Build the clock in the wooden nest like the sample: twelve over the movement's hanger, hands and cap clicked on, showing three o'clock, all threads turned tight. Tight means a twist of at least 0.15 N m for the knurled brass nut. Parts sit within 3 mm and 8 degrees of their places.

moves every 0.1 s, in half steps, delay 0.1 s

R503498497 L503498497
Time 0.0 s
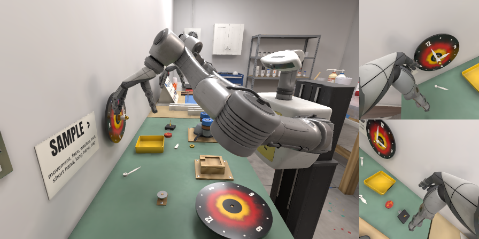C519 R493539505500600500400500493104t509490633i525612635m507613635r489613631e550527577 L463544403500600500600500507104t509510633i525388635m506387635r489387631e531531335

R503494497 L503494497
R502482499e496486498 L503482497e497488503
R502468499e497470500 L503468500e497472503
R504456499e496460498 L504456499e498458501
R504446499e495456497 L504446499e498454504
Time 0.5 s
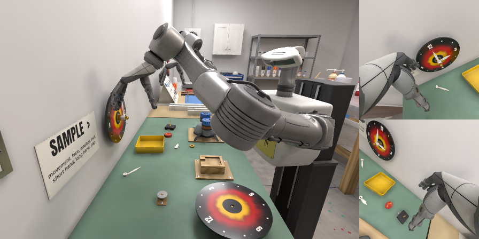C519 R492534504500600500400500493104t509490633i525612635m507613635r489613631e550523577 L463539403500600500600500507104t509510633i525388635m507387635r489387631e531527335

R503444497e493454495 L503444497e497454505
R503452497e495456497 L502452499e498458504
R502458499e496460498 L502458499e498460501
R502456499e496460498 L502458499e498460501
R503454497e496458498 L503456497e498460501
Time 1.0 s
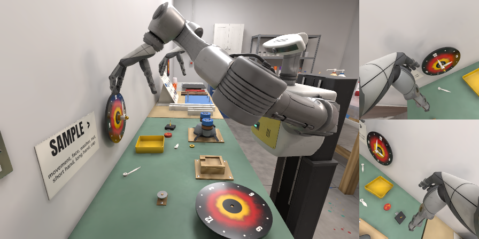C519 R493521505500600500400500493104t509490633i525612635m507613635r489613631e550511577 L463526403500600500600500507104t509510633i525388635m506387635r489387631e531515336

R503456497e496458498 L503456497e498462501
R503458497e496460498 L503456497e497462503
R503460497e496462498 L503460497e498462501
R503468497e498466501 L502468499e497468500
R502482499e498476501 L502482499e497480500
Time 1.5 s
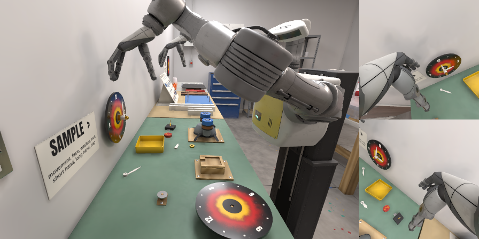C519 R493510504500600500400500493104t509490633i525612635m507613635r489613631e550500577 L463515403500600500600500507104t509510633i525388635m506387635r489387631e532503336

hold
hold
hold
L504496499
hold
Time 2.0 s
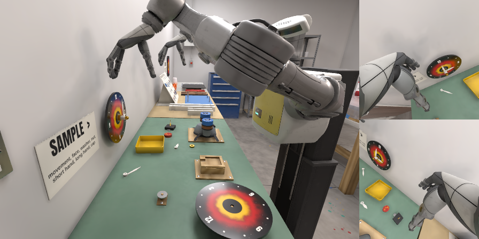C519 R492509505500600500400500493104t509490633i525612635m507613635r489613631e550497577 L463514403500600500600500507104t509510633i525388635m507387635r489387631e531501335

R504496499 B495500500
B482500500
B466500501
B456500501
B456500501
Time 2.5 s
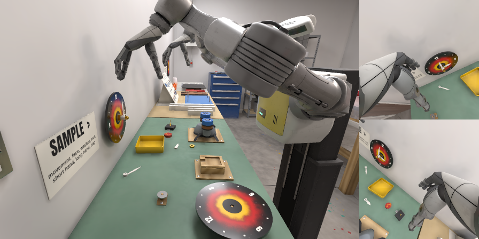C519 R501510505501600500400501492104t509490633i525612635m507613635r489613631e558496578 L472515403501600500600499508104t509510633i525388635m506387635r489387631e539500335

B464500500
B480500500
hold
hold
hold
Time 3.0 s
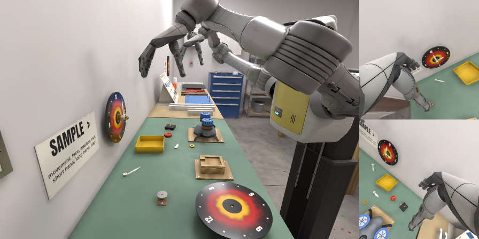C519 R515509506500600500400500492104t509490633i525612635m507613635r489613631e572497579 L486514404500600500600500508104t509510633i525388635m507387635r489387631e554501337

hold
hold
hold
hold
hold
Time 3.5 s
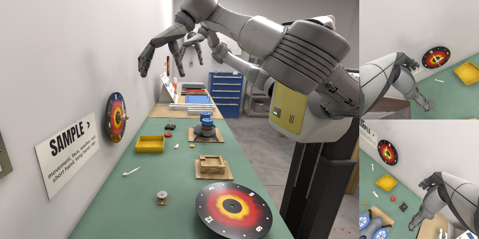C519 R515508506500600500400500492104t509490633i525612635m507613635r489613631e572496579 L486513404500600500600500508104t509510633i525388635m506387635r489387631e554500336

hold
hold
Re506488498
Re521472501
Re528464500
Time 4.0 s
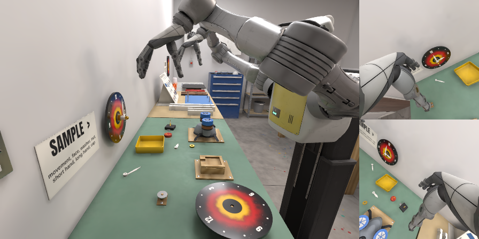C519 R514509506500600500400500492104t509490633i525612635m507613635r489613631e573496579 L485514404500600500600500508104t509510633i525388635m507387635r489387631e554501337

Re528466500
Re527466499
Re526466497
Re525468495
Re523470494
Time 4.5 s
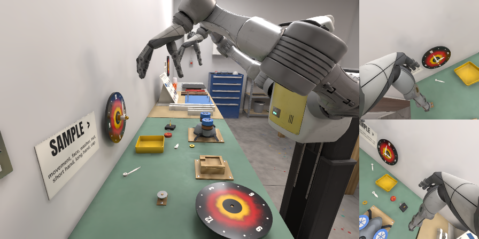C519 R514509506500600500400500492104t509490633i525612635m507613635r489613631e581486579 L485514404500600500600500508104t509510633i525388635m507387635r489387631e554501337

Re522470492
Re522470492
Re521468491
Re520468489
hold
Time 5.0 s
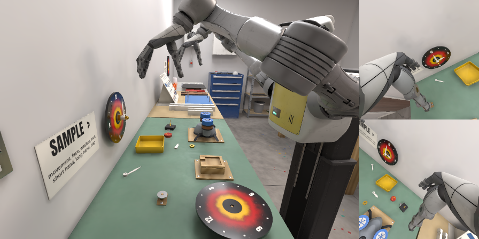C519 R514509506500600500400500492104t509490633i525612635m507613635r489613631e588478578 L485514404500600500600500508104t509510633i525388635m506387635r489387631e554501337

hold
hold
hold
Le510480497
Le525452493
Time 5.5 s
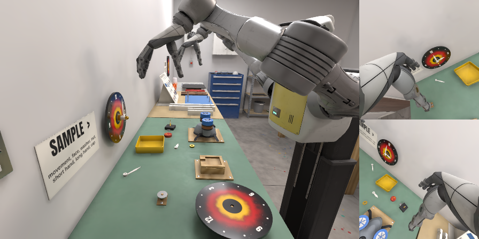C519 R514509506500600500400500492104t509490633i525612635m507613635r489613631e590476577 L485514404500600500600500508104t509510633i525388635m507387635r489387631e554501337

Le532440495
Re501494494 Le532440498
Le533440502
Le531442506
hold
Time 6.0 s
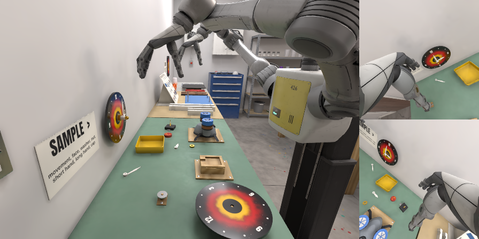C519 R514509506500600500400500492104t509490633i525612635m507613635r489613631e591475577 L485514404500600500600500508104t509510633i525388635m507387635r489387631e562485335

Le505488503
hold
hold
hold
R498512501500502500500t500503501i500497501m500497500r500497500
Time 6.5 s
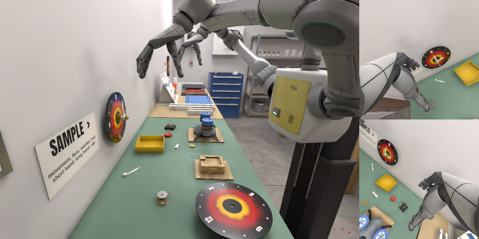C519 R514509506500600500400500492104t509490633i525612635m507613635r489613631e591475577 L485514404500600500600500508104t509510633i525388635m506387635r489387631e565480336

R491528505500506500500t501506501i500494501m500493500r500493500
R479552509500510500500t501509500i500491500m500491500r500491500
R469572512500512500500t502510500i500490499m500490500r500490500
R463586515501514502500t500504501i500499500m500498500r500496500
R461590516501514502500t501522500i499489501m500492500r500496500e472510494
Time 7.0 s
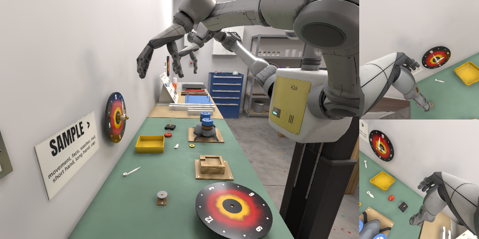C519 R509522508501600500400501500084t510501634i525600635m506602635r489602631e588477577 L485514404500600500600500508104t509510633i525388635m506387635r489387631e565481336

R460594517500516500500t500502500i500498500m500498500e468508490
R461594516500516500500t499507500i500495500m500497500
R461594516500516503500t499491499i501503499m500501500
R461594516500514503500
R464596516501514502500
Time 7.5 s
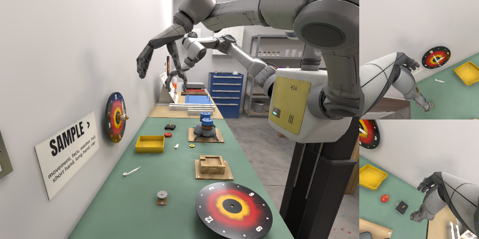C519 R497548513500600500401501514074t511507635i525597636m506598635r489599631e580481575 L485514404500600500600500508104t509510633i525388635m507387635r489387631e565481336

R467598514501514502500i500501500e448516478
R470598511500512503500e449518475
R475598510500510503500
R484594508501508502500
R491586505
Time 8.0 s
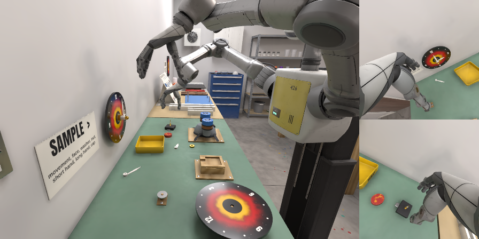C519 R489575517500600500403500525079t511504634i525598635m506599635r489599631e568486570 L485514404500600500600500508104t509510633i525388635m506387635r489387631e565481336

R497564500500502500500
R502542499
R502518499
hold
hold
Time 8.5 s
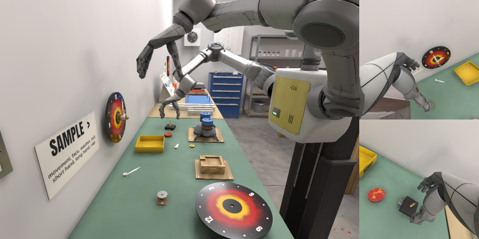C519 R488588517501600500404501526079t511504634i525598635m506599635r489599631e561492568 L485514404500600500600500508104t509510633i525388635m507387635r489387631e565480336

hold
hold
hold
R503498497
R506496498
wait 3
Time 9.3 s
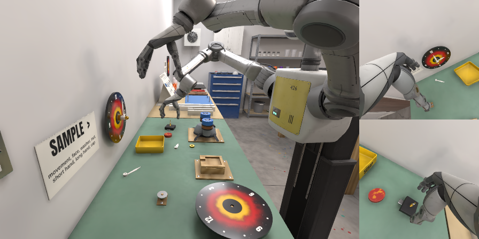C519 R488588517500600500404500526079t511504634i525598635m506599635r489599631e561492568 L485514404500600500600500508104t509510633i525388635m507387635r489387631e565480336

R502508499t500503500i500497500m500497500r500497500
R502522499t500511500i499494500
R503536500t500500499i500499500m500499500r500499500e480514488
R501546502t500504500i500497500m500498500r500499500e476518486
R503548500t499497500i500501500m500499500e474522487
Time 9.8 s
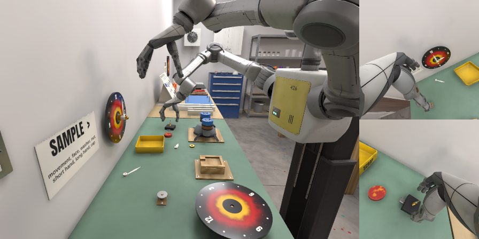C519 R488594517501600500404501526071t512508634i525595636m506596635r489597631e559494567 L485514404500600500600500508104t509510633i525388635m507387635r489387631e565481336

R502542499
R504530499
R504518499
Rt500499500
R502500499
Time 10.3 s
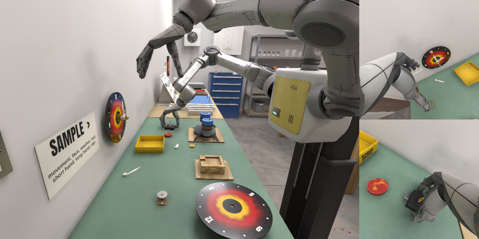C519 R488603517501600500404501526072t511507634i525595636m506595635r489596631e555498566 L485514404500600500600500508104t509510633i525388635m507387635r489387631e565480336

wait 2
Rt500501500i500499500m500498500r500498500
Rt501504500i500495500m500495500r500495500
Rt501508500i500492500m500492500r500492500
Rt502510500i500490500m500490500r500490500
Rt502510500i500495500m500495500r500495500
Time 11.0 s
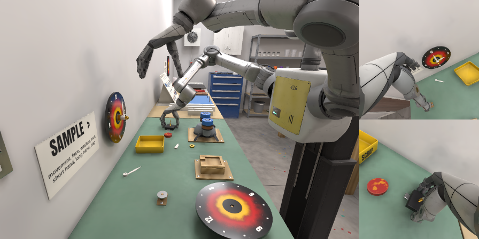C519 R488603517501600500404501526064t512510634i525590636m506590635r489591631e555499565 L485514404500600500600500508104t509510633i525388635m507387635r489387631e565480336

Rt501503500i500495500m500495500r500495500
Ri500498500m500499500r500494500
Rt500509499i500494499m500496499r500495500
Rt501519497i500491499m500496499r500498500
Rt501521497i499491499m500495499r500498499
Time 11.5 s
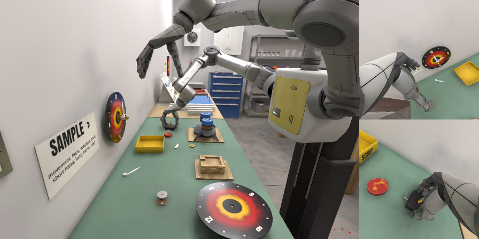C519 R488603517501600500404501526052t513515634i525583635m506584635r489583632e555499565 L485514404500600500600500508104t509510633i525388635m507387635r489387631e565480336

R502496499t502522496i499489498m500493498
R503488497t501521496i499488498
R504478499t501521496
R503464500t501521496m500493499r500498500
R503450497t501521496
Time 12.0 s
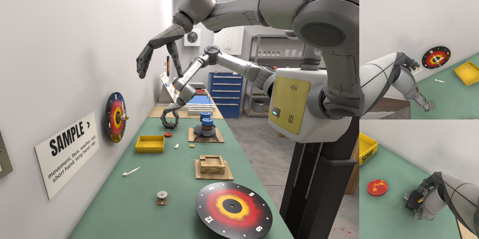C519 R488600517501600500404501526051t513517634i525583635m506584635r489584631e556498566 L485514404500600500600500508104t509510633i525388635m506387635r489387631e565480336

R506440488500504500500t501521496
R511436473500510500500t501521497
R523448445500518500500t501521497e481468461
R532464419500526500500t501521497
R539480402503534500500t501521496
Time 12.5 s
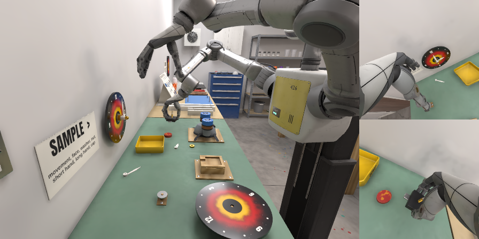C519 R491586510500600499407500536051t513516634i525583635m507584635r489584631e558490564 L485514405500600500600500508104t509510633i525388635m507387635r489387631e565480336

R542492393502538499500t501521496
R544498389500538500500t501521496
R545498391500536500500t501521496e438496380
R547498392500536500500t501521496e446500376
R547498392500538500500t501521496e453508376
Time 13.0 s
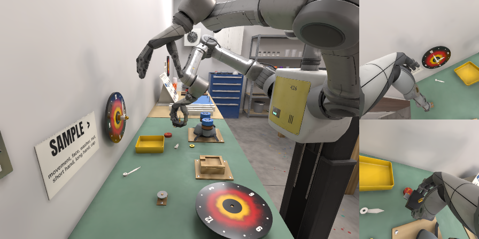C519 R502584482500600500424500565051t513517634i525583635m507584635r489584631e542487538 L485514404500600500600500508104t509510633i525388635m507387635r489387631e565480336

R544498392502538499500t501521496e460514378
R542498393499536498500t501521497e470518380
R543498395499536498500t501521497
R545498397500538500500t501521496
R545498397500538500500t501521496
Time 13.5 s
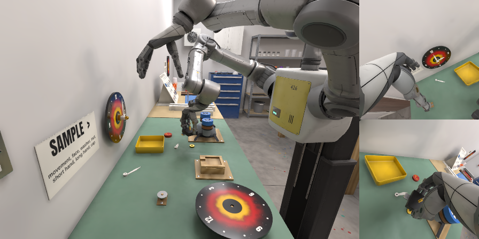C519 R514584453500600500451500587051t513517634i525583635m507584635r489584631e534489506 L485514404500600500600500508104t509510633i525388635m507387635r489387631e565480336

R543498395499536498500t501521496
R543498395497536500500t501521496
R545498397498536501500t501521496
R544498399500536500500t501521496
R541498402497534500500t501521496
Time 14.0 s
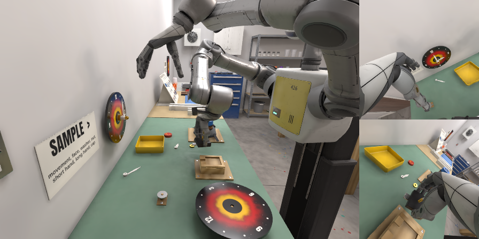C519 R526584424500600501484499599051t513517634i525583635m507584635r489584631e534497477 L485514404500600500600500508104t509510633i525388635m507387635r489387631e565480336

R534508418497530500500t501521496
R528520439498522501500t501521497
R516528466498512501500t501521497
R507528489t501521496
R501516502497502500500t501521496
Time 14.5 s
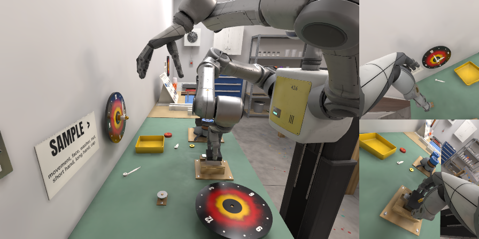C519 R533588407500600501505499600051t513517634i525583635m507584635r489584631e539507458 L485514404500600500600500508104t509510633i525388635m506387635r489387631e565480336

Rt501521496
Rt500521496
Rt500521496
Rt500521496
Rt500521496
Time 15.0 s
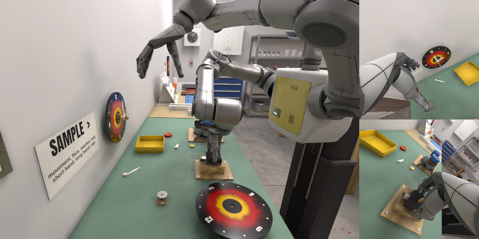C519 R533590407500600500506500600051t513517634i525583635m507584635r489584631e539508458 L485514404500600500600500508104t509510633i525388635m506387635r489387631e565480336

Rt500521496
R503498503t500521496
Rt500521496
Rt500521496
R503498503t500521496
R502498506t500521496
Rt500521497
Rt500521497
Rt500521496
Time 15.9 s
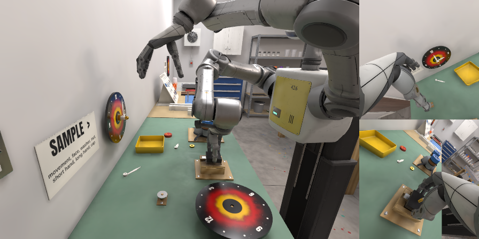C519 R533590408500600500506500600051t513517634i525583635m507584635r489584631e538508459 L485514404500600500600500508104t509510633i525388635m507387635r489387631e565480336

Rt500521496
R503500503498498501500t500521496
R505502506495496504500t500521496
R504504507t500521496
R502508506496498501500t500521496e499496506
R501510504t500521496e500502500
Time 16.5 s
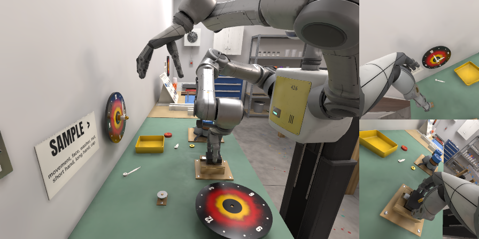C519 R533590408499600498504502600051t513517634i525583635m507584635r489584631e538508460 L485514404500600500600500508104t509510633i525388635m507387635r489387631e565480336

R503508503t500521496
R503508503t500521496
R503508503t500521496
R503506503t500521497
R503498503t500521496r500497500
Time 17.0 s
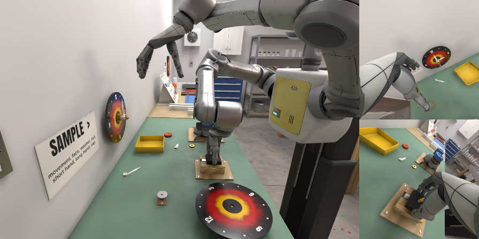C519 R533593408499600497504503600051t513516634i525583635m507584635r489584631e538508460 L485514404500600500600500508104t509510633i525388635m506387635r489387631e565480336

Rt500521496
Rt500522496
Rt500522496
Rt500522496
Rt500521496
R503498500t500513498i500493499m500496499r500498500
R504496502t500502500i500499500m500499500r500499500
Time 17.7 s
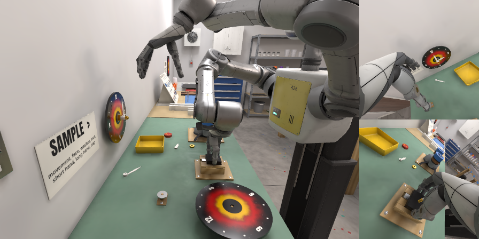C519 R533593409499600497503503600051t513516634i525583635m507583635r489584632e538508460 L485514404500600500600500508104t509510633i525388635m507387635r489387631e565480336

R503496503500500500500t500499500i500501500m500501500r500501500
hold
Ri500501500m500501500r500502500
Rt500499500i500501500m500501500
Rt499496500i500504500m500504500r500504500
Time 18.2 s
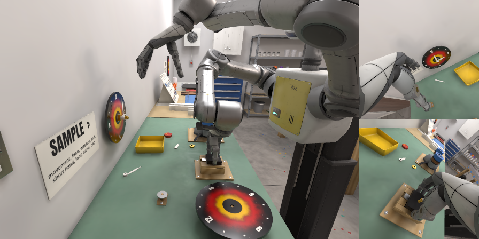C519 R533593409499600497504503600055t513514634i525585635m507585635r489585632e538508460 L485514404500600500600500508104t509510633i525388635m507387635r489387631e565480336

Rt499493500i500508500m500507500r500508500
Ri500508500m500508500r500509500
hold
Rm500503500
R503492503i500501500 Lt500497501i500503501m500503500r500503500
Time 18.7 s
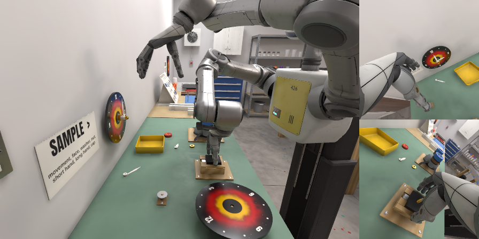C519 R533593409499600497503503600070t511507634i525594635m507594635r489595632e538508460 L485514404500600500600500508104t509510633i525388635m507387635r489387631e565480336

R503476503 Lt501494501i500506501m500506500r500506500
R501454504500498500500 Lt501491500i500509500m500509500r500509500
R496428511500492500500 Lt502490500i500510500m500510500r500510500
R489418527500478500500 Lt502491499i500509499m500511500r500511500
R474432557500454500500e500430557 Lt502491500i500509500m500511500r500511500
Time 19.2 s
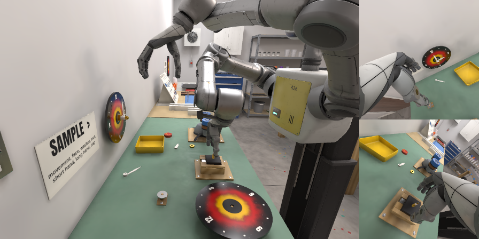C519 R532581410499600497499503600071t511507634i525594635m507595635r489595632e538502462 L485514404500600500600500508083t511498634i525400636m506399635r489398631e565480336

R462456583503434500500e505418576 L504500499499498498500t502490500i500510500m500511500r500510500
R458470594503424500500e504426590 L508508488501494494500t502490500i500510500m500510500r500510500
R456476592503422500500e501444605 L513518469501488489500t502489500i500511500m500510500r500510500
R456478592503422500500 L521532444502480480500t502489500i500511500m500511500r500511500
R456480592503422500500e497480636 L527542426504474473500t502491501i500511500m500511500r500511500
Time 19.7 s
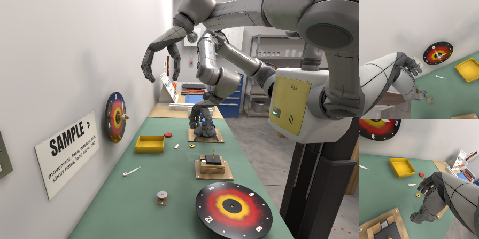C519 R521571432501600498439502579071t511507634i525594635m507595635r489595632e539482484 L488517399506600501599494514051t513483634i525416636m506416635r489415631e566481334

R458478591503424500500 L531546415507470471500t501491501i500511500m500511500r500511500
R458480591501426502500 L533550411509468470500t501491500i500506500m500505500r500505500
R460480587501428502500 L535550410509468470500t501497500i500504500m500504500r500504500
R467482576501436502500 L534552408512468470500i500501500m500501500e524522463
R476486556501454502500 L534552408513468471500t500494498i500505499m500503499e527522463
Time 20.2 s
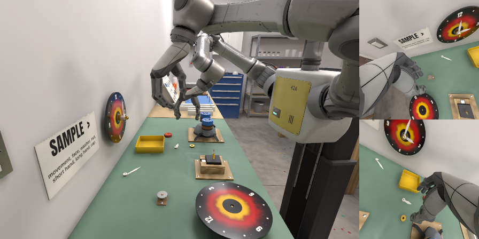C519 R509566455501600500402501522071t511507634i525594635m507595635r489595632e542478524 L497530376530594515586466539027t515471634i525428636m506428635r489427631e573486323

R487492534500472503500 L534552405514468470500t500499500i500501500m500501500e527528463
R496496514 L534552403516468472500t500497500i500502500m500501500e529530463
R500498503500498500500 L534554403518468475500t500491498i499505499m500503499
L538554404519470476500t500500501i500499500m501500500
L539554406521470478500t499503500m500499500
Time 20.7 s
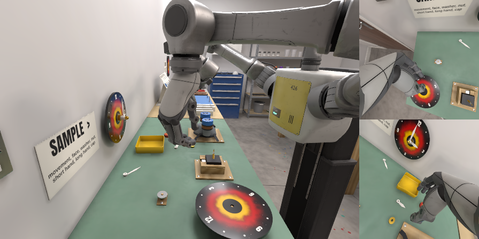C519 R506565461500600500400500503071t511507634i525594635m507595635r489595632e547480539 L506545351545580541559439553016t516464633i524433635m506431635r489428631e582493312

L538554407521468478500t499505501m500498501
L538556410524468478500
L536562414525470480500
L535570420527472483500e516532482
L535580425529474484500
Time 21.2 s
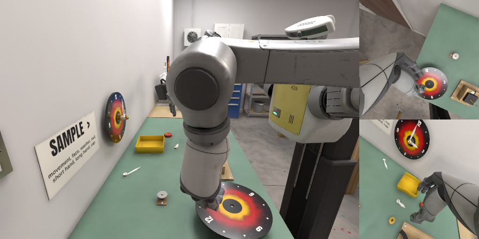C519 R506565461500600500400500504071t511507634i525594635m507595635r489595632e547480539 L516560328543558570530418549024t515469634i525430635m507429635r489428631e592503303

L529586440527480486500
L521590462523486487500
L512582483520492489500
L507562496513496494500
L504538502506498498500
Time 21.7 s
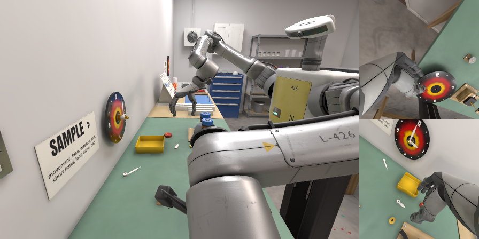C519 R506565461500600500400500504071t511507634i525594635m507595635r489595632e547480539 L521582317537534586513406532024t515469634i525430635m507429636r489428631e591514301

L504514505502500499500
hold
hold
hold
hold
hold
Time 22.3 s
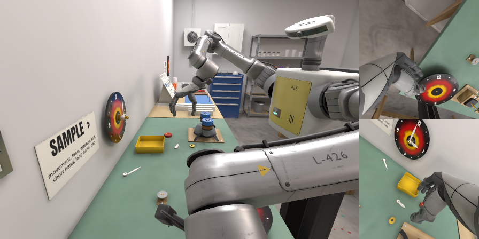C519 R506565461500600500400500504071t511507634i525594635m507595635r489595632e547480539 L522585317537532587512405530024t515469634i525430635m507429636r489428631e590517301

hold
L504496505
L504494505
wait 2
L503500503
L505510506
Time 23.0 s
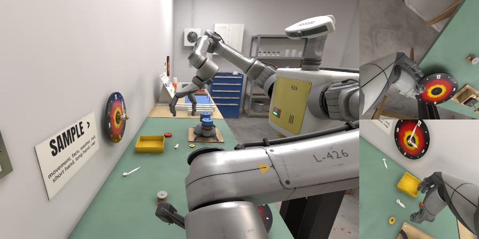C519 R506565461500600500400500504071t511507634i525594635m507595635r489595632e547480539 L522585317537533587513405530024t515469634i525430635m507429636r489428631e590517301

L507522512
L510536518e493508504
L512542524
L517536533
L522524539
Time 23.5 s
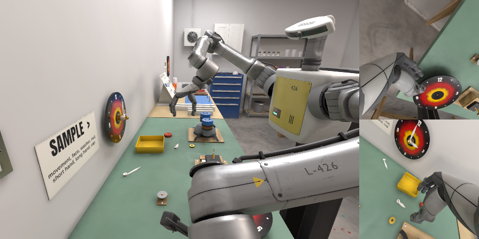C519 R506565461500600500400500504071t511507634i525594635m507595635r489595632e547480539 L523592320537532587512405530024t515469634i525430635m507429636r489428631e590518300

L519510536
L515502531
L511498527
L511498522
hold
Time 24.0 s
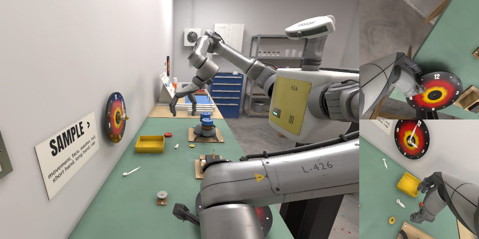C519 R506565461500600500400500504071t511507634i525594635m507595635r489595632e547480539 L527596329537533587513405530024t515469634i525430635m507429636r489428631e594518299

hold
hold
L503498503
Lt500498500i500502500m500502500r500502500
Lt501495500i500505500m500505500r500505500
Lt501495500i500505500m500505500r500505500
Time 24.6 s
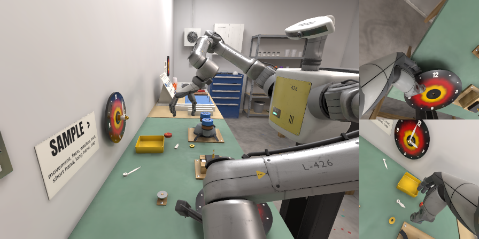C519 R506565461500600500400500504071t511507634i525594635m507595635r489595632e547480539 L528596330537532587512405530022t515468634i525431635m507430636r489430631e594517299

Lt501496500i500505500m500506500r500505500
Lt501496500i500505500m500506500r500505500
Lt501496500i500505500m500506500r500505500
Lt501496500i500506500m500506500r500505500
Lt500498500i500506500m500501499r500505500
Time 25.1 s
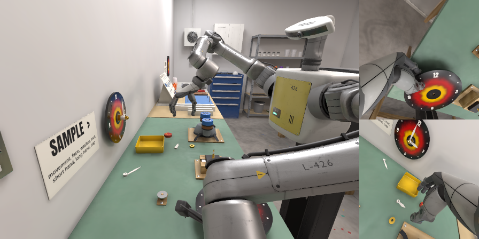C519 R506565461500600500400500504071t511507634i525594635m507595635r489595632e547480539 L528596330537532587513405530007t516462634i525439636m507439636r489437632e594517299

Lt501492497i499505498m500503498r500502499
Lt503473489i497513494m499508496r500504498
Lt506458477i496521488m499512494r500506497
Lt506455474i496525487m499514493
L501496502t506456474i496525486
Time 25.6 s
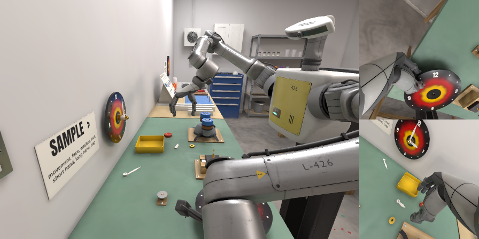C519 R506565461500600500400500504071t511507634i525594635m507595635r489595632e547480539 L528596331537532587513405530002t517459633i524441635m506441635r489440631e594517299

L501496502502500499500t506457475r500506497
L501494502506500498500t506458475
L501490502510500497500t506458475
L501486502513500494500t506457475i495525487
L501482502518500490500t506457475r500505498
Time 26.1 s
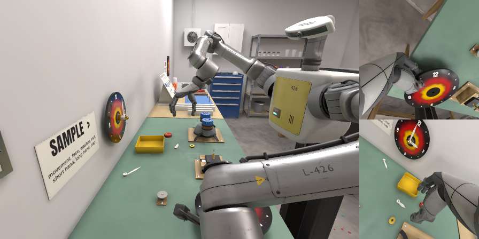C519 R506565461500600500400500504071t511507634i525594635m507595635r489595632e547480539 L528595330538526589511404524001t517459633i525441635m506441635r489441630e593518299

L501476502522500489500t506457474r500504499
L501464502527500489500t506457474
L502450506528502487500t506456474
L496448539525510490500t506456474m500511495
R503498503 L487456575516518492500t506456474e452500526
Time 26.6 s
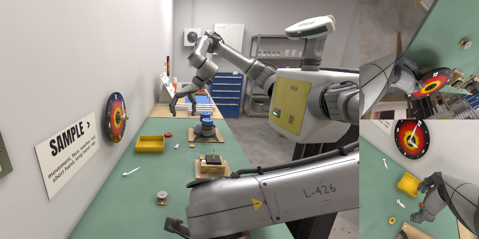C519 R506565461500600500400500504071t511507634i525594635m507595635r489595632e547480539 L528585331540503592501400503001t517460634i524442635m506442634r489442630e589522300

L482470602509526495500t506455474
L480484612503528497500t506455474
L481492613500528500500t506455474r500503499
L481494613500528500500t505455473
L483494615500528500500t505455473i496523488e427508557
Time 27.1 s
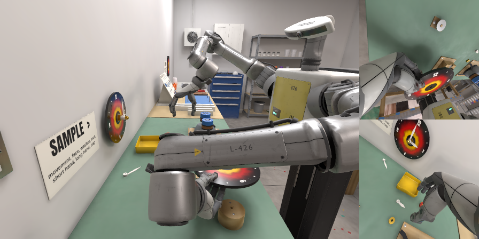C519 R506565461500600500400500504071t511507634i525594635m507595635r489595632e547480539 L523580358561497579498400498001t517460634i524442635m507442634r489442630e576522308

L483492615503528500500t505455473e424508565
L484492614502528499500t505455473
L484492611500526500500t505455473
L486494597500522500500t505455473
L489496578500518500500t505455473
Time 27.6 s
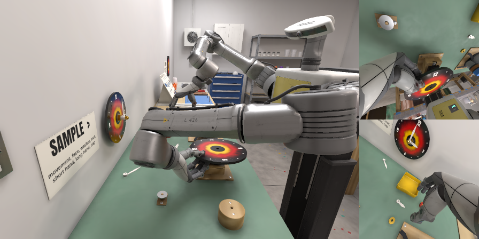C519 R506565461500600500400500504071t511507634i525594635m507595635r489595632e547480539 L518579387579497561497400498001t517460634i524442635m507442634r489443630e558524324

L496500555502512499500t505455473
L499504534502508499500t505455473e473510537
L500504516t505455473
Lt505455473
Lt505455473
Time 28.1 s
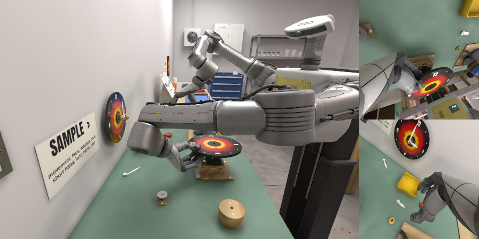C519 R506565461500600500400500504071t511507634i525594635m507595635r489595632e547480539 L516580397584496553497400498001t517460634i524442635m507442634r489443630e550526334

Lt505455473
Lt505455473
Lt505455473
Lt505455473
Lt505455473
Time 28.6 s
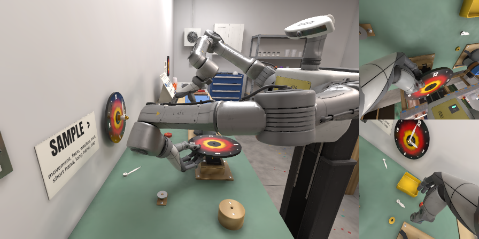C519 R506565461500600500400500504071t511507634i525594635m507595635r489595632e547480539 L516580397584496554497400498001t517460634i524442635m507442634r489443630e550526334

Lt505455473m498510496
Lt505455473
Lt505455473
L504498499t505455473
Lt504455473
Lt504455473
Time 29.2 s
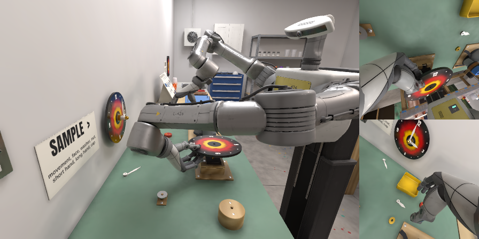C519 R506565461500600500400500504071t511507634i525594635m507595635r489595632e547480539 L517580397584496554497400498001t517460634i524442635m505442634r489443630e550526334

Lt504455473
Lt504455473
L503498500503500500500t504455473m501510496
L503502500505498503500t504455473
L506504501507496502500t504455473
L506506501508496504500t504455473
L506504501505496503500t504455473
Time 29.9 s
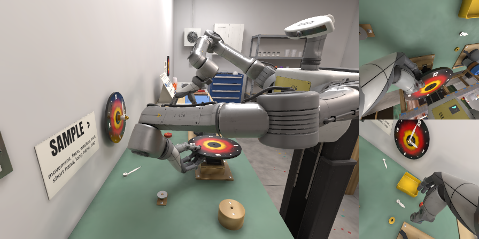C519 R506565461500600500400500504071t511507634i525594635m507595635r489595632e547480539 L517581397584496555499400495002t517460634i524442635m507442635r489443630e551527332

L503502500t504455473m499510495
L503502500t504455473
L504506502t504455473
L504510502t503455473r500502500
L501510502t503455473
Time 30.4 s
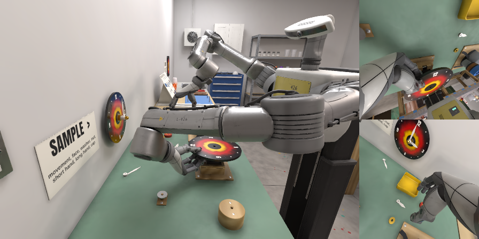C519 R506565461500600500400500504071t511507634i525594635m507595635r489595632e547480539 L517582397583497556500400493001t517460634i524442635m507442635r489443630e552528331

L501514502t503455473
L503518500500500503500t503455473r500503499
L503522500498500504500t503455473
L503524500t503455473
L504522502498500501500t503455473
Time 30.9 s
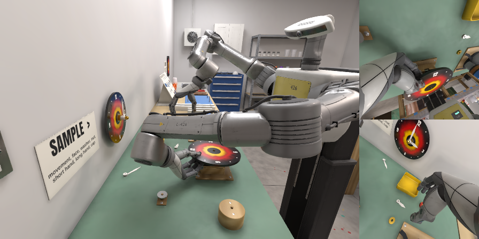C519 R506565461500600500400500504071t511507634i525594635m507595635r489595632e547480539 L517587397583498556502400494001t517460634i524442635m507442635r488443631e552530331

L504518502497500503500t503455473
L504512502t503455473
L503510500500500503500t503455473
L501508502t503455473
Lt503455473r501504499
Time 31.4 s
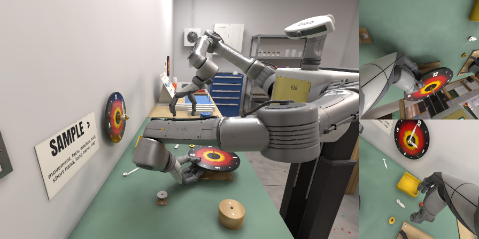C519 R506565461500600500400500504071t511507634i525594635m507595635r489595632e547480539 L517593397583501556504400496001t517460634i524442635m507442635r488443631e552533332

Lt503455473m499509496
Lt503455473
Lt503455473
L504498502t500475490i499512495m500505498r500502499
Lt500501500i500501500m501500500r499500500
Li500499500r500499500
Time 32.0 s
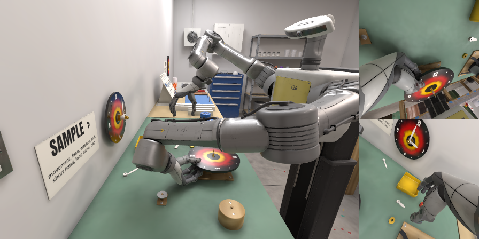C519 R506565461500600500400500504071t511507634i525594635m507595635r489595632e547480539 L517593397583501556505400495002t517460634i524442635m506442635r489443631e552533332

Lm500499500
Lt500499500i499499500m499499500r500499500
Lt500500499i499499500m499499500r500498500
L503498500498500501500t500503499i500495500m500495500r500495500
Lt499507499i501490499m500489499r500490500
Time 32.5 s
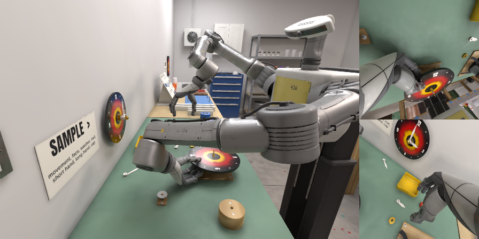C519 R506565461500600500400500504071t511507634i525594635m507595635r489595632e547480539 L517593397583501556505400495007t516463634i523440635m506440635r489441631e552533332

Lt499508500i501486499m500488499r500489500
Li501492500m500493500r500492500
Lt500502501i500498501r500496500
Li500502501m500498501
L497498497498500504500m500498501
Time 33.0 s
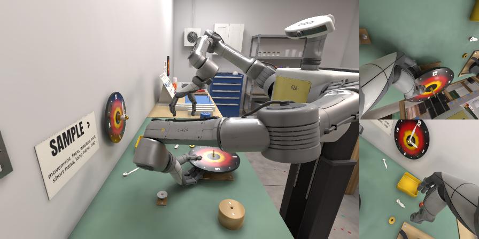C519 R506565461500600500400500504071t511507634i525594635m507595635r489595632e547480539 L517593397583502556505400496027t515471634i525427635m506429635r489428631e552533332

Re497504497 L489496493495498509500e495486507
L479492486490498516500
L470488478482498525500
L467474475478498530500m500501500
L471454480477498535500
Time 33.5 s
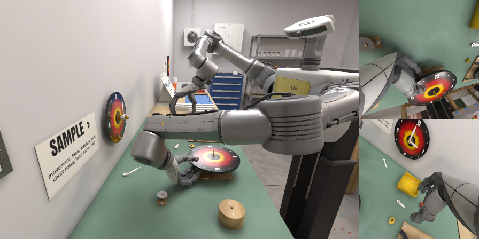C519 R506565461500600500400500504071t511507634i525594635m507595635r489595632e547480539 L512593394581516556516401504027t515471634i524429635m506427635r489428631e552528331

L477438485478498533500
L486430489480498532500
L488434492483498527500
L493448495488498520500e512456498
L496466498492498512500
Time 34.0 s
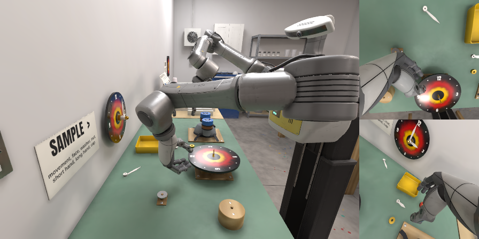C519 R506565461500600500400500504071t511507634i525594635m507595635r489595632e547480539 L506579389571549551543413523026t515471634i524429635m506428635r489428631e558511326

hold
hold
L503498500
L503498500
Lt500501500i500498501
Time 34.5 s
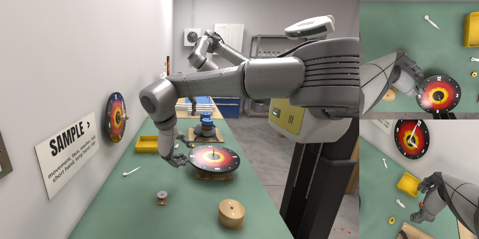C519 R506565461500600500400500504071t511507634i525594635m507595635r489595632e547480539 L505576389568554550548416526026t515471634i524429635m506428635r489428631e560507326

Lt498509502i499488503m500509494r499505497
Lt496523502i496474502m499523474r499520484
Lt495533499i494467498m500523457r500530461
Lt496529497i494473496m500513457r501521451
Li495485497m501503477r501506464
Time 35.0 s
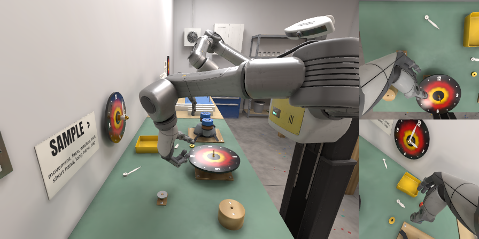C519 R506565461500600500400500504071t511507634i525594635m507595635r489595632e547480539 L505576389568554550547416526050t511493636i521402638m505451608r488451611e560507326

Lm501501492r501497482
Lm501499495r500499492
Lr500500496
L499498498498504504500t501495501i500504501
L495498494493512511500t501492501i500507501
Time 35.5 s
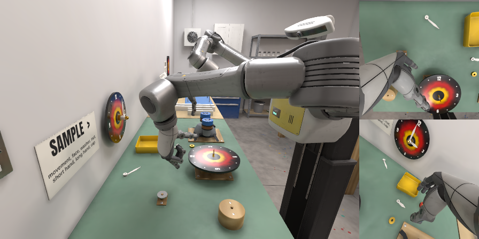C519 R506565461500600500400500504071t511507634i525594635m507595635r489595632e547480539 L505576389568554550547416526072t509510633i516389635m507453581r489456572e560507326

L488500489486524521500t502490500i500509500
L480502482482536532500t502490500i500505499
L477504478480546542500t501491499i500504498
L476506473482550548500t502491496i500505499
L475506469486552553500t502490492i500507496
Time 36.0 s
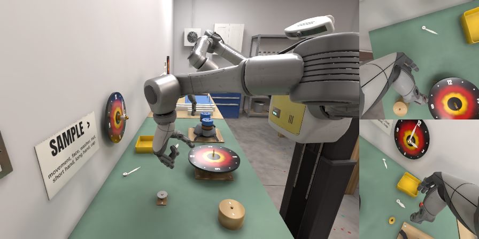C519 R506565461500600500400500504071t511507634i525594635m507595635r489595632e547480539 L500577383563574525571433520052t511495634i516402636m507453580r489456572e560505326

L475508469492554553500t503490490i500509493e535506461
L475510466499556555500t502491492i500509490e545516451
L477514465504556556500t501497496i500509492e556528442
L481528464508552551500t500499499i500504496
L483548467511546545500i500503499
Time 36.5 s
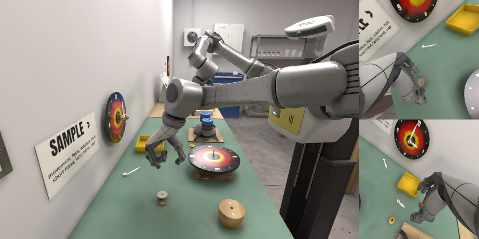C519 R506565461500600500400500504071t511507634i525594635m507595635r489595632e547480539 L491581374524597497595476480029t515480622i516416625m507453580r489456572e571508315

L487556474511532532500t500499500
L494552487508516516500t500498500
L500534497t500499501i501504499
L503514503t500493500i501509497m500500498r500500497
Lt500499500i500499500m499500500r500500499
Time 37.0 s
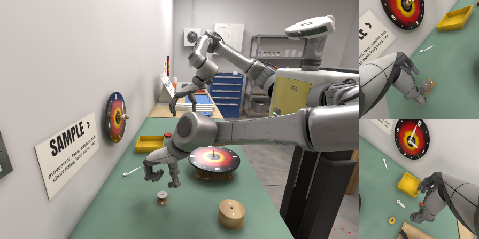C519 R506565461500600500400500504071t511507634i525594635m507595635r489595632e547480539 L487593368500600500590500456027t515480623i517420624m507453580r489456572e579518307

Lt500500499i499496501m500500501r500500501
Li499495501
Lr500500501
hold
hold
hold
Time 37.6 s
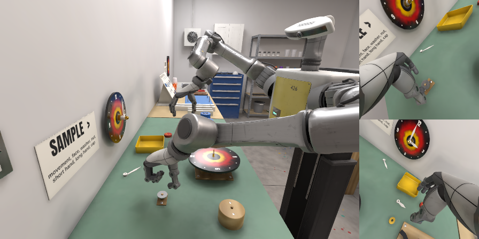C519 R506565461500600500400500504071t511507634i525594635m507595635r489595632e547480539 L487593368500600501590500456026t515479622i517420623m507453580r489456572e579518307

L504510502
L504524502
L504536502
L503538503
L503532503
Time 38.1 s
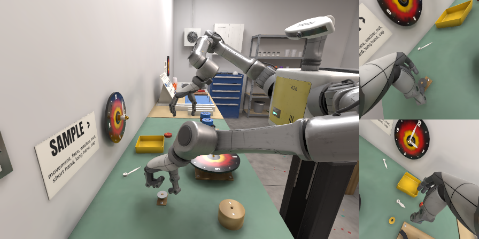C519 R506565461500600500400500504071t511507634i525594635m507595635r489595632e547480539 L487599368500600500590500456026t515479622i517420623m507453580r489456572e578521307

L503520503
L504508502
hold
hold
hold
hold
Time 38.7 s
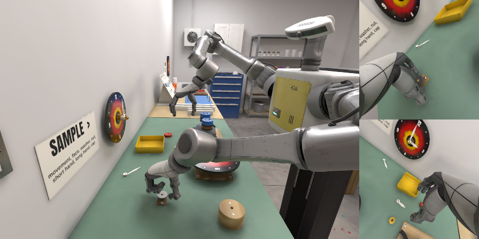C519 R506565461500600500400500504071t511507634i525594635m507595635r489595632e547480539 L487603368500600501590500456026t515479622i517420623m507453580r489456572e578525307

Lt500498500i500502500
Lt501495500i501505500
hold
Lt501496500i501505500
Lt500496500i500505500
Lt501496500i500505500
Lt501496500i501505500
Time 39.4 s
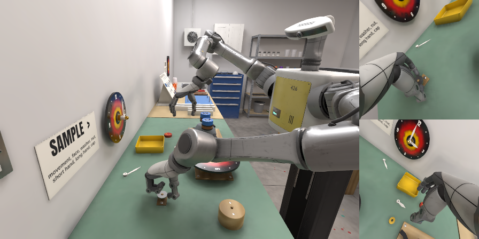C519 R506565461500600500400500504071t511507634i525594635m507595635r489595632e547480539 L487603369500600501590500456017t516473622i518427623m507453580r489456572e578525307

Lt500499500i500501500
Lt500497499i500503499m500500498r500500498
Lt500496499i500503498m500500496r500500497
Lt501495499i501505498r500500497
L501490502m500500497r500500497
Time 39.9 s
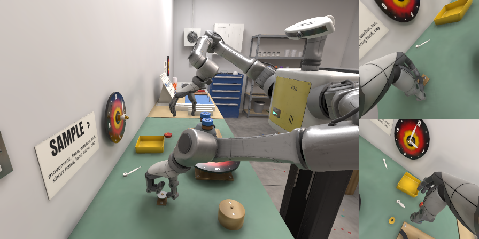C519 R506565461500600500400500504071t511507634i525594635m507595635r489595632e547480539 L487603369500600501590500456013t516471622i518429623m507453578r489456570e578525307

L501480502t500496499m500500497r500500497
L501468502t500496499m500500497r500500497
L504456502498502501500i500503500m500500497r500500497e500472503
L511444507498506501500t500498500i500502500r500499498e503462503
L517436515500514500500
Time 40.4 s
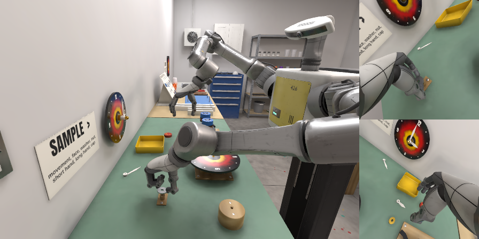C519 R506565461500600500400500504071t511507634i525594635m507595635r489595632e547480539 L487598368500600500590500456011t516469622i518430623m507453573r489456565e578521307

L535444531499532498500r500499500
L554454544499550498500m500500501r500500501
L568468555500562500500
L576480562502570499500t500496499i500503499
L579486565500574497500m500500499
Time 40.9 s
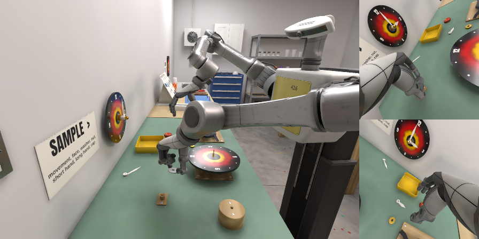C519 R506565461500600500400500504071t511507634i525594635m507595635r489595632e547480539 L498585377499600500570500428011t516469622i518431623m507453573r489455565e582511306

L580486566500576497500t500495499i500504499r500499499
L581488568502576499500i501505499m500499498r500499498
L581488565502576499500m500499498e467512519
L580488564500574497500i501505498r500500498e457506530
L576488562500570497500t500495498m500500499
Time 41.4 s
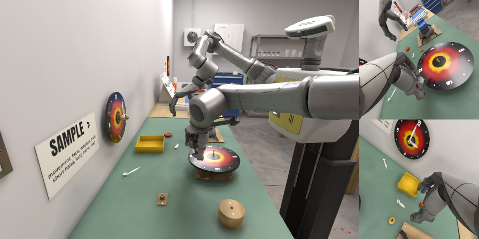C519 R506565461500600500400500504071t511507634i525594635m507595635r489595632e547480539 L518582394499600500509500400011t516469622i518431624m507452571r489455563e578511308

L567492557500562497500
L555496545500550497500
L537506529499534498500
L521514516499518498500t500496499i500504499
L511512507500508497500t500496499i500503499
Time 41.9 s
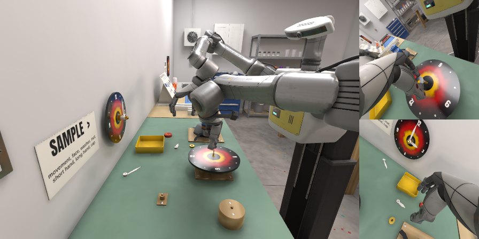C519 R506565461500600500400500504071t511507634i525594635m507595635r489595632e547480539 L533580407499600500459500409011t516469622i518431624m507452570r489455562e569513315

Lt500497499m500500501r500500502
Lm500500502
Lr500500502
Lm500501502
hold
hold
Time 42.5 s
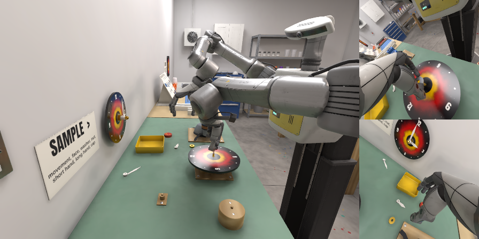C519 R506565461500600500400500504071t511507634i525594635m507595635r489595632e547480539 L534582407501600500456500410011t516469622i518431624m507453573r489455564e568515316

L501500504495500494500
L501504507493500488500
L501510507493500485500
L502514506494500487500
L503520503
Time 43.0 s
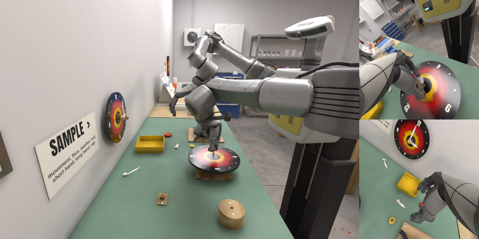C519 R506565461500600500400500504071t511507634i525594635m507595635r489595632e547480539 L535584408509599496456500410011t516469622i518431624m507453573r489455564e564516319

L503526500497500497500e489510509
L503524500
L501518502
L501514502
L501512502
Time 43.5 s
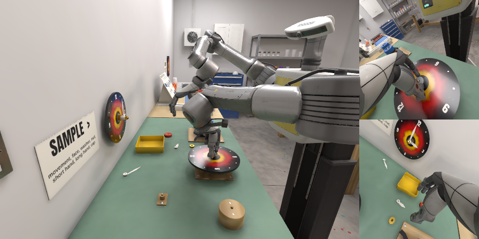C519 R506565461500600500400500504071t511507634i525594635m507595635r489595632e547480539 L535590408512599494456500410011t516470622i518431623m507453573r489455564e562518321

hold
hold
hold
Lt500498500i500501500
Lt500499500i500499500
Lt500501500
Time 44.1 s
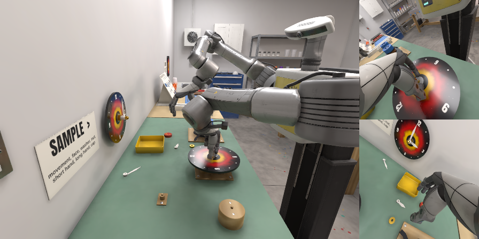C519 R506565461500600500400500504071t511507634i525594635m507595635r489595632e547480539 L535591408512599494456500410011t516470622i518431623m507453573r489455564e562519321

Li500499500
Lt500502500i500499500
L503500500t500502500i500498500
Lt499506500i499495500
Lt499509500i499491500m500500503r500501503
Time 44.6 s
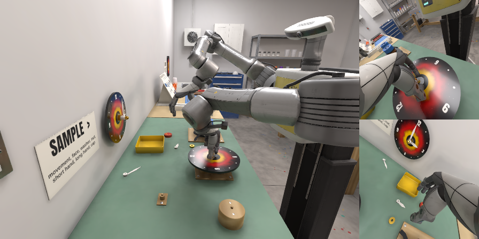C519 R506565461500600500400500504071t511507634i525594635m507595635r489595632e547480539 L535591408512599494456500410014t516472622i518430624m507453573r489455564e562519321

Lt499506500i499492500m500500505r500501505
Lm500500505r500501505
Lm500500504r500501504
hold
hold
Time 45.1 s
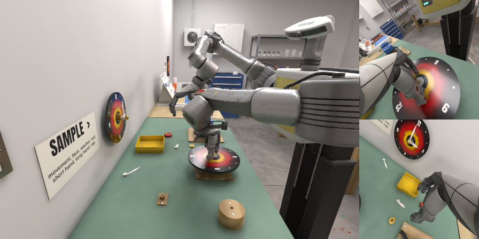C519 R506565461500600500400500504071t511507634i525594635m507595635r489595632e547480539 L535591408512599494456500410026t515479622i517420624m507453579r489456570e562519321

hold
Ri500501500m500499500
Rt500496501i498506501m499486496r500493499
Rt499490501i495512501m499463478r499469489
Rt498486499i493514499m500458459r500451464
Rt498488498i493510498m501471457r500460447
Ri496505498m501489473r502482458
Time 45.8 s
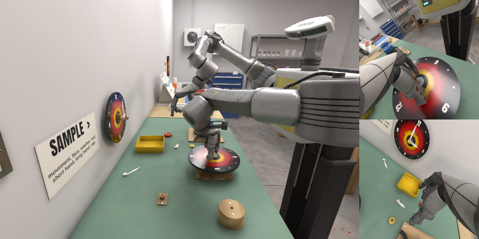C519 R506565461500600500400500504069t510497635i520607636m505557612r487561617e547480539 L535591408512599494456500410026t515479622i517420624m507453580r489457571e562519321

Rr501497480
Rm500499494r501499493
Rm500500495r500501496
Rt501506501i500499500r500501497 L504490502
Rt502510501i500496500 L504474502
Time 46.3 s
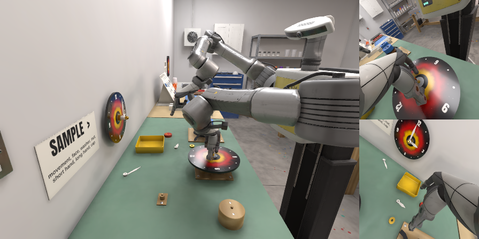C519 R506565461500600500400500504071t509490633i516607636m507546582r489543573e547480539 L535591408512599494456500410026t515479622i517420624m507453580r489457571e562519321

R506502501500506500500t502511500i500494499 L499450498501496502500
R513508497500518500500t502510500i500496498 L491426492500492503500e515462493
R523520494500534500500t502510498i500497498 L478416476500478503500e529456482
R534534491500554500500t502510494i500496499 L459424453501458502500e546460468
R541554487500566500500t503510491i500493496 L445436436503444503500e557464462
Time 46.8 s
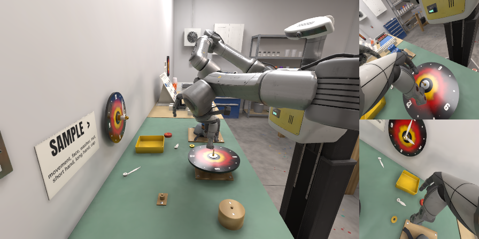C519 R508567461500600500402500517050t511506633i516598635m506547580r489543572e545480534 L532577406511599495464500407026t515479622i517420624m507453580r489457571e566512318

R543576486503570500500t503510491i500490493 L436444428501436504500
R535590489503558500500t502510494i500490490 L433448428499434506500
R525598495502538499500t502508497i500491492 L433450431498434507500
R513588500500520500500i501491496 L433450433498434507500
R507564505t499495504i500499501 L434448435497434505500e537472488
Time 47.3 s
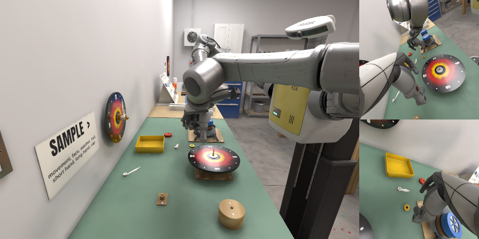C519 R517588458500600500424500565026t515522622i517583625m506547580r489543572e534490513 L515562387508600502520500402026t515479622i517420624m507453580r489457571e582503308

R504536505t499501501i500495499m500500497r500500497 L436448431497432505500e529472494
Rt499495500i500497499m500501500r500500499 L436448431495432507500e522476498
R503500500t500500498i500499499m500500501r500500501 L437450435495436507500e510480502
Rt500501498i500499500 L439452438494440505500e501482507
Rt501503499i500499500r500500501 L448460449494448505500e495484509
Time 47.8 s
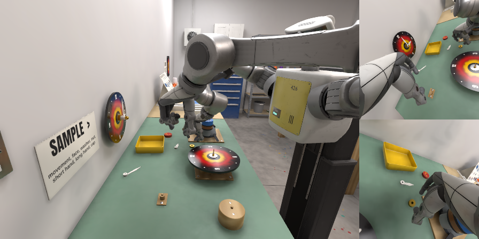C519 R518597458500600500426500567026t515520623i517577623m506547580r489543571e531497509 L497549368503600503573500432026t515479622i517420624m507453580r489457571e590496306

Rt501503500i500499500 L462472466495464504500
Rt500503499i500497499 L480484482497480503500
Rt500508499i501492498m500500497r500500497 L493494495497490503500
Rt500501500i500501500m500501500r500500499
Rm500500501r500500501
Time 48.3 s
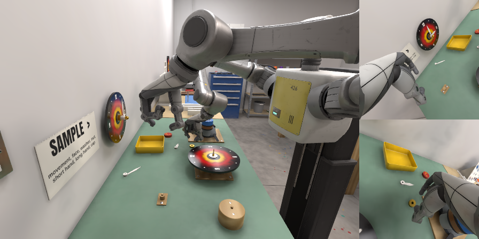C519 R517597458500600500426500567018t516525622i518573623m507547580r489543571e531497509 L488543359500600501590500457026t515479622i517420624m507453580r489457571e590494308

hold
Rt500499500r500500501 L503498503
hold
L504498505
hold
hold
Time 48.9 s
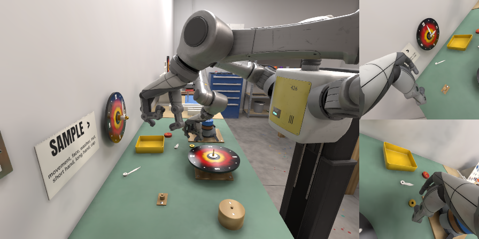C519 R518597458500600500426500567021t515525622i517577623m507547581r489543572e531497509 L488543360500600500590500457026t515479622i517420624m507453580r489457571e590494308

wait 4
R500510503
R500524503
R500536503e491524486
R501540502
R503532500
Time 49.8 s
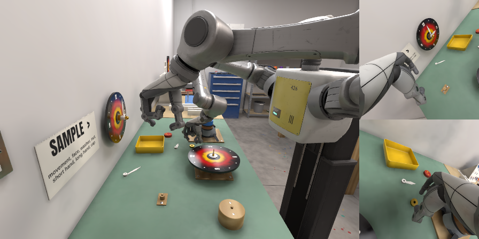C519 R517602458500600500426500567021t515525622i517577623m507547581r489543572e530500508 L488543360500600500590500457026t515479622i517420624m507453580r489457571e590494308

R503520503
R503510503
hold
hold
hold
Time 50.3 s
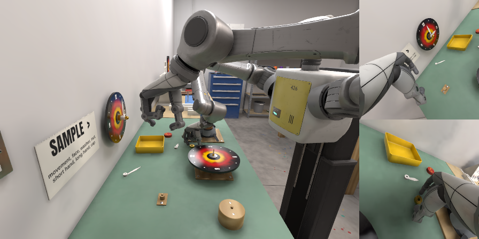C519 R517607458500600500426500567021t515525622i517577623m507547581r489543572e529504506 L488543360500600500590500457026t515479622i517420624m507453580r489457571e590494308

hold
Rt500502500i500499500
Rt501505500i501496500
hold
Rt501505500i501496500
Rt501504500i500496500
Rt501504500i500496500
Rt501504500i500496500
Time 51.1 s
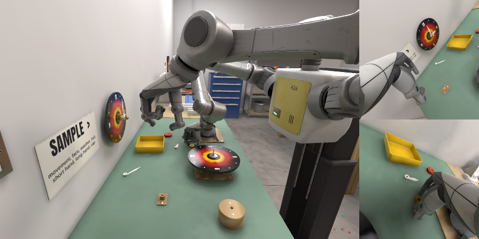C519 R517607458500600500426500567012t516531622i518572623m507547581r489543572e529504506 L488543360500600500590500457026t515479622i517420624m507453580r489457571e590494308

Rt501504500i500496500
Rt500501500i500499500
Rt500503499i500496499m500500497r500500497
R503498503t500504498i501496498
R503490503t500505498i501495498m500500496r500500497
R501480502t500505499m500500497r500500497
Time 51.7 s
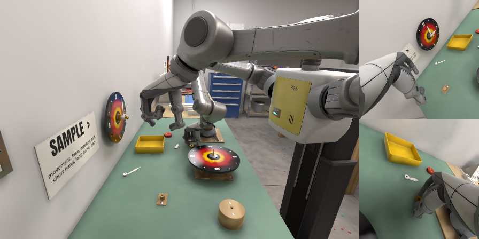C519 R517607458500600500426500567008t517534622i518569623m507547578r489543569e529503506 L488543360500600500590500457026t515479622i517420624m507453580r489457571e590494308

R501466502t500505499m500500497r500500497
R501456502t500505499m500500497r500500497
R502442499t500505499m500500497r500500497
R506432492500498500500t500505499m500500497r500501497
R513430471500490500500
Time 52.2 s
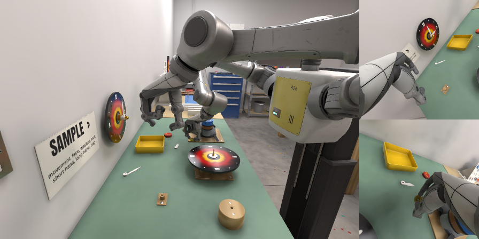C519 R517596457500600500426500567007t517534622i518569623m507547573r489544564e531497509 L488543360500600500590500457026t515479622i517420624m507453580r489457571e590494308

R520436445500482500500t500505499m500501498r500501499
R528454420500476500500t500504499r500502499
R532472407500472500500
R536482398499470498500e508490421
R536484398499468498500
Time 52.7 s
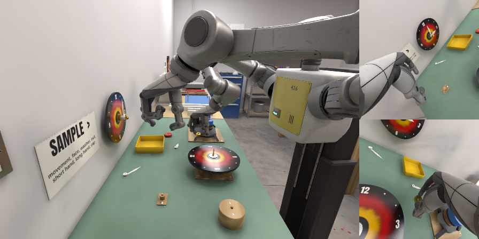C519 R524583438500600501414500551008t517534623i518569623m507548570r489546562e534488499 L488543359500600500590500457026t515479622i517420624m507453580r489457571e590494308

R534482400498468501500
R534484405498470501500
R530488416497474500500
R524492431497478500500
R516504456498486501500
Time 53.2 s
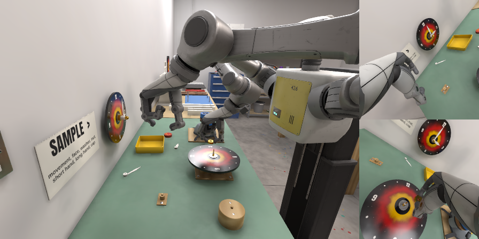C519 R532580413500600501404500526008t517534623i518569623m507548570r489546562e538487480 L489543360500600500590500457026t515479622i517420624m507453580r489457571e590494308

R511512478498492501500
R505510493
hold
hold
hold
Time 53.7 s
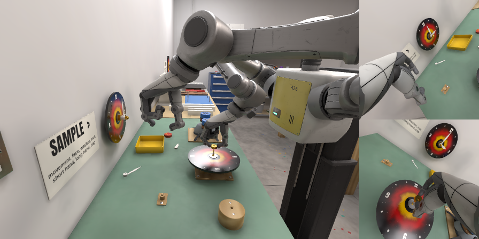C519 R534582408500600500402500521008t517534623i518569623m507548570r489546562e539488474 L488543360500600500590500457026t515479622i517420624m507453580r489457571e590494308

hold
R504506505
R504516507
R502524506
R503524503t500505498
R501520502
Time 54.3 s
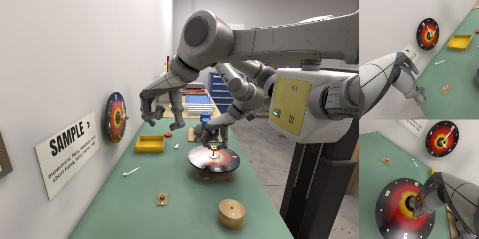C519 R534585409500600500402500521008t517534623i518569623m507548570r489546562e538490474 L488543360500600500590500457026t515479622i517420624m507453580r489457571e590494308

R501516502500500500500
R503514503
R503510503
R503506503
hold
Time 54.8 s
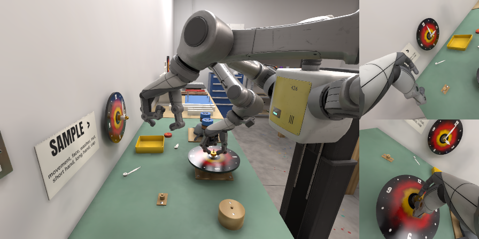C519 R534590409500600500402500521008t517534622i518569623m507548570r489546562e537493473 L488543360500600500590500457026t515479622i517420624m507453580r489457571e590494308

hold
hold
hold
R503500503500516500500t500505499i501495499m500501499
R503500503500536500500t500505499m500501498r500500499
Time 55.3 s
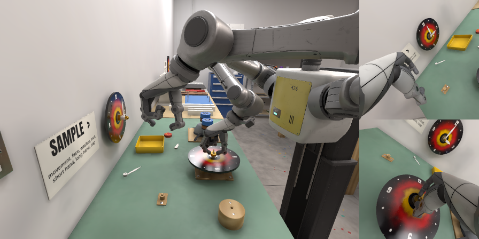C519 R534590409500600500402500521007t517534622i518569623m507548570r489546562e537494473 L488543360500600500590500457026t515479622i517420624m507453580r489457571e590494308

R501500502500564500500t500505499
R500500500500590500500t500505499
R502500499500602500500
R503500500500604500500
R501502502500606500500e507536464
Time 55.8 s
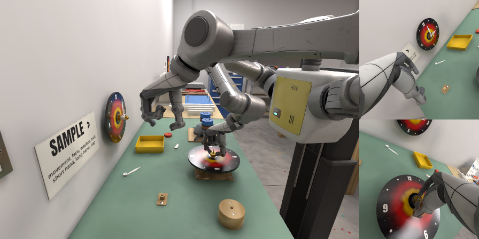C519 R534590408500600500434500575008t517534622i519568624m507549568r489546561e538501464 L489543360500600500590500457026t515479622i517420624m507453580r489457571e590494308

R501502502501606502500t500504499i500496498m500499501r500500501e507528471
R500500500501606502500
R498500501500606500500
R500500503499604498500
R500500503499604498500
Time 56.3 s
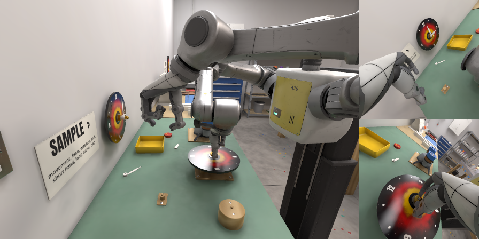C519 R534590408499600500524500597007t517535622i518569623m507548569r489546562e538510460 L489543360500600500590500457026t515479622i517420624m507453580r489457571e590494308

R498500504500606500500
R498500504500606500500t500504499m500500501r500499501
R499500506499606498500e471522572
R499500506497606500500
R499500506499606498500
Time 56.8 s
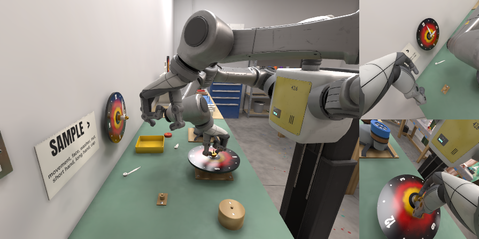C519 R533590408499600501594500535007t517535622i518569623m507548570r489545563e530519474 L488543360500600500590501457026t515479622i517420624m507453580r489457571e590494308

R501500504499606498500
R501500504497606500500
R501500507497606500500
R501500507497606500500
R502500506497606500500e512442568
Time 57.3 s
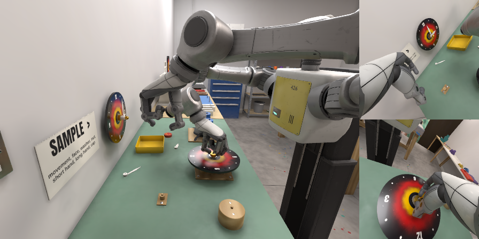C519 R533590408499600501582501443007t517535621i518569623m507548570r489545563e526516499 L488543360500600500590500457026t515479622i517420624m507453580r489457571e590494308

R502498506497606500500
R502498506497598500500
R503498503497562500500
R501498504497524500500
hold
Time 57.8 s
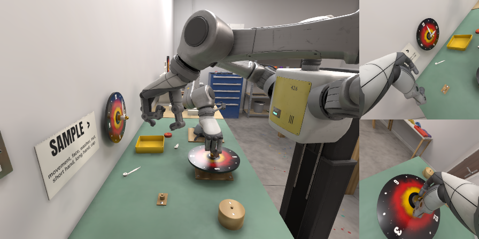C519 R533590409500600501512501401007t517535622i518569623m507548570r489545563e532495506 L489542359500600500590500457026t515479622i517420624m507453580r489457571e590494308

R501500504
Rt500502500i501496499
R501500502500494500500t500501500i500498500
R502502499500488500500t500499500i499500500
R500502500500482500500i500501500
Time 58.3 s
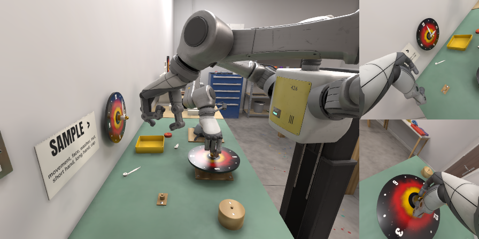C519 R533590409500600500512500401007t517535622i518569623m507548570r489545563e531495507 L489543360500600500590500457026t515479622i517420624m507453580r489457571e590494308

R500502500500472500500t500499500
R503502500500442500500t500499500i500502500
R503500500500412500500t499497500i499503500
R500498500500398500500t499497500
R502498499500394500500
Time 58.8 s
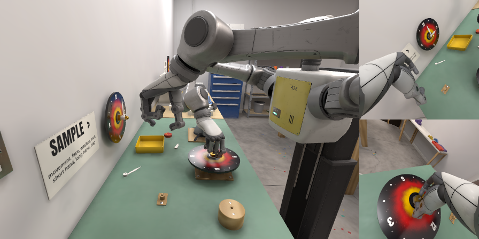C519 R533590408500600500553500415011t517532622i518572624m507548570r489545563e527510507 L488543360500600500590500457026t515479622i517420624m507453580r489457571e590494308

R506498498500392500500t500498500m500500502r500500501
R507498499500392500500t500498500m500499505r500499505
R506496501500394500500m500500506r500499506
R504496502503394500500m500500506r500499505
R504498502503392500500t500499501m500500505r500499504
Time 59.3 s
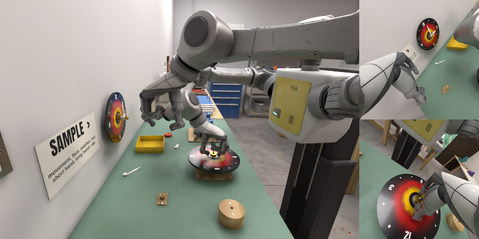C519 R533590408500600499600500496015t516529622i517573623m507547575r489544567e527520485 L488543359500600500590500457026t515479622i517420624m507453580r489457571e590494308

R504496502501392502500
R505496503501392502500
R505496503503392503500m500500501e533466429
R504498502503394503500
R503496503501394502500
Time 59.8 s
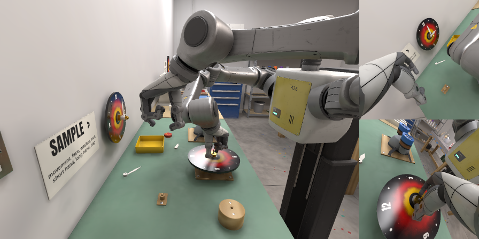C519 R534590408501600499558500581016t516528622i517574624m507547580r489543571e534516464 L488543360500600500590500457026t515479622i517420624m507453580r489457571e590494308

R501496504501392502500
R501496504501392502500
R503496503501394502500
R503496503500394503500
R501498504498394501500e506448523
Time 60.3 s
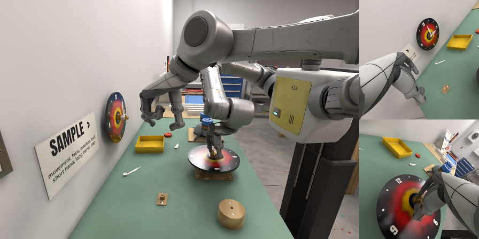C519 R534590408501600500464500593016t516528623i517574624m507547580r489543571e539503460 L488543360500600500590500457026t515479622i517420624m507453580r489457571e590494308

R501498504500396500500
R501496504500396500500
R501496502500396500500
R501496502500394500500
R500498503498396501500
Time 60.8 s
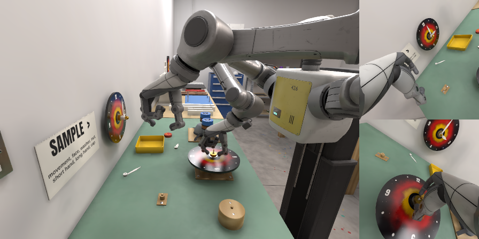C519 R533590409500600501402500521016t516528623i517574624m507547580r489543571e539491471 L488543360500600500590500457026t515479622i517420624m507453580r489457571e590494308

R500498503497396500500
R500498503499396498500e483498596
R501500504499396498500
R500500503499402498500
R498496501497438497500
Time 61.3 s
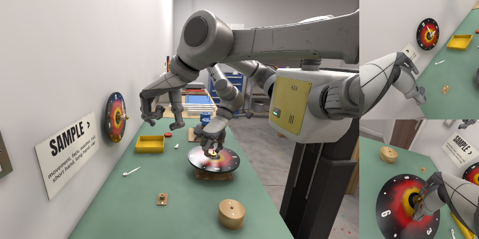C519 R533590409499600501428501430016t516528623i517574624m507547580r489543571e534488494 L488543360500600500590500457026t515479622i517420624m507453580r489457571e590494308

R497496500496478498500
hold
hold
hold
hold
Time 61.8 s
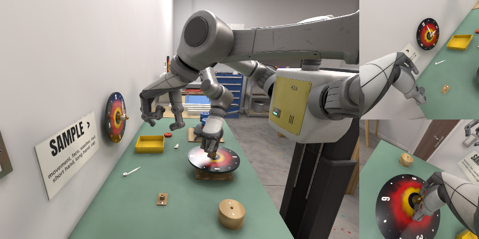C519 R533590408500600500451500413016t516528622i517574624m507547580r489543571e534488500 L489543359500600500590500457026t515479622i517420624m507453580r489457571e590494308

hold
hold
hold
R503500503500506500500t501504500i501497500
R503498503500514500500t501505500i501495500
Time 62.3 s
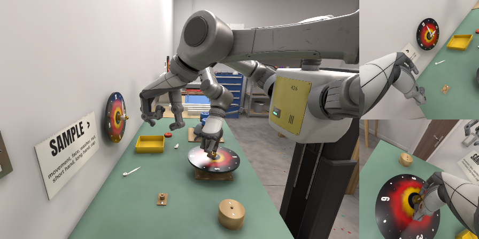C519 R533590409500600500450500414016t516528623i517573624m507547580r489543571e534489500 L488543360500600500590500457026t515479622i517420624m507453580r489457571e590494308

R501498502500518500500t501506500e501500486
R503498500500526500500t501506500i500495500
R504500502500556500500t500501499i500495500
R504500502500588500500t500502499i500498499
R504498502501604502500t501505498i501496497m500500498r500500498e511504409
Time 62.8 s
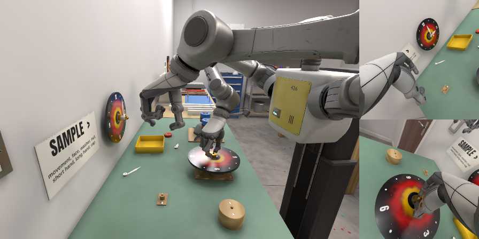C519 R533590409501600500423501436009t517532623i518568624m507547580r489543571e534489496 L488543360500600500590500457026t515479622i517420624m507453580r489457571e590494308

R504498502501608502500t501508498i501495497m500500496r500500497
R503498500503608503500t501508498r500500497
R503498500501608502500t500507498i500496499m500500497r500500497
R503498500501608502500m500500497r500500497
R501498502503606500500t501507498m500500497r500500497
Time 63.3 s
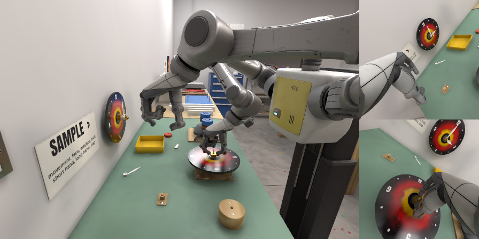C519 R534590409500600499404501529008t517533622i518568623m507547575r489543567e538492473 L489543360500600500590500457026t515479622i517420624m507453580r489457571e590494308

R501500502503606500500t501507498m500500497r500500497
R501500502501606502500t501507498m500500497r500501497e505546455
R500498500500608500500t501507498m500500497r500501497
R500500500500608500500t501507498m500500497
R500500503500606500500t501507498m500501497r500501498e497538484 L501498504
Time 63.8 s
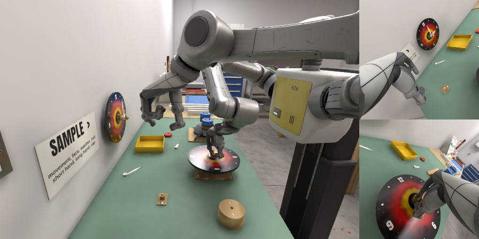C519 R534590408500600500471500596008t517533622i518568623m507547570r489544562e539503460 L489543359500600500590500457026t515479622i517420624m507453580r489457571e590494308

R500500503500606500500t501507498e495532494
R498498501500608500500t500507498m500502499r499502499
R498500501499608498500t500506498i501495498
R497500503497608500500
R498498504497606500500e471526557
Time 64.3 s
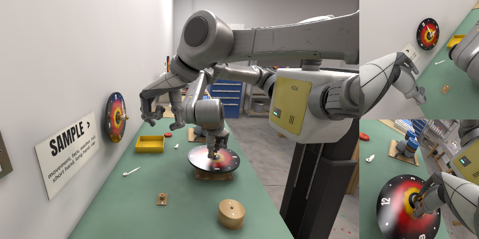C519 R534590408499600501563500577008t517534622i518568623m507549568r489546560e536513462 L488543360500600500590500457026t515479622i517420624m507453580r489457571e590494308

R498498504499606498500
R498500504499608498500e470528589
R498500504497608500500
R498498504497608500500t500506499
R498498504497608500500
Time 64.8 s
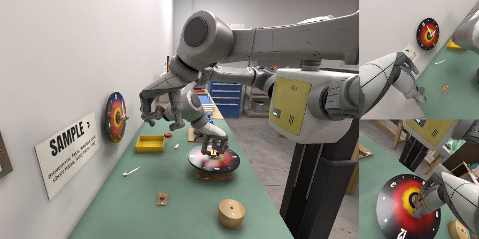C519 R533590408499600501600501491008t517534621i518568623m507549568r488547560e528518482 L488543360500600500590500457026t515479622i517420624m507453580r489457571e590494308

R499498506497608500500t500505499
R501498504497608500500
R501500504497608500500
R501500504496608501500
R501498504496600501500t500505499
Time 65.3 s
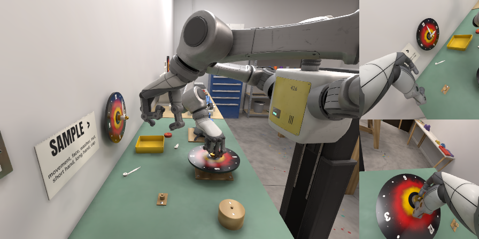C519 R533591408500600502547502411008t517534622i518568623m507549568r488547560e527510505 L488543360500600500590500457026t515479622i517420624m507453580r489457571e590494308

R501496504496562501500
R501498504497524500500t500505499
Rt500505499
Rt500505499
Rt500504499i501496498
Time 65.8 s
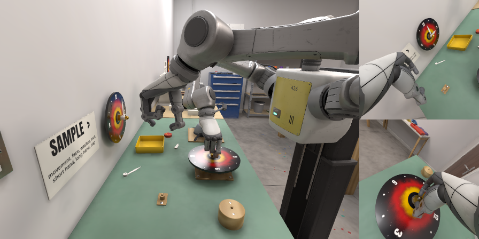C519 R533590408501600500510500401008t517534622i518568623m507549568r488547560e532495506 L488543360500600500590500457026t515479622i517420624m507453580r489457571e590494308

R503500503498494501500t500501500i500498500
R501500502498488501500t500499500i500499500
R501500502500482500500t500499500i500501500
R501500502500472500500t500499500
R503500500500442500500t500499500i500501500
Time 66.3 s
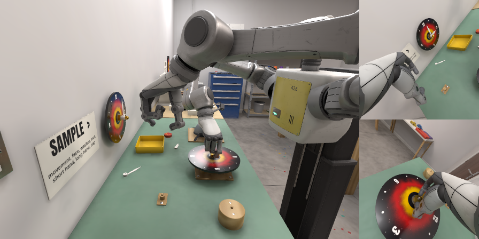C519 R533590408500600500521500402010t517533622i518570624m507549568r488547560e530498508 L488543360500600500590500457026t515479622i517420624m507453580r489457571e590494308

R503500500500410500500t499496500i499503500
R501498502500394500500t499496500
R503498500500390500500i500502499
R506498498500388500500t500499500i500501499e499536395
R507498499503390500500m500500501
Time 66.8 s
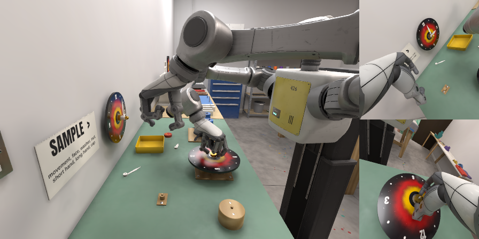C519 R533591408500600499588500452016t516529622i518573623m507549568r488547560e526517500 L488543360500600500590500457026t515479622i517420624m507453580r489457571e590494308

R506496501503390500500i500499500m500499505r500498505
R504498502501390502500i500499501m500499506r501497507
R504498502501390502500t500499500m500500506r501497507
R504498502503388503500m500500506r500499506
R504498502503388503500m500499505r500500504
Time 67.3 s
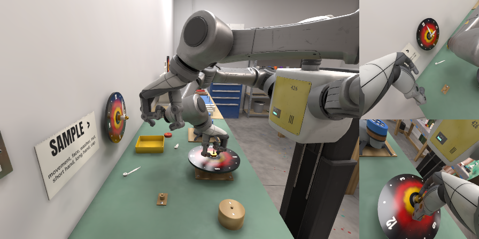C519 R533591408501600499587500550016t516528622i517573624m507548575r489543568e530519474 L488543360500600500590500457026t515479622i517420624m507453580r489457571e590494308

R503498503503390503500m500499504
R504496505503390503500e531456449
R504496505503390503500
R501496504500390503500
R501498504500388503500
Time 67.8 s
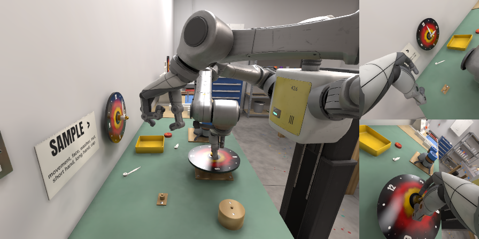C519 R534591408501600500503500600016t516528622i518573624m507547580r489543571e538510460 L488543360500600500590500457026t515479622i517420624m507453580r489457571e590494308

R501498504500390503500
R501496502501390502500
R500496503501390502500e504448530
R501498504500392500500
R501498504500392500500
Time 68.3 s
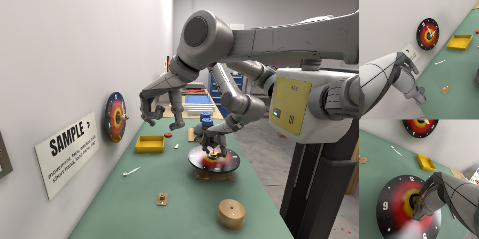C519 R533591409500600500416500554016t516528622i518573624m507547580r489543571e540496464 L488543360500600500590500457026t515479622i517420624m507453580r489457571e590494308

R500496503498392501500
R501498502497392500500
R503498503499390498500e482488595
R501498504499392498500
R500498503499400498500
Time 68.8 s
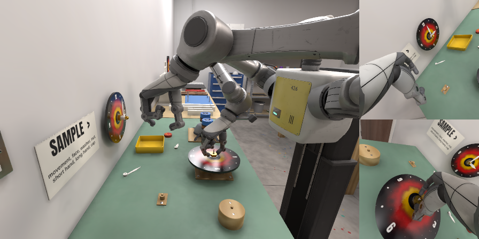C519 R533591409500600501410500456016t516528622i518573624m507547580r489543571e536488484 L488543360500600500590500457026t515479622i517420624m507453580r489457571e590494308

R500498503497436500500
hold
hold
hold
R501498502
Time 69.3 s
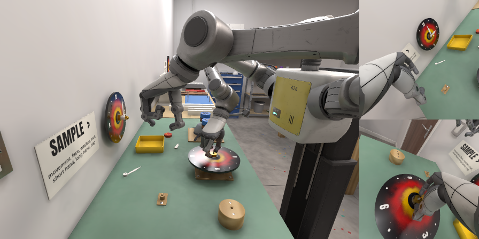C519 R533590409500600500433500426016t516528622i518573624m507547580r489543571e534489496 L488543360500600500590500457026t515479622i517420624m507453580r489457571e590494308

hold
R501498502500502500500t500503500i500496500
R503498500500508500500t501505500i501495500
R504498499500516500500i501494500
R504500502500520500500t501505500i501494500
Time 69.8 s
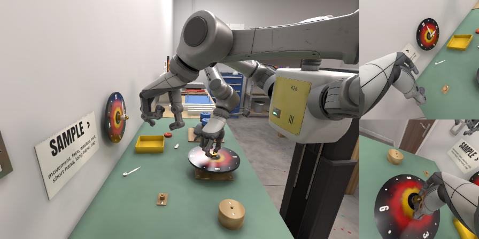C519 R533590408500600500430500429011t516531622i518569624m507547580r489543571e534489496 L488543360500600500590500457026t515479622i517420624m507453580r489457571e590494308

R504500502500542500500t500501500i500499500e504500463
R504500502500576500500t500503499i500496498m500500499r500500499
R504500502500600500500t501506498i501494496m500500496r500500497
R504500502501610502500i501494497e516514402
R504498502501612502500t501507498i501494498m500500497r500500497
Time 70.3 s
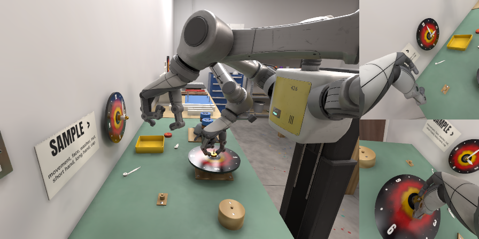C519 R533590409501600499402501483009t517532622i518567623m507547577r489544569e536489483 L488543360500600500590500457026t515479622i517420624m507453580r489457571e590494308

R503498500501610502500t501507498m500500497r500500497
R503500500503610500500t501506498m500500497r500500497
R503500500503612500500m500500497r500500497
R504500499500612500500m500500497r500501497
R503498500500610500500
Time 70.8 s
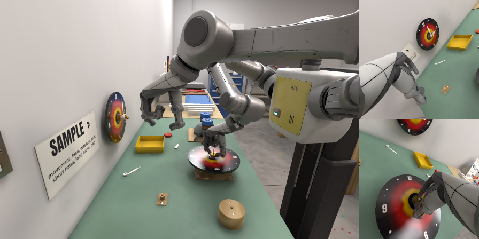C519 R534590408500600500434500575008t517532622i518567624m507547572r489544564e539498464 L488543360500600500590500457026t515479622i517420624m507453580r489457571e590494308

R503498500500610500500t500506499m500500497r500501497
R503500500500610500500e493554482
R502500499500610500500t500504499i501495498m500501498r500501499
R500500500500612500500
R498500501499612498500t500504499m500500501r500501501
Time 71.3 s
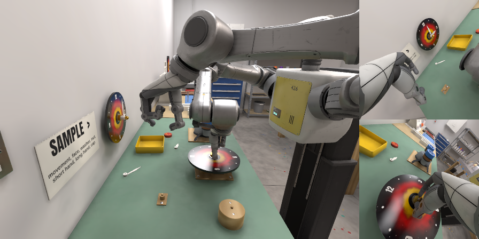C519 R534590408499600500529500596008t517533622i518568624m507548569r489545561e538510459 L488543360500600500590500457026t515479622i517420624m507453580r489457571e590494308

R498500501499610498500
R500500503499610498500
R500500503499612498500
R500500503497612500500
R498500504497612500500e476504600
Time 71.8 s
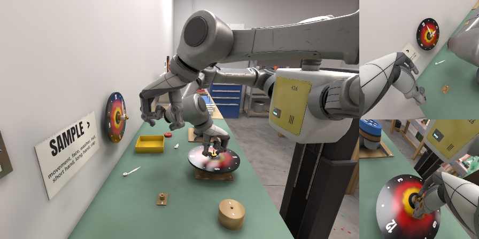C519 R534590407499600501597500525008t517533622i519568624m507548570r489546562e530520474 L488543360500600500590500457026t515479622i517420624m507453580r489457571e590494308

R498500504499612498500
R498500504499612498500
R499500506497612500500
R499500506497612500500
R499500506497610500500
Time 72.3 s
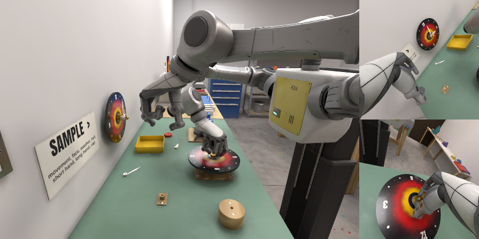C519 R533590408500600502572502431008t517533621i519568624m507548570r489546562e526517500 L488543360500600500590500457026t515479622i517420624m507453580r489457571e590494308

R501500504496610501500
R501500504496588501500
R503498503497544500500
hold
R500500503498502501500
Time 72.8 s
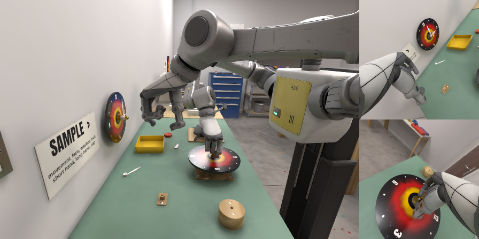C519 R533590408501600501511501401008t517533622i519567624m507548570r489546562e531496506 L489542359500600500590501457026t515479622i517420624m507453580r489457571e590494308

hold
hold
R501500504498494501500t500502500i500497499
R501502504500488500500t500499500i500499500
R500502503500482500500i500501500
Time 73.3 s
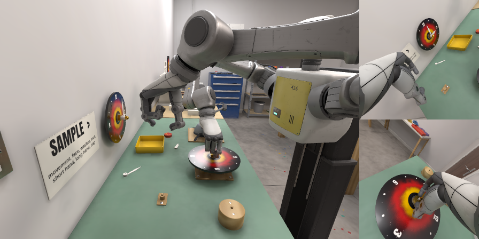C519 R533590408500600500513500401009t517533622i518568624m507548570r489546562e531496507 L489543360500600500590500457026t515479622i517420624m507453580r489457571e590494308

R500500503500472500500
R501500502500442500500t500499500i500501500
R503500500500410500500t500498500i500501500
R503500500499394498500t500497500i500503500
R503498500499390498500i500503499
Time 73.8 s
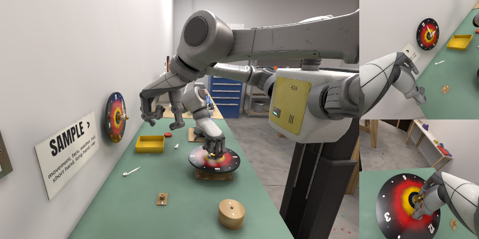C519 R533591408500600500562500421012t516531621i518570624m507548570r489546562e527512507 L488543360500600500590500457026t515479622i517420624m507453580r489457571e590494308

R506498501500388500500t500499500
R506498501501390502500
R506498501501390502500i500501500m500500502r500499502
R504498502503390500500m500499506r500498505
R504498502504390502500t500499501m500500507r500499506
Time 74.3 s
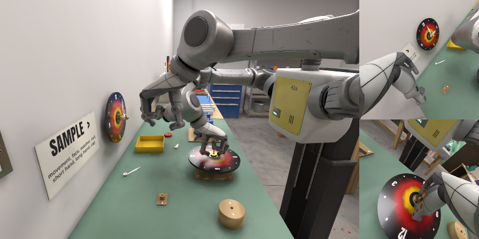C519 R533591408501600498599499511015t516529621i518573623m507548571r489545563e527522484 L488543360500600500590500457026t515479622i517420624m507453580r489457571e590494308

R506498501503390503500m500500506r500499506
R504498502503390503500i499500500m500500504e534470418
R503498503503390503500m500500503r500499503
R503496503501390504500e536438443
R503496503500388503500
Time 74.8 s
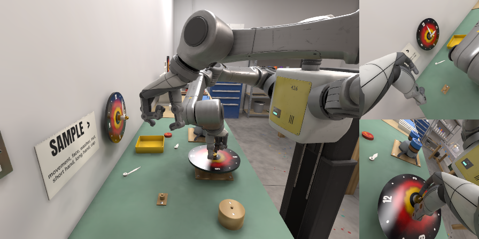C519 R534591408501600499543500590016t516528622i517574623m507547580r489543571e535516463 L488543360500600500590500457026t515479622i517420624m507453580r489457571e590493308

R501496504501388502500e527438476
R501498504501390502500
R501498504500390503500
R501496504498390501500
R503496503500390500500e495464538
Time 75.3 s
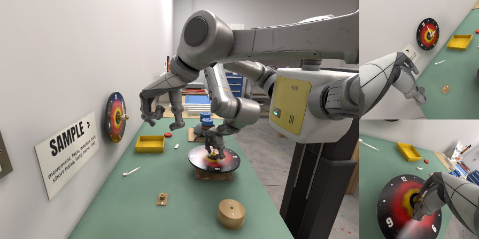C519 R534591408500600500444500583016t516528622i517574623m507547580r489543571e540500459 L488543360500600500590500457026t515479622i517420624m507453580r489457571e590493308

R501498502500392500500
R500498503498392501500
R500496503498392501500
R503498503500392500500
R503498503499392498500
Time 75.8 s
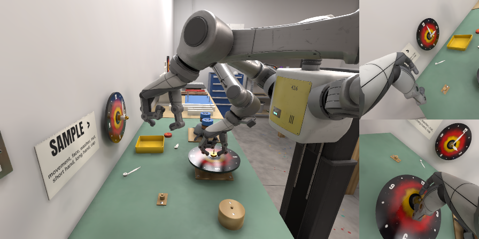C519 R533591408500600501400500496016t516528622i517574623m507547580r489543571e538490474 L488543360500600500590500457026t515479622i517420624m507453580r489457571e590494308

R500498503499392498500e483496599
R498498504497400500500
R500498503497436500500
hold
R500498500499498498500
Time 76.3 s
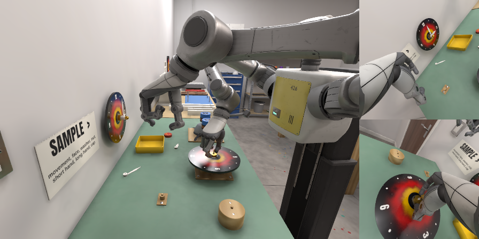C519 R533591409499600501433500426016t516528622i517574623m507547580r489543571e534488495 L488543360500600500590500457026t515479622i517420624m507453580r489457571e590494308

hold
hold
R503500503499506498500t500502500i500499501
R504500502500512500500t501505500i501496501
R504498502500518500500t501505500i501495500
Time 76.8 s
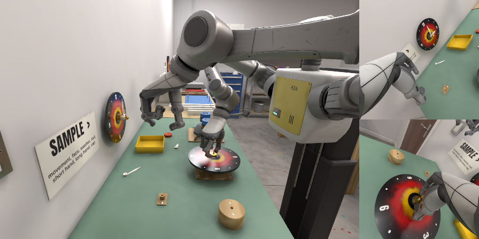C519 R533591408500600500431500427015t516529622i517573624m507547580r489543571e534489496 L488543360500600500590500457026t515479622i517420624m507453580r489457571e590494308

R504498502500528500500t500501500i500494500
R503498503500558500500i500497500e505502449
R504498502500590500500t500504499i500497499r500500499
R504498499501604502500t501508498i501495497m500500497r500500497
R504500502501606502500t501508498
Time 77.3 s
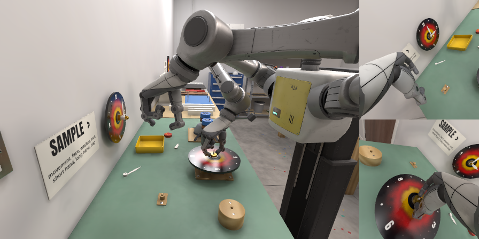C519 R533590408501600499404501472009t517532622i518568624m507547580r489543571e535489485 L488543360500600500590500457026t515479622i517420624m507453580r489457571e590493308

R504500502501608502500t501507498i501495498m500500496r500500497e517524414
R503500500501608502500t501507498m500500497r500500497
R503498500503608500500t501506498m500500497r500500497
R503500500502608499500t500506498m500500497r500500497
R503500500500608500500t500506499m500500497r500501497
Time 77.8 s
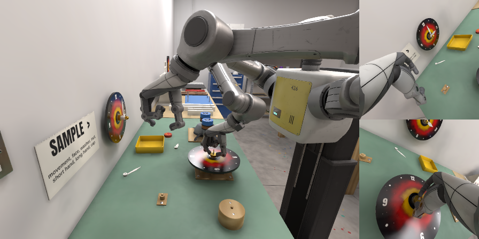C519 R534590408500600500424500565007t517534622i518568623m507547574r489543566e539496465 L488543360500600500590500457026t515479622i517420624m507453580r489457571e590494308

R503500500501608502500t500505499m500500497r500501497
R503500500502608499500
R501500502500608500500t500505499m500501498r500502499
R501500502500608500500
R501500502500608500500
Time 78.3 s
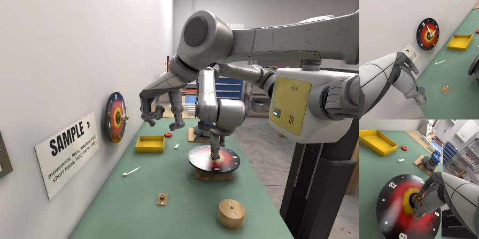C519 R534590408499600500513500599008t517534622i518568624m507548570r489545562e538509459 L488543360500600500590500457026t515479622i517420624m507453580r489457571e590494308

R501502502499608498500e478544530
R500502503499608498500
R500500503499608498500
R500500503500608500500
R500500503499608498500
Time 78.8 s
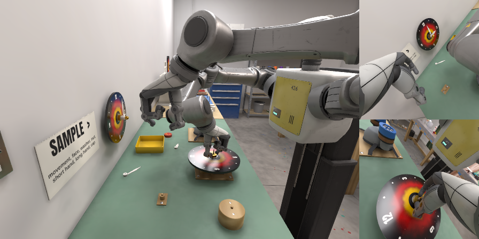C519 R534590407500600501590500544008t517534622i518568623m507548570r489546562e532519469 L488543360500600500590500457026t515479622i517420624m507453580r489457571e590494308

R500500503497608500500
R501500504497610500500
R501500504497610500500
R501500504497610500500e496478599
R501500504497608500500
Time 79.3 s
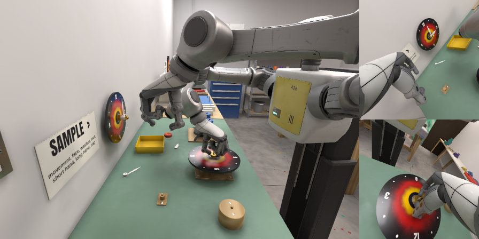C519 R533591407499600501586501448008t517534622i518568623m507548570r489546562e526520495 L488543360500600500590500457026t515479622i517420624m507453580r489457571e590494308

R501500504497608500500
R501500504497602500500
R501500504494564499500
R503500503496524501500
hold
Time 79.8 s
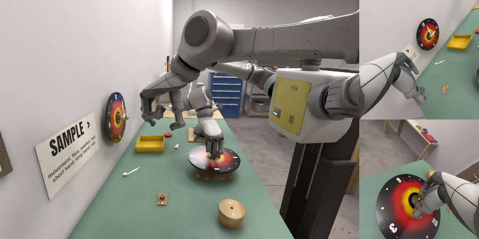C519 R533590408500600500525500403008t517534622i519567623m507548570r489546562e529503508 L489542360500600500590501457026t515479622i517420624m507453580r489457571e590494308

hold
R503500503499494498500t500504499i500497499m500500501
R503500503500488500500t500501500i500499500
R500502503500484500500t500499500i500501500m500500499
R501502502500476500500m500500499
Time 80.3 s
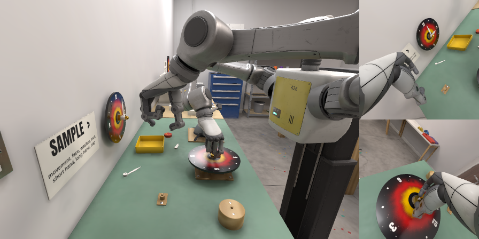C519 R533590408500600500530500405008t517533622i518568624m507548570r489546562e529504509 L488543360500600500590500457026t515479622i517420624m507453580r489457571e590494308

R501502502500450500500t500499500i500501500
R501500502498424501500t500499500i500501500
R503500500499412498500t500496500i500503500
R503498500500410500500t499495500i500503500
R503498500500410500500t500497500i500503499
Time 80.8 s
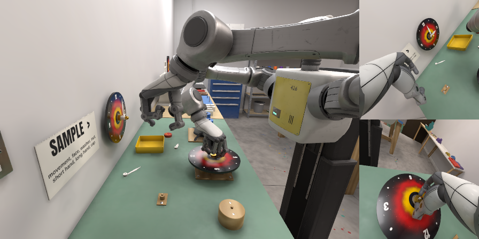C519 R533591408500600500578500438013t516530622i518572624m507548569r489546562e526518503 L488543360500600500590500457026t515479622i517420624m507453580r489457571e590494308

R504498502500412500500i500501500m500500501
R504498502501412502500m500499505r500498504
R503498500501416502500i499500500m500499508r500499506
R503498500503446500500m500499507r500499506
Rm500500505r500499505
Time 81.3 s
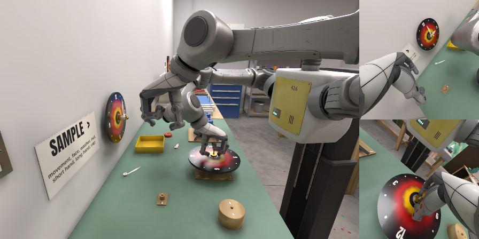C519 R534591407501600499599499510016t516528622i518573623m507547576r489545567e528522483 L488543360500600500590500457026t515479622i517420624m507453580r489457571e590494308

hold
Rm500500502
Rr500500501
hold
hold
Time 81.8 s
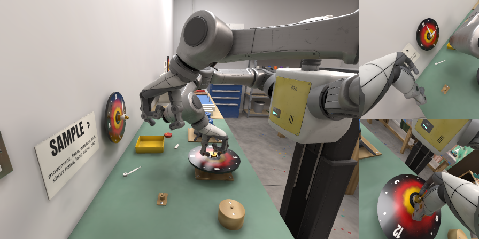C519 R534591408500600500599500514016t516528622i517573623m507547580r489544571e528522480 L488543360500600500590500457026t515479622i517420624m507453580r489457571e590494308

hold
R504498502t500503500i500497500
Rt501505500i501496500
R504498502i501496500
Rt501505500i501496500
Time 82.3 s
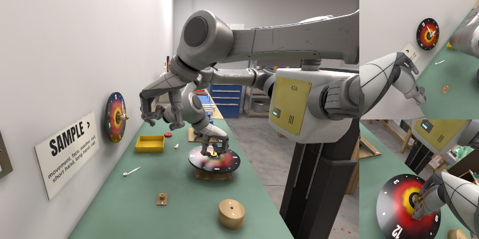C519 R534591407500600500599500514011t517532622i518571623m507547580r489544571e528522479 L488543360500600500590500457026t515479622i517420624m507453580r489457571e590494308

R503498503498506501500t500501500i499500500
R503498503500512500500t501507498i501493498m500500499r500500499
R503500503500520500500t501515495i502486494m500500497r500500497
R503500503500526500500t502522492i504480490m500500496
R501500504500540500500t502522492m500500496r500500497e494498533
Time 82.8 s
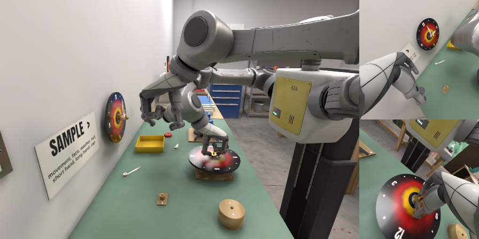C519 R534591407500600500600500503007t517534622i518567623m507547578r489544569e528522482 L488543360500600500590500457026t515479622i517420624m507453580r489457571e590494308

R501500504500552500500t502521492m500500497r500500497
R502500506498558501500t502522491i503482490m500500497r500500497
R502500506498560501500t502523491i502481490m500500497r500500497
R502500506499560498500t502523491m500500497r500501497
R504500507499560498500t503523490m500500497r500501497
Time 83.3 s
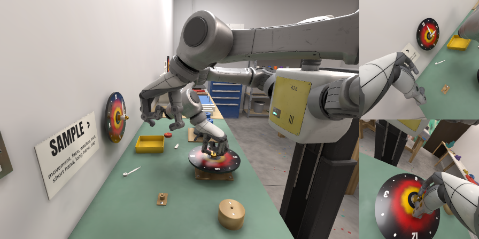C519 R533590407499600500590501456006t517534622i518566622m507547572r489544565e526520494 L488543360500600500590500457026t515479622i517420624m507453580r489457571e590494308

R504502507500560500500t502523490m500500497r500501497
R505502506500560500500t502523490m500501497
R505502506499560498500t502523490i503483492r500501498
R505502506499560498500t502523490m500501499
R507502505500560500500t502523490r499502499
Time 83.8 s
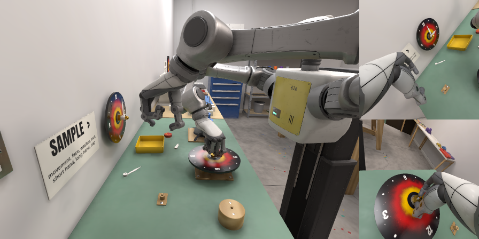C519 R533590407500600500554500416007t517534622i519566622m507548568r489545561e526514506 L488543360500600500590500457026t515479622i517420624m507453580r489457571e590494308

R507502505498556501500t502523490
R507502505498536501500t502523490
Rt502523490
Rt502523490
Rt502523490
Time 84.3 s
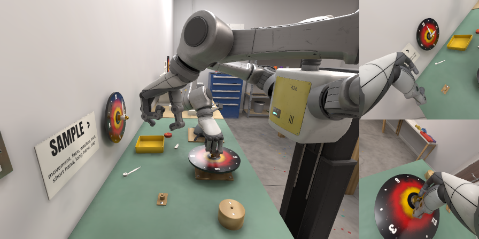C519 R533590408500600500525500403007t517534622i519566622m507548568r488547560e529503509 L488543360500600500590500457026t515479622i517420624m507453580r489457571e590494308

Rt502518493i503487494
Rt501506498i501495498
R505502503t500499500i500501500
hold
R505500503t500499500
Rt500499500i500502500
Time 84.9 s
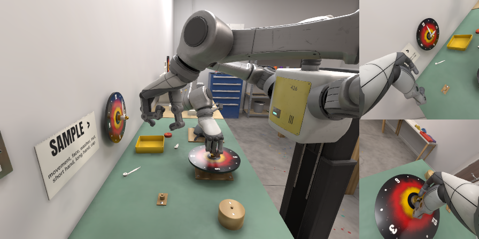C519 R533590408500600500525500403008t517533622i519566622m507548568r488547560e529503509 L488543360500600500590500457026t515479622i517420624m507453580r489457571e590494308

Rt499497500i499504500
Rt499493500i499507501m500499504r500498503
Rt499494500m500499507r500499505
Rt499497500m500498508r501499506
Rm500500507r501499506
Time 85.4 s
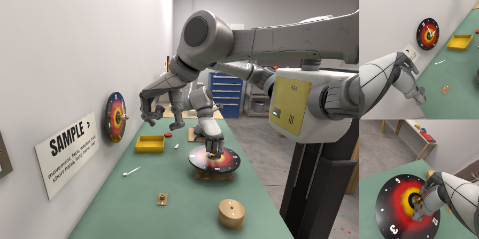C519 R533590408500600500525500403017t516527622i518573623m507547572r488546563e529503509 L488543360500600500590500457026t515479622i517420624m507453580r489457571e590494308

Rr500499505
Rm499501503r500498504
R503490503r500499503
R503474503t500506499i500495499m499500500r500499501
R496452508500498500500t500501500i500499500m500500501r500500501
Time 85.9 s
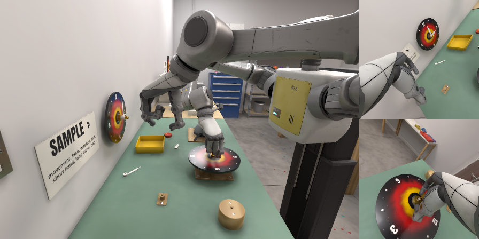C519 R533590408500600500525500403018t516526622i518574623m506547580r489544571e529502509 L488543360500600500590500457026t515479622i517420624m507453580r489457571e590494308

R485432523500490500500t500504499i500496499m501500500
R468440547500480500500t501512497i502489496m501500498r500500497
R447474571500468500500t500503500i500498500m500500501r500500499
R433502588502460499500t499496501i499504502r500500501
R428512592502456499500t499493502
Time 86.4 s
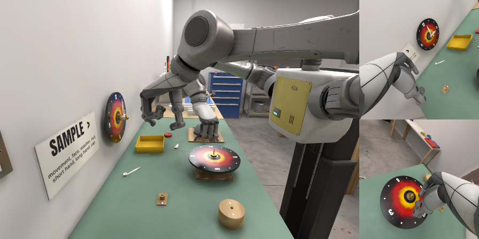C519 R526577417499600500538500408004t517536620i519565621m507547579r489543569e531502519 L489542360499600500590501457026t515479622i517420624m507453580r489457571e590494308

R431512590502456499500
R434512590502456499500
R434516590500456500500
R432526591501458502500
R441544579503464500500
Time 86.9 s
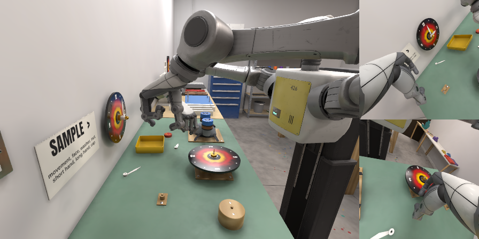C519 R507581440500600499571499430014t516529622i518572624m507547581r489544572e529515527 L488543360500600500590501457026t515479622i517420624m507453580r489457571e590494307

R456564559503472500500
R475570536503482500500
R491558515
R499536506
R504514502
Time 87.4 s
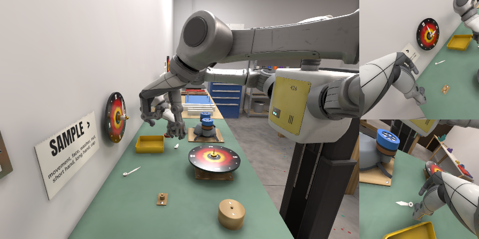C519 R497595453501600500585499447014t516529622i518572624m507547581r489544572e528525525 L488543360500600500590500457026t515479622i517420624m507453580r489457571e590494308

R504502502
hold
hold
hold
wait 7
R503510500
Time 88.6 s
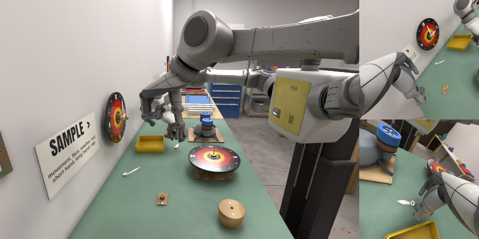C519 R497597453500600500585500447014t516529622i518572624m507547581r489544572e528526524 L488543360500600500590500457026t515479622i517420624m507453580r489457571e590494308

R503524500
R504536502
R503538503
R503532503
R501520502
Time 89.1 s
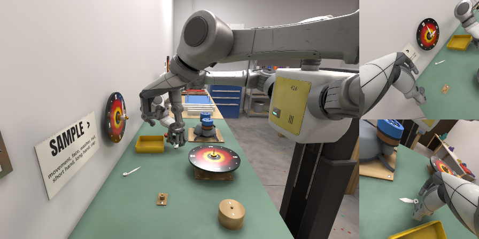C519 R497604453500600500585500447014t516529622i518572624m507547581r489544572e527530524 L488543360500600500590500457026t515479622i517420624m507453580r489457571e590494308

R503508500
R504502502
hold
hold
Rt500502500i500499500
Rt501505500i501496500
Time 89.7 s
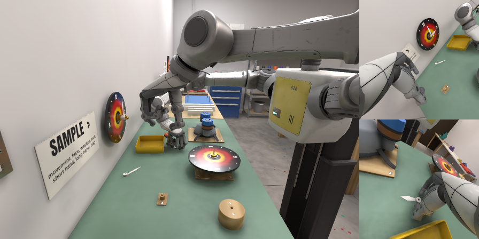C519 R497607453500600500585500447014t516529622i518572623m507547581r489544572e527532523 L488543360500600500590500457026t515479622i517420624m507453580r489457571e590494308

hold
Rt501505500i500496500
Rt501505500i500496500
Rt501505500i500496501
Rt501505500i501496501
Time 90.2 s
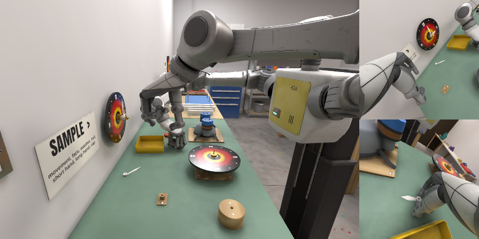C519 R497607453500600500585500447004t517537622i518567623m507547581r489544572e527532523 L488543360500600500590500457026t515479622i517420624m507453580r489457571e590494308

Rt500501500i500499500
Rt500503499i500497498m500500498r500500498
Rt500503498m500500496r500500497
R501498502t501505498i501495498r500500497
R501490502m500500497r500500497
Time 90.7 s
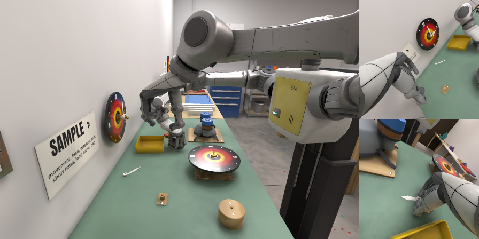C519 R497607453500600500585500447002t518538622i518566623m507547578r489544569e527532523 L488543360500600500590500457026t515479622i517420624m507453580r489457571e590494308

R501480502t500504499m500500497r500500497
R503468503t500504499i500496499m500500497r500500497
R504458502
R503446500m500501497r500501498e500468497
R506438498
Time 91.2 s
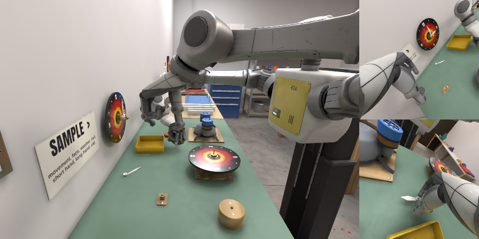C519 R497600453500600500585500447001t518538622i518565623m507547573r489544565e527529524 L488543360500600500590500457026t515479622i517420624m507453580r489457571e590494308

R517432483500498500500
R530436468500496500500
R547452446500494500500
R558468429500492500500
R565480421499492498500
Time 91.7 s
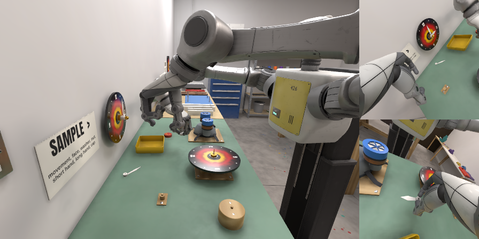C519 R505585444500600500586501450002t518538622i518565623m507548571r489545564e528518522 L488542360500600500590500457026t515479622i517420624m507453580r489457571e590494308

R566484420499492498500
R568486422499492498500
R568484422500490500500
R566484423498492501500
R563486428497492500500
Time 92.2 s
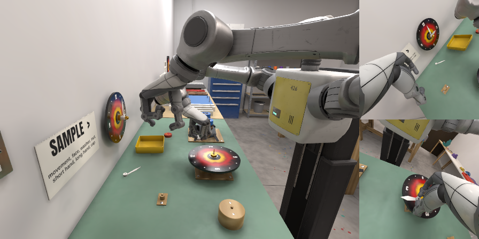C519 R522581422500600501590501457002t518538622i518565623m507548571r489545564e526515509 L488543360500600500590500457026t515479622i517420624m507453580r489457571e590494308

R555490437499494498500
R545496451499494498500
R529504469
R516512485
R507510496
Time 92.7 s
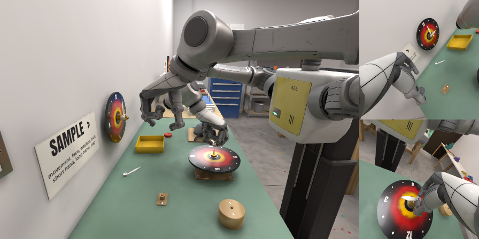C519 R533581408500600500592500461002t518538622i518565623m507548571r489545564e527515496 L488543360500600500590500457026t515479622i517420624m507453580r489457571e590494308

hold
hold
hold
hold
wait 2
R500504503500504500500e500498497
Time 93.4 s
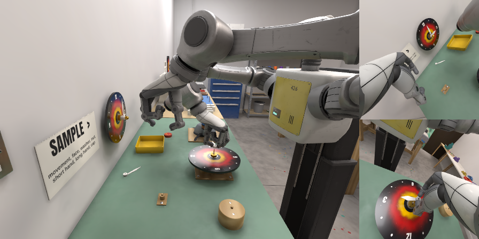C519 R534582408500600500592500461002t518538622i518565623m507548571r489545564e527516495 L488543360500600500590500457026t515479622i517420624m507453580r489457571e590494308

R498508504500510500500e500500503
R499514506
R501520504
R501518502
R501512502
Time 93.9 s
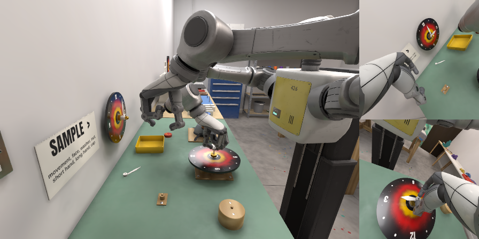C519 R533585408501600500590500457002t518538622i518565623m507548571r489545564e526516496 L488543360500600500590500457026t515479622i517420624m507453580r489457571e590494308

R503510503
R503508503
R503504503
hold
hold
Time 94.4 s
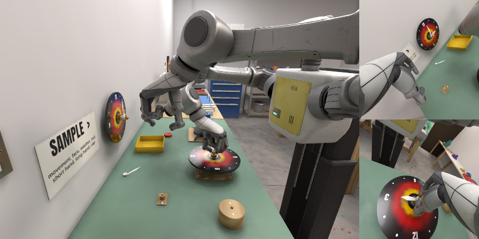C519 R533588408501600500590500457002t518539622i518565624m507548571r489545564e526518496 L488543360500600500590500457026t515479622i517420624m507453580r489457571e590494308

Rt500506498i501493497m500500501
Rt501515495i503485493
Rt502524489i505477486m500499500r500501499
Rt503527487i506475484m500500498r500501498
Rt503528486i505474484m500500497r500501498
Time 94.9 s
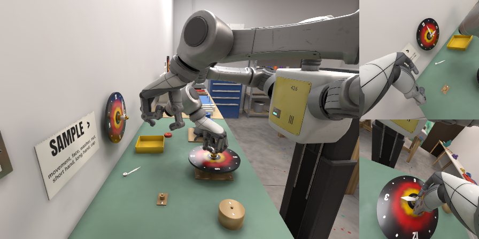C519 R533588408501600500590500457000t518539622i519564623m507548572r489545564e526518496 L488543360500600500590500457026t515479622i517420624m507453580r489457571e590494308

Rt503528486r500501498
Rt503528485i506474483m500501498
Rt503528485r500501499
Rt503528485
Rt503528485r500500499
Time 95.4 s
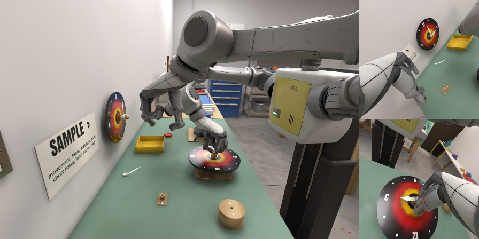C519 R533588408500600500590500457000t518540623i519564623m507548568r489547561e526518496 L488543360500600500590500457026t515479622i517420624m507453580r489457571e590494308

Rt503528485
R503500503498504501500t503528485
R503500503498506501500t503528485
R501500502500508500500t503528485
R501500502500508500500t503528485
R503502503t503528485
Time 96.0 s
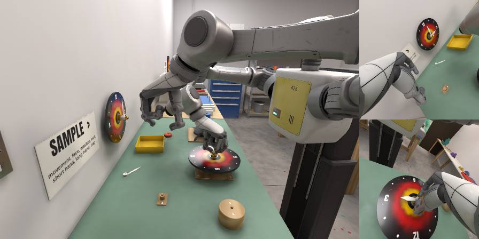C519 R533588408500600500589500454000t518540623i519564623m507549568r489547560e526518497 L488543360500600500590500457026t515479622i517420624m507453580r489457571e590494308

R503506503t503528485
R503508503t503528485
R503510503t503528485
R503514503t503528486
R501516502t503528486i506474484
R501518502t503528486
R501520502t503529486
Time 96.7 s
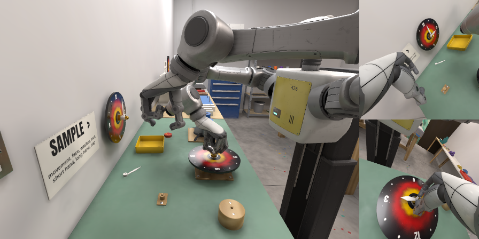C519 R533588408500600500588500452001t518539622i519564623m507549568r489547560e526518498 L489542360500600500590500457026t515479622i517420624m507453580r489457571e590494308

Rt503529486
R503518503t503529486
Rt503529486
Rt503529486
Rt502522490i504480489
R503508503t500508497i501493497
R503498503500500500500t500499500i500500501
R503496503i500501500
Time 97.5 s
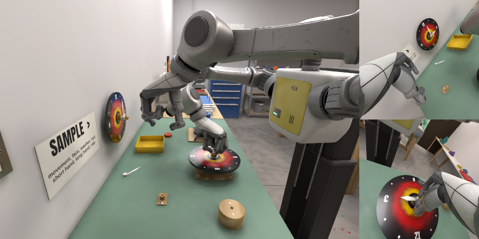C519 R533588408500600500588500452001t518539621i519564623m507549568r489547560e526518497 L488543360500600500590500457026t515479622i517420624m507453580r489457571e590494308

Rt500499500
Rt500499500i500500499
Rt500497500i500502500
R503498500t499492500i499507500m500499503r500499503
Rt499492500i499508500m500499506r500499506
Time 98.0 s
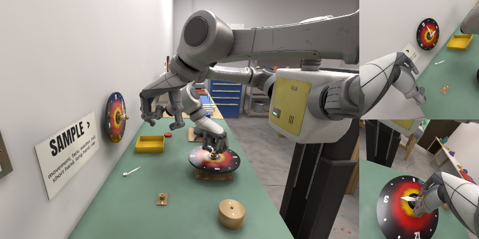C519 R533588408500600500588500452005t517536622i519566623m507549568r489547560e526518498 L488542360500600500590500457026t515479622i517420624m507453580r489457571e590494308

Ri499505500m500500506r500499506
Rm500500507r500499506
R503496503m500499506r500499505 L501500504500502500500t500498500i500502500
R503484503r500498504 L496510511497506500500t501495500i501505500
R502468506m500500502r500499502 L486522521496512501500t501495500
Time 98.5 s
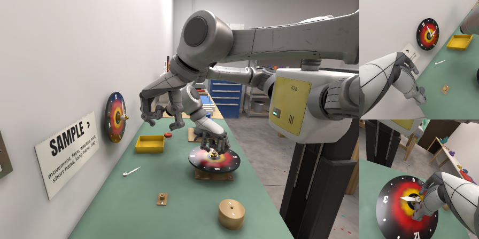C519 R533588408500600500588500452016t516528622i517573623m507547578r489544569e526518498 L488543360500600500590500456026t515479622i517420624m507453580r489457571e590494308

R505448519 L475542536495522504500t501495500i501505500
R509436536 L465560549494530505500t500498500i500501500
R517448566 L458572560492534506500t500497499i500503499m500500499r500500499
R525468591 L457576564491536508500t500499500i500501500m499500500r500500501e428534538
R528480601 L455578562492538509500t500499500i500501500r500500501e428542541
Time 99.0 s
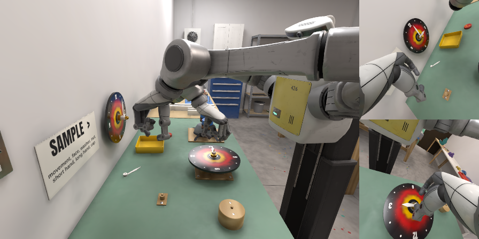C519 R535576415499600499588500452015t516528622i517573623m507547580r489543571e527509507 L480556369496600495578500438017t516473622i518426623m507453580r489457571e578499313

R529484603 L455578562493538511500t500496499i500504499m500500499r500500499e430548544
R529486603 L456580559493538511500t500499500i500501500m500500501r500500499
R528486601 L456578559493538511500t500497499i500503499m500500499r500500499
R529486603 L453578559495534509500t500501501i500499501m500500501r500500501
R528486604 L451576558496530511500i500499501
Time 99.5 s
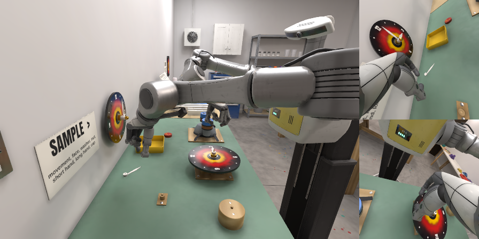C519 R542571442499600499588500452016t516528622i517573623m507547580r489543571e533505533 L467577385486599491552500414013t516470622i518429623m507453579r489457570e560512324

R528486604 L452572552498524510500e442564565
R529486603 L454564545498516507500
R529486603 L464546535
R528486601 L476530522
R527486594e565494571 L489512509
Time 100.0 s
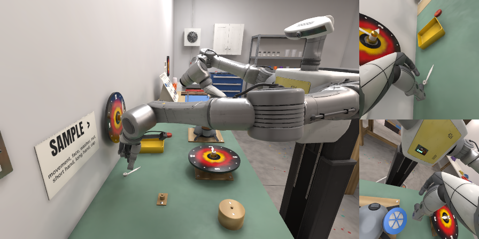C519 R549568469499600499587500452016t516528622i517573623m507547580r489543571e548503559 L453596398480598492534500406014t516471622i518428624m507454580r489457571e547527339

R524488584e562494560 L498502501
R519490562e546496540
R513494541
R506498521
hold
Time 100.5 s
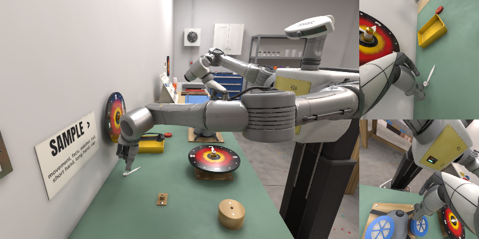C519 R554565489499600499588500452016t516528622i517573623m507547580r489543571e563501574 L452597399479597492535500406014t516471622i518428624m507454580r489457571e546528341

hold
hold
hold
hold
L503498497
R502498496 L503498495
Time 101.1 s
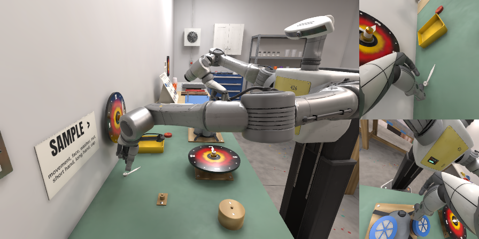C519 R554565490500600499588500452016t516528622i517573623m507547580r489543571e564501575 L452597399479597492535500406014t516471622i518428624m507454580r489457571e546528341

hold
hold
hold
hold
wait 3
L496508501
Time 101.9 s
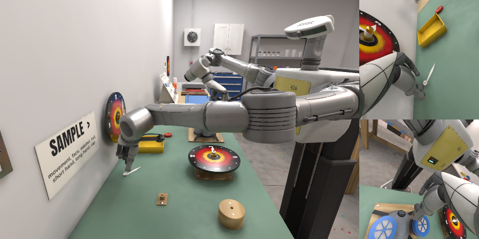C519 R554565489500600499588500452016t516528622i517573623m507547580r489543571e563501574 L452597398479597492535500406014t516471622i518428624m507454580r489457571e546528341

L490520500
L488534502
L492540499
L497534500
L502520499
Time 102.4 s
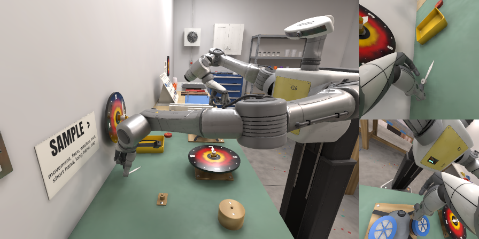C519 R554565489500600499588500452016t516528622i517573623m507547580r489543571e563501574 L449604399479598492535500406014t516471622i518428624m507454580r489457571e544534344

hold
hold
L503500500
R502500499
Lt500498500i500502500
Lt501495500i500505500
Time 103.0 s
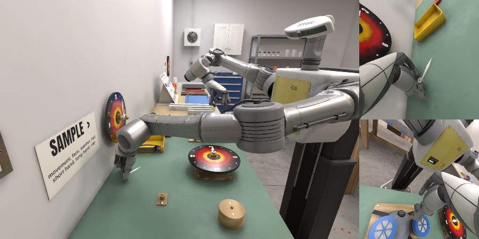C519 R554565489500600499588500452016t516528622i517573623m507547580r489543571e563501574 L449607399479597492535500406013t516471622i518428624m507454580r489457571e544536345

Lt501495500
Lt501494500i501505500
Lt501495500i501505500
Lt501495500
Lt501494500i500505500
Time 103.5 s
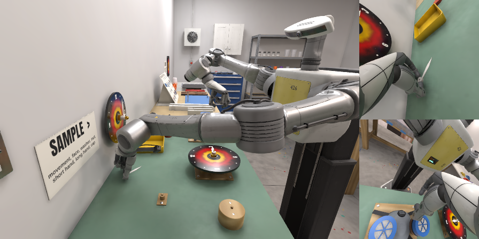C519 R554565489500600499588500452016t516528622i517573623m507547580r489543571e563501574 L449607399479597492535500406004t517464623i519434624m507454580r489457571e544536345

Lt500497499i500502499r500500499
L503500497t500496498i500503498m500500497r500500497
L503494497t500497498
L504482499500498500500t500495498i501506498m500500496r500500497
L510472502500492500500t500495499m500500497r500500497e502472496
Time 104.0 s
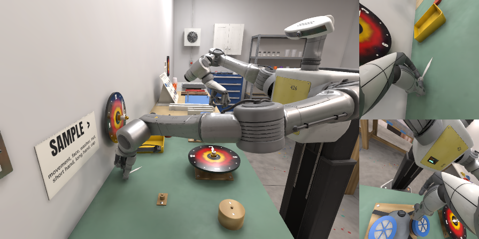C519 R554565489500600499588500452016t516528622i517573623m507547580r489543571e563501574 L449607399479597492535500406001t518462622i518435623m507453578r489457569e544535345

L518468503500482500500t500495499i501505499m500500497r500500497
L528464506500472500500
L533468509500466500500t500495498m500499497r500499498
L537470511500462500500
L541470513500458500500
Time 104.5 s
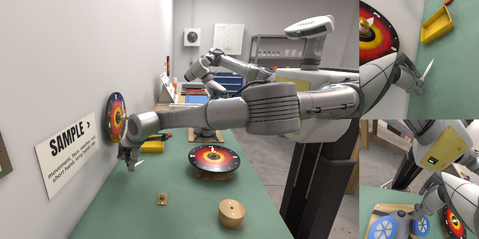C519 R554565489500600499588500452016t516528622i517573623m507547580r489543571e563501574 L454599400481597488552499415000t518461623i519437623m507453573r489456565e547523340

L549468512500452500500
L557466513502446499500
L567464513503438500500
L577464512501434502500
L586468510500432500500
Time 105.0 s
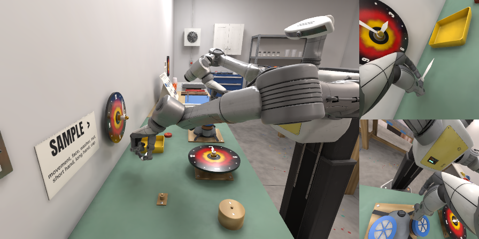C519 R554565489500600499588500452016t516528622i517573623m507547580r489543571e563501574 L468591403489598481585500447000t518461623i519437623m507452572r489456564e551517334

L593474510499432498500
L599480507499432498500
L600484506499434498500e484482531
L601486503497434497500e480480539
L601486503497434497500e479482543
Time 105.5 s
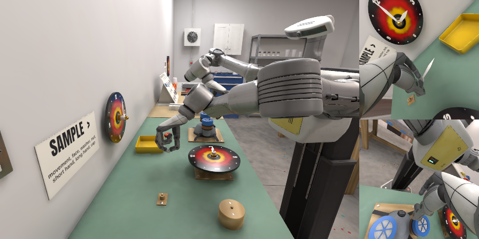C519 R554565489500600499588500452016t516528622i517573623m507547580r489543571e563501574 L492584406500598479600501506000t518461623i519437623m507452572r489456564e550514336

L602484505497436497500e481468549
L602484505499436496500e487434560
L601484503498436494500e494406572
L595484503496438495500e501402577
L584488501497446497500e505420566
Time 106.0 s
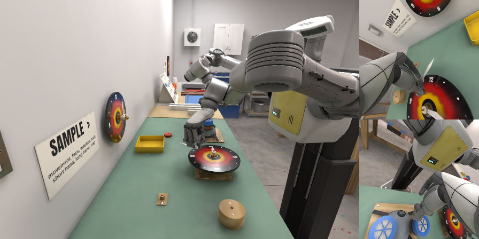C519 R554565489500600499588500452016t516528622i517573623m507547580r489543571e563501574 L519581407512598483579501561000t518461623i519437623m507452572r489456564e547500349

L568496501499456496500e506442552
L546506499499470496500e503466539
L526512500499482496500e500484528
L512510498e498494517
L504502499e497500505
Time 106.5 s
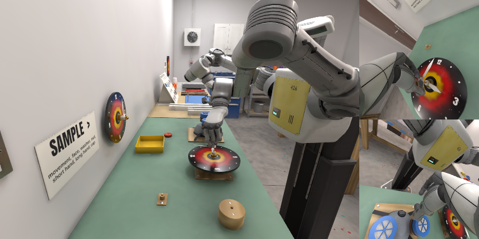C519 R554565489500600499588500452016t516528622i517573623m507547580r489543571e563502574 L534581408518598488554501584000t518461623i519437623m507452572r489456564e549486361

hold
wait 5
L503500497
hold
hold
L502500499
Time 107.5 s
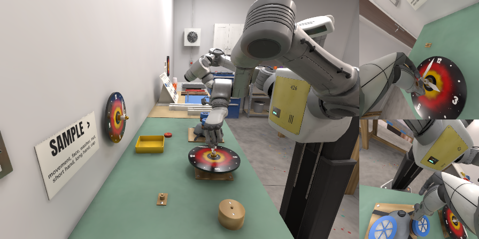C519 R554565489500600499588500452016t516528622i517573623m507547580r489543571e563501574 L534581408519597488553500585000t518461623i519437623m507452572r489456564e548486361

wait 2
L502498496507496499500
L503498495516492497500
L502498493522492498500
L502498493522492498500
L501500494522490498500
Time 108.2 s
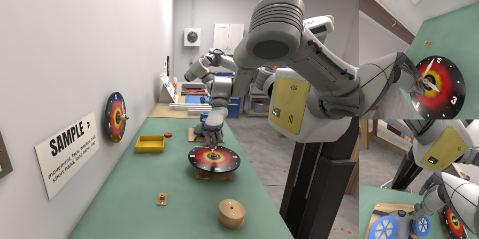C519 R554565489500600499588500452016t516528622i517573623m507547580r489543571e563501574 L535581408520598498550491586000t518461623i519437623m507452572r489456564e550486355

L502500496522490498500
L502498496522492498500
L502498496520494499500
hold
L503500497503498500500
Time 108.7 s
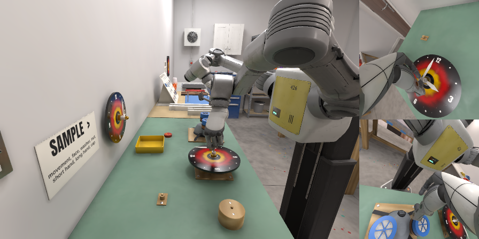C519 R554565489500600499588500452016t516528622i517573623m507547580r489543571e563501574 L534581408521596518543474586000t518461623i519437623m507452572r489456564e555489343

hold
hold
hold
L503498497
hold
hold
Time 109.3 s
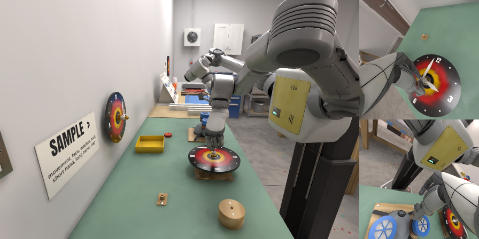C519 R554565489500600499588500452016t516528622i517573623m507547580r489543571e563501574 L535582408521596520542473587000t518461623i519437623m507452572r489456564e555489342

L502498499503498495500
L502498499505494491500
L502500499
L502502499
L504508499
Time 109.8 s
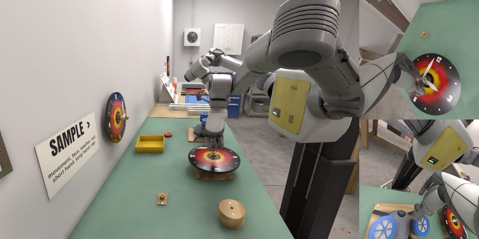C519 R554565489500600499588500452016t516528622i517573623m507547580r489543571e563501574 L535582408525594523539469587000t518461623i519437623m507452572r489456564e555490341

L504512499
L502512499
L502510499
L502506499
hold
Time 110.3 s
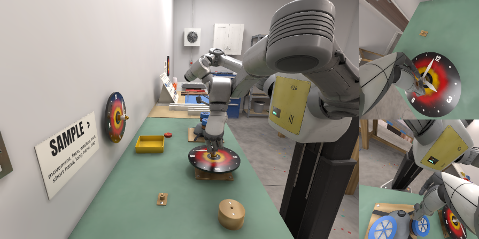C519 R554565489500600499588500452016t516528622i517573623m507547580r489543571e563501574 L535585408525594523539469587000t518461623i519437623m507452572r489456564e554492341

hold
hold
Lt500497499i500501500
Lt500499500i500501500
Lt500501500i500499500
hold
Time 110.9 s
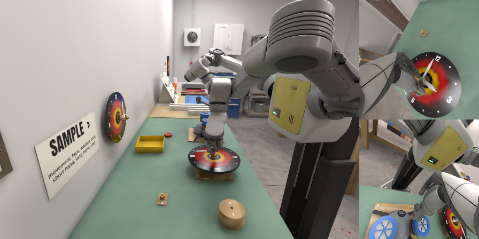C519 R554565489500600499588500452016t516528622i517573623m507547580r489543571e563501574 L535585408525594522539469587001t518461623i519437624m507452572r489456564e554492341

Lt500502500i500498500
hold
Lt499506500i499495500m500500501r500500501
Lt499508500i499492500m500501505r500501504
Lt499507499i499494500m500500506r500501505
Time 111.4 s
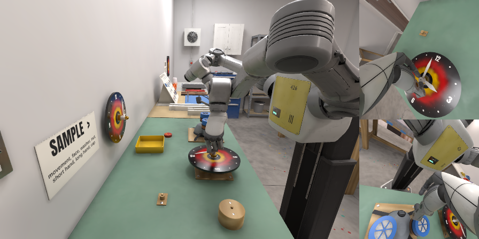C519 R554565489500600499588500452016t516528622i517573623m507547580r489543571e563501574 L535585408525594522539469587007t517466623i518432624m507453572r489456565e554492341

Lm500500506r500501505
Lr500500503
Lm500500502
L503500500494502502500r500500501
L503500500486508509500m500500501
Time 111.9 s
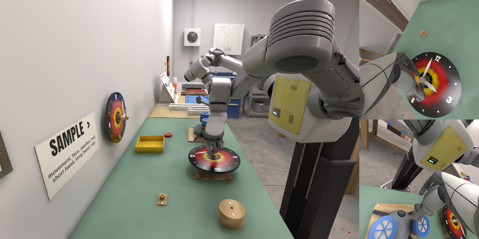C519 R554565489500600499588500452016t516528622i517573623m507547580r489543571e563501574 L535585408525594522539470587015t516471622i518427624m507453579r489457571e554492341

L503500503480512516500
L504500505477512519500
L505500503477512519500
L504502502478510518500
L503502500483508514500
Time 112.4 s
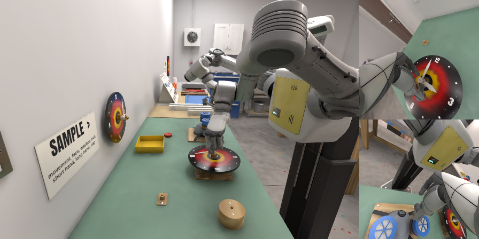C519 R554565490500600499588500452016t516528622i517573623m507547580r489543571e563501574 L534585408512599501550493586015t516471622i518427624m507453580r489457571e550490352

L503500500
hold
hold
hold
hold
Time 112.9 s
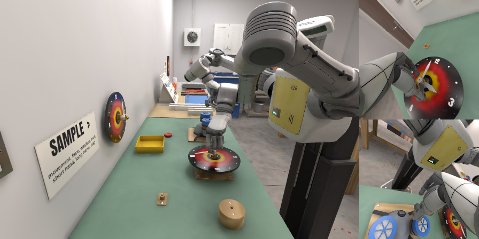C519 R554565489500600499588500452016t516528622i517573623m507547580r489543571e563501574 L534586408507600496553500585015t516471622i518427624m507453580r489457571e548490357

Lt500499500i500502500
Lt501496500i501505500
hold
Lt501496500i501505500
Lt501496500i500505500
Lt501496500i500505500
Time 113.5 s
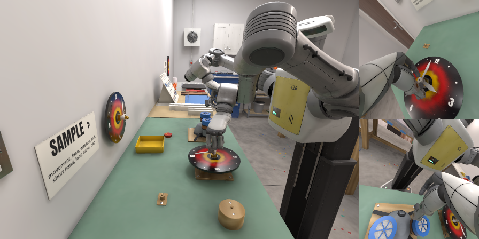C519 R554565489500600499588500452016t516528622i517573623m507547580r489543571e563501574 L534586408507600496553500585007t517467622i519433624m507453580r489457571e548490357

Lt501496500i500505500
Lt500501500i500501499
Lt501491497i502510495m500500499r500500499
L502500499t502480492i504520488m500500496r500500497
Lt503473488i505525484
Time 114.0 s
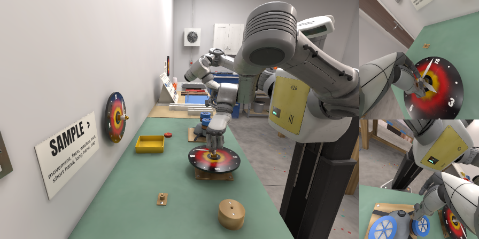C519 R554565489500600499588500452016t516528622i517573623m507547580r489543571e563501574 L534586408507600496553500585002t517463622i519438623m507453579r489457571e548490357

Lt503474488m500500497r500500497
Lt503473487i505524484m500500497r500500497
Lt503473487m500500497r500500497
Lt503473487m500500497r500500497
L502500499t503473487m500500497r500499497
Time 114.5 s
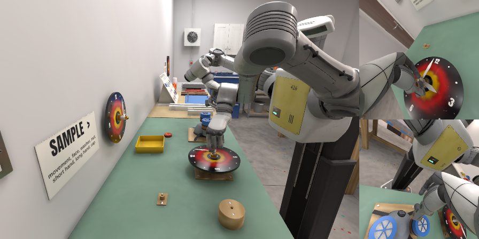C519 R554565489500600499588500452016t516528622i517573623m507547580r489543571e563501574 L534586408507600496553500585001t518463622i519438623m507453574r489457565e548490357

Lt503473487m500500497r500499497
Lt503473487i505524485m500500497
Lt503473487m500499497r500499498
Lt503473487
L502500499500496500500t503473487m500499498r500499499
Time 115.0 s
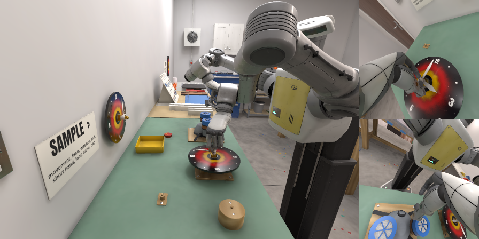C519 R554565489500600499588500452016t516528622i517573623m507547580r489543571e563501574 L534586408507600496553500585001t518463622i519438623m507452569r489455561e548490357

L502500499500494500500t503473487i505525484r500498499
L502500499500492500500t503473487
L502500499500492500500t503473487
L502504499t503473487
L502506499t503473487
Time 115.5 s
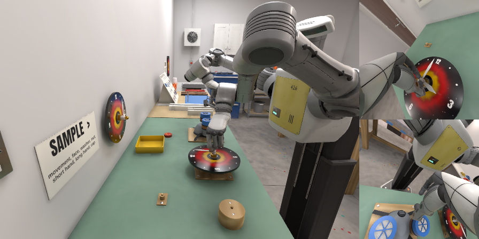C519 R554565489500600499588500452016t516528622i517573623m507547580r489543571e563501574 L534586408508600496548500588001t518463622i519438623m507452567r489453560e548489358

L502508499t503473487
L502512499t503473487
L502514499t503473487e496506511
L502516499t503473488e495508509
L502518499t503473488
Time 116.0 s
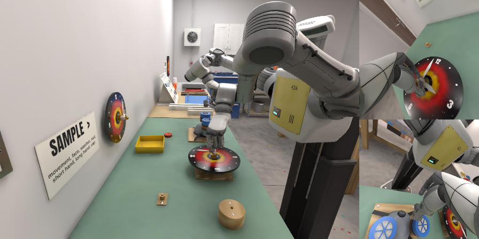C519 R554565489500600499588500452016t516528622i517573623m507547580r489543571e563501574 L534586408507600496548500588002t518463621i519438623m507452567r489453560e547489358

L502520499t503473488
Lt503473488
Lt503473489
Lt503473489
Lt503473489
L502518499t503471487i506527482
L502520499t503470486i506528481
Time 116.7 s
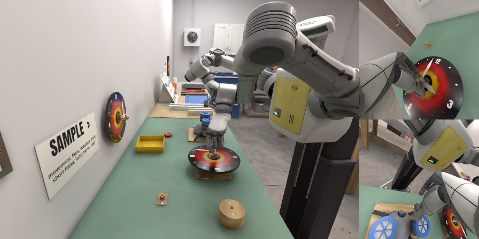C519 R554565489500600499588500452016t516528622i517573623m507547580r489543571e563502574 L534586408507600496548500588002t518463621i519438623m507452567r489453560e547490358

L502524499t503469486
L502526499t503469486
L502528499t503469486
Lt503469486
Lt503469487
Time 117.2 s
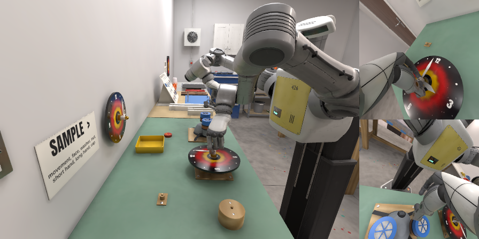C519 R554565489500600499588500452016t516528622i517573623m507547580r489543571e563502574 L534587408507600496548500588002t518463620i519438622m507452567r489453560e547490358

Lt503470487
Lt503470487
L500522500t502477491i504523487
L502510499t501492498i502508497
L503500497500500500500t500500501i499500500
L503498497t500501500i499499500
hold
Lt500501500i500499500
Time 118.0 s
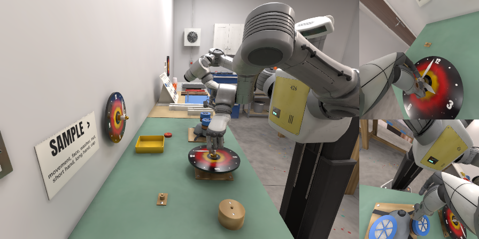C519 R554565490500600499588500452016t516528622i517573623m507547580r489543571e563502574 L534587408507600496548500588004t517465620i519437622m507452567r489453560e547490358

Lt500503500i500497500
Lt499507501i499492500m500501504r500501503
Lt499508501i499491501m500501506r500503506
Lt499505501i499494501m500500507r500503507
Lt500501501m500500507r500502507
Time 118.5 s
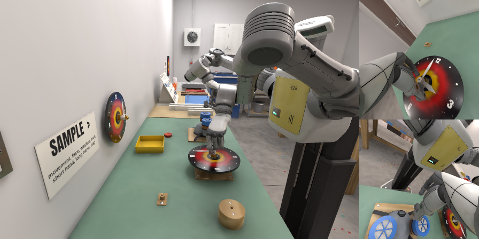C519 R554565489500600499588500452016t516528622i517573623m507547580r489543571e563501574 L534587408507600496548500588015t516472621i518428623m507453572r489456565e547490358

R501500502502502499500t500501500i500499500 L503496500m500500506
R500500516502508499500t500502500i500498500 L503484500r500500503
R498502533501516502500t501510498i502490497m500500498r500500498 L500466497500502500500m500500502
R494506559501528502500t500500501i500499500m500500501r500500501 L488442492501514502500
R490508583500540500500t500508499i501493498m500500499r500500499 L472426484501530502500
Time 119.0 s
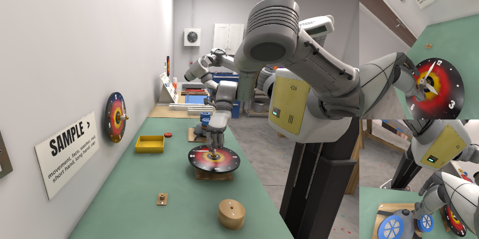C519 R553566495500600500583500444007t517534621i519568622m507547579r489543570e567502577 L534582407507600496549500587016t516472622i518427623m507453579r489457571e549487358

R488510600500546500500t499496501i499504502m500500501r500500501 L451426475501550502500
R485512605500548500500 L434436466503564503500
R482522602501550502500r500500501 L426444460504572505500e563506397
R485538595503546500500 L423446457505574503500e569512398
R489562578503538500500 L422444458504576502500e566518407
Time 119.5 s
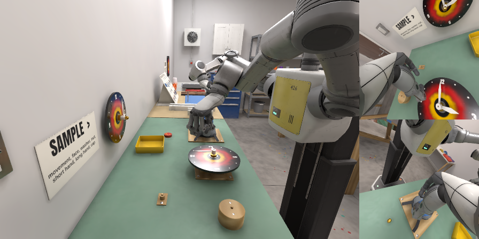C519 R548570522500600499551499414012t516530622i518571624m507547580r489543571e595504592 L518564400504600496587499550016t516472622i518427623m507453579r489457571e563482337

R493584558501526502500 L422444461504576502500e562520421
R495596532501514502500 L422446461505576503500e556518436
R499592511 L422446458507574502500
R502570499 L426448460507570502500
R503546497501500502500 L433452465507564502500
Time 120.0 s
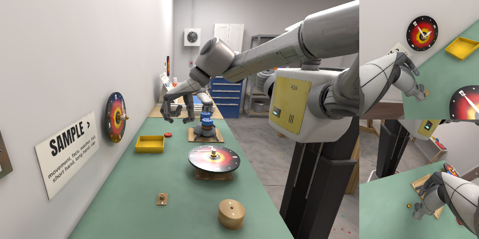C519 R546593533500600500536500407013t516530622i518571624m507547580r489543571e600507594 L497550390501600497599498483016t516472622i518427623m507453579r489457571e578485319

R503522497 L450460474504548502500
L468472482503532503500
L487486493503516503500
L497496497501506502500
hold
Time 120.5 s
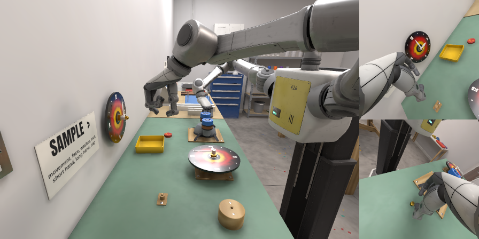C519 R546597533500600500536500407013t516530622i518571624m507547580r489543571e598509594 L487542385500600500588500452016t516472622i518427623m507453580r489457571e579487318

R502498499
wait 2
R502510499 L503498497
R500524500
R500536500
R499540498
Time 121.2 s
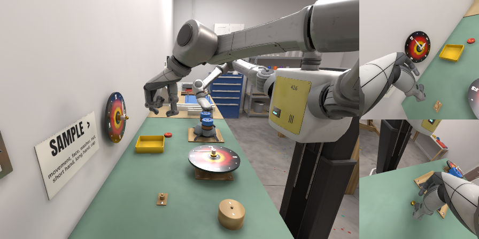C519 R546600533500600500536500407013t516530622i518571624m507547580r489543571e597510594 L487542385500600500588500452016t516472622i518427623m507453580r489457571e579487318

R502532499
R502520499
hold
hold
R503500500
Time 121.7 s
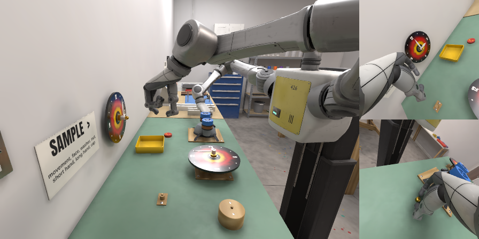C519 R546607533500600500536500407013t516530622i518571623m507547580r489543571e594512594 L487542385500600500588500452016t516472622i518427623m507453580r489457571e579487318

hold
Rt500502500i500499500
Rt501505500i501496500
hold
Rt501505500i500496501
Rt501505500i500496501
Rt501505500i500496500
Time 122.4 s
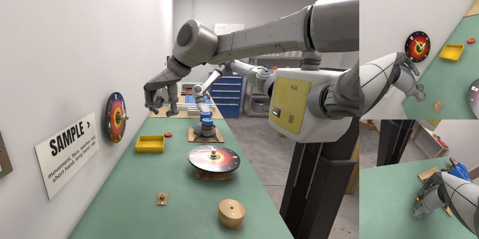C519 R546607533500600500536500407006t517535622i519567623m507547580r489543571e594512594 L487542385500600500588500452016t516472622i518427623m507453580r489457571e579487318

Rt501505500i501495500
Rt500501499i500498499
Rt500503498i500496498m500500498r500500498
Rm500500496r500500497
R502498499t500504499r500500497
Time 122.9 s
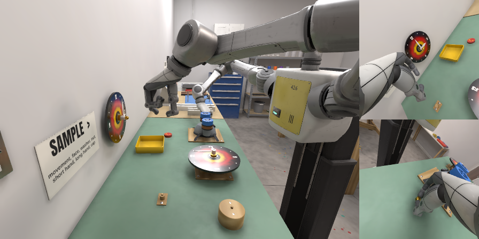C519 R546607533500600500536500407001t518538622i519565623m507547579r489543571e594512594 L487543385500600500588500452016t516472622i518427623m507453580r489457571e579487318

R502490499m500500497r500500497
R502480499t500504499m500500497r500500497
R503466497
R503454497t500504499m500500497r500501498
R502440499
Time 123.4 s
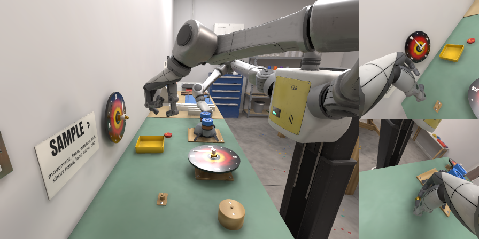C519 R546604533500600500536500407001t518539622i519565623m507547574r489544566e596511594 L486543385500600500588500452016t516472622i518427623m507453580r489457571e579487318

R502428499
R502416496
R501408492
R499410467
R496424438
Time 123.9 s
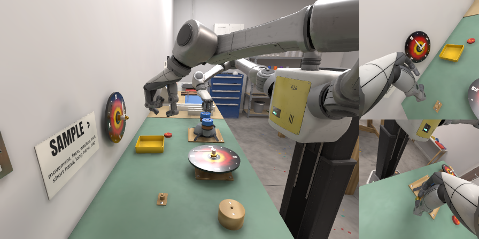C519 R546584532499600500536500407001t518539622i519565623m507547572r489545565e603506594 L487542385500600500588500452016t516472622i518427623m507453580r489457571e579487318

R490452412e446490485
R489476395e424492477
R489488388e415496471
R490492387e410498465
R492492388
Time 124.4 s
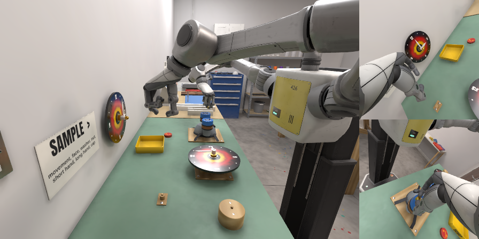C519 R543572509500600501536501407001t518539622i519565623m507547572r489545565e589504590 L486543385500600500588500452016t516472622i518427623m507453580r489457571e579487318

R492492388
R490494387
R490494387
R489494388e411488425
R489492388
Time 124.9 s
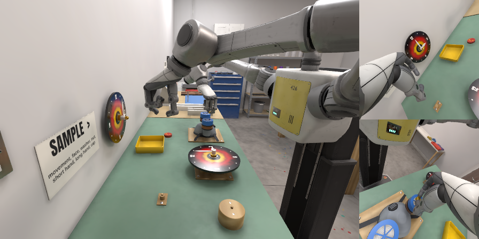C519 R541570480500600501536501407001t518539622i519565623m507547572r489545565e565502576 L486543385500600500588500452016t516472622i518427623m507453580r489457571e579487318

R492492388
R492494388
R490494390
R489494388
R489494388
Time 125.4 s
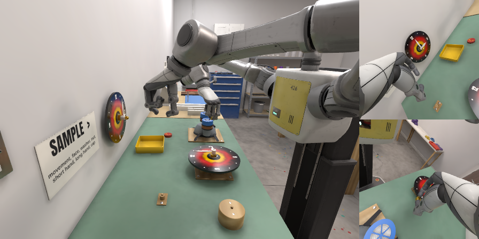C519 R538569450500600501537501407001t518539622i519565623m507547572r489545565e545498552 L487543385500600500588500452016t516472622i518427623m507453580r489457571e579487318

R490492390
R490492390
R490496392
R489510398
R490528412
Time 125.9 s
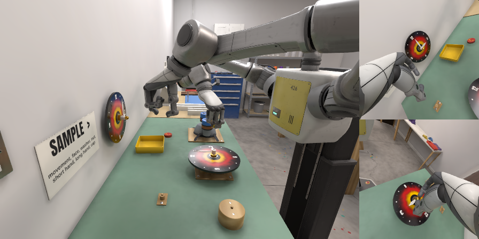C519 R535567420501600501536501407001t518539622i519565623m507547572r489545565e534496524 L487543384500600500588500452016t516472622i518427623m507453580r489457571e579487318

R494550445
R499562480
R500554500
R501538504
R503518503
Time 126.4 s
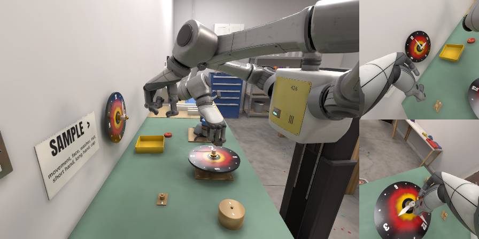C519 R533579407500600501536501407001t518539622i519565623m507547572r489545565e529503511 L486543384500600500588500452016t516472622i518427623m507453580r489457571e579487318

hold
hold
hold
hold
hold
hold
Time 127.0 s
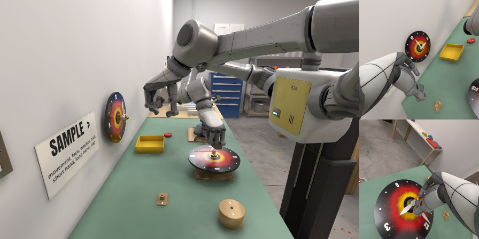C519 R533582407500600500536500407001t518539622i519565623m507547572r489545565e529505511 L487543384500600500588500452016t516472622i518427623m507453580r489457571e579487318

hold
hold
hold
R501498504
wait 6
R501500504
R501504507
R499506506
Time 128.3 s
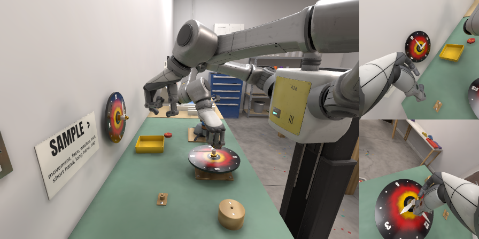C519 R533582408500600500536500407001t518539622i519565623m507547572r489545565e529505511 L487543384500600500588500452016t516472622i518427623m507453580r489457571e579487318

R501504504
R503504503
R504506502
hold
R501500502
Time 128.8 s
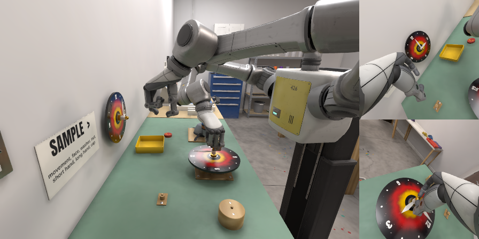C519 R533584408500600500536500407001t518539622i519565623m507547572r489545565e528506511 L487543384500600500588500452016t516472622i518427623m507453580r489457571e579487318

hold
hold
Rt500503499i501498500r500501499
Rt500501500i500499500r500500499
Rt500499500i500500499r500499500
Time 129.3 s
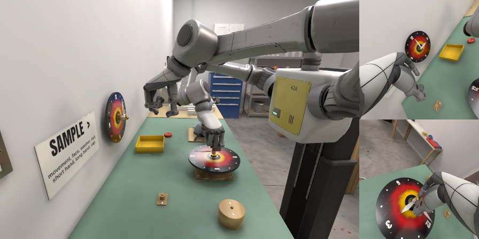C519 R533584408500600500536500407001t518539622i519565624m507547572r489545564e528506511 L487543384500600500588500452016t516472622i518427623m507453580r489457571e579487318

Ri500500499r500499501
Rt500499500i500501500
Rt500499500i500501500 L503498503
Rt499497500i499504500
Rt499493500i499506500m500500503r500500502
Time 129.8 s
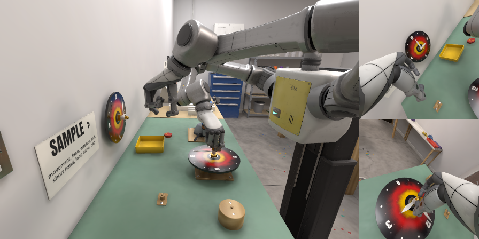C519 R533584408500600500536500407004t517537622i518567623m507547572r489544565e528506511 L487543384500600500588500452016t516472622i518427623m507453580r489457571e579487318

Ri499504500m500500505r500500504
Rm500500506r500499505
Rm500500505
R504492502r500500502
R503484500r500500501
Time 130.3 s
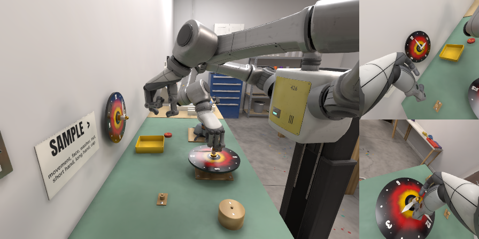C519 R533584408500600500536500407013t516530622i518572623m507547579r489543570e528506511 L487543384500600500588500452016t516472622i518427623m507453580r489457571e579487318

R502478499r500500501
R502478499m500500501
hold
R503494503
hold
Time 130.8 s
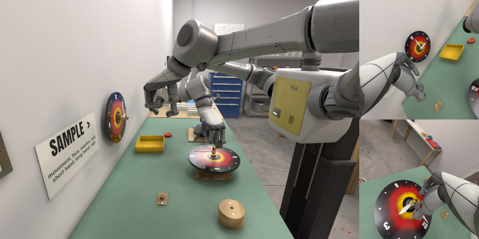C519 R533580408500600500536500407013t516530622i518572623m507547580r489543571e529504511 L487543384500600500588500452016t516472622i518427623m507453580r489457571e579487318

hold
Rt500502500i500499500
Rt501505500i501496501
Rt501505500
Rt501505500i501495500
Rt501505500i500494500
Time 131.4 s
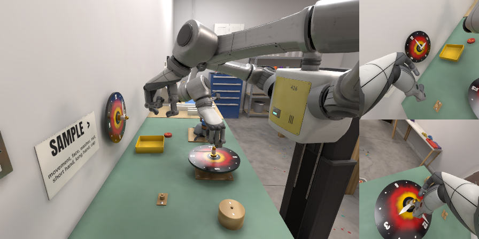C519 R533580408500600500536500407006t517535622i519568624m507547580r489543571e529504511 L487543384500600500588500452016t516472622i518427623m507453580r489457571e579487318

Rt501505500i500494500
Rt501505500i500495500
Rt501505500i501494500
Rt501505500i501494500
Rt501505500i501494499
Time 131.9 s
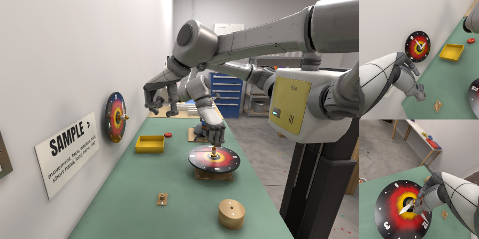C519 R533580408500600500536500407000t518542622i519559624m507547580r489543571e529504511 L487543384500600500588500452016t516472622i518427623m507453580r489457571e579487318

Rt501507497i501493496m500500499r500500499
R501502502t501511496i502489494m500500496r500500497
R501506502t501504499i501496498r500500497
R503508503t500502499i500497499m500500496r500500497
R503508503i500498499m500500497r500500497
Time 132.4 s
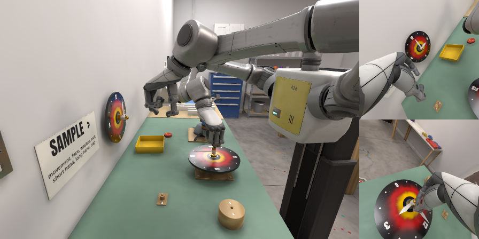C519 R533581408500600500536500407000t519545622i520557624m507547576r489543568e529504511 L487543384500600500588500452016t516472622i518427623m507453580r489457571e579487318

R503510503m500500497r500501497
R503512503
R501516504t501507497i501494497r500501500
R501518504t503518492i503484491
R501520504t506527486i506477484m500501498r500501499
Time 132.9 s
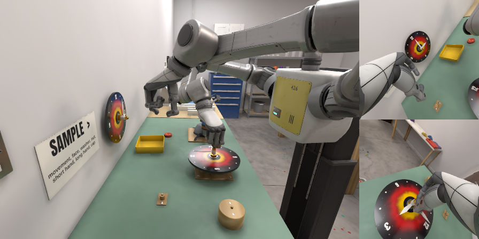C519 R533582408500600500536500407000t519544621i520556622m507547573r489544565e529505511 L487542385500600500588500452016t516472622i518427623m507453580r489457571e579487318

R500520503t506527486i506476484m500501497r500501497
R500524503t503528486i505476484
R500524503t503527488m500501497r500501497
Rt503527488
Rt499496503i499503503m499499511r500498509
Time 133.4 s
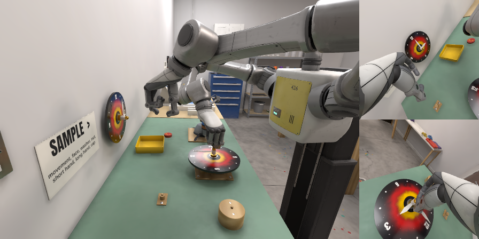C519 R533582408500600500536500407000t519546620i520555621m507549569r489546562e528506511 L487542385500600500588500452016t516472622i518427623m507453580r489457571e579487318

Rt499499503i499500503
hold
R503520503t499494503i498509504
R501510504t498491503i497515504
R501492504t498488503i497521504
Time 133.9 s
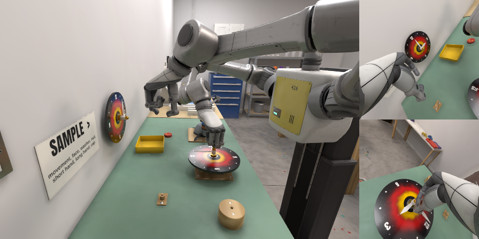C519 R533582408500600500536500407000t519543620i520555620m507547580r489544571e528506511 L487543385500600500588500452016t516472622i518427623m507453580r489457571e579487318

R504460507t497484503i496526504
R508430516t497485501i498514500
R515422544t498488500i499506499
R520430569t499490500i500504500
R521444586
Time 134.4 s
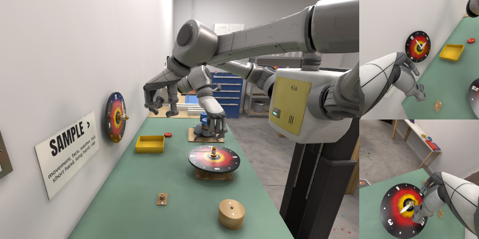C519 R535569414499600500536500407025t515522623i516581624m506547581r489544571e531498516 L487542384500600500588501452016t516472622i518427623m507453580r489457571e579487318

R522454590i500502501
R523460592
R523460592
R522462588
R522466578
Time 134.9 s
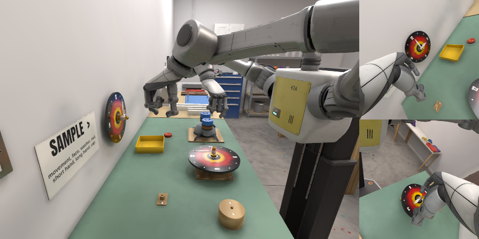C519 R540557437499600499536500407031t514518623i516584625m506547581r489544571e541491540 L486543385500600500588500452016t516472622i518427623m507453580r489457571e579487318

R517474559
R510482538
R505492519
hold
hold
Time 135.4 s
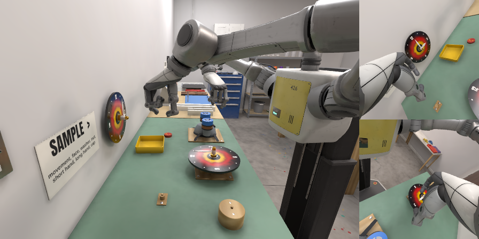C519 R543552449500600500536500407031t514518623i516584625m506547581r489544571e549490553 L487543385500600500588500452016t516472622i518427623m507453580r489457571e579487318

hold
hold
hold
hold
hold
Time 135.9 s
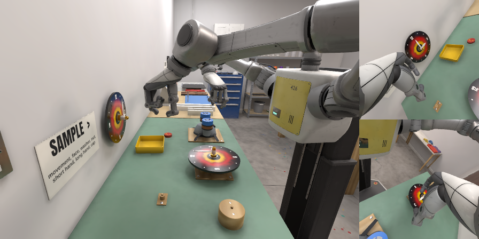C519 R543552449500600500536500407031t514518623i516584625m506547581r489544571e549490553 L487543385500600500588500452016t516472622i518427623m507453580r489457571e579487318

hold
hold
hold
hold
hold
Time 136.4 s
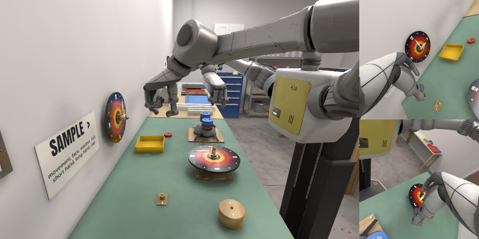C519 R543552449500600500536500407031t514518623i516584625m506547581r489544571e549490553 L487543385500600500588500452016t516472622i518427623m507453580r489457571e579487318

done
